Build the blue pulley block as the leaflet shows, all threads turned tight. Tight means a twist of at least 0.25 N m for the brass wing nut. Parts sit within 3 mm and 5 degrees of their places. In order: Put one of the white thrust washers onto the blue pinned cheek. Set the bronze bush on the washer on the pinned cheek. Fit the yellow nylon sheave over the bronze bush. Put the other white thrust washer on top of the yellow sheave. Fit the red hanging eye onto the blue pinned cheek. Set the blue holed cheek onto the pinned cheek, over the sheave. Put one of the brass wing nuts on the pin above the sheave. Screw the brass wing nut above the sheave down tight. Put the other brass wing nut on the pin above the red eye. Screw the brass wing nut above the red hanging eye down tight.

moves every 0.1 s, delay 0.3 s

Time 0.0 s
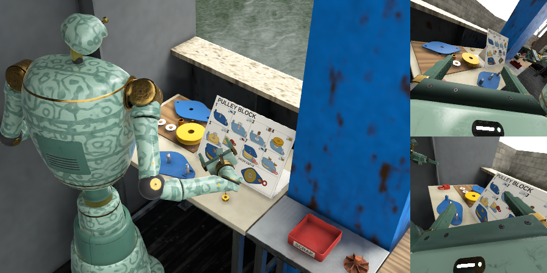C538 R506809628474507596587457526110e454789553 L397816712599507510512480403110e299809648

hold
B499499495
B498497483
B497495467
B495493452
B493492440
B492491433
B492490430
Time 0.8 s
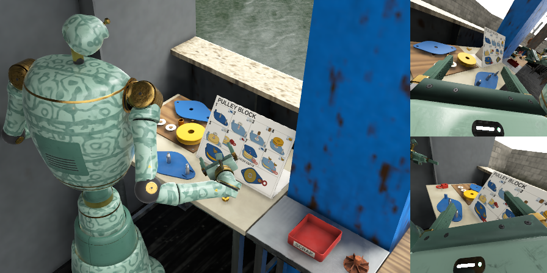C538 R507809615483507598589457518110e449789545 L407816709600507501503480402110e304809654

B492490433
B493491440
B494493451
B496495464
B498497481
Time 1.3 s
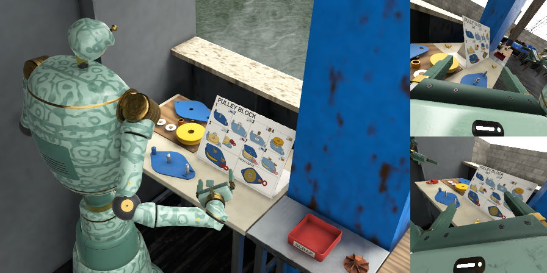C538 R506809580507507599590458496110e432789526 L432816696597507477479480404110e318809667

B500500490
B503503484
B506505467
B508507451
B509508440
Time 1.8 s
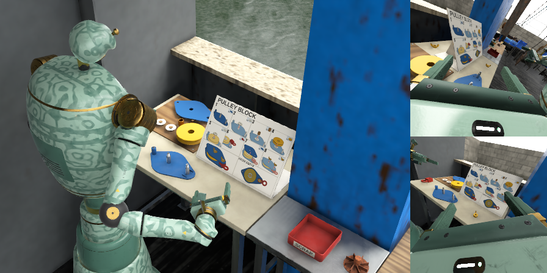C538 R503809569516507598590457488110e425789522 L439816690595507469471480407110e324809672

B510509434
B511510431
B510509434
B509508443
B507506455
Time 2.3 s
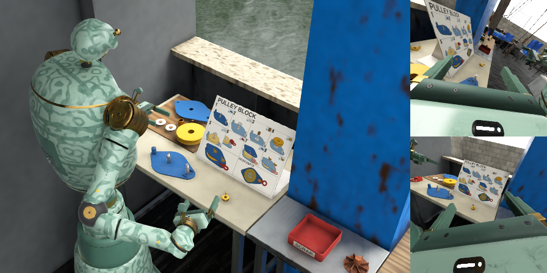C538 R492809552537507593585457469110e405789523 L456816685586507449451480415110e339809692

B505504471
B502502488
hold
hold
hold
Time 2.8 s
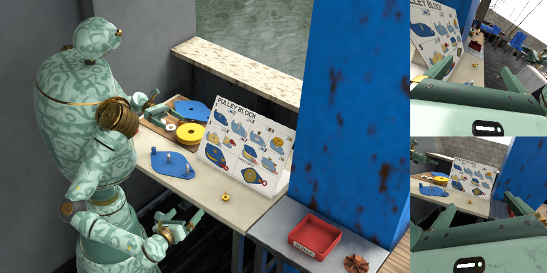C538 R483809542550507586580457457110e393789526 L466816679577507437439480423110e351809703

hold
R511489501506505498500 L500490499492500500494
R522477501514510495494 L499479499483501500486
R530464500523513494500 L498467500474502500500
R533455496532515494500 L497459503467502499500
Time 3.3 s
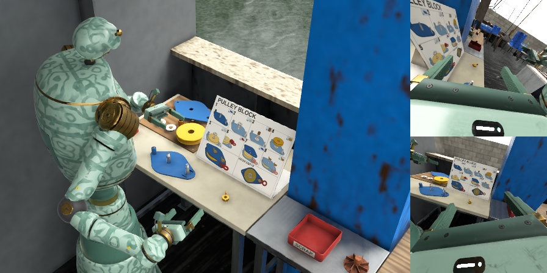C538 R484807543552504585578458454110e393790527 L466814679578504437439477424104e351809702

R531450490540514496500 L496454510462503499500
R526449484545510497500 L496452516459504499493
R520452479549505498500 L495453523457504499500
R514459476551500498500 L495457528458504498500e509506472
R508466473551496496500 L494462534458505498500e511506472
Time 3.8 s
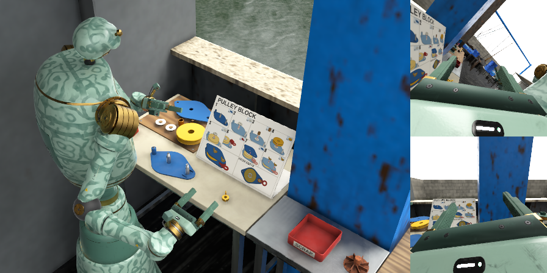C538 R500785539568454557561493421104e402806545 L464792683574466442436438454089e353812694

R503472471551492494500 L494467540457506497495
R500480470550489492500e513508528 L493473545457506497500
R498487469550487490496e504502514 L493479548458505497500
R499496469549485488500e500500506 L494486550458506496500
R501505471548484488500e500500503 L494493551458506496494
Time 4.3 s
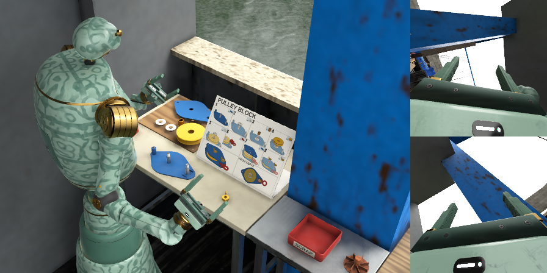C538 R505768525561421502569552450104e412813563 L461774702568430477432428516084e358815681

R504513475548484487500e500501501 L495500552457506495500
R506520478547484486500e501501502 L495506553457505494500
R508526482547485485500e503501503 L494511553457505492500e509500490
R509528487544486485500e504501506 L494514548460505491500e503500500
R506519494527491491500e503501506 L497511529475503494500e496500509
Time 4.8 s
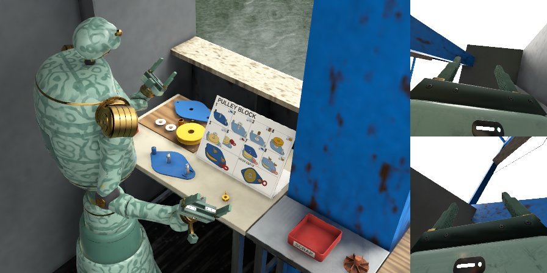C538 R506772510550430448586546522100e412813565 L457771729562426527433468567078e365815671

R502507499510497497500e501501504 Le490500516
L500501501498500500500e486499521
Le486498524
R500500499 Le486497526
L500500500e486497528
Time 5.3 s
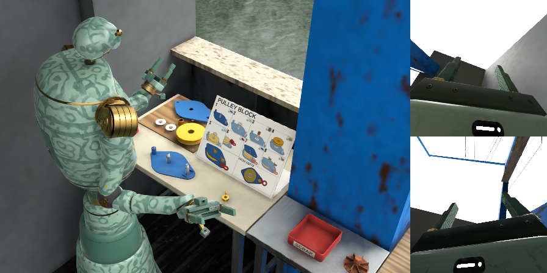C538 R508780507549450429586519547100e413814566 L456775742557435550435502576078e362815677

R501506500507498497500e501501500 L498503507493500498495e492497521
R505520499525494490500e502500499 L495512525477501492500
R509535501540492484500e505501501 L492521540464502486500
R513544507546492482500e507502503 L490528543459501481500
R514547515548493483500e508502504 L489531539459499480494
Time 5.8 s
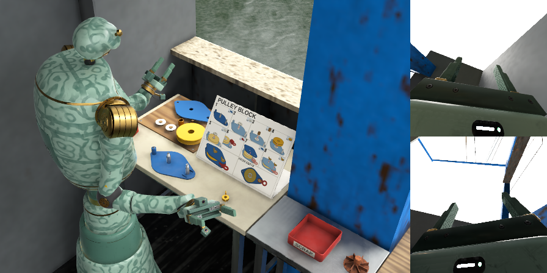C538 R509784507549458424585505552100e413814566 L455777747554440559435516575073e358814687

R514549524549495484500e508502507 L489534534459498478500e529501472
R514550533549497485500e509501505 L489537528459496477500e521500487
R514549544549498487500e510502507 L491541522459494477500e515500499
R512546552549499491500e510502506 L493543515460493478493e512500505
R510540560547500494500e510502503 L495543507460491478500e513500505
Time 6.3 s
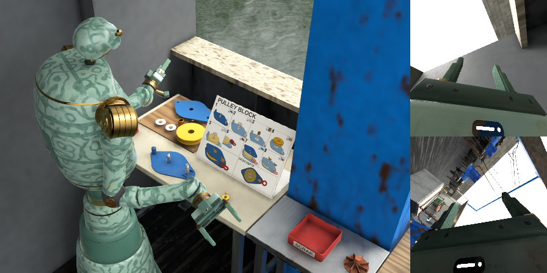C538 R516809517552516416571438532100e418815568 L449795766537480591456582536067e370815674

R507533564544500497500e510501504 L496542500460490478500e515499505
R503527568542500500500e511501504 L499539493461488479500e517499504
R498520570539500503500e511501509 L500536487462486479500e517499507
R494512571537500506500e512501506 L500531481462483480500e516499510
R490505572535500508500e512500510 L501525475462481481500e520497508
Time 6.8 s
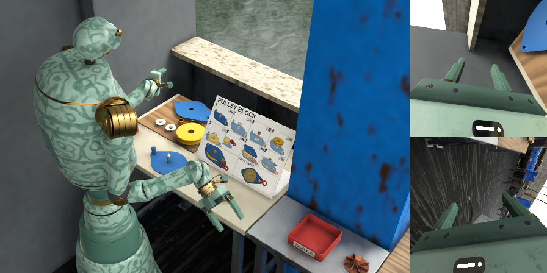C538 R520828546555565448564427476100e422815571 L447815769525531592491595471060e375816676

R485498571532500510500e512500511 L505520468461481483500e521496508
R481493568530500511500e511500513 L510516462461482484500e522496505
R478488563527499512500e512500506 L513511459463485485500e517497508
R478486556523498512500e512500504 L515505459467488486500e514497505
R480487543518498511500 L513500465474491490500e513496501
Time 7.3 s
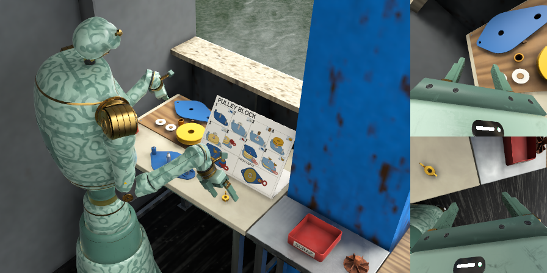C538 R514831588542591503571469437100e429815578 L450830753521581554541543420060e387814680

R485490528512498508500 L510497475482494493500
R493495512506499504500 L505498488491497497500
L501500497497499499500
hold
hold
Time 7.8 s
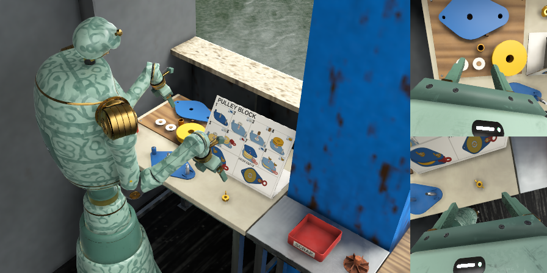C538 R505825608527591530575499434100e432815579 L456830738531593522557501418060e392813681

L500499500
hold
R500500499
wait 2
R500501499 L499502500
R500507499e501507496 L499507500e500507500
R500515500e503516493 L500515500e500516501
R500522501e501522494 L500523500e500522500
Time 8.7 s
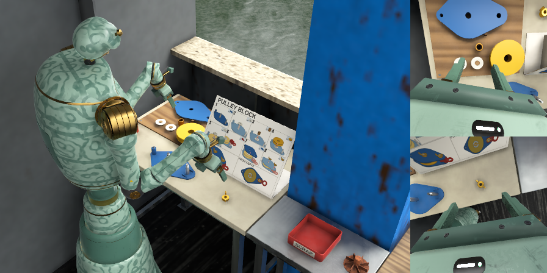C538 R505825608527591531575500434100e432815580 L456830738531593521557500418060e393813681

R500527501e498522498 L500527500e500523498
R499525500e498522498 L500525500e501523499
R499522499e501522496 L500522500e501523501
R500520500e503522495 L500520500e501522501
R500520500e502522496 L500520500e501522501
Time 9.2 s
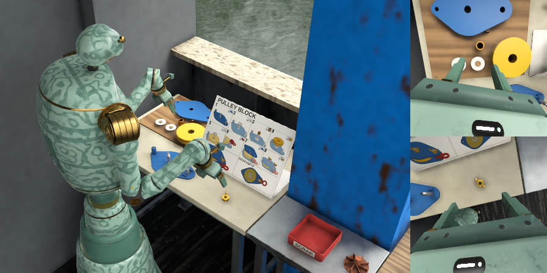C538 R505836608526591530575500434100e432826578 L456841738530593521557500418060e393823680

R500517500e505522493 L500517500e501522503
R500510500e508518489 L500510500e501519506
Re506509492
hold
L499499499
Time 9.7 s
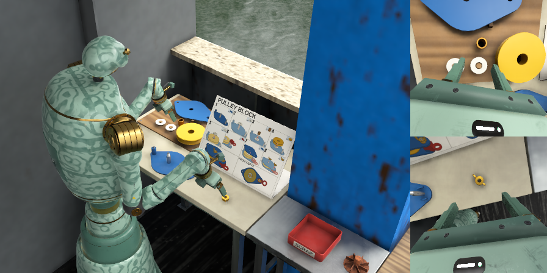C538 R505846608527591530575500434100e434837574 L456852738531593521557500418060e393835681

hold
hold
L500506499500503500500
L501513497500507500500e492502500
L501520495500510500500e490502499
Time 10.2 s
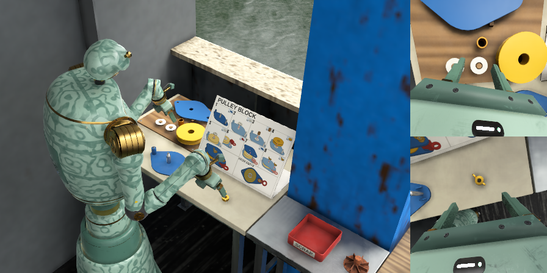C538 R505847608527591530575500434100e435837573 L456852738531593521557500418060e393835682

L501523495500511500500e490502496
L501522496500508500500e491502497
L500518498e493501498
L500510499500501500500
hold
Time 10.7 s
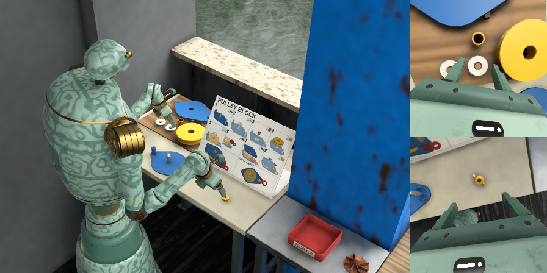C538 R505847608527591530575500434100e435837573 L457861736533593516544500410060e389836680

hold
L500499500500500500480
hold
hold
hold
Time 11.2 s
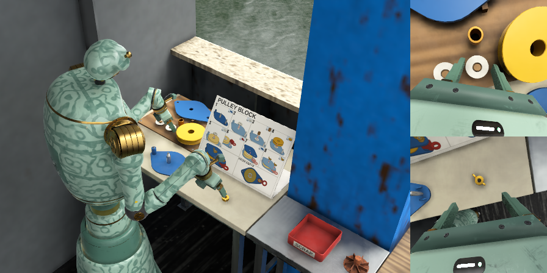C538 R505847608527591530575500434100e435837573 L457864735533593516543500410060e388836680

hold
L499500500500500500492
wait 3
L500490500
L500480498
L500471490500502500500
L500467480500504500500
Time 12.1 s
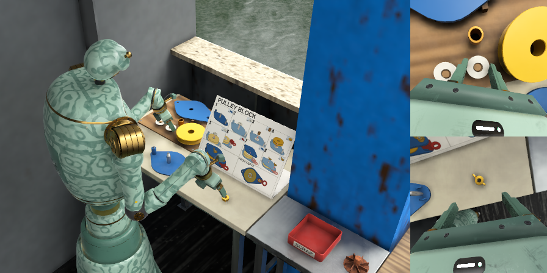C538 R505847608527591530575500434100e435837573 L457864735533593516543500410047e388836681

L500475466499508501500
L501488454499512501500
L501496449499514501500
L501499447499514501500
L501500447499513501500
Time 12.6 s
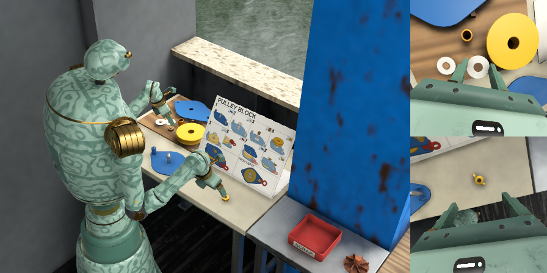C538 R505847608527591530575500434100e435837573 L457850725534593513535501406047e384837684

L501500448499513500500
L501500448499514500500
L501500448499513499500e491500490
L501500449499512499500e492500494
L500501453499512499500e494500497
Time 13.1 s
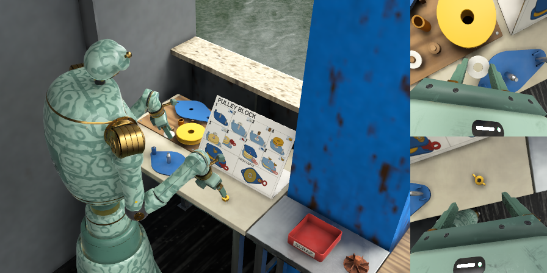C538 R505847608527591530575500434100e435837573 L458850698535593505512501401047e379837676

L500503464499510499500e495499499
L500506476499506500500e495499498
L500505488499503500500
hold
hold
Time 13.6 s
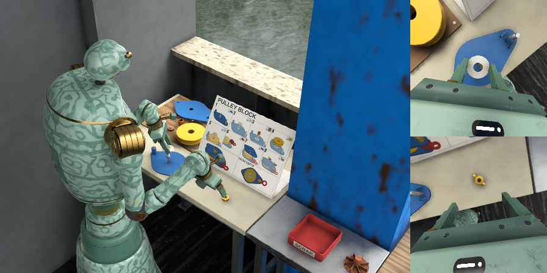C538 R505847608527591531575500434100e435837573 L458851675537593497491500400047e375837674

hold
L501503503
L501506505
L500509505
L500511503
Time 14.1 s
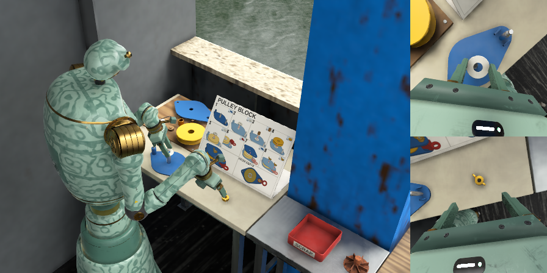C538 R505847608527591530575500434100e435837573 L458852673537593496490500401047e375837673

L500510501
L500510499e495500501
L500511500
L500512500
L500514499
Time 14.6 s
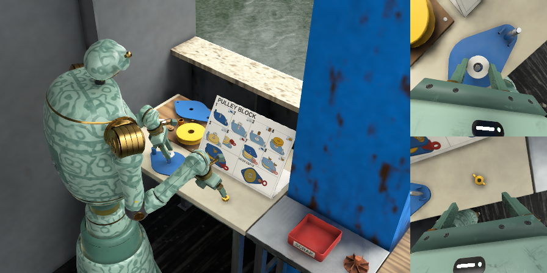C538 R505847608527591531575500434100e435837573 L458857674536593496490500401047e372837672

L500515499e493500501
L500515500
L500514500
hold
L500502499
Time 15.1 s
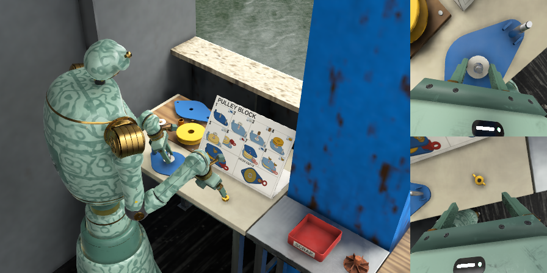C538 R505847608527591530575500434100e435837573 L458865674536593496490500401047e369837671

hold
hold
L500500500500500500515
hold
hold
hold
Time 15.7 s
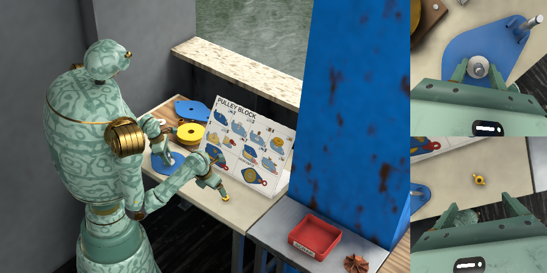C538 R505847608527591530575500434100e435837573 L458867675536593496490500401047e369836671

L500498500
L500490500
L500479500
L500467504
L501460511500499500494
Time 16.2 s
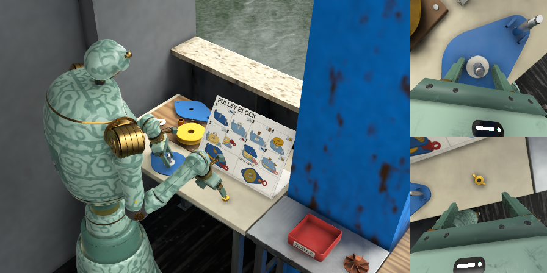C538 R505847608527591531575500434100e435837573 L458867674536593496490500401062e369836671

L503470528500493501500
L506485544500486501500
L507495553501484501500
L507498555501484500494
L507499555501484500500
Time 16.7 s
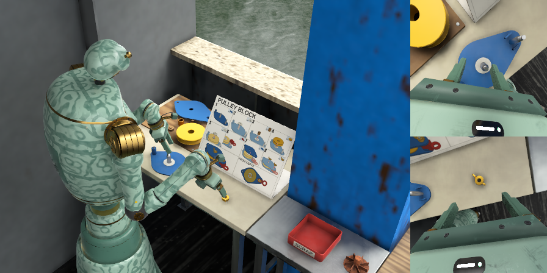C538 R505847608527591531575500434100e435837573 L460851685536593500500500400056e378837682

L508500554501485500500
L508500554501485499500
L507499554501484498494
L507499554501484498500
L507500554502484498500
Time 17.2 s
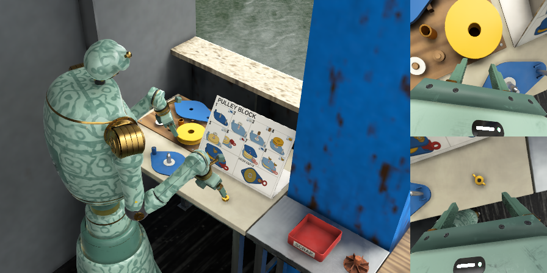C538 R505847608527591531575500434100e435837573 L464850714535593510528500404050e385836690

L507501552502485498500e517495512
L506503547502486498500
L504509531501491498500
L502515515501496499500
L501511504
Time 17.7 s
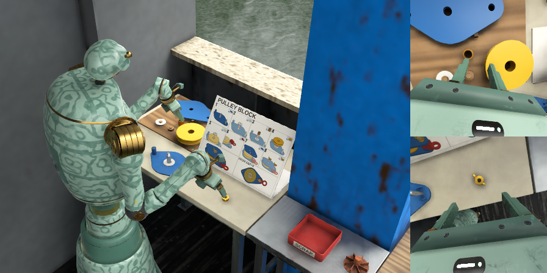C538 R505847608527591530575500434100e435837573 L468851742533592521554500416044e394834696

hold
hold
hold
L499506500
L499513501
L500516501
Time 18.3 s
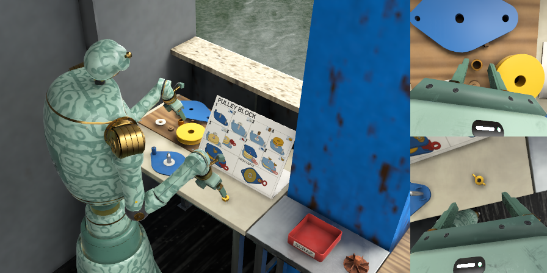C538 R505847608527591530575500434100e435837573 L468855746533591523557500418044e396834694

L500516500
L499515500
L499512499
L500507499
hold
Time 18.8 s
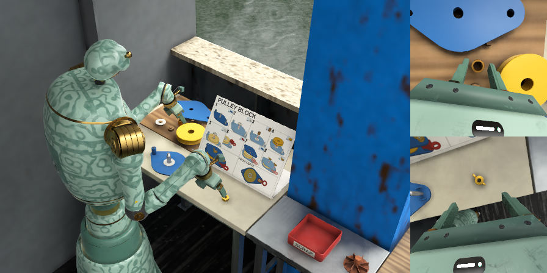C538 R505847608527591530575500434100e435837573 L468862746533592523557500418044e395834690

hold
L500499500500500500474
hold
hold
hold
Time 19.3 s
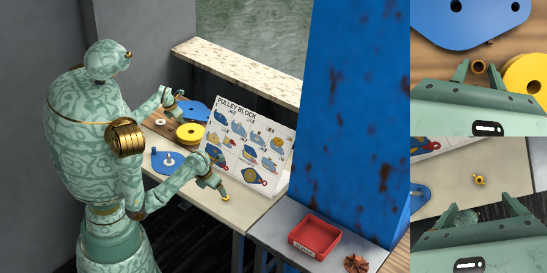C538 R505847608527591530575500434100e435837573 L468865746533591523557500418043e395834689

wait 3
L499490500
L499478500
L499466497
L499460491500501500500
L496468475499506501500
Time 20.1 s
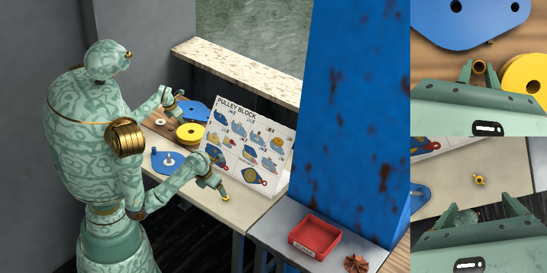C538 R505847608527591530575500434100e435837573 L468862746533591523557500418029e395834691

L494482459499512502500e484503505
L493494449499515501500e480505497
L492499447499516501500e480505491
L492500446499515501500
L492500446499515501500
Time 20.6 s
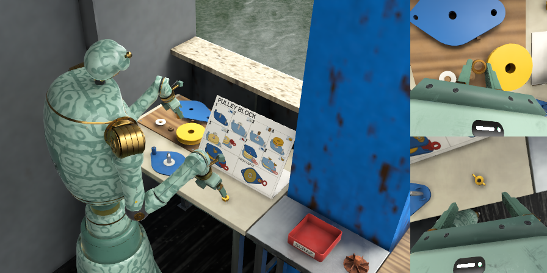C538 R505847608527591530575500434100e435837573 L466848734535592519547501412029e390835695

L492500445498515500500
L492500446498515500500
L492500446499515500500
L492500447499515500500
L492500448499515499500
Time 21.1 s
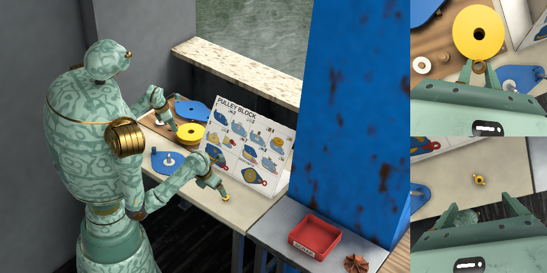C538 R505847608527591530575500434100e435837573 L462848705538592508521500402029e381837687

L492500451499513499500
L494503462500510499500
L496506476500507499500
L498505488
hold
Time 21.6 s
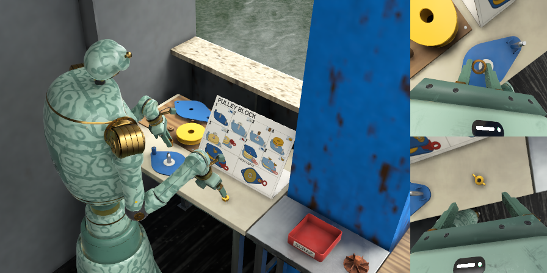C538 R505847608527591530575500434100e435837573 L458848679540592498496500400029e375837679

L500500500
hold
L500500500
L500504500
L499508500
L499510500
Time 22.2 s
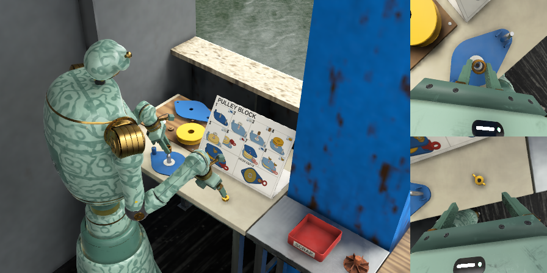C538 R505847608527591530575500434100e435837573 L458850674540592497492500400029e373837677

L500510500
L500510500
L500509500
L500510500
L499512499
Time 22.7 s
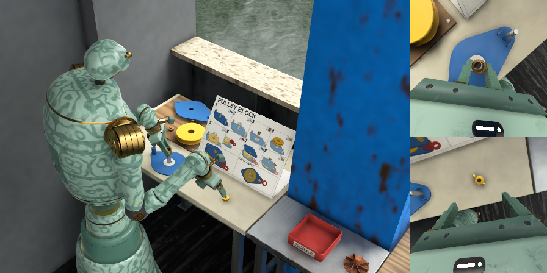C538 R505847608527591531575500434100e435837573 L458855674540592497492500400029e370837674

L500514499
L500514499
L500514499
L500513499
L500508499
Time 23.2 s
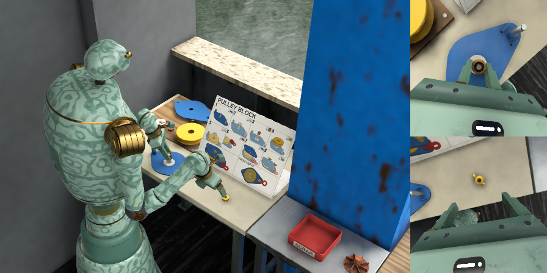C538 R505847608527591530575500434100e435837573 L458861675540592497492500400029e367836671

hold
hold
L500500500500500500500
hold
hold
hold
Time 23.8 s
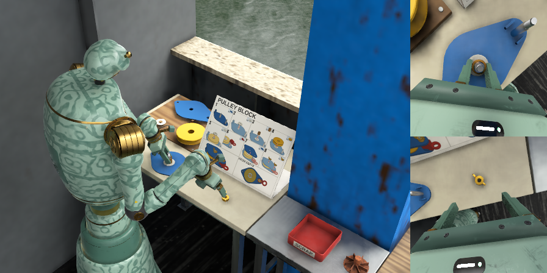C538 R505847608527591530575500434100e435837573 L458865675541591497492500400029e366836669

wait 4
R499500501500500500504 L500500500500500500520
R495500508500499500500
R491500517500497500500 L500498500
R485500528500496500500 L499490500
R480500537500495500500 L500479501500501501500
R478500542500495500500e492499514 L502469507500505502500
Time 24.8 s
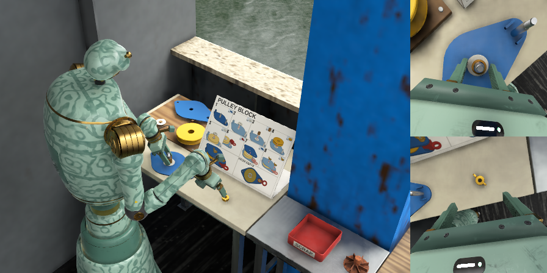C538 R504847610526591531576500435104e434837574 L458865675541591497492500400049e366836669

R477500544500494500500e497499509 L505465515501510502510
R477500545500494500500e501500507 L511476529502521504500
R477500545501494500500e504500508 L516491542503531506510
R477500545501494500500e506500510 L519498550502535506500e534488557
R477500544501494500500e510499510 L519500551501535505510e532486540
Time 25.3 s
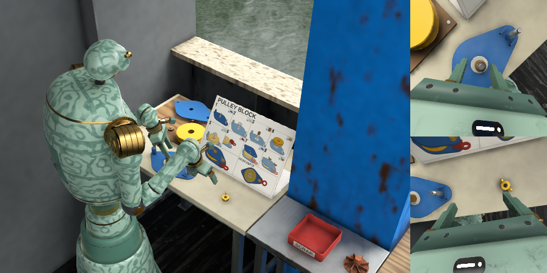C538 R493847631523592533582500442104e431837581 L459852679538592493481501402059e377837686

R477500544501493500500e512498512 L518500550500535503500e532484533
R477500544501493501500e515498514 L518500550499535502511e532481532
R479500546501494501500e517496517 L518500551498536501500e532478531
R481501547501494500500e519495520 L518500550497535499509e533474529
R484502548501493500500e519493523 L518499550496535498500e535470526
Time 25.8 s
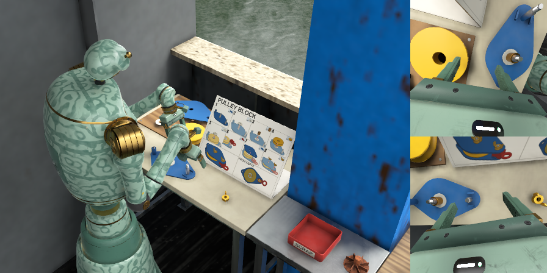C538 R480847654520591535588500452104e437836587 L469851705520595476426498433090e395829710

R488502548501493500500e522490525 L517500547495533498505e537466523
R493502549502494500500e525487526 L513501538496526498500e532469516
R497504549502494500500e525485528 L508503527497518498500e523476509
R501504547501494501500e520483529 L504503513499509498500
R503503543501494501500e518482528
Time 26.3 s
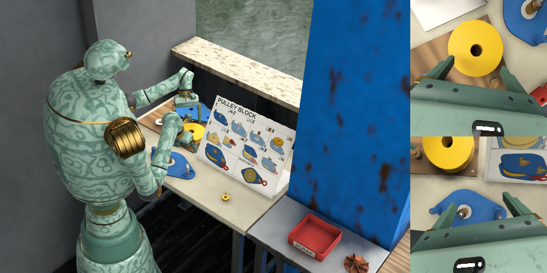C538 R472848680516591538593499462104e448832599 L479850730503591459401498489104e414813723

R504502534502495500500e512485522
R503502523502497500500e508490514
R502501511e505495507
hold
hold
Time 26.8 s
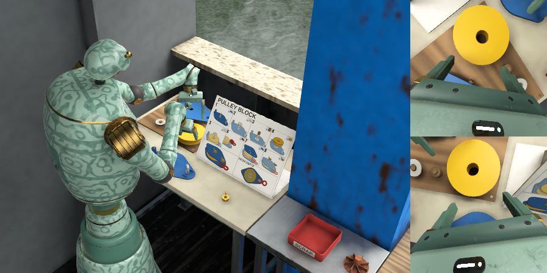C538 R472851701512591540596500471104e456824612 L481851735500591457400500501104e417810724

R500499500
R500501500
R501509500 L501507498
R501517499e499503496 L502514496
R501521500e499503495 L501518496
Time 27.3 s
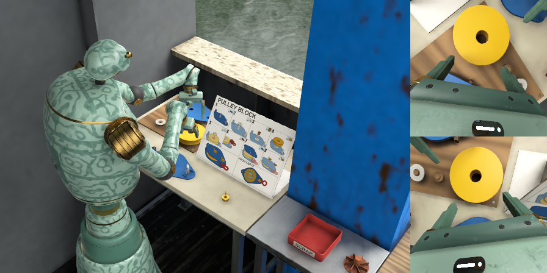C538 R473851703512591541596500471104e457823613 L481851735500591458400500500104e417810724

R501522500e500502496 L500517498
R500517502500499500500e502500499 L500513497
R501510504e503498501 L500508496
R502506505e501497504 L500505494
R501504505e499498505 L499504494
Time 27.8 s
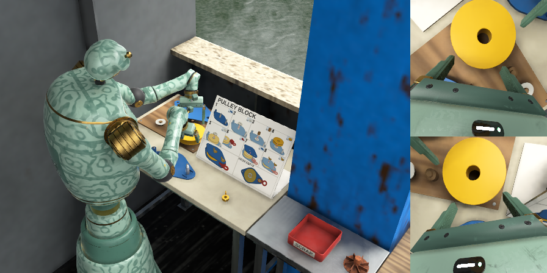C538 R473861703512591541596500471104e457824611 L481859733500591457400500500104e418812720

R501502503
L500500499
hold
R500499500500500500496 L500499500500501500496
hold
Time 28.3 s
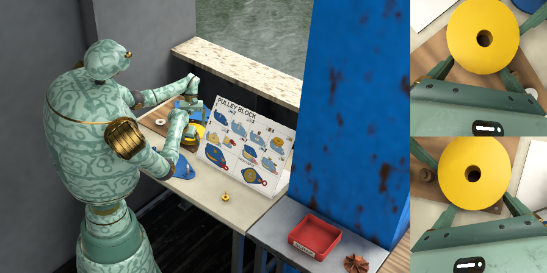C538 R474864706511591541596501472104e457823613 L481861731500591458400500500104e418813719

L500500500500500500496
R499499499500500500496
L499499499500500500496
R499499500500500500496
L500499498500500500496
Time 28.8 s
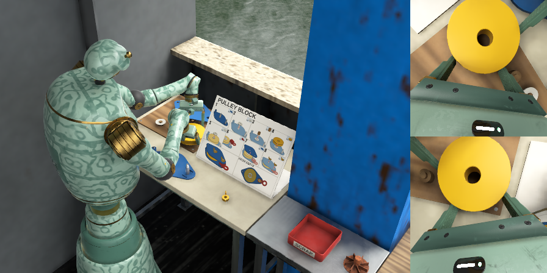C538 R474864706511591540596501472097e457823613 L481861732500591458400500501096e418813719

R500499501501500499496
L500499497499499500496
R500498502500500500496 L500499497
R500498502500500500500
L500499497499500500496
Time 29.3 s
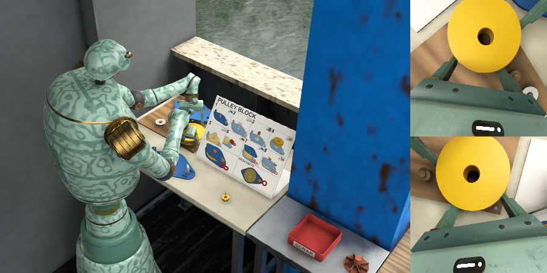C538 R474864705511591540596500472093e457824612 L481861732499591459400500501091e418813719

R500498502501500500496 L500499496
hold
hold
R500498502501500499496 L500499496499500500496
hold
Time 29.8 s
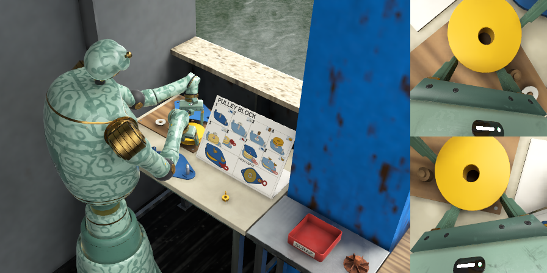C538 R474864705511591540596501472090e457824613 L481861732500591458400500501088e418813719

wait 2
R500497502501501500506 L500500496499500500506
hold
R500498503501500499500 L500499495499500500506
hold
R500497503501500499506
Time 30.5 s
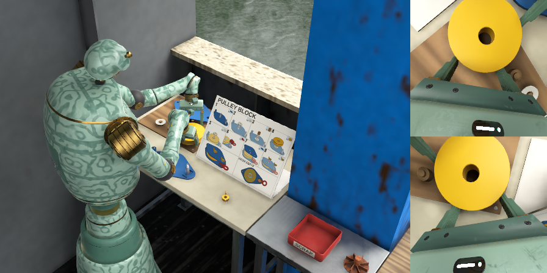C538 R474864705511591540596501472089e457824612 L481861732500591459400500501086e418813719

hold
L499500495499500501506
hold
hold
hold
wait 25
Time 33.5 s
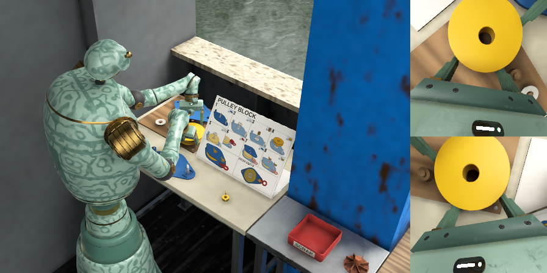C538 R474864705511591540596501472088e457824613 L481861733500591459400500501086e418813719

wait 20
R500488502 L500489494
R500477502e502497503 L499479494498499500500
R497470498501497499500e501498502 L494472491498496500500
R493470494501494499500e504500498 L488472487498494500506
R491475492501493500500e503502496 L485477484498493500500
R492482493501494500500e498503497 L486483484498493500500
R495490497501496500500e496502499 L491491488498496501506
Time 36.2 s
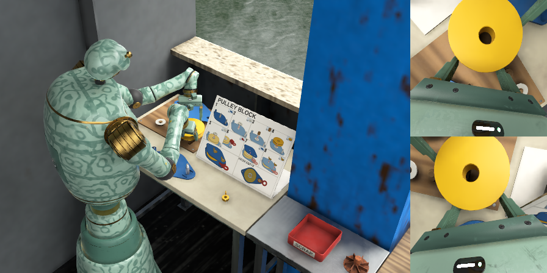C538 R473854703510591540597500476088e458823612 L479851731502591459400501497085e413814722

R498495501 L497497491498499501506
L500499493498500500506
L500499494498500500506
L500499494498500500506
L500499494499501500506
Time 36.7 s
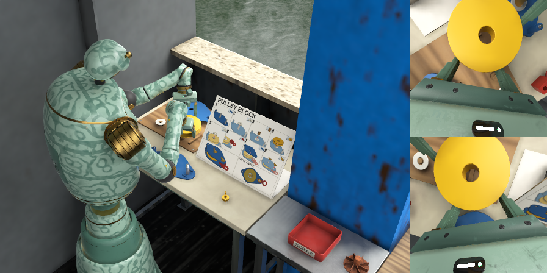C538 R471850700507591541598501481088e458824611 L475847729504591459400500490081e408816724

L500500493499501499506
hold
R498498504501499500506 L500500493498501500506
hold
R499497504 L500499493498501500506
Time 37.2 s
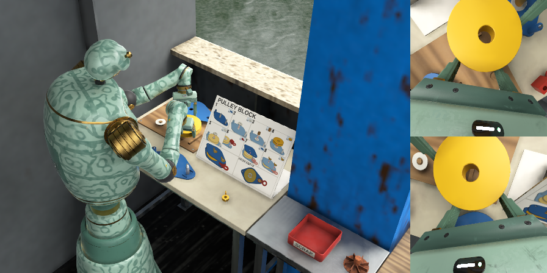C538 R471850700507591540598500481088e458824611 L475847729504591459401500490077e408816723

hold
L500499493
hold
L500499493498500500506
hold
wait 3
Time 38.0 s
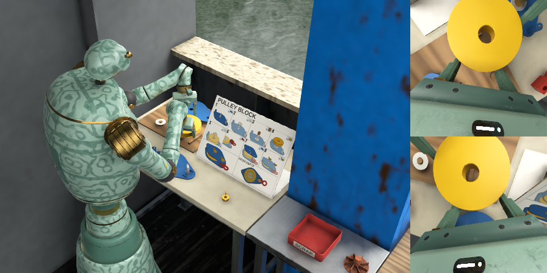C538 R471850700507591540598501481088e458824611 L475847729504591459401500490076e408816724

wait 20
B499499501
B498498502
B497497503
B496496504
B495495505
B494494506
B494494507
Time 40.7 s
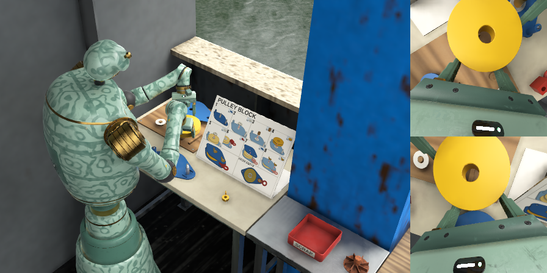C538 R470850699506591540598501482088e458824610 L473847728504591459401500489076e406816722

B493493507
L501500494 B493493507
B493493508
L501499493499501500500 B493493508
B493493507
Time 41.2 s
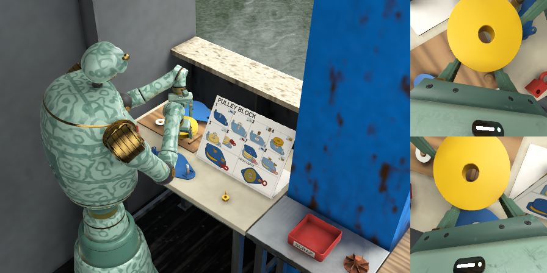C538 R467850696505591540599501485088e457824607 L469847725505591459401500487076e403816718

B493493507
B494494506
B495495505
B496496504
B497496504
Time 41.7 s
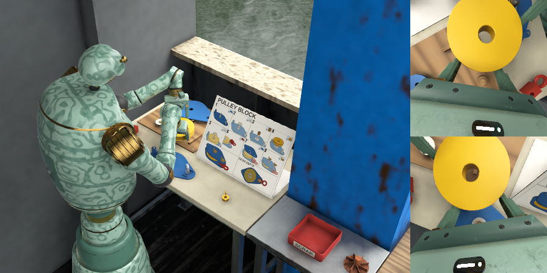C538 R463850693505591541599501487088e456824604 L465847722506591460401500484076e399816713

B498497503
hold
hold
L500500494 B499499501
B497498502
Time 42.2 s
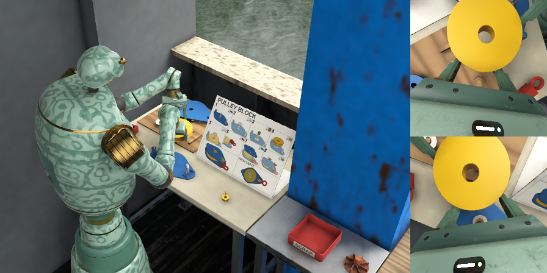C538 R462850692504591541599501488088e455824602 L464847721507591460401500483076e397816711

B496496504
R498497503502499499500 B495495505
B495495506
B494494506
B494493507
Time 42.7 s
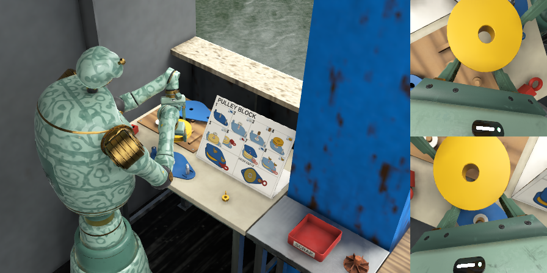C538 R460850691504591541599501489088e455824601 L462847719507591460402500482076e396816709

B493493507
B493493507
B492493508
B493493508
B493493507
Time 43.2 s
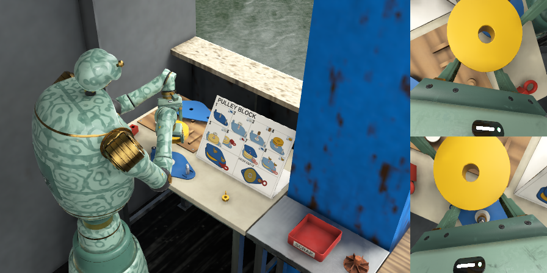C538 R457850688503591541600501492088e454824597 L458847716508591460402500480076e392816704

B493493507
B494494506
B495495505
B496495505
B497496504
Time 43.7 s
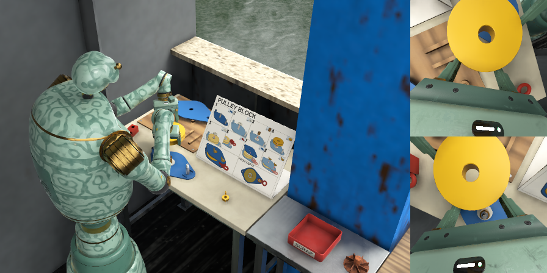C538 R454850684502591541600501494088e453824594 L454847713509591460403500477076e388816699

B498498502
B498499501
hold
B499499501
B498498503
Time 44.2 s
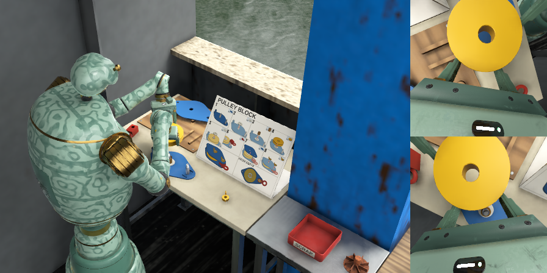C538 R453850683501591541600501495088e453824593 L452847712510591460403500476076e387816697

B496496504
B495495505
B495494506
B494494507
B493493507
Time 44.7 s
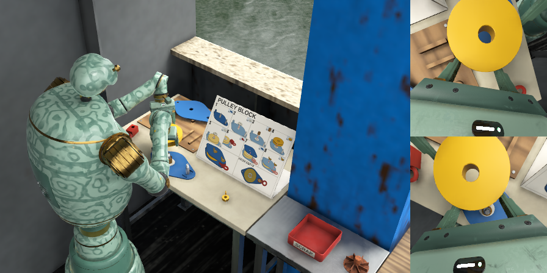C538 R451850682501591541600501497088e452824591 L451847710510591460403500475076e385816695

B493493507
B493493508
B493493507
B493493507
B494494506
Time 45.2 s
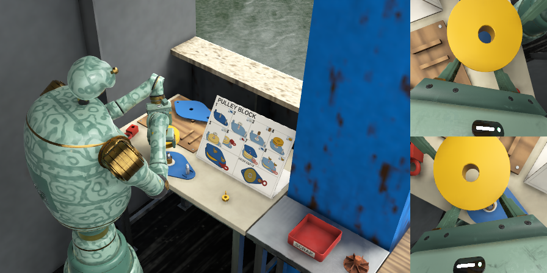C538 R448850678500591541600501499088e452824588 L447847707511591461404500472076e382816690

B495495505
B496496504
B497497504
hold
hold
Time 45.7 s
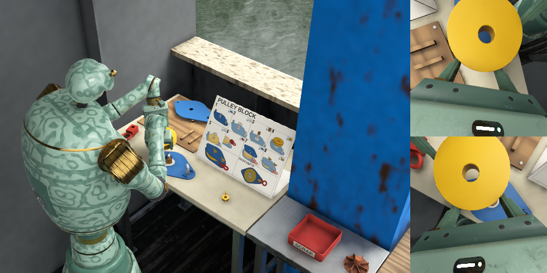C538 R446850675499591541600501501088e451824585 L444847704512591461405500470076e379816686

hold
hold
hold
hold
hold
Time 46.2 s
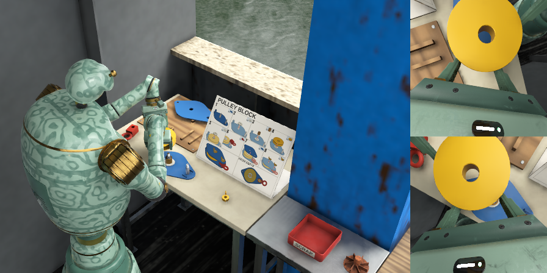C538 R446850675499591541600501502088e451824585 L443847704512591461405500470076e379816685

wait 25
R502498504501496500500 L503499493498498499500
R507498504501493499500e500499502 L505499493498494499500
R513498504501489500500e500499502 L508500492499491499500
R518498504501486500500e502497504 L510500492499488500500
R521498505501484500500e507494505 L512500492498485499500
R523498506501483500506e505493509 L513500492499483499500
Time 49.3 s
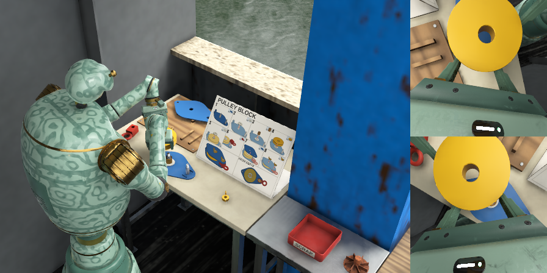C538 R448850675496591541600500508088e452824585 L444847704515591462407500464076e380818683

R522499506501482500500e500492512 L514499491499483499506
R522499506501482500506e499490515 L514499491499483498506
R521499507501482500500e501487517 L514499491499483498500
R519499507500483500506e504484518 L514499491499483499505
R517498507500484500500e506483517 L515499491500484499500
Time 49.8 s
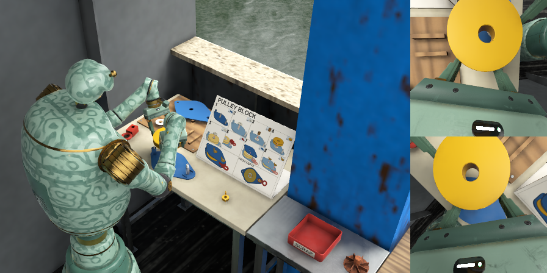C538 R462850677484591538593501537085e455820590 L450847702525591467421500438073e384822674

R514498507501485501506e507483516 L514498491500486498500
R507498506501488501500e505486512 L511499492499489498500
R501498504501492501506e502490508 L508499493499493498500
R496498503e499495505 L506498495500496499500
Re499498503
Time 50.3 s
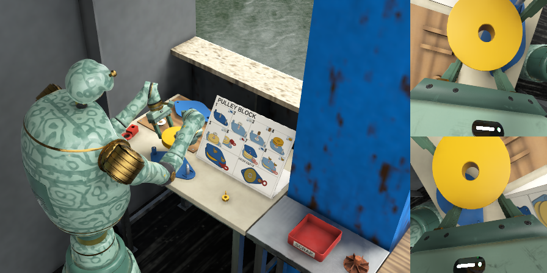C538 R474850679475591532579500562082e459812597 L455848700533591476441500419069e389824664

hold
hold
hold
Le498501502
Le495502506
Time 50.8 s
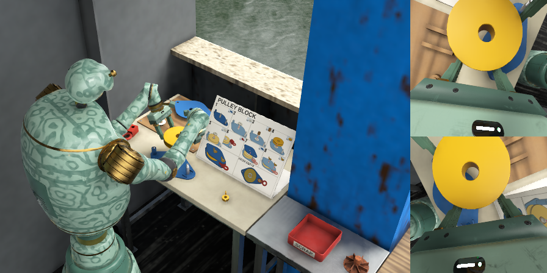C538 R475850680474591532577499564082e460811598 L456848700534591477444500417069e390824663

R490499498 L501499491499499498500
R485499490501498500500e486512493 L497499483499499497500
R479500480502498499500e480522484 L491500473500499496500
R472501471503499498500 L484501464501500495500
R471503469503499498500 L482502462501500495500
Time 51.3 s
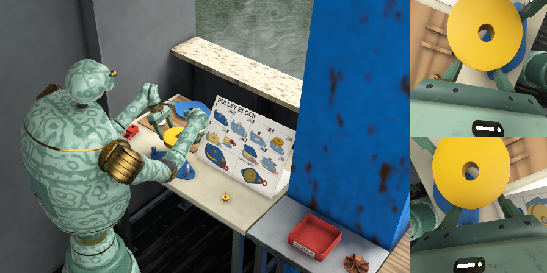C538 R474851678475591532576499565082e458814596 L455848697535591478445501417068e386826664

R473503472502498499500 L485503465500499495500
R479508481502498499500e488517477 L491508473500499495500
R485515491503499498500e490512481 L497513484502500495500
R490518499504499498500e493508485 L502515491502500496500
R492517501504498499500e492506490 L504515494502500496500e498502479
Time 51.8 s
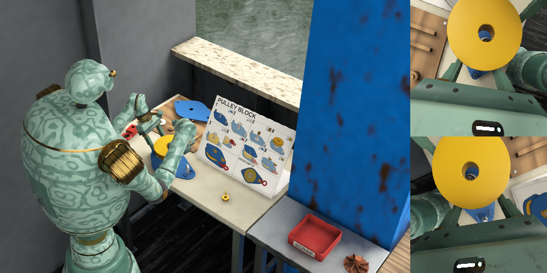C538 R465852663480591536576491565082e450827581 L445851683541589482445508417068e375834649

R493513502503498499500e491505494 L505512494501500496500e496502488
R492509502 L504508495e496502494
R492504503 L505503496e499500497
R493502504 Le502499498
R494500504 L506499497
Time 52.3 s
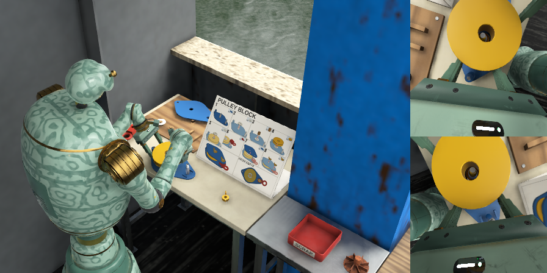C538 R464860662484591540576485564082e447830576 L444858682544589486445514417068e372836641

R494500504 L506499497
R494500504501498502500 L506499497498500499500
R494500504500498503500 L506500496e508499496
R493501503498498503500 L505500495496499501500e510498497
R493501502496499505500 L505501495494500502500e510498500
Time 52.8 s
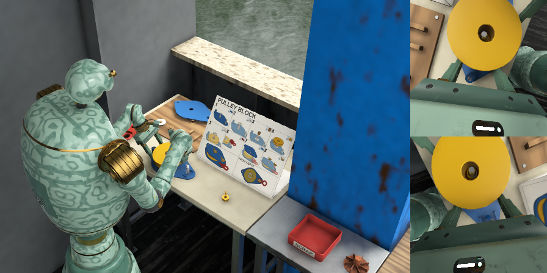C538 R464861662484590540576486564082e447830576 L444859682544589486445514417068e372835642

R493501502497499505500 L505501495495500502500
hold
hold
R493501502499499502500 L505502495497499499500
R493500502496499503500e500495510 L505502495494499500500
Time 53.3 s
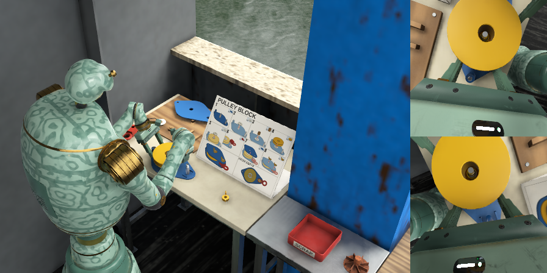C538 R464861662480591536576492564082e449828578 L444859682540590482445508417068e374835644

R493499503493499503500e499493514 L505502496491500501500e509497503
R493501503e498495511 L505503496
R493503503498498502506e497499505 L505505495
R500497500501500500500e500500499 L500497500501500500500
hold
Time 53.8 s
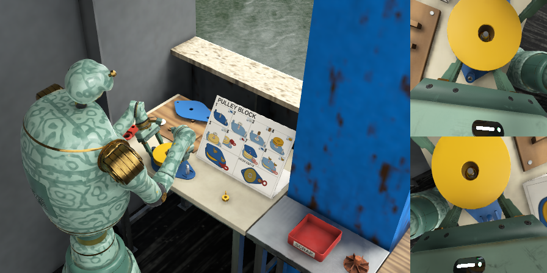C538 R464861662478593529576498565081e450826582 L444860683539589475445501417068e376834646

R499497500501500500506 L500496499501500499510
R498500500500500500506
R499499500500500500506 L501499499500500499496
hold
R498499501501500500506
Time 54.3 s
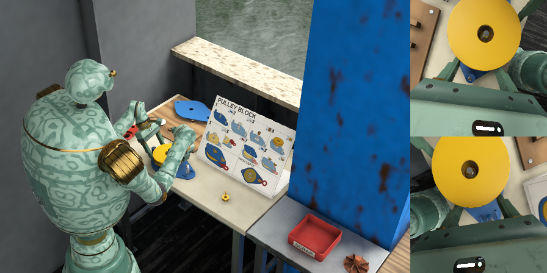C538 R465861662479593529577497564076e450826581 L444859683539589476445502416079e376834645

R498499501 L500499498499501500496
R498499501501500500506
R498499502500499501509 L501499498500501500503
R498501502501499501500
R497503502502500501500 L502501497501501500500
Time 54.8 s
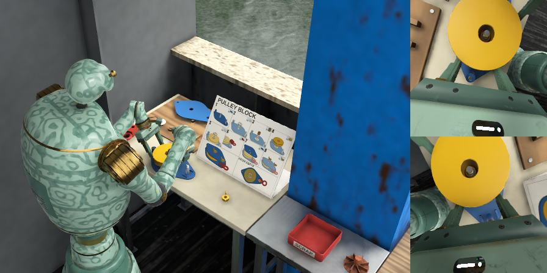C538 R465861662479593529577497564073e450826581 L444859683539589476445502416072e376834646

R497506502502500501500 L502504497
R497507502e499501498 L502507497500501500500
R497508502e500501498 L502508497
R497508502 L502508498
R497507502 L502507498
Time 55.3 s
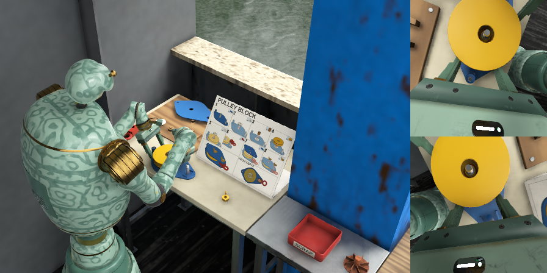C538 R465863662478593530577497564073e450827581 L444861683538590478445502416076e376834644

R497505502 L501505498
R497503502 L501503498
R497501502501499501536 L501502498500501500531
R499500500 L500501499
R503501497 L496500502
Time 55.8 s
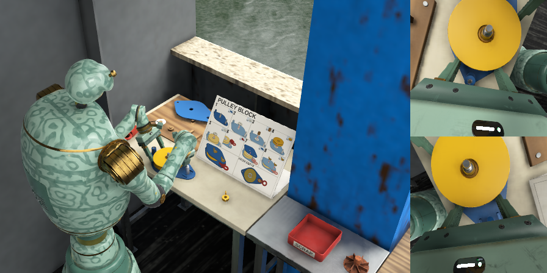C538 R465867662478593530577497564073e449827580 L444865683538590477445502416076e377834643

R505499493 L492498504
R506495492e501502496 L491495505e496501502
R504488494e499500499 L493488504e500500502
R502481497e502499502 L497480502e501499507
R501470496499501500500e503498503 L500473506500496501500e500498516
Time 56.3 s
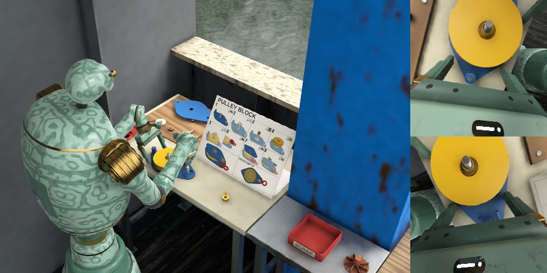C538 R466866660477592531576497565109e449828579 L442864684538590477445502417107e375835644

R503461491499503500496e509497501 L501467513500492502496
R509466479499510500500 L501473527500482503500
R517480464498519499500 L501486542501471505496
R521491454497525500500 L502496550501465505500
R522495451498526500500 L501499554502462504496
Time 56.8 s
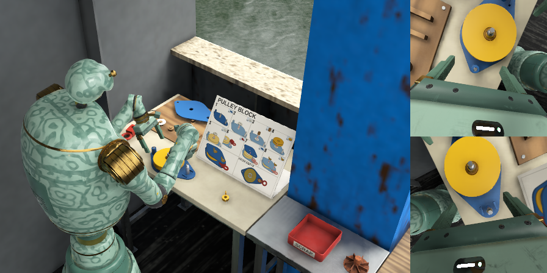C538 R469851655479593532580497559105e452828578 L442851691538591483457501410103e377833652

R522496451499525500500 L501500555502462501500
R522497451499525500496 L501499555503462500496
R522497451499525500500 L501499554503462498500
R522497451500525500496 L501499555503462496496e519486511
R522496451501525500500 L500500553504463494500e512488514
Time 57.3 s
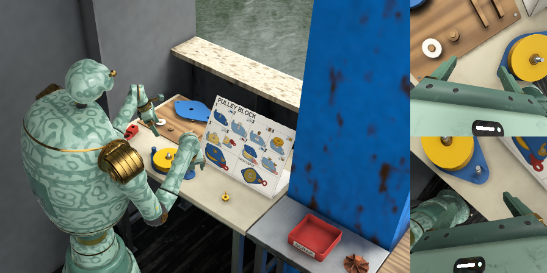C538 R480848630495594535598498518104e452834559 L443850719536593509522501402091e393826653

R522496451502525500500 L499500551505465493496e513487513
R522497451503524500500 L500504538504474494500
R522497451503524500500 L501511521503485496496
R518498458503521500500 L500511509502493498500
R513500469502515500500 L500505502501498499496
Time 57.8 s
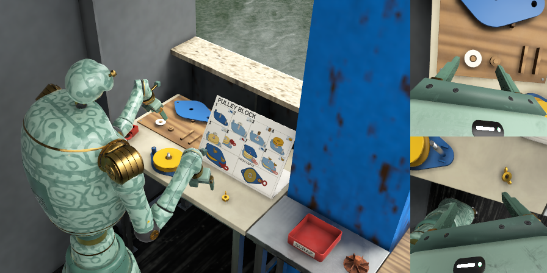C538 R492846605511592537596499473100e444837545 L443851745530589533574500433083e401819660

R508501482501509500500
L500500500501500500496
hold
L500500500500500500496
R500499499
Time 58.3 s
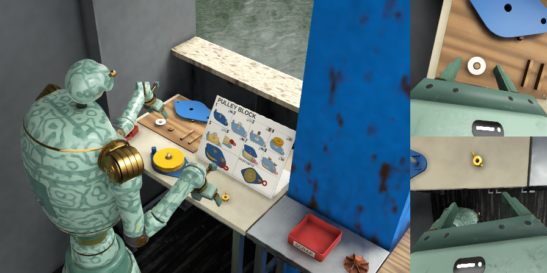C538 R498845591520591536587501451100e438837542 L443854747529588537578500438071e402818660

L499500500500500500496
hold
L499500500500500500497
L499499500
hold
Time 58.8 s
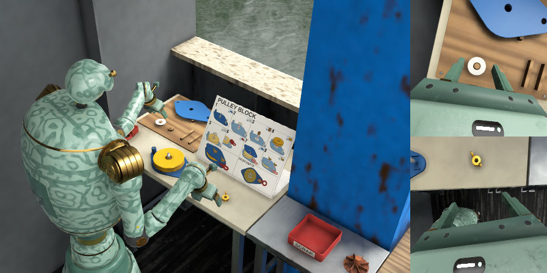C538 R498845591520591536587500451100e438837542 L443854747529588537578500438063e402818660

hold
L500506500
L501512500
L501517500
L502519500
L501517500
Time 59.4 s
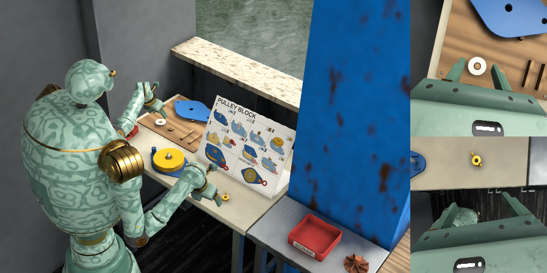C538 R498845591520591536587500451100e438837542 L443856747529588537578500438060e401819660

L500513500
L499507500
hold
L500500499
L500500499500500500480
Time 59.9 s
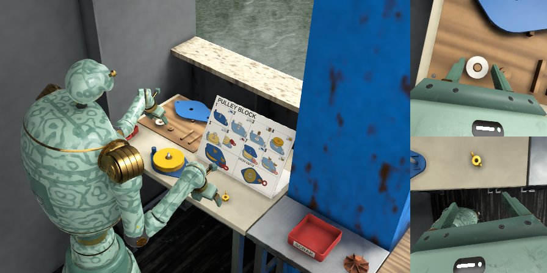C538 R498845591520591536587500451100e438837542 L444864747529588537578500438060e400819660

hold
hold
hold
hold
hold
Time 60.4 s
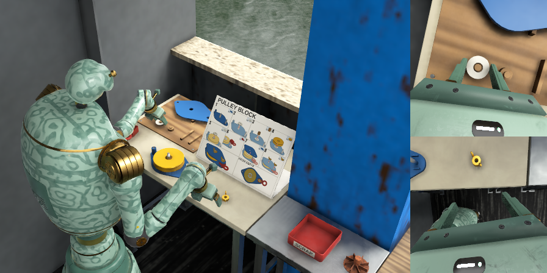C538 R498845591520591536587500451100e438837542 L444864747529588537578500438051e400819659

hold
L500499500
L501499500
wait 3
L500490500
L500479498
L501469491500501500500
L504466482500503500500e499503493
L507474468499507501500e486512491
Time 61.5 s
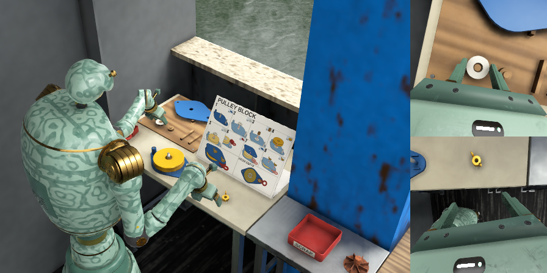C538 R498845591520591536587500451100e438837542 L444862747529588537578500438051e401819659

L509487456498511501500e481518486
R499500500 L511496450498512500500e479519481
L512500448499512500500e480516480
L511501447499512500500e478515481
L511501447499512500500e477514485
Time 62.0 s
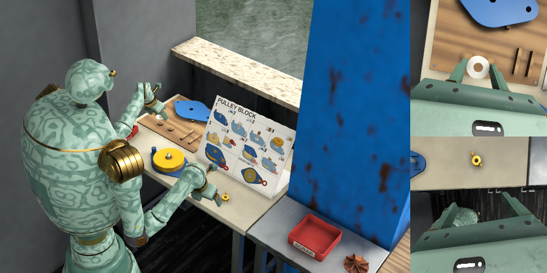C538 R498845591520591536587500451100e438837542 L447849732533589533571500430051e395825652

L511501448499512500500e476512490
L511501448499512500500e477510492
L510501448499512499500e479509492
L510501448499512499500e483507490
L510500449499511499500e485505491
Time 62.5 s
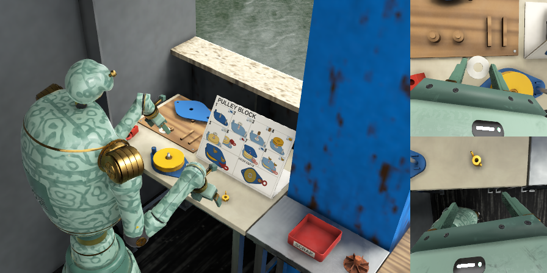C538 R498845591520591536587500451100e438837542 L453849705538589525555500416051e383832645

L509501452499510499500e487504494
L507503461499508499500e489503497
L505504473500506499500e492502496
L503503486500504500500
hold
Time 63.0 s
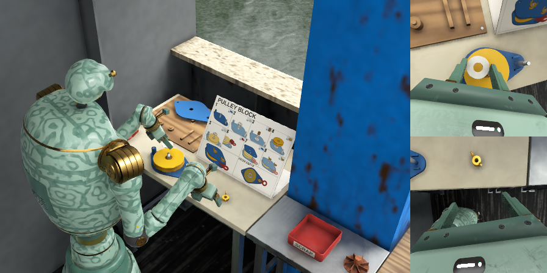C538 R498845591520591536587500451100e438837542 L458849679544588517538499408051e376835641

hold
hold
L499504501
L498508501
L498510501
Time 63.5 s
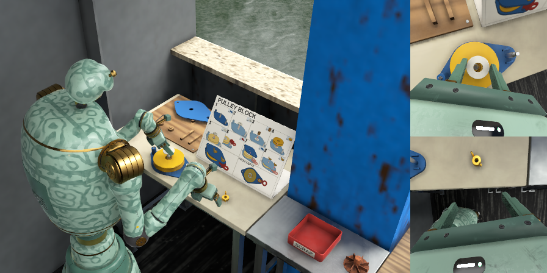C538 R498845591520591536587500451100e438837542 L459850674545588515534499406051e375835640

L499510501e494502500
L499510500e494502501
L499510500
L500510500
L500510499
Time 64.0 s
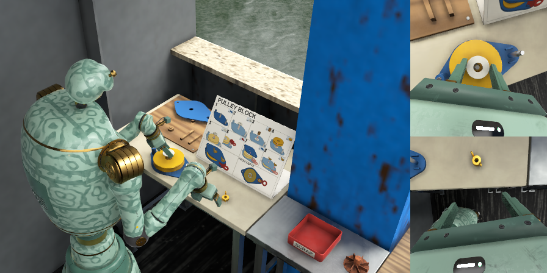C538 R498845591520591536587500451100e438837542 L458855675544588516534500406051e372836639

L500506499
hold
hold
L500500499499500500510
L500500499499500500508
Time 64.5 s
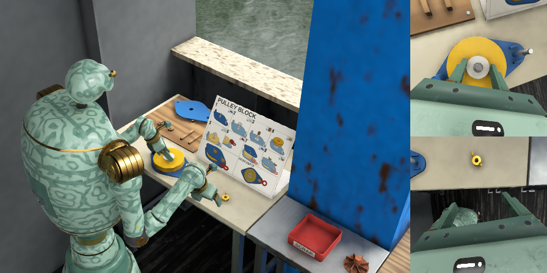C538 R498845591520591536587500451100e438837542 L458859675544588516534500406051e372836637

L499498500500500500500
L499490501
L497481503500499500500
L489478512497495502500
L479480523495491504500
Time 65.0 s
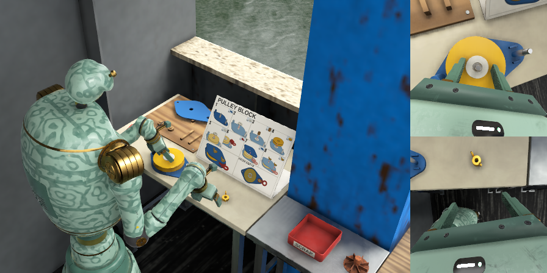C538 R498845591520591536587500451100e438837542 L458859675544588515534499406059e372836638

L470488533493488505500
L465497537493486506500
L464500539493484507500
L464501539493484507495e486495532
L464501539494484507500
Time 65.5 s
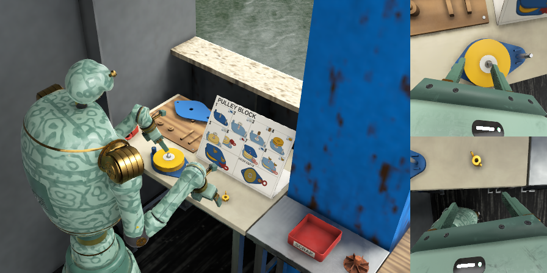C538 R498845591520591536587500451100e438837542 L448850686538592514547494412059e370835650

L464501538494484507500
L464500538495484507500
L464500538496484507500
L464501538496483507500
L464501538496483507500
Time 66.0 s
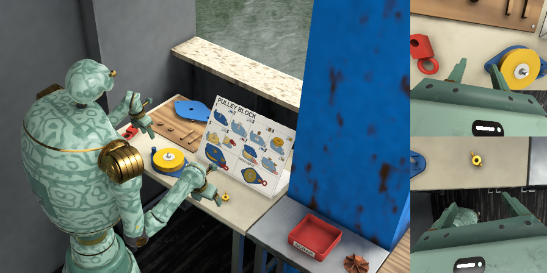C538 R498845591520591536587500451100e438837542 L429850706522597511572491431054e363832666

L467503535497484507500
L471506530498486507500
L482511519499492504500
L492515508
L498511501
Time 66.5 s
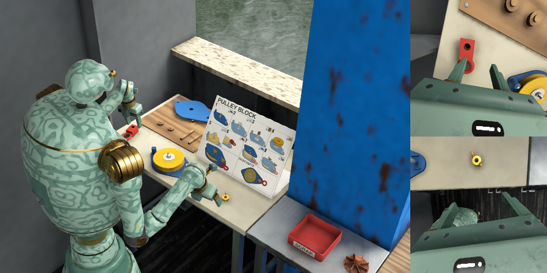C538 R498845591520591536587500451100e438837542 L411852726507599508590497456054e358826677

hold
L500500500
hold
L500501500
L502506499500502500500
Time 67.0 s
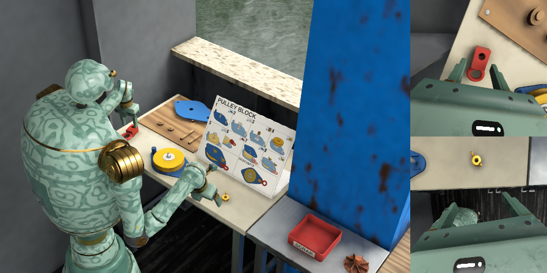C538 R498845591520591536587500451100e438837542 L407856729505600508592499460054e359828674

L504512499500504500500
L504515500e505503493
L502516500
L500516500
L500513499
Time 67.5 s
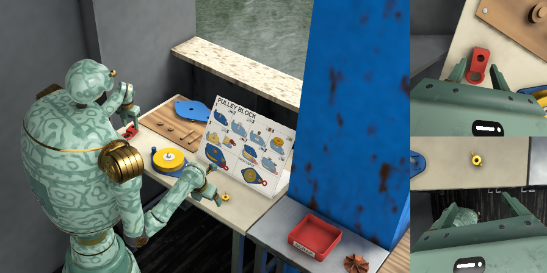C538 R498845591520591536587500451100e438837542 L409861729505600508590499457054e361829672

L500507499
hold
L500500500
L500500500500500500470
hold
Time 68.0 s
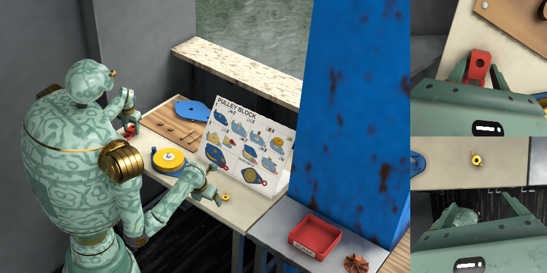C538 R498845591520591536587500451100e438837542 L409867729505600508590499457054e363830669

hold
hold
hold
hold
hold
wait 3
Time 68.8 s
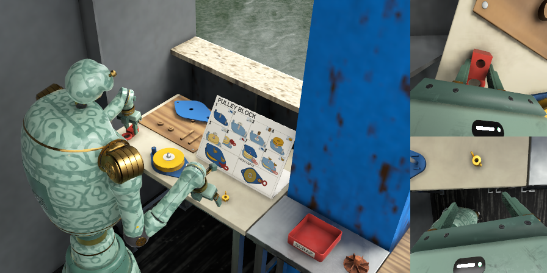C538 R498845591520591536587500451100e438837542 L409867729505600508590499457036e363830669

L500489500
L500477500
L501462499
L503453495500499500500
L513460482500493500500
L523475469499486500500
L530488461499482500500e507496506
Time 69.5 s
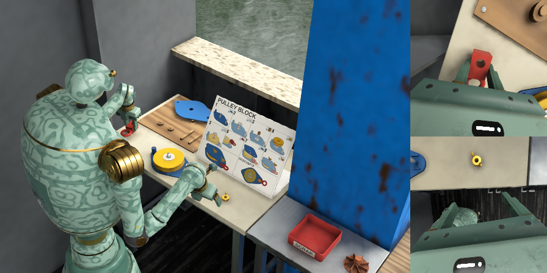C538 R498845591520591536587500451100e438837542 L409856729505600508590499457036e359826677

L532495457499481499500e510497504
L533498456499481499500e512496505
L533498457499481499500e515494507
L533497457499482499500e519492507
L533497456499482499500e523492505
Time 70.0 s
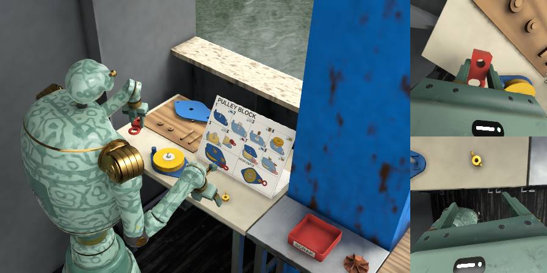C538 R498845591520591536587500451100e438837542 L423847711502600509599499483036e362824680

L533497456499481499500e527492502
L532498457499481499500e530493499
L533497457500481499500e533493495
L533497456500481499500e536494491
L533497457500481499500e536494486
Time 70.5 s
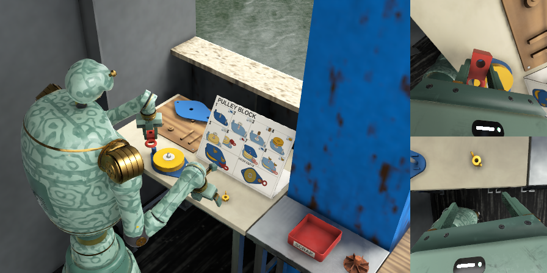C538 R498845591520591536587500451100e438837542 L440847689499600508598499517036e375820681

L533497457499481499500e537494481
L534496457500481499500e537494475
L533497456500481499500e536494469
L533496457500482499500e534494464
L531496460500483499500e531493463
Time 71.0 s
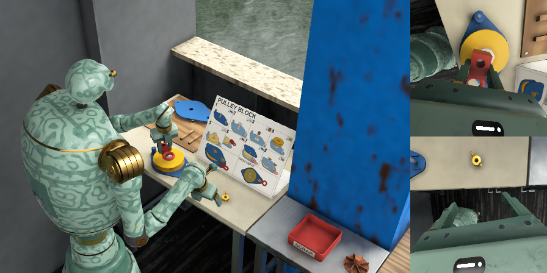C538 R498845591520591536587500451100e438837542 L457847666496600508587500550036e394817673

L524499468500486499500e523494469
L517501477501490499500e514497475
L509501487500495499500e507499485
Le502499495
hold
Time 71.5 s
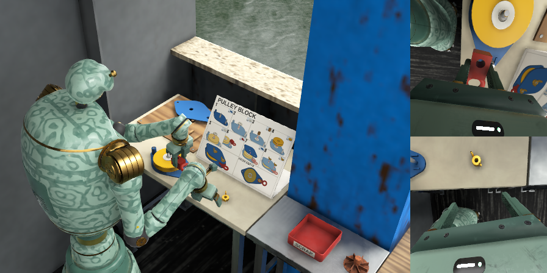C538 R498845591520591536587500451100e438837542 L472848647493599508568499573036e408815655

L500497500
hold
hold
hold
L500497500
hold
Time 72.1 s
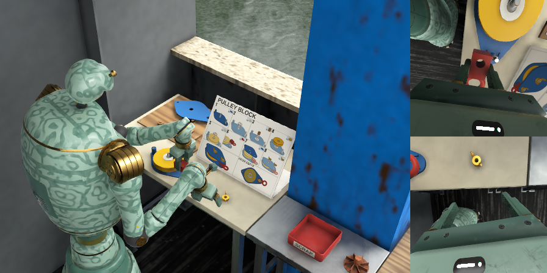C538 R498845591520591536587500451100e438837542 L473848645493599507566499575036e409815654

hold
hold
L507498507500499499500
L514499514
L517499518500499500500
L516500518500499500500
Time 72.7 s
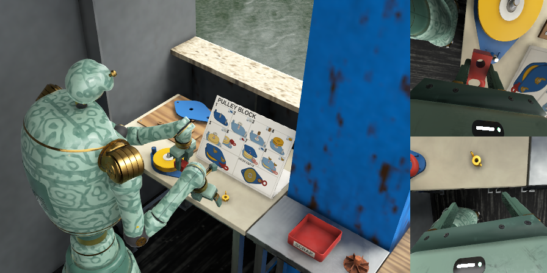C538 R498845591520591536587500451100e438837542 L475848646494600507566499575036e409814653

L511501512500499499500
L505504505
L501507501
L500509499
L500509499e499502497
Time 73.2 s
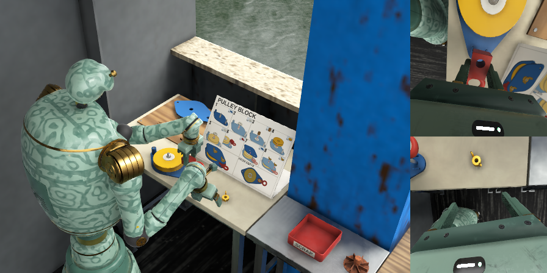C538 R498845591520591536587500451100e438837542 L481850653493600507565499576036e413811650

L500508500e499502499
L500509500e499502500
L500512499e498502501
L500516500e497503499
L500514500e498502500
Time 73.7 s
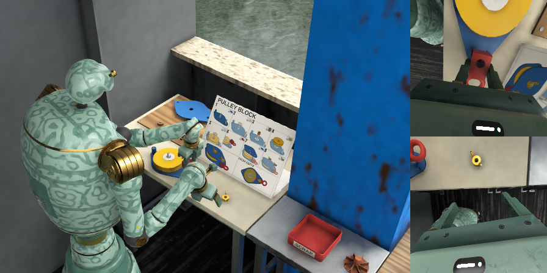C538 R498845591520591536587500451100e438837542 L481856653493599507565499576036e413812648

L500513500e499501501
L500512499e499501500
L500506499e499500499
L500501499e500500499
Le500501499
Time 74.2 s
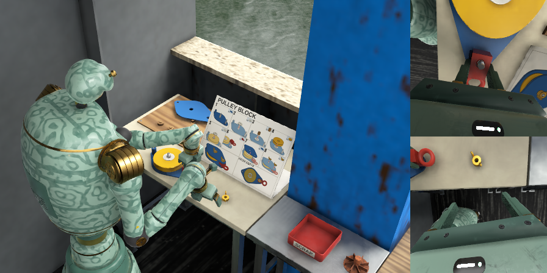C538 R498845591520591536587500451100e438837542 L481865653493600507565499576036e412813647

hold
L500498500
hold
hold
hold
R497500503500499500503 L500498500500500500521
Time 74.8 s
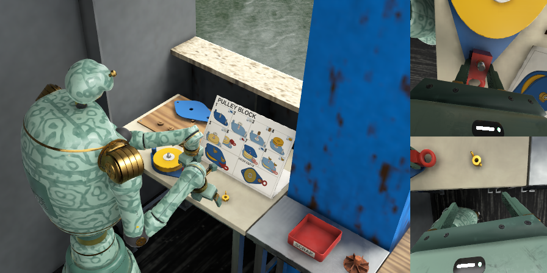C538 R498845591520591536587500451100e438837542 L481865653493600507565499576036e412813648

R495500506499498500500
R492500508499496500500 L500490499
R489501510499495500500 L499481500500501500500
R486501513498493500500 L498472504500505499500
R484501516498492500500 L496468508499510499505
R483502518498492500500 L495477508497522499500e494497526
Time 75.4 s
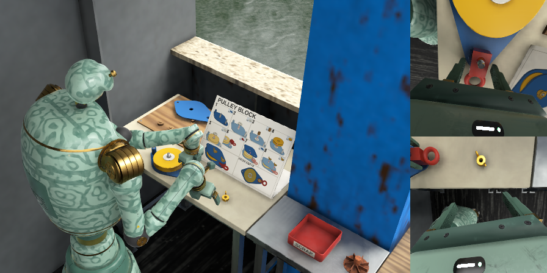C538 R496845594518592536589500455103e438837542 L481862653493600507565499576057e412812648

R482502518498491500500 L495489508495533498505
R482502519498491500500 L495496509495538497500e488506514
R482502519498491500500 L495497509495538496505e488509505
R481502519498490500500 L495498510496538496500e488511502
R481502518498490500505 L495499512498539495505e489511500
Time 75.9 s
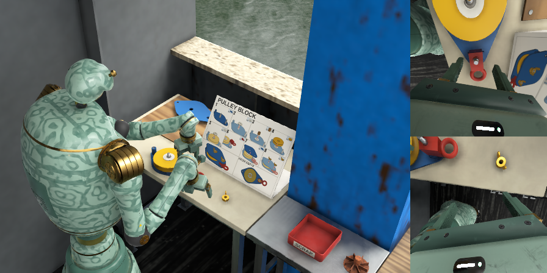C538 R486847604513593534595498470103e439837543 L479851658500600503592499540067e408812660

R482502519498491501500 L494499512499539494500e488510500
R481501519499491501500 L494498512499539493504e488509498
R481501519499491500500 L494499512499538492500e490509495
R482502519499491500500 L494499511500538492505e491509497
R482502518499490501500 L495499511502538491500e492508497
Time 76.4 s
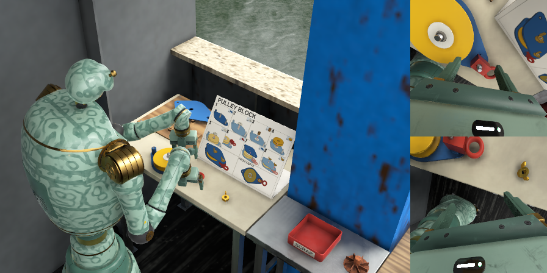C538 R476848614506594533599498488108e441837547 L477850664510599493595488470081e402818660

R482502518499490501500 L495499512503538491505e492506498
R481501519499491501500 L494498512503538490500e493505497
R481501519499491501500 L494498512503537489505e494505496
R481501519499490500500 L494499512504537489500e495505496
R482502518500491500500 L494499511505537489504e496504496
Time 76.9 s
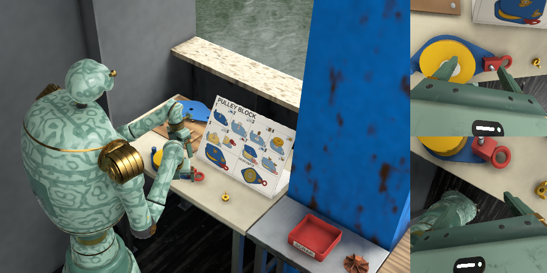C538 R466849624500595531600498505108e442836553 L474849670520597485550476417091e398822658

R484502517500492501500 L494498511506537488500e497503497
R485501516500492501500 L494498512506537487508e497503498
R487501513500493500500 L494499514507536486500e496502500
R489501511500494501500 L494499514508534486500e497501501
R491500508500496501500 L495499510507530488500e499501498
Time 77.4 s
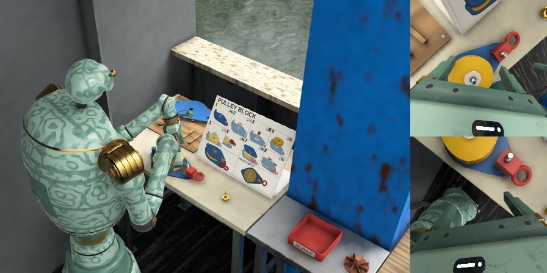C538 R457850634494595529598499522108e442836560 L471849676529593476480481404108e395824657

R494500505500497500500 L497500505506523490500e499501499
R497499502 L499500502503513494500e498501500
hold
R499500500 L500500499500501500500
R500500500
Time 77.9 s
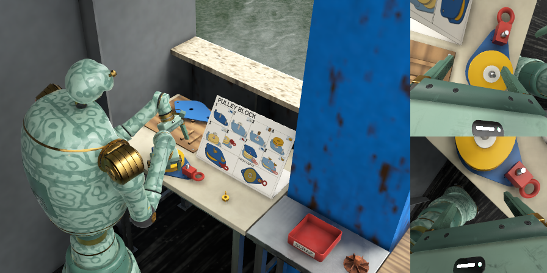C538 R453851638492595529596500529108e441835563 L469849681535589470436499423108e394824657

hold
B502500501
L499499500 B504501503
B508502505
B511503507
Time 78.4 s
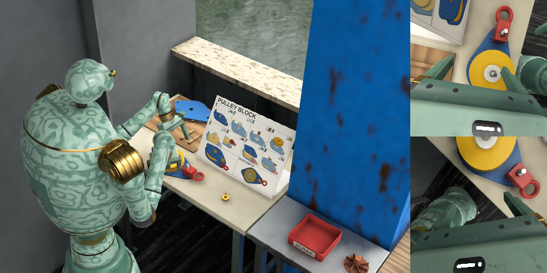C538 R453850638492595529596500529108e441835563 L469849681535589470436500423108e394824657

B514503509
B517504510
B520505512
B522505514
B524505515
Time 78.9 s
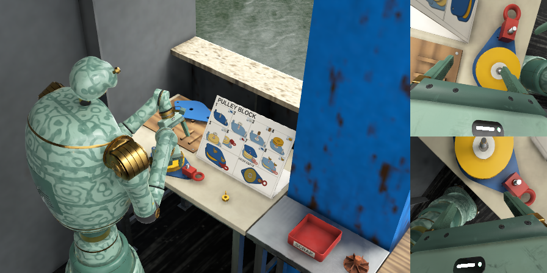C538 R455850645491595529595500531108e446835570 L470849689536589471438500422108e396824662

B526506516
B528507517
B529507518
B529507519
B530507519
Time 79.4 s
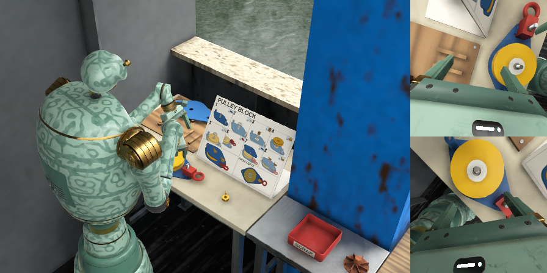C538 R460851660489595528593500537108e454835584 L471849705537589473443500418108e399824674

B531508519
L500500500 B531508519
B530507519
B529507519
B528507518
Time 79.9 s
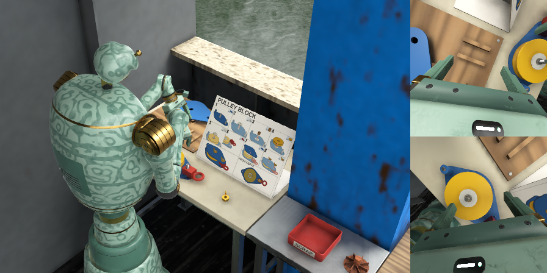C538 R463851679487595527590500543108e463835603 L472849724539589476449499414108e402824689

B527506517
B525506516
B523506514
B521505512
B518504511
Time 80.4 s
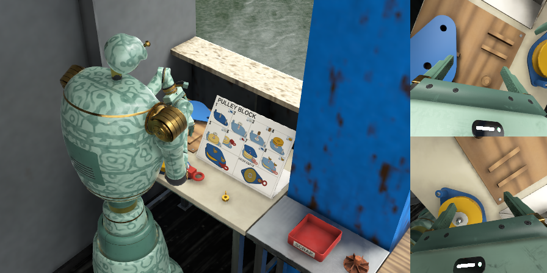C538 R466851696485595526587500549108e470835621 L471849742541589478454499411108e404824702

B515503510
B512503508
B509502506
B506501504
hold
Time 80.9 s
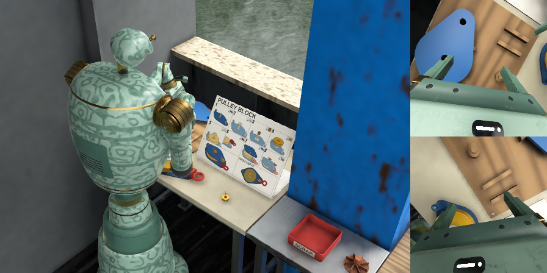C538 R467851707484595525585500553108e474835632 L470849753542589480458499409108e404824710

hold
hold
hold
hold
R506501509499498499500 L499501506501501501500
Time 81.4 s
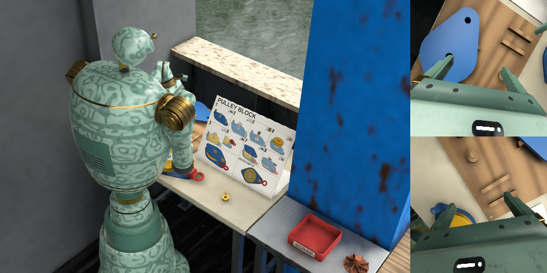C538 R467851709484595525585500553108e475835633 L470849755542589480458499409108e405824712

R513502519498496498500 L497502512501503502500e504494508
R520504531498495498500 L496504520502505503500e508490511
R526505539497493497500 L496505525503506504500e510487514
R528505543497492496500 L495506529504508505500e511483519
R530505545497492496500 L494507533504509505500e512479522
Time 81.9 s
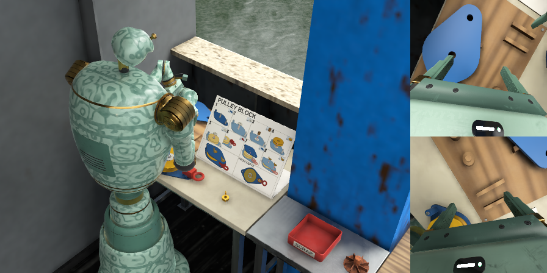C538 R472852716485596522582499557108e478832641 L469850760539590480455500411108e406822715

R530505545497492497500 L494507535503509505500e513476523
R530505545497491497500 L494506534503508505500
R529505544497491497500 L494506531503507505500
R527504542497492497500 L494505527503506504500
R521503533498494497500 L496503519502505503500
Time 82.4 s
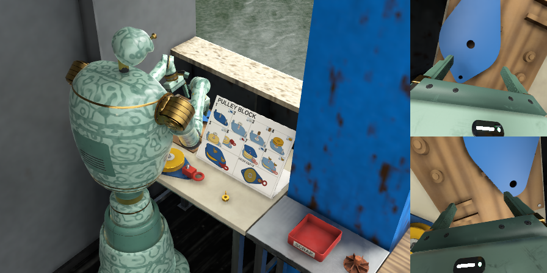C538 R487856740488598513572500569108e484819664 L466854776527594480441500419108e412810727

R514502522499496498500 L498502513502504502500e507481510
R507500511 L499500506
R502499504 L500499501
R500500500501500499500
hold
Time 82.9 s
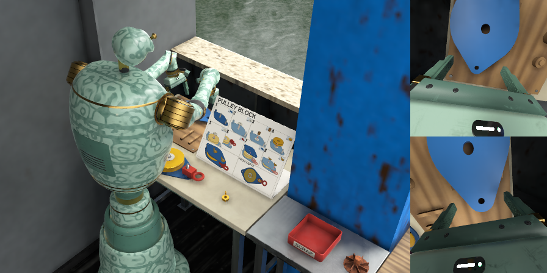C538 R497858755489599508565501576108e487798681 L465856786521596480434499425108e415799734

R500500500
hold
hold
hold
hold
L499500499
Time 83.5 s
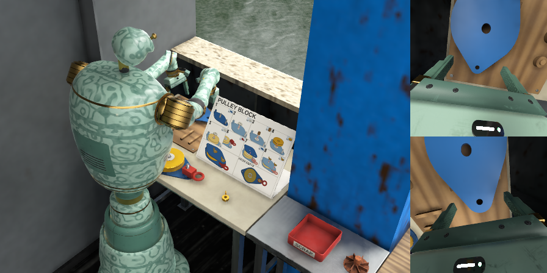C538 R497858756490599508565500576108e487799681 L465856786521596481434499425108e415799734

R499499500
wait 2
R500499499
hold
R501503498 L500503499
R502510496500499500500 L501509498500501500500
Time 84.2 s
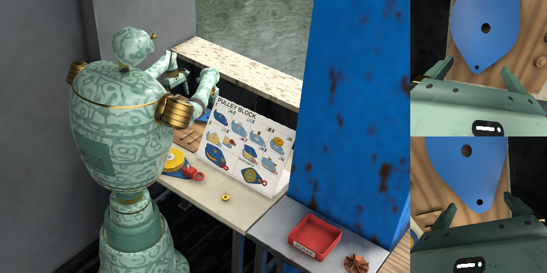C538 R497858756490599508565500576108e487798681 L465856786521596481434499425108e415800734

R502514496500498500500 L501514497
R501515498 L501515498
R500514499 L499514500
R500513500 L499512501
R500509500 L499509500
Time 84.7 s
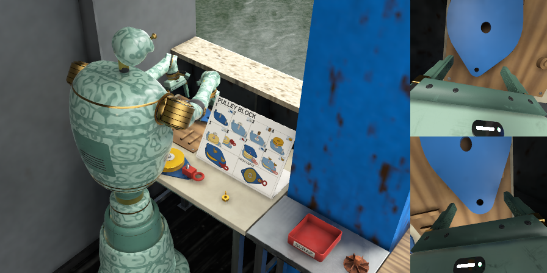C538 R497863754490599508564500577108e487799680 L465861785521596480434499425108e416799734

hold
R500501499
R500500499500500500493 L500500500500500500493
hold
R500499500500500500493 L500499500500500500493
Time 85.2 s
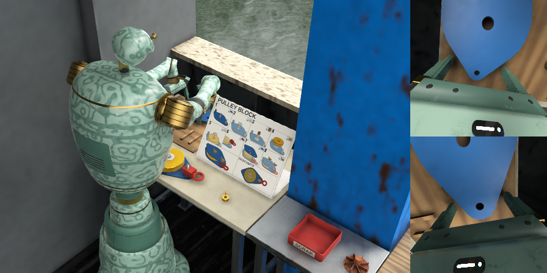C538 R497867754490599508564500577108e487798681 L465865785521596480434499425108e415798735

L500499499
R500499500500500500493 L500499499500500500493
hold
R499499500500500500493 L500499499500500500493
hold
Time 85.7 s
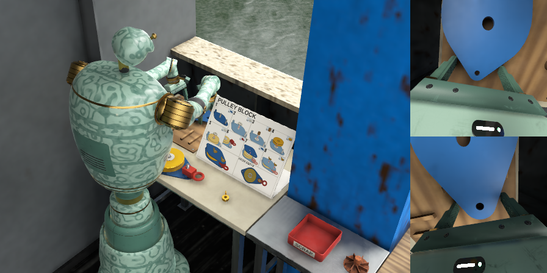C538 R498867754490599508564500577089e487798681 L465865785521596480434499425088e415797736

R499499500 L502499498500500500493
R499499500501500500504
hold
L502498497499500499493
hold
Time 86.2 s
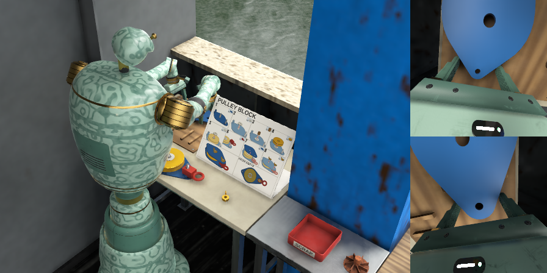C538 R498867754490599508564500577089e487798681 L464865785520596481434499425082e415797736

hold
L503498497
L503498497500501499493
L503498497500501499504
L503498497499500499504
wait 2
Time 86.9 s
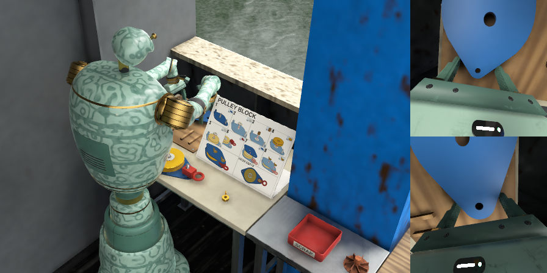C538 R498867754490599508563500577089e487798681 L464866786520596482434499425078e415798735

R497490501 L503489496
R497482500 L502481496
R495477498501498501500 L499477491499498499504
R493478495501495501500 L493479482499495499500
R489484490501490501500 L486485470499490499504
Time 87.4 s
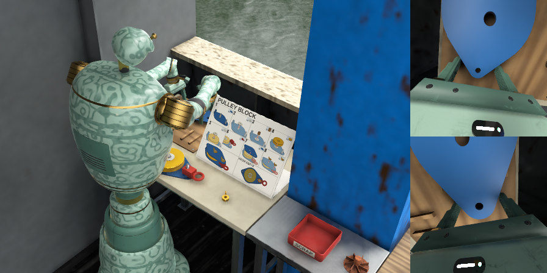C538 R498866754491599507564500577089e487800680 L464864786520596481434499425077e415800734

R485490485501486501500e502519486 L480491460499486498500
R483493484501484501500 L478494454499485498500
R482493485500484502500 L479493454499484498500
R480492483500485502500 L479493453499485498504e476530460
R477491479500488502500 L479492453498488497500
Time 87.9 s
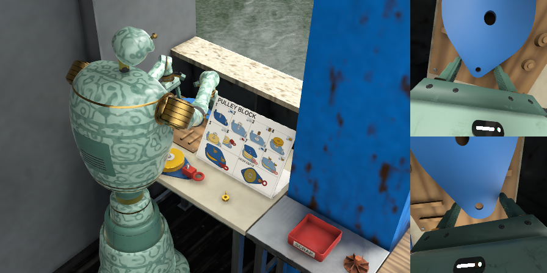C538 R495859748491599506550499587089e487809673 L456857774522596486448499415075e406820718

R473489470500493502500 L479490452499494497500
R469488462 L479488451e453517485
R468488459 L480488452e447511495
R469488462 L482489455e451506498
R474489470 L487490463497502498504
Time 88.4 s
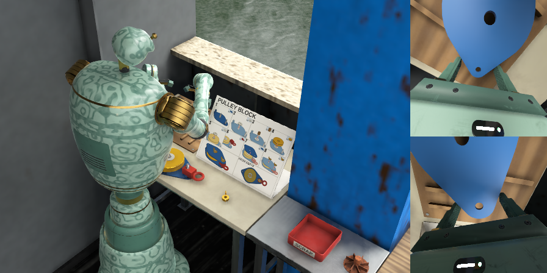C538 R486856735491599504529499596089e491819661 L442854752525596492468500405074e388833702

R479491479500501504500 L492492472
R486494490 L499495482
L503497490
hold
hold
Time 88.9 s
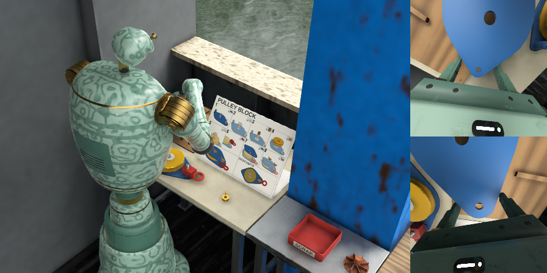C538 R477852719490599503529500596089e496824652 L432850736524597492468500405074e370835702

hold
R492495501
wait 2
B499500499
B493499494
B481497484
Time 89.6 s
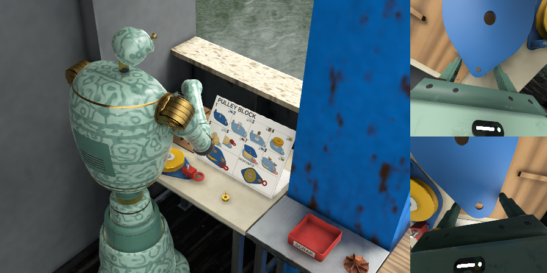C538 R477852718490599503529500596089e496824652 L432850735524597491468499405074e370835702

L505496492499502497500 B468495473
B456494463
B446493455
L504497493 B440492450
B438492448
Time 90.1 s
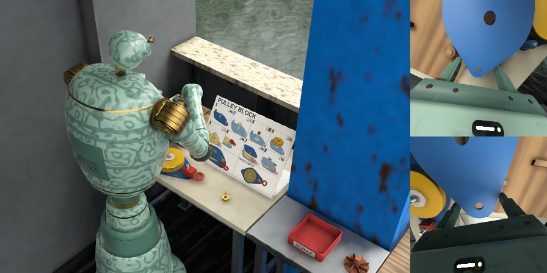C538 R477852703490599504536500593089e491824634 L434850723524597490462499408074e369835693

B439493448
B442493451
B449493457
B459494466
B472496476
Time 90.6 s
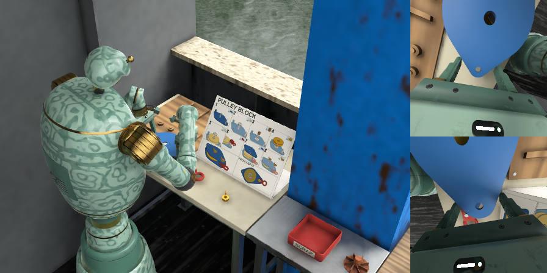C538 R472852661491599506553500585089e473824592 L434850689521597486445500417074e365835673

B486498488
hold
hold
hold
hold
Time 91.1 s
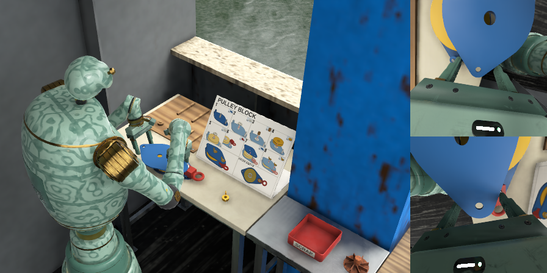C538 R468852645492599506559500581089e463824576 L432850676520597484439500421074e362835665

R494495505 L503497493
R497496510502502502500 L508498500498503497500
R501496515502503501500 L513499507498504497500
R505495520502504500500 L517500512498505496500
R506495522502504500500 L519501514498505496500
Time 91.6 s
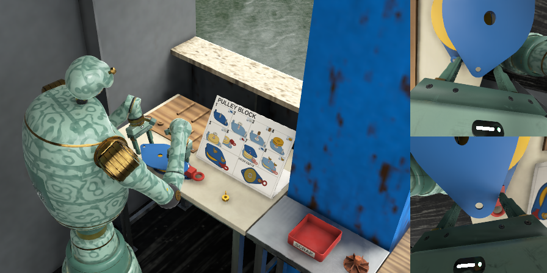C538 R469852646492599506559500581089e463824577 L433850677521596484438500421074e363835665

R505497520502504500500 L518502513498505496500
R503499518 L515503510
R500502513503502501500 L511505503499503497500
R496504507 L506506497
L504503493
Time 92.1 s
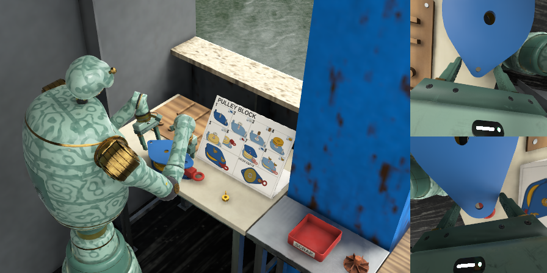C538 R474853655495600506563498578089e461821585 L440852687523596482434501425073e371834665

R494497504 L503499493
hold
hold
R494495505501501502500 L504498494497502498500
R494496506 L504499495
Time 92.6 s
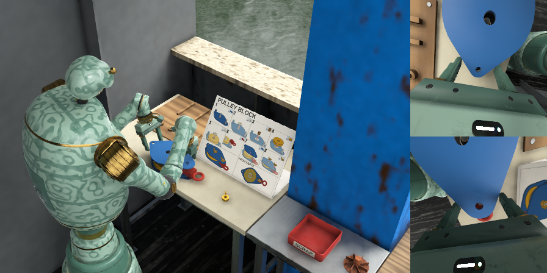C538 R475856655496600507563498577089e459822585 L440855688523596482434502425073e372834663

R494499506 L504501496
R494502505 L503504494
R494503504 L503505493
R494502504 L503504493
R494501504 L503503494
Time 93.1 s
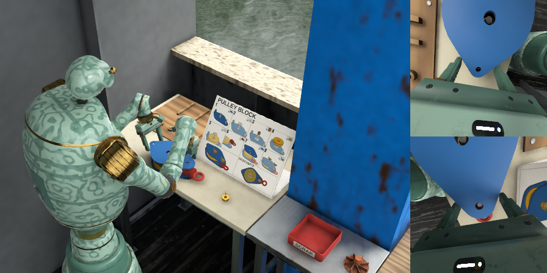C538 R475857656495600506564498577089e458822586 L441856689523595481434501425073e373834662

R494501504 L503502494
R494501504 L503502493
R494500504 L503502493
R494500504 L504501493
R494500504 L504501494
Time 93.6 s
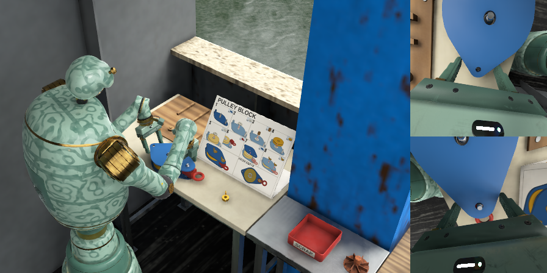C538 R475861656495600506564498577089e456823586 L441860689523596481434501425073e373835659

hold
hold
R494498504501501502521 L503499493498501499537
hold
hold
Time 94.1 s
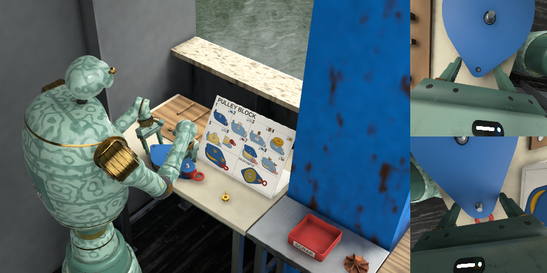C538 R475862656495600506564498577089e456823586 L441861689523595481434501425073e374835658

hold
R500497500 L500498500
R500488499 L500491500
R501479495501502500496 L501483499500501500496
R505476482502511499500 L506475496501501500500
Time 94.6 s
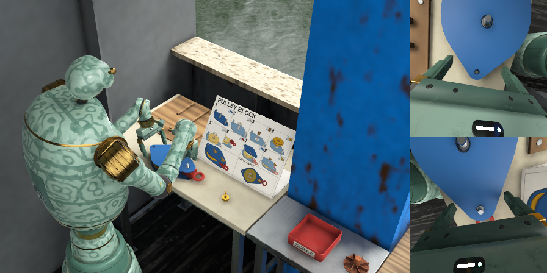C538 R474861657494600507564499577110e455822587 L441861687524595479433501426110e374835658

R510478468504520498500 L513472492502501502493
R514485457505527498500 L524480485503501504500
R517492451506531498500 L534492480504502505493
R518496448507532499500 L539498478505502505500
R517496448508532500494 L538499478506502505493
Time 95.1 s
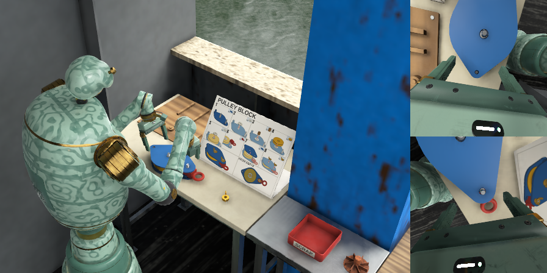C538 R478850646499599513581493558106e460826576 L447850684521596482432501427099e378832668

R517496448508532500500 L538499478505502505500
R517496448508531501500 L538500478505503505493
R517496448509531502500 L539500478505503504500
R517496448510531502500 L539500478505502504493
R517496450510530502500 L536500479505502504500e535476485
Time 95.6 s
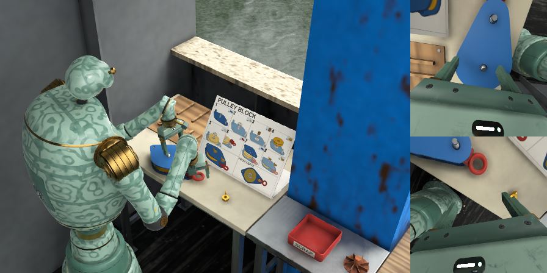C538 R486848621510597524599488507100e453833558 L466849673511599489429500429078e393826665

R515496452510528503500 L533500481504502504493e531474492
R512497461508522503500 L526500486503502503500e524478493
R508499472505516502500 L518499490502501502493e517484494
R504500486502508501500 L509499494e508492498
R501500495 L503500498500500499493
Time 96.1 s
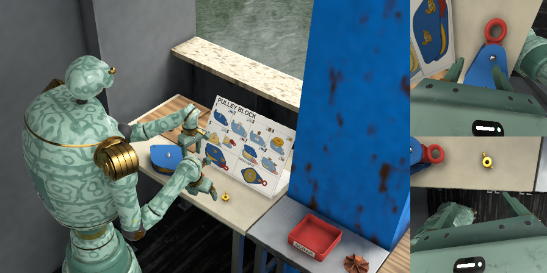C538 R495845594521592534588498452100e432837550 L486850662500600498426499433064e415812656

R500500499500501500500 L500500500
R500500500 L499500500500501500494
hold
L500500500500500500500
hold
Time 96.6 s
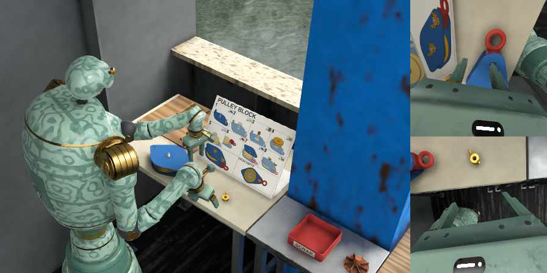C538 R496845590523591535583500445100e430837550 L488850660499600499426499433044e417810655

hold
hold
hold
R500499501
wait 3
B501499496
B503495483
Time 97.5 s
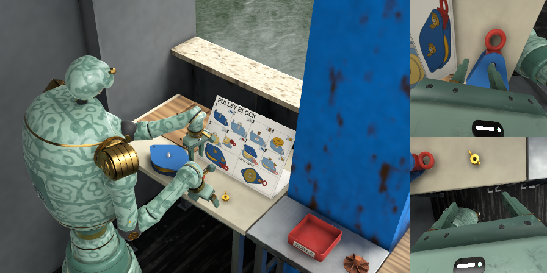C538 R497845591523591534584500445100e431837550 L488850660499600499426499433044e417810655

B506490466
B509485450
B511482440
B512480434
B511480436
B510482443
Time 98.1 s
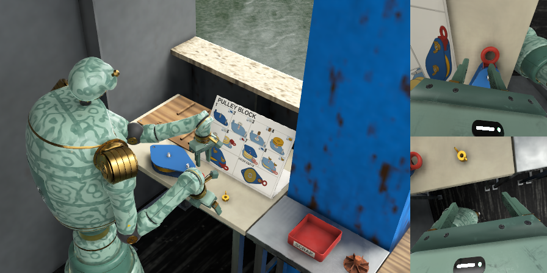C538 R501845576526591532577500436100e431837541 L501850646499600499418499442044e432810647

B508486454
B505492470
hold
hold
L499499501
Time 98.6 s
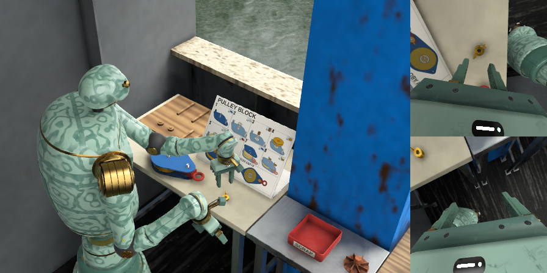C538 R506845547532591526562500421100e430837529 L519850615499600499408499460044e451810633

hold
hold
hold
hold
L498508502500502500500
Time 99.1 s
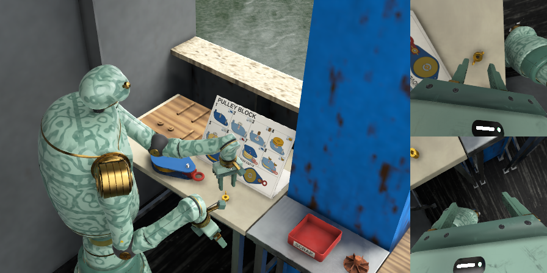C538 R505845546533591525561500421100e430837529 L520850615499600499408499461044e451810633

L497518504500503500500
L496526506500505500500
L496528506500505500500
L497526504500503500500
L499522501e497503500
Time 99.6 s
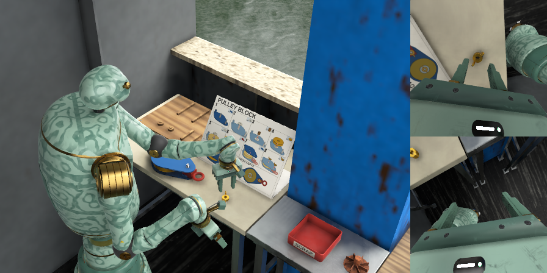C538 R505845546533591525561500421100e430837529 L519855616499600499407499464044e449812632

L500518500e499501503
L500516501e499501502
L500509500
hold
L500500500
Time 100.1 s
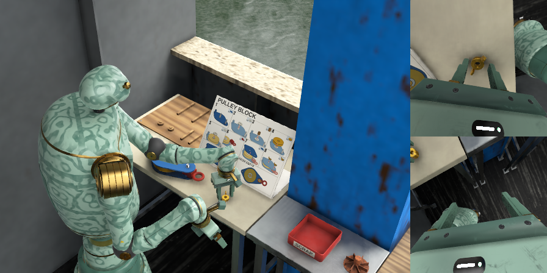C538 R505845546533591525561500421100e430837529 L518867617498600499405498468044e448814632

L500500500500500500472
hold
hold
hold
hold
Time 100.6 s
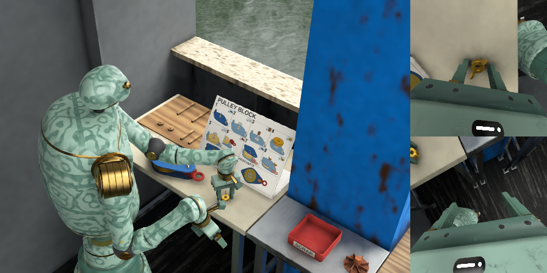C538 R505845546533591525561500421100e430837529 L518869617499600499405498468027e448813632

hold
L499489500
L499476500
L497463502
L492457507500499500500
L478467517500489500500
L465482528500479501500e481518542
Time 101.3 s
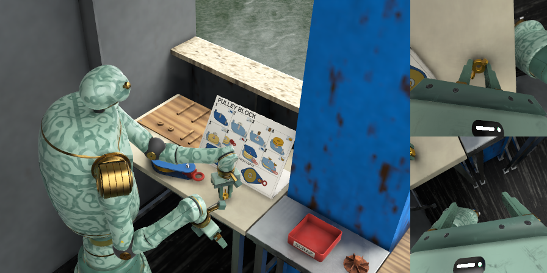C538 R505845546533591525561500421100e430837529 L518862617499600499405499468027e448814634

L457494533499475501500e473520546
L456499535499475502500
L456501535499475502500
L456501535500475501500e466508548
L456500535500475501500e465503550
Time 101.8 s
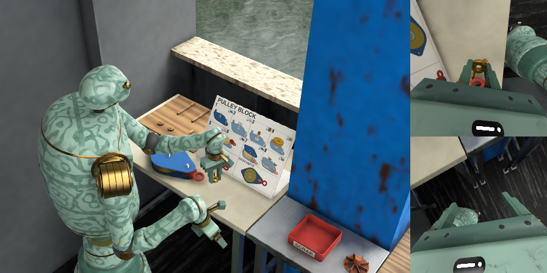C538 R505845546533591525561500421100e430837529 L503850629501600499419500442027e437822655

L456500536499475501500e462501544
L457500536499475501500e458501536
L457500535500475501500e456500529
L456500536500475501500e453499524
L457500536500476501500e452499517
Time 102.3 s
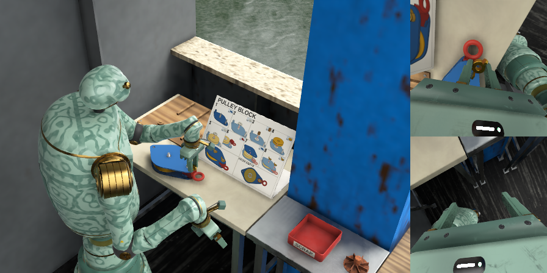C538 R505845546533591525561500421100e430837529 L481850648501600498453498412027e417825677

L458500536500476501500e451499511
L460500534500476501500
L467501527500480501500
L476503520501486501500
L487502511501493501500
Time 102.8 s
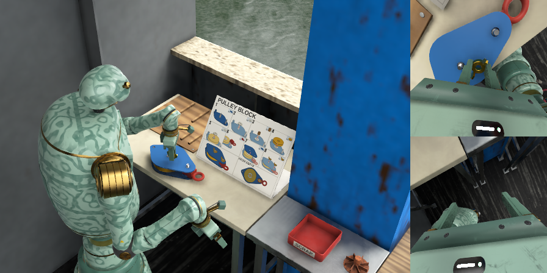C538 R505845546533591525561500421100e430837529 L458850667501600497496497400027e391826684

hold
hold
L500500501
L501500501
L508500501
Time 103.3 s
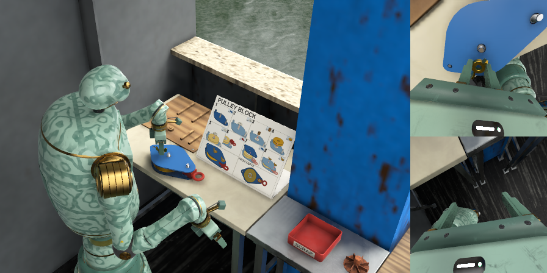C538 R505845546533591525561500421100e430837529 L450851673501600497513497401027e383826683

L516500502
L519500503
L517501503
L510502501
L502504499
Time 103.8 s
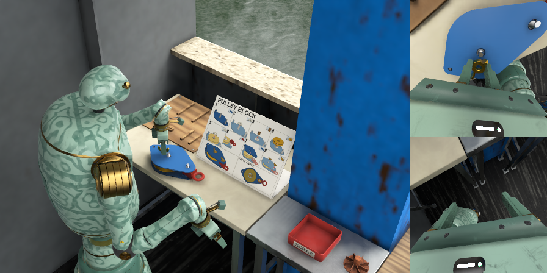C538 R505845546533591525561500421100e430837529 L454852674500600497513497401027e389826683

L498506499
L498506499
L499504500
L500503500
hold
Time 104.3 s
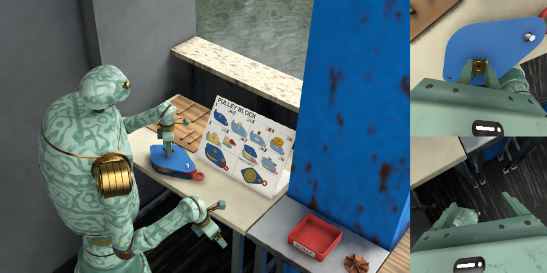C538 R505845546533591525561500421100e430837529 L458854675501600497513497401027e390827681

hold
hold
L500501500
L500503500500503500500
L500502500500522500500
L500501500500543500500
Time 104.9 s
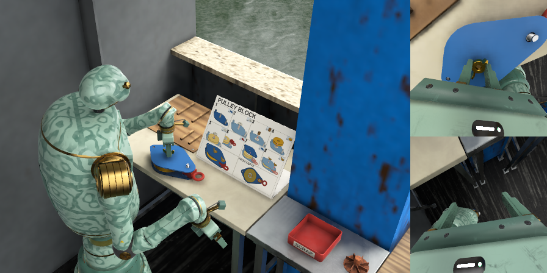C538 R505845546533591525561500421100e430837529 L458855675501600497513497401027e390828679

L500501500500554500500
L500501500500556501500
L500501499500555501500e502492512
L500501499500556501500e502497505
L500501499500556501500e503499503
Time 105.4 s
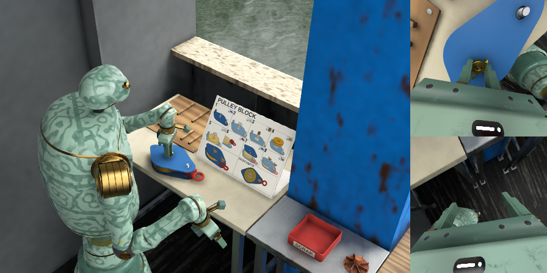C538 R505845546533591525561500421100e430837529 L458856674499600498452498412027e390824687

L500502499500552501513e503499502
L500502499500533501500
L501501500500512501500
hold
L499498500
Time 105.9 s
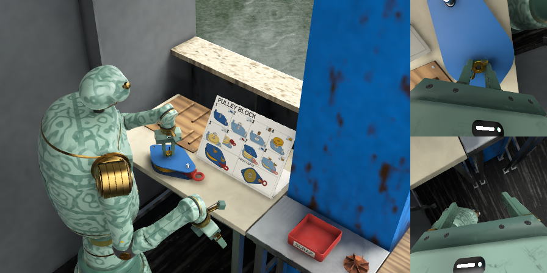C538 R505845546533591525561500421100e430837529 L458856674498600499401498490040e391823688

L499492500500500499500
L500486500500500498500
L507489501
L514496501500500500475
L518500501
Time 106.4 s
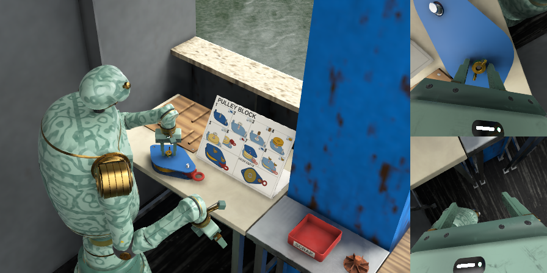C538 R505845546533591525561500421100e430837529 L458854674498600500400498494040e391821690

L517500501
L511499501
hold
hold
L499500499500500500485
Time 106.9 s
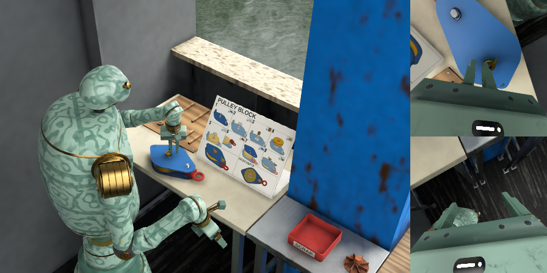C538 R505845546533591525561500421100e430837529 L464852675498600499400498494015e398821691

hold
L500500500
hold
L499499498500499499500
L495499484500496499500
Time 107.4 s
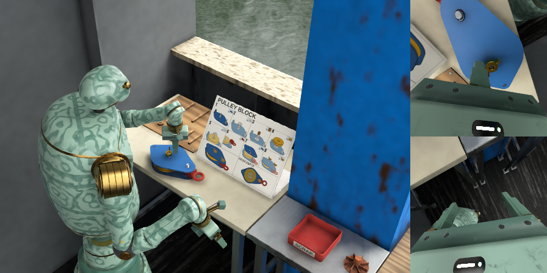C538 R505845546533591525561500421100e430837529 L465852675498600500400498494000e399821691

L488500472500493500500
L475500476500491500500
L465500490500491500500
L465500510500491500500
L472500525500491501500
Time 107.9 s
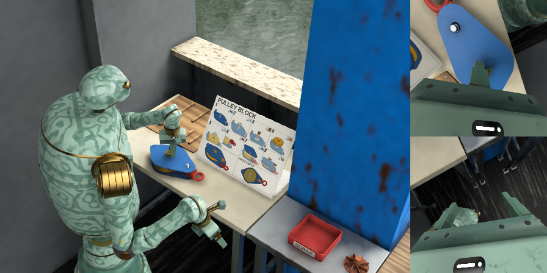C538 R506845546532591525561500421100e430837529 L460852667499600500401499485000e396822688

L490500535500491501500
L507500538500491501500
L524500529501491500500
L535500514501491500500
L537500494501490500500
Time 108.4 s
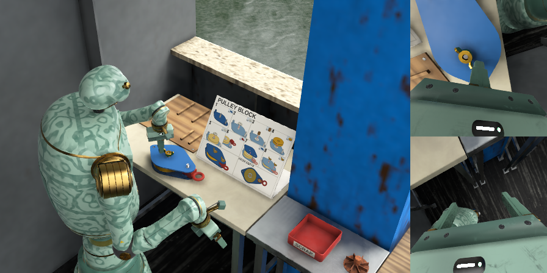C538 R505845546533591525561500421100e430837529 L451852679499600499405498469000e383821689

L531500478501490500500
L514500466500491499500
L497500462500491499500
L478500469500491499500
L465499481499491499500
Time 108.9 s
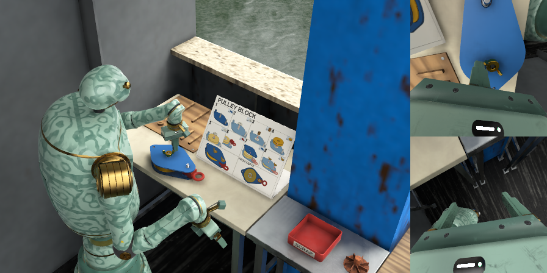C538 R505845546533591525561500421100e430837529 L466853675498600500412498453000e399823687

L462499501499491500500
L467500519500491501500e463500496
L483501533500491501500e476499497
L499501538500491500500
L518500533501491500500
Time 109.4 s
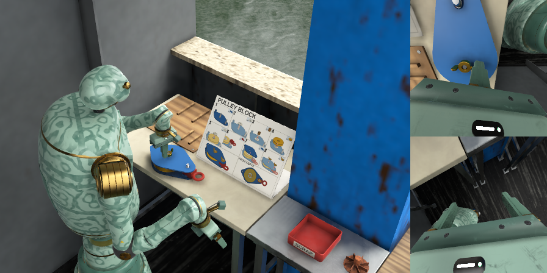C538 R505845546533591525561500421100e430837529 L451853670499600499421499438000e385825684

L532500521501491501500
L537500503501491500500
L534500485500491499500
L521500470500491499500
L505499462500491499500
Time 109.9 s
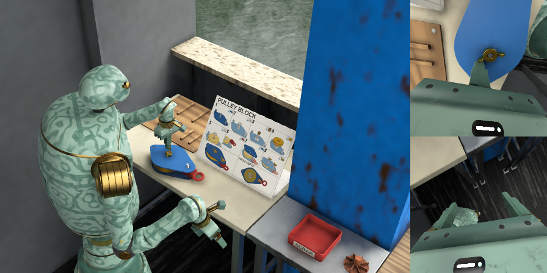C538 R505845546533591525561500421100e430837529 L460853682499600499433498426000e393825685

L485499465500491499500e491503496
L470500474500491500500e476501501
L463500492499491500500e465500501
L464500511499491500500e461500498
L475500528500491500500
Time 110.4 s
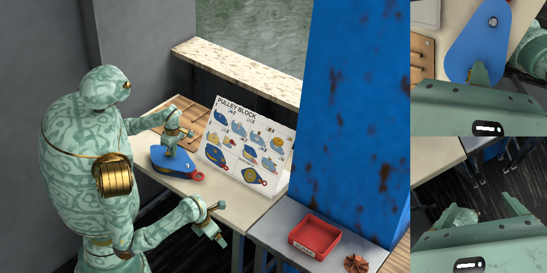C538 R505845546533591525561500421100e430837529 L460853666500600499446499416000e394826682

L491500537500491501500
L511500536500491501500
L527501528501491500500
L536501511501491500500
L537500493501491500500
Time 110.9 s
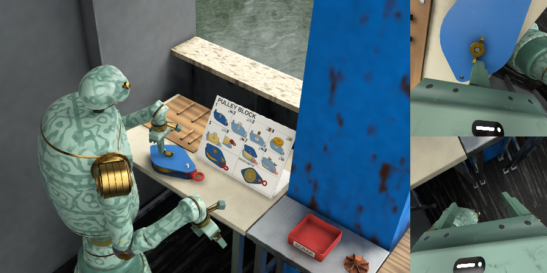C538 R505845546533591525561500421100e430837529 L451853679500600498461498408000e384826682

L527499475501491500500
L513499464500491499500
L493499463500491499500
L476500469500491499500
L464500485499491499500
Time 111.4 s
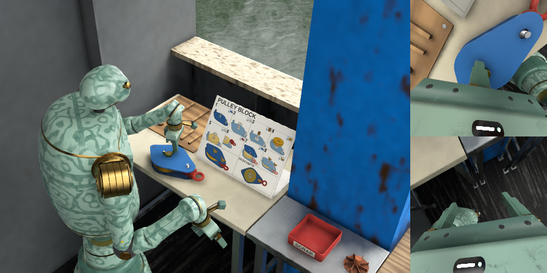C538 R506845546533591525561500421100e430837529 L466854674499600499477499403000e399827681

L461500503499491500500
L470500522500491501500e467496502
L484500535500491501500e479496503
L503500538500491500500e500497505
L520501532501491500500
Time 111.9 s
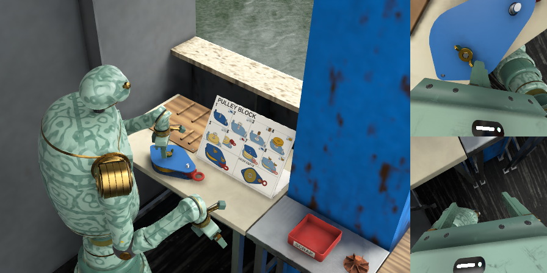C538 R505845546533591525561500421100e430837529 L450854670500600499494499400000e384827680

L532500516501491500500
L534499499501492500500
L522492495501495500500
L507485495500498500540
L491488487500500499540
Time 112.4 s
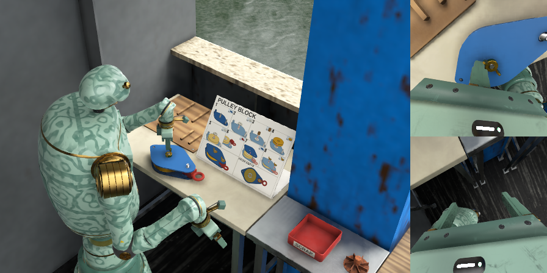C538 R505845546533591525561500421100e430837529 L460854681500600499510499401000e393827682

L482495477499500499536
L486499482
L495500493
hold
L500500500
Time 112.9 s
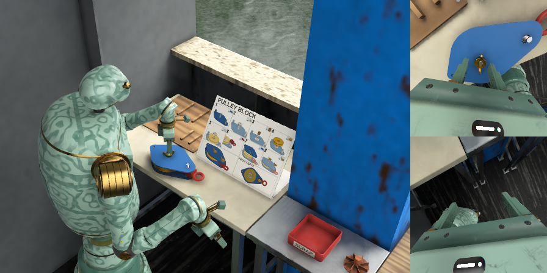C538 R505845546533591525561500421100e430837529 L457850674501600499513499401044e392825685

hold
hold
hold
hold
hold
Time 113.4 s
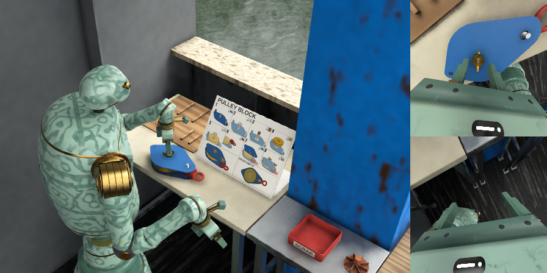C538 R505845546533591525561500421100e430837529 L457850674501600499512498401044e392825685

L500500500500503500500
L500501500500506500500
L500503500500510500500
L500504499500513500500e499498503
L500505499500513500500e498499502
L500508500500510500500
L499513499500506500500
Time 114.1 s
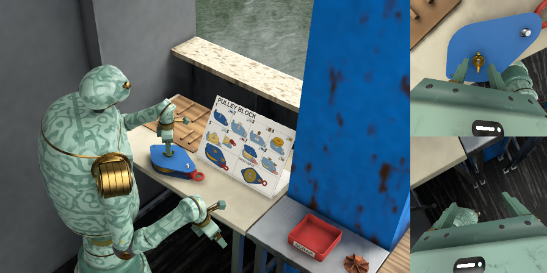C538 R505845546533591525561500421100e430837529 L458851674500600498501498400044e391824686

L499515500
L500510500
hold
hold
L499500500500500500472
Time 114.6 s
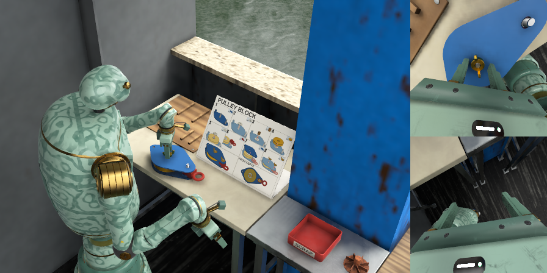C538 R505845546533591525561500421100e430837529 L457857674500600499489499401044e389827682

hold
hold
hold
L500499498500502500500
L500499498500516500500
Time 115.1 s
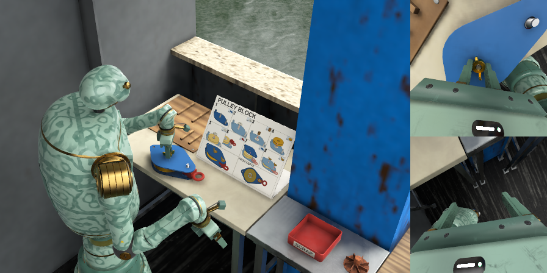C538 R505845546533591525561500421100e430837529 L457857675500600499489499401027e389827682

L499500498500531501500
L499500498500539501500
L499500499500541501500e500493510
L499500499500541501500e501497505
L499499499500537501500e502498503
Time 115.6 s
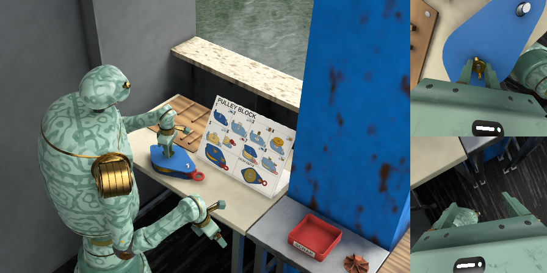C538 R505845546533591525561500421100e430837529 L457857675500600499454499411027e389825685

L499499499500524501500
hold
hold
L500500498499503500516
hold
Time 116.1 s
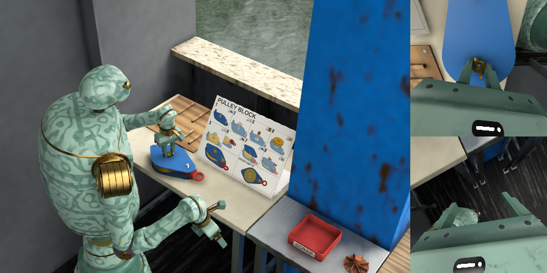C538 R505845546533591525561500421100e430837529 L457857675499600500418499443028e389823687

hold
L500499500
L500497501
L499490501
L499482500
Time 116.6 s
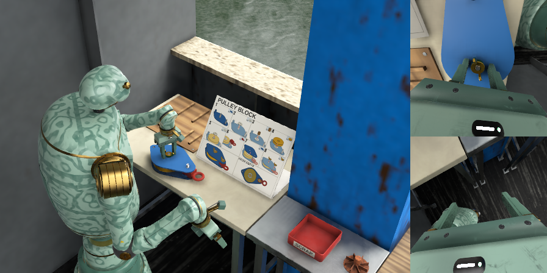C538 R505845546533591525561500421100e430837529 L457857674499600499416498445044e389824687

L500479500
L501481501500499500500
L504488507498495497500
L509494515496489492500
L515497525493482488500e492521470
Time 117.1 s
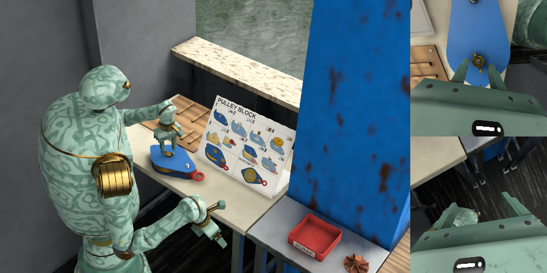C538 R505845546533591525561500421100e430837529 L458849674499600499416499445044e392819693

L519496534490477485500e500527459
L520496538488475484500e512526456
L518496537487476486500e522520460
L514497529489481489500e525512470
L510498519492487492500e520506481
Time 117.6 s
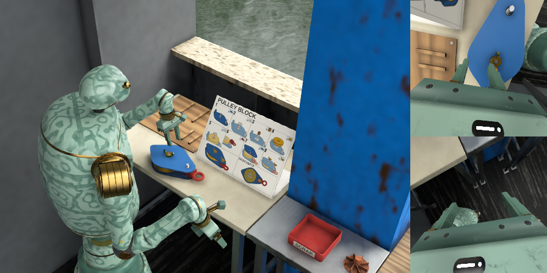C538 R505845546533591525561500421100e430837529 L465846688523596487439504420044e392829678

L506499510496493496500e511502491
hold
hold
hold
B500503498
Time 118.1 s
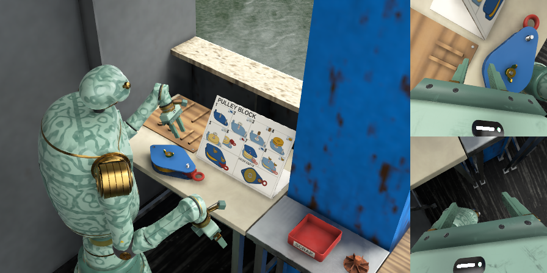C538 R505845546533591525561500421100e430837529 L470845697538590481457498410044e400832669

B501510493
L499500501 B503521486
B505532479
B507542474
B508549469
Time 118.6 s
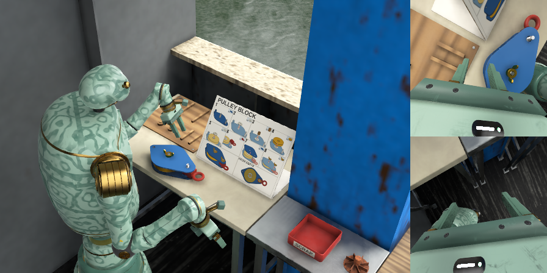C538 R504845547533591525560500420100e428837532 L472845699538591480456499410044e401832673

B508552466
B509554465
B509553466
B508550468
B507544471
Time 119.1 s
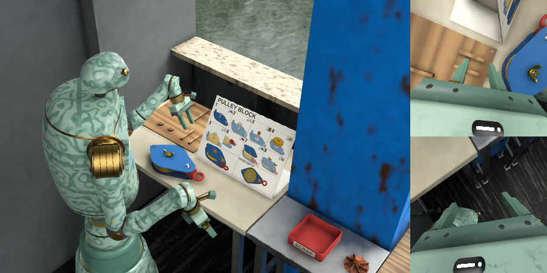C538 R496845562536591521550500413100e419837555 L481845717535591476446499416044e408832698

B506535476
B504525483
B502515491
hold
hold
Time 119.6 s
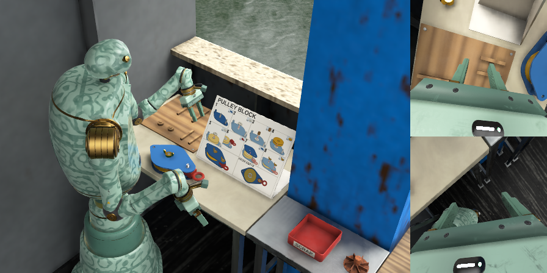C538 R491845574538591517541500409100e414837574 L492846729532590472438499422044e417832718

hold
hold
L500500501
hold
hold
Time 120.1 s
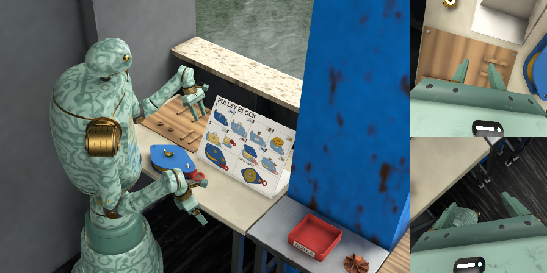C538 R491845574538591517541500409100e414837576 L492845730532591473437499422044e417832719

L509501505
L520504510e521496497
L532507513e534493493
L542509513e545490487
L548510508e551486480
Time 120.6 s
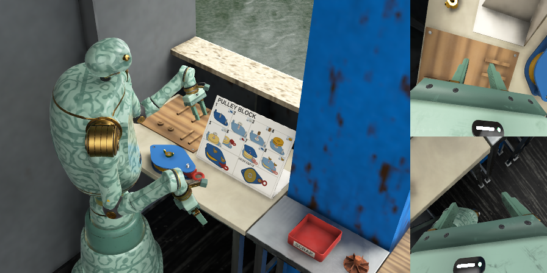C538 R491845575538591517541500409100e414837576 L496846732532590472437499422044e422831719

L550511500e552481472
L550512491e548478471
L548513485
L546512481
L542511480
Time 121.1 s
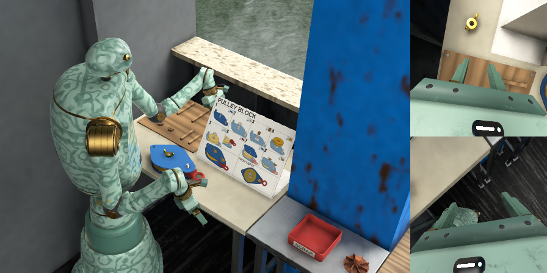C538 R491845575538591517541500409100e414837576 L521852734532590471436497423044e447823708

L533509483
L523506488
L512502494
hold
hold
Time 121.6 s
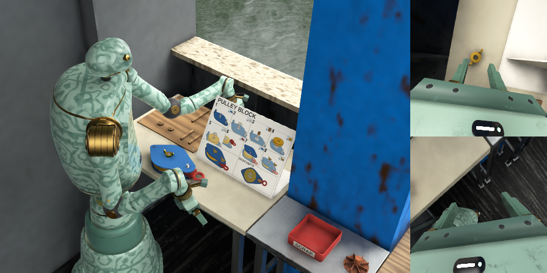C538 R491845575538591517541500409100e414837576 L540858724531591471436498423044e461812702

hold
L500500500
hold
L501500500500501500500
L502502499500503500500
L503504499500506500500
L503506499500508500500
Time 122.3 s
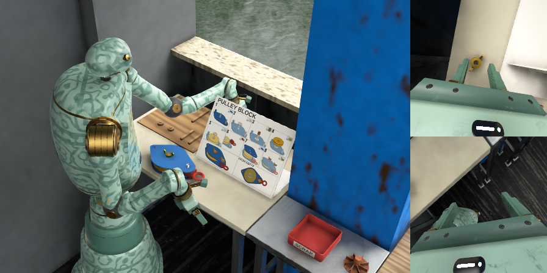C538 R491845575538591517541500409100e414837576 L542858724532591472436498423044e462811702

L503510499500506500500e506492502
L502514500e505494499
L500515499e502497500
L500514500e500499501
L500510500e500500501
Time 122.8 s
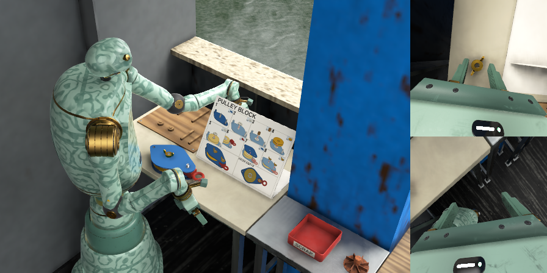C538 R491845575538591517541500409100e414837576 L543863723529590468429498430044e465808704

L500505500
hold
hold
L499499500500500500472
hold
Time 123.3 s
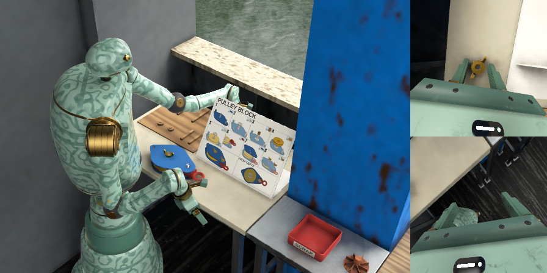C538 R491845575538591517541500409100e414837575 L543868723529590468429498430044e465807705

hold
hold
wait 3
Le495503507
Le492506512
L500500500500501499500e492506514
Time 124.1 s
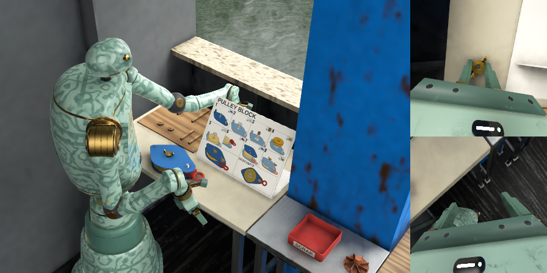C538 R491845575538591517541500409100e414837575 L543867723529590468429498430027e465807705

Le493505513
L499497499e494504511
L498489500e494504506
L495479503500500500500e493506504
L482474508
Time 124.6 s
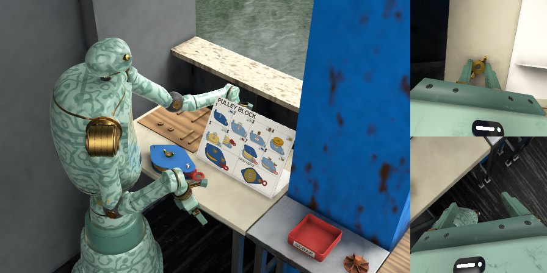C538 R491845575538591517541500409100e414837576 L543867723529590469429499430027e461810711

L469474515
L459479520
L454485521
L451488517499501501500
L450488511499500501500
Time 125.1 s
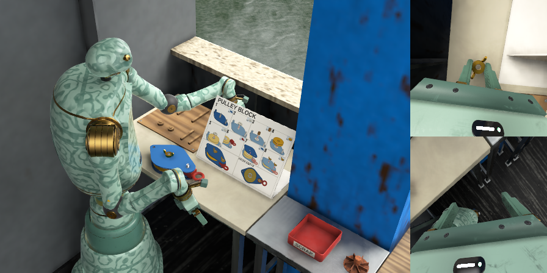C538 R491845575538591517541500409100e414837576 L534856728530591470429500429027e450819716

L450488499499498501500
L451490487499496501500
L455492474500494501500
L461494465499493501500
L466496459499493501500
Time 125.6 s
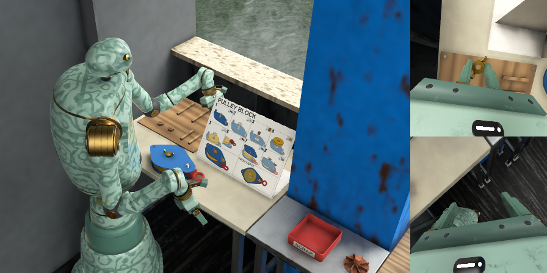C538 R491845575538591517541500409100e414837576 L509850733530590470431499428027e428829722

L469497457499494500500
L471497456499494500500
L472497455499494500500
L474497454499494500500
L476497454499493501500
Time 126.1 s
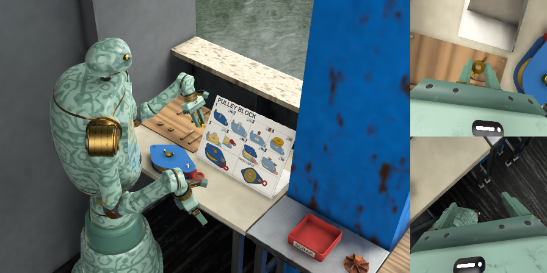C538 R491845575538591517541500409100e414837576 L489848713533590473440499420027e410836710

L481498458499494501500e479501465
L486499462499494500500e482499466
L489499464499495500500e483498478
L491500463499495500500e485498489
L493500463499495500500e488498495
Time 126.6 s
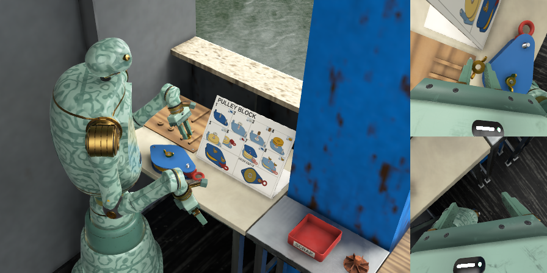C538 R491845575538591517541500409100e414837576 L477847690535591476449497414027e397837692

L495501463499495500500e491499498
L495501463499496499500e495499500
L495502465499496499500e497500501
L496505471499496500500e498500501
L497506479e498500501
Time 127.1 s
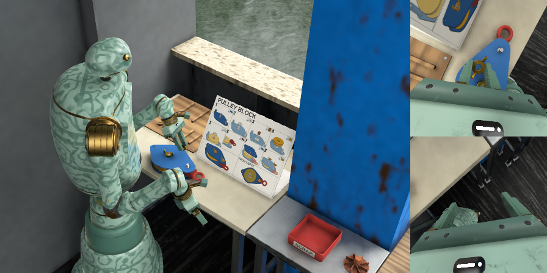C538 R491845575538591517541500409100e414837576 L473847670537591480458497409027e391836689

L498504489499499500500e498500501
Le499500501
L500500500
hold
L502500500
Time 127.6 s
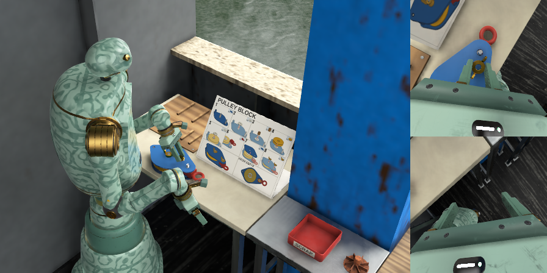C538 R491845575538591517541500409100e414837576 L472850659539590481462497407027e391836689

L509501497
L516503494
L518503493e520503500
L516503494e517502502
L510504496
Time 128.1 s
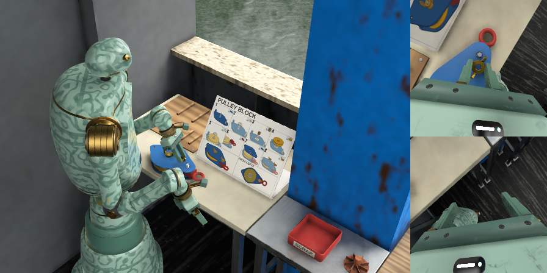C538 R491845575538591517541500409100e414837576 L476850657538590481462497407027e394836688

L503505498
L500506499e497500502
L500505499e499501506
L500504500
L500502500
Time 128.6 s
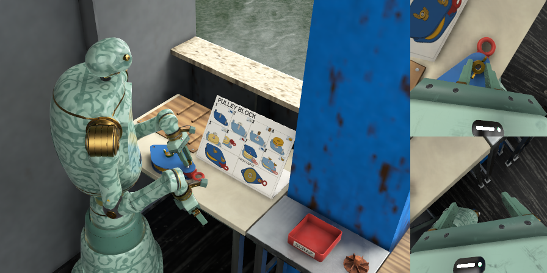C538 R491845574538591517541500409100e414837576 L480853655539590481462497407027e398837688

L499501500
hold
hold
hold
L500501500
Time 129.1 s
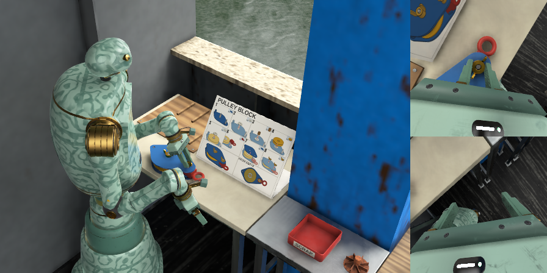C538 R491845575538591517541500409100e414837576 L480855655539590481462497407027e398837689

L500503500499501500500
L500503500499508500500
L499503499500516500500
L499504499500520500500
L499504499500521501500
L499504499500520501500e512500515
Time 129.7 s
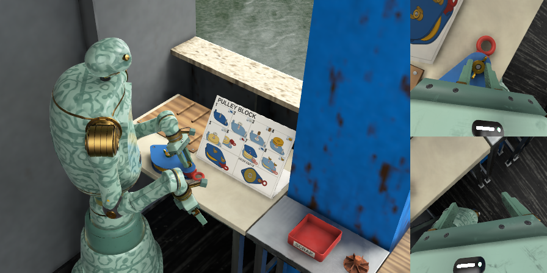C538 R491845575538591517541500409100e414837576 L480855655537590477452497412027e399837692

L499504500501520501500e508500505
L499504500501520501500e507500498
L499504500501520500500e507500496
L499504500501521500500e509500496
L499505500501521501500e510500496
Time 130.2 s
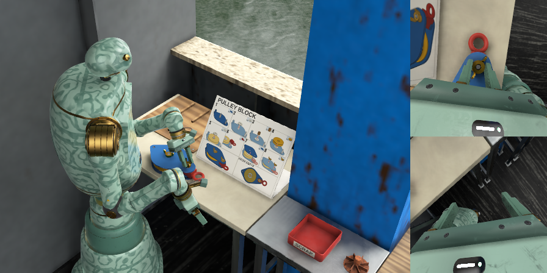C538 R491845574538591517541500409100e414837576 L480855655526590464423497436027e405837698

L499505500501520501500e511500497
L499505500501520500500e512499499
L499505501502520500500e513499500
L499505501502521500500e513499500
L499506501501520500500e513498501
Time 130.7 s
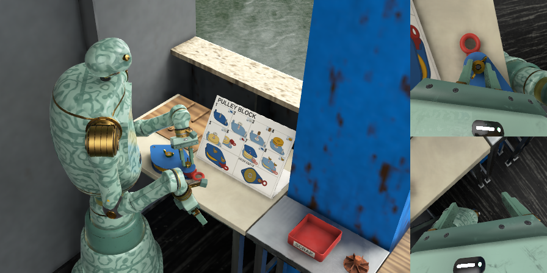C538 R491845574538591517541500409100e414837576 L480854655511590457405496468027e411837697

L499506501501520500500e514497506
L498506501501520500500e516497509
L498506501502520500500e516497508
L498506501502521500500e516495509
L498506501501521500500
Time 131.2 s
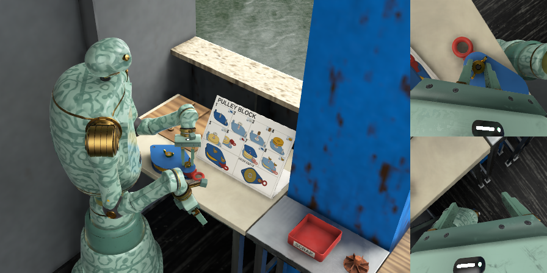C538 R491845574538591517541500409100e414837576 L479854655495590456400497505027e419836700

L498506501501520501500
L498507502501519501500
L498507502501512500500
hold
hold
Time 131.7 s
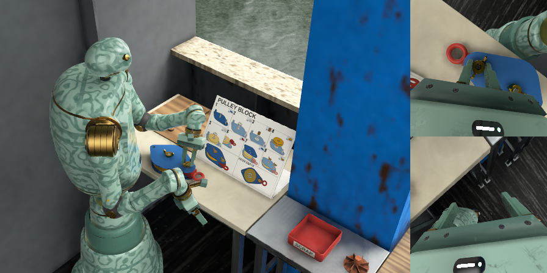C538 R491845575538591517541500409100e414837576 L479854655480590460409497540027e429832706

L499504501
L499501501502501500513
hold
hold
hold
L500499501501500500500
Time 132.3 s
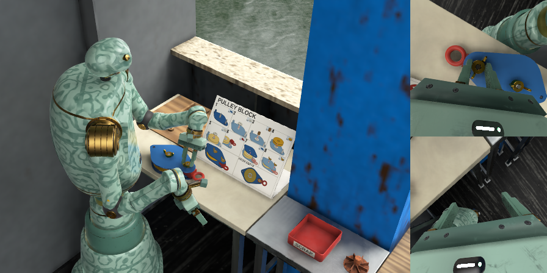C538 R491845575538591517541500409100e414837576 L479854655479590462410497544040e431832707

L500498501507500497500
L500496501514500493500
L501495501517499490500
L501496501517499490500
L500497501517500491500
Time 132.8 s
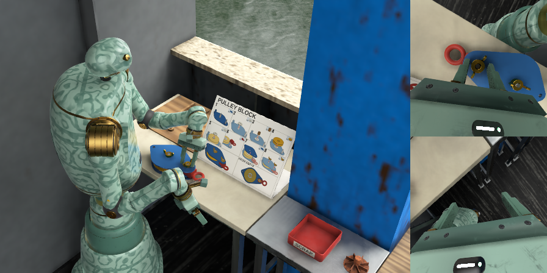C538 R491845575538591517541500409100e414837576 L479854655481593469410496544040e433830709

L501498500516500492500
L507499497510500495500
L513499494503500498475
L516499492
L516500493
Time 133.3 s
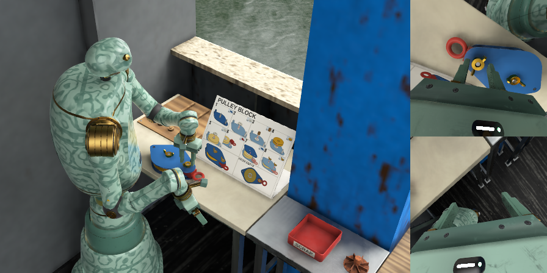C538 R491845575538591517541500409100e414837576 L480852655498600500409498542040e444824711

L510500495
hold
hold
L499499500500500500485
hold
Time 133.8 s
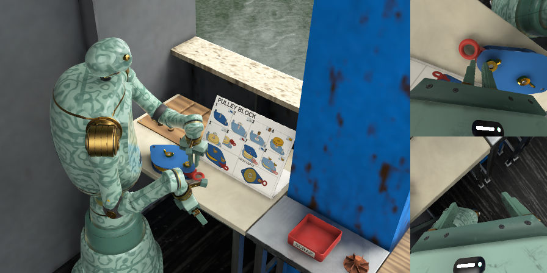C538 R491845574538591517541500409100e414837576 L487852652498600500409498542015e447823707

L498500498
L488500489500497500500
L476500481500493500500
L467500491500491500500
L464500509500491500500
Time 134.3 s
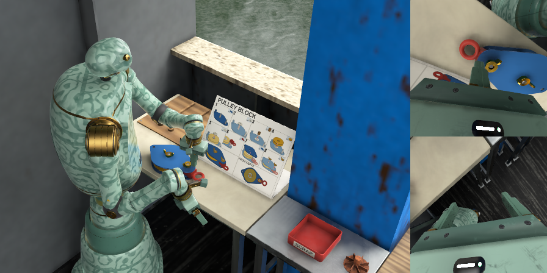C538 R491845575538591517541500409100e414837576 L486852651498600500409498542000e447824706

L474500527500491500500
L488500536500491501500
L508500536500490501500
L524501530500490500500
L535501513501491500500
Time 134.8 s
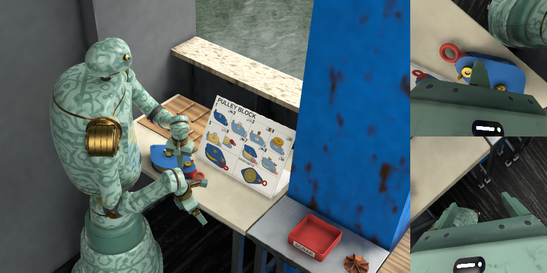C538 R491845575538591517541500409100e414837576 L471852654499600500404499527000e439826715

L538500495501491500500
L530499477500491499500
L515500466500491499500
L495500463500491499500
L479499468500491499500e500503484
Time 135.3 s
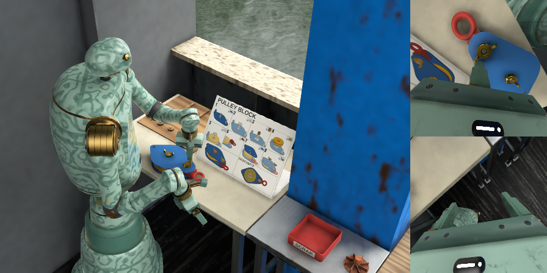C538 R491845575538591517541500409100e414837576 L485852661498600500400498509000e443825710

L465499483499491500500e495503503
L461500501499491500500e491503519
L467500520499491500500e487502530
L480500532500491501500e484501534
L500500537500491501500
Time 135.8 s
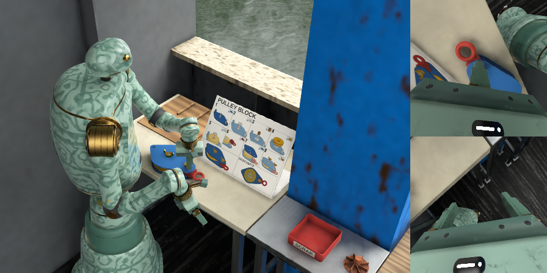C538 R491845574538591517541500409100e414837576 L478853647499600500400499493000e443826706

L517501534501491500500
L532501520501491500500
L538501503500491500500
L535500484500491500500
L523499470501491499500
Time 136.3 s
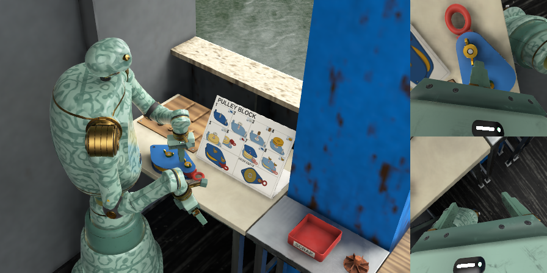C538 R491845575538591517541500409100e414837576 L476853663499600499403499476000e438826717

L504499463501491499500
L485499464500491499500
L470499476499491499500
L462499492499491500500
L464500512499491501500
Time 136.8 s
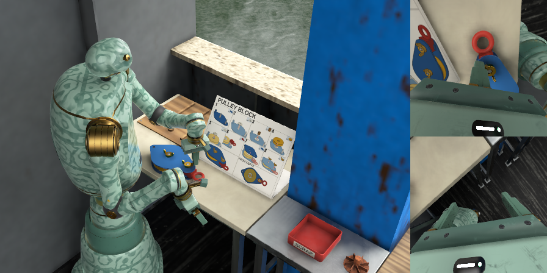C538 R491845575538591517541500409100e414837576 L486853651498600500408498460000e444826703

L473501528499491501500
L491501537500491500500e486499534
L509500537500491500500
L527500526500491501500
L537501511501491501500
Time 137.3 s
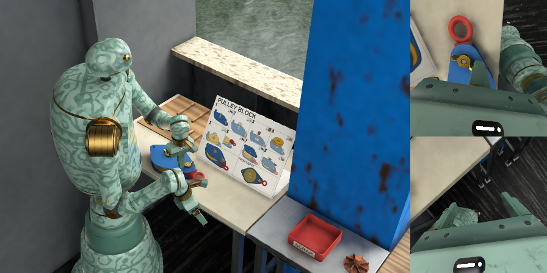C538 R491845575538591517541500409100e414837576 L471853655499600498416498445000e437828715

L537500491501491500500
L529500475501491499500
L512499465500491499500
L494499462500491499500
L475499471500491499500
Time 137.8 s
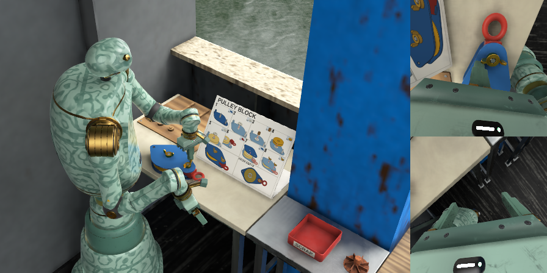C538 R491845575538591517541500409100e414837576 L486853660498600498427498432000e442826709

L464499485499491499500
L462500505499491500500
L468501522499491501500
L484501533500491501500
L502500537500491500500
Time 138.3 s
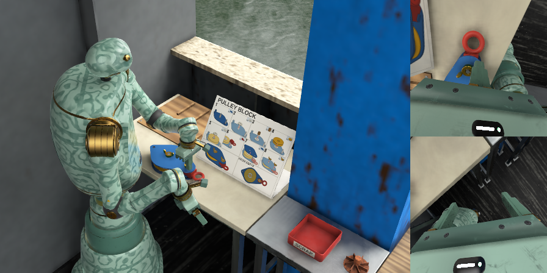C538 R491845574538591517541500409100e414837576 L479853647500600499438499421000e441828703

L521500531500491500500e497496517
L533501519501491501500e508495502
L535500498501491500500e517496484
L529498482500492500500
L517491484500495499500
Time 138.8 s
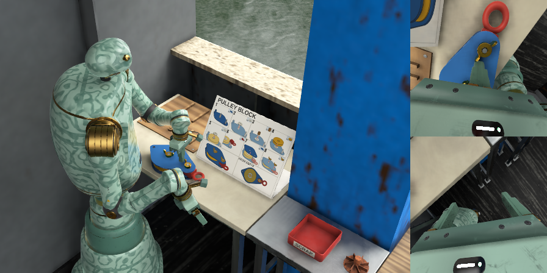C538 R491845575538591517541500409100e414837576 L476854663500600498454498411000e436827716

L504485493500498499540
L486489494500500499540e508493508
L474496489500500500539e501498508
L480499491e499500504
L491500496e499500501
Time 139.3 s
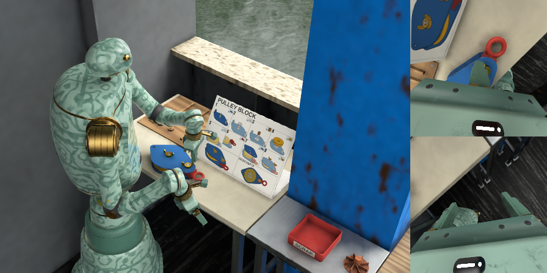C538 R491845575538591517541500409100e414837576 L486850658500600498463498407021e444824711

Le499500501
hold
hold
hold
L501501500500503500500
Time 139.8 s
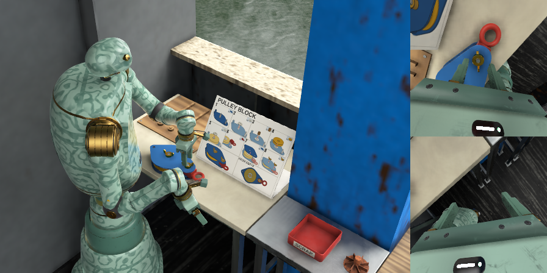C538 R491845575538591517541500409100e414837576 L479850655500600499463499407044e444824712

L501504500500506500500
L501507500500507500500
L500510499500507500500
L500513499
L500515500
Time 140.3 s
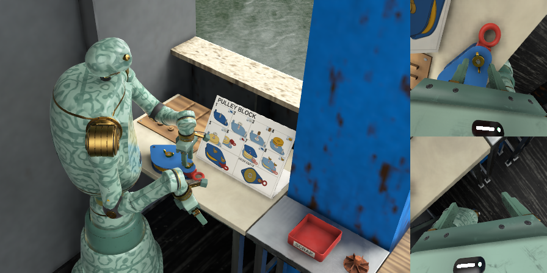C538 R491845575538591517541500409100e414837576 L480851655500600499457499410044e443825712

L500510501
hold
hold
L499499500500500500472
hold
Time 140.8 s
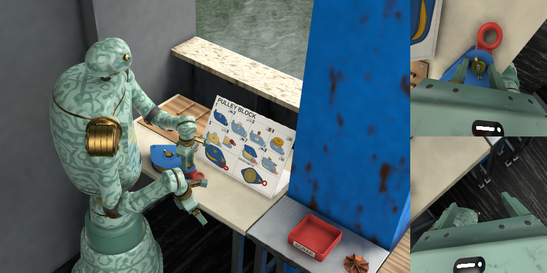C538 R491845575538591517541500409100e414837576 L480857655499600499453499412044e438828710

hold
hold
L500500499500503500500
L500500499500519500500
L500500499500536500500
L499500499500544500500
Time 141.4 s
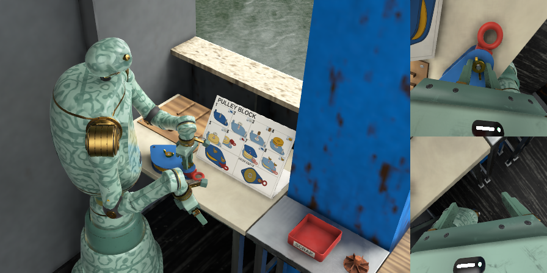C538 R491845575538591517541500409100e414837576 L480857656500600499453499412027e438828710

L499500500500545500500
L499500500500545500500e507495505
L499500500500542500500e504498502
L499500500500527500500
hold
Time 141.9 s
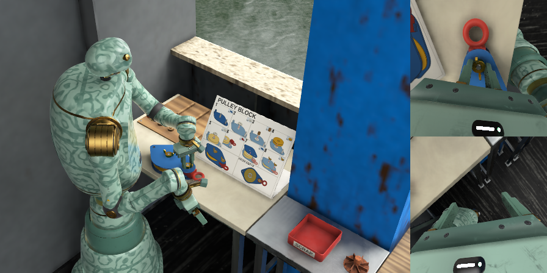C538 R491845575538591517541500409100e414837576 L480857656499600499408499462027e443824714

hold
hold
L500500499500502501522
hold
L500499500500501500500
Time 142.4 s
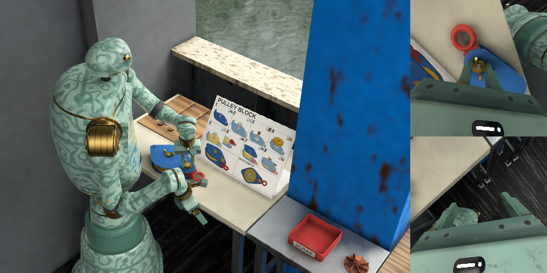C538 R491845575538591517541500409100e414837575 L480857656499600499400499491027e443824715

hold
L500495501
L500486500
L500480500
L500479500
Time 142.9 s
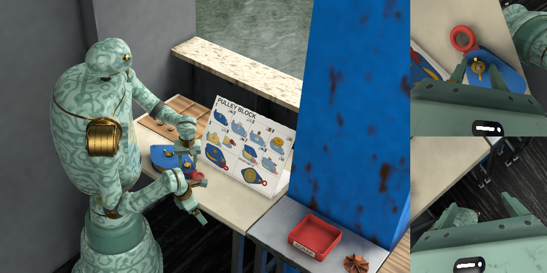C538 R491845575538591517541500409100e414837575 L479857655498600499400498492049e444823715

L499481502
L499481504500499500500
L498483511498496499506
L497487522496492497500
L495491531494488496506
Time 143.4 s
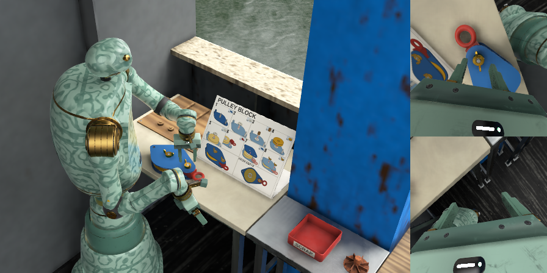C538 R491845575538591517541500409100e414837576 L479847656499600499400499492049e451818718

L495493535492487496500
L495494537492486496505
L495495537492486497500
L495495537492486497506
L495495538492486498500
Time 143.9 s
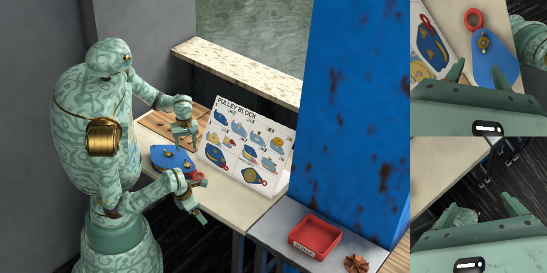C538 R491845575538591517541500409100e414837576 L478841670506599489403503474066e436821730

L495495536492487498508
L495495535492488498500
L496496529493490499500
L497497522495492499500
L498499513498495500500
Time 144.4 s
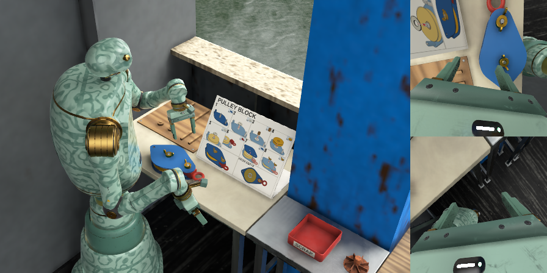C538 R491845575538591517541500409100e414837576 L475838690515596476413501451080e413827733

L499500505
hold
L500500500500500500500
hold
hold
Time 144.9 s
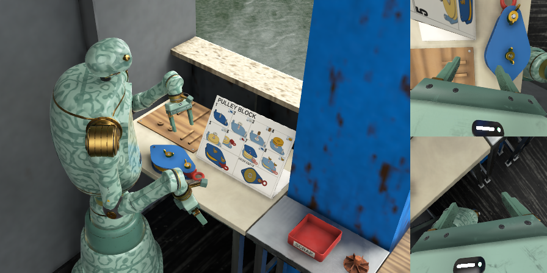C538 R491845575538591517541500409100e414837576 L474837698519594471418499442080e408829731

hold
hold
hold
hold
hold
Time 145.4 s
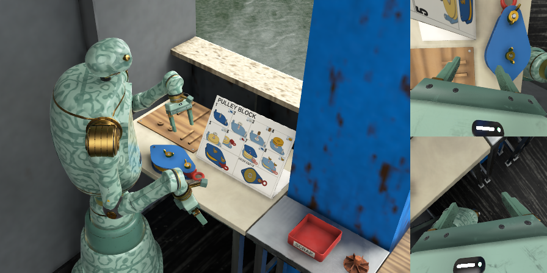C538 R491845575538591517541500409100e414837576 L474837698519594471418499442080e407829730

hold
hold
hold
hold
hold
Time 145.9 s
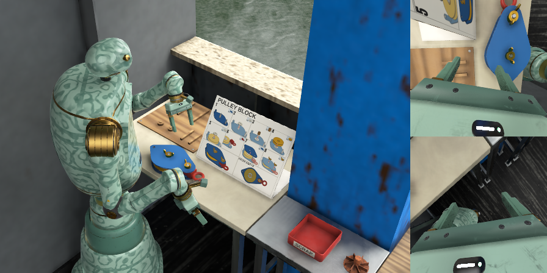C538 R491845575538591517541500409100e414837576 L474837698519594471418499442080e407829730

done
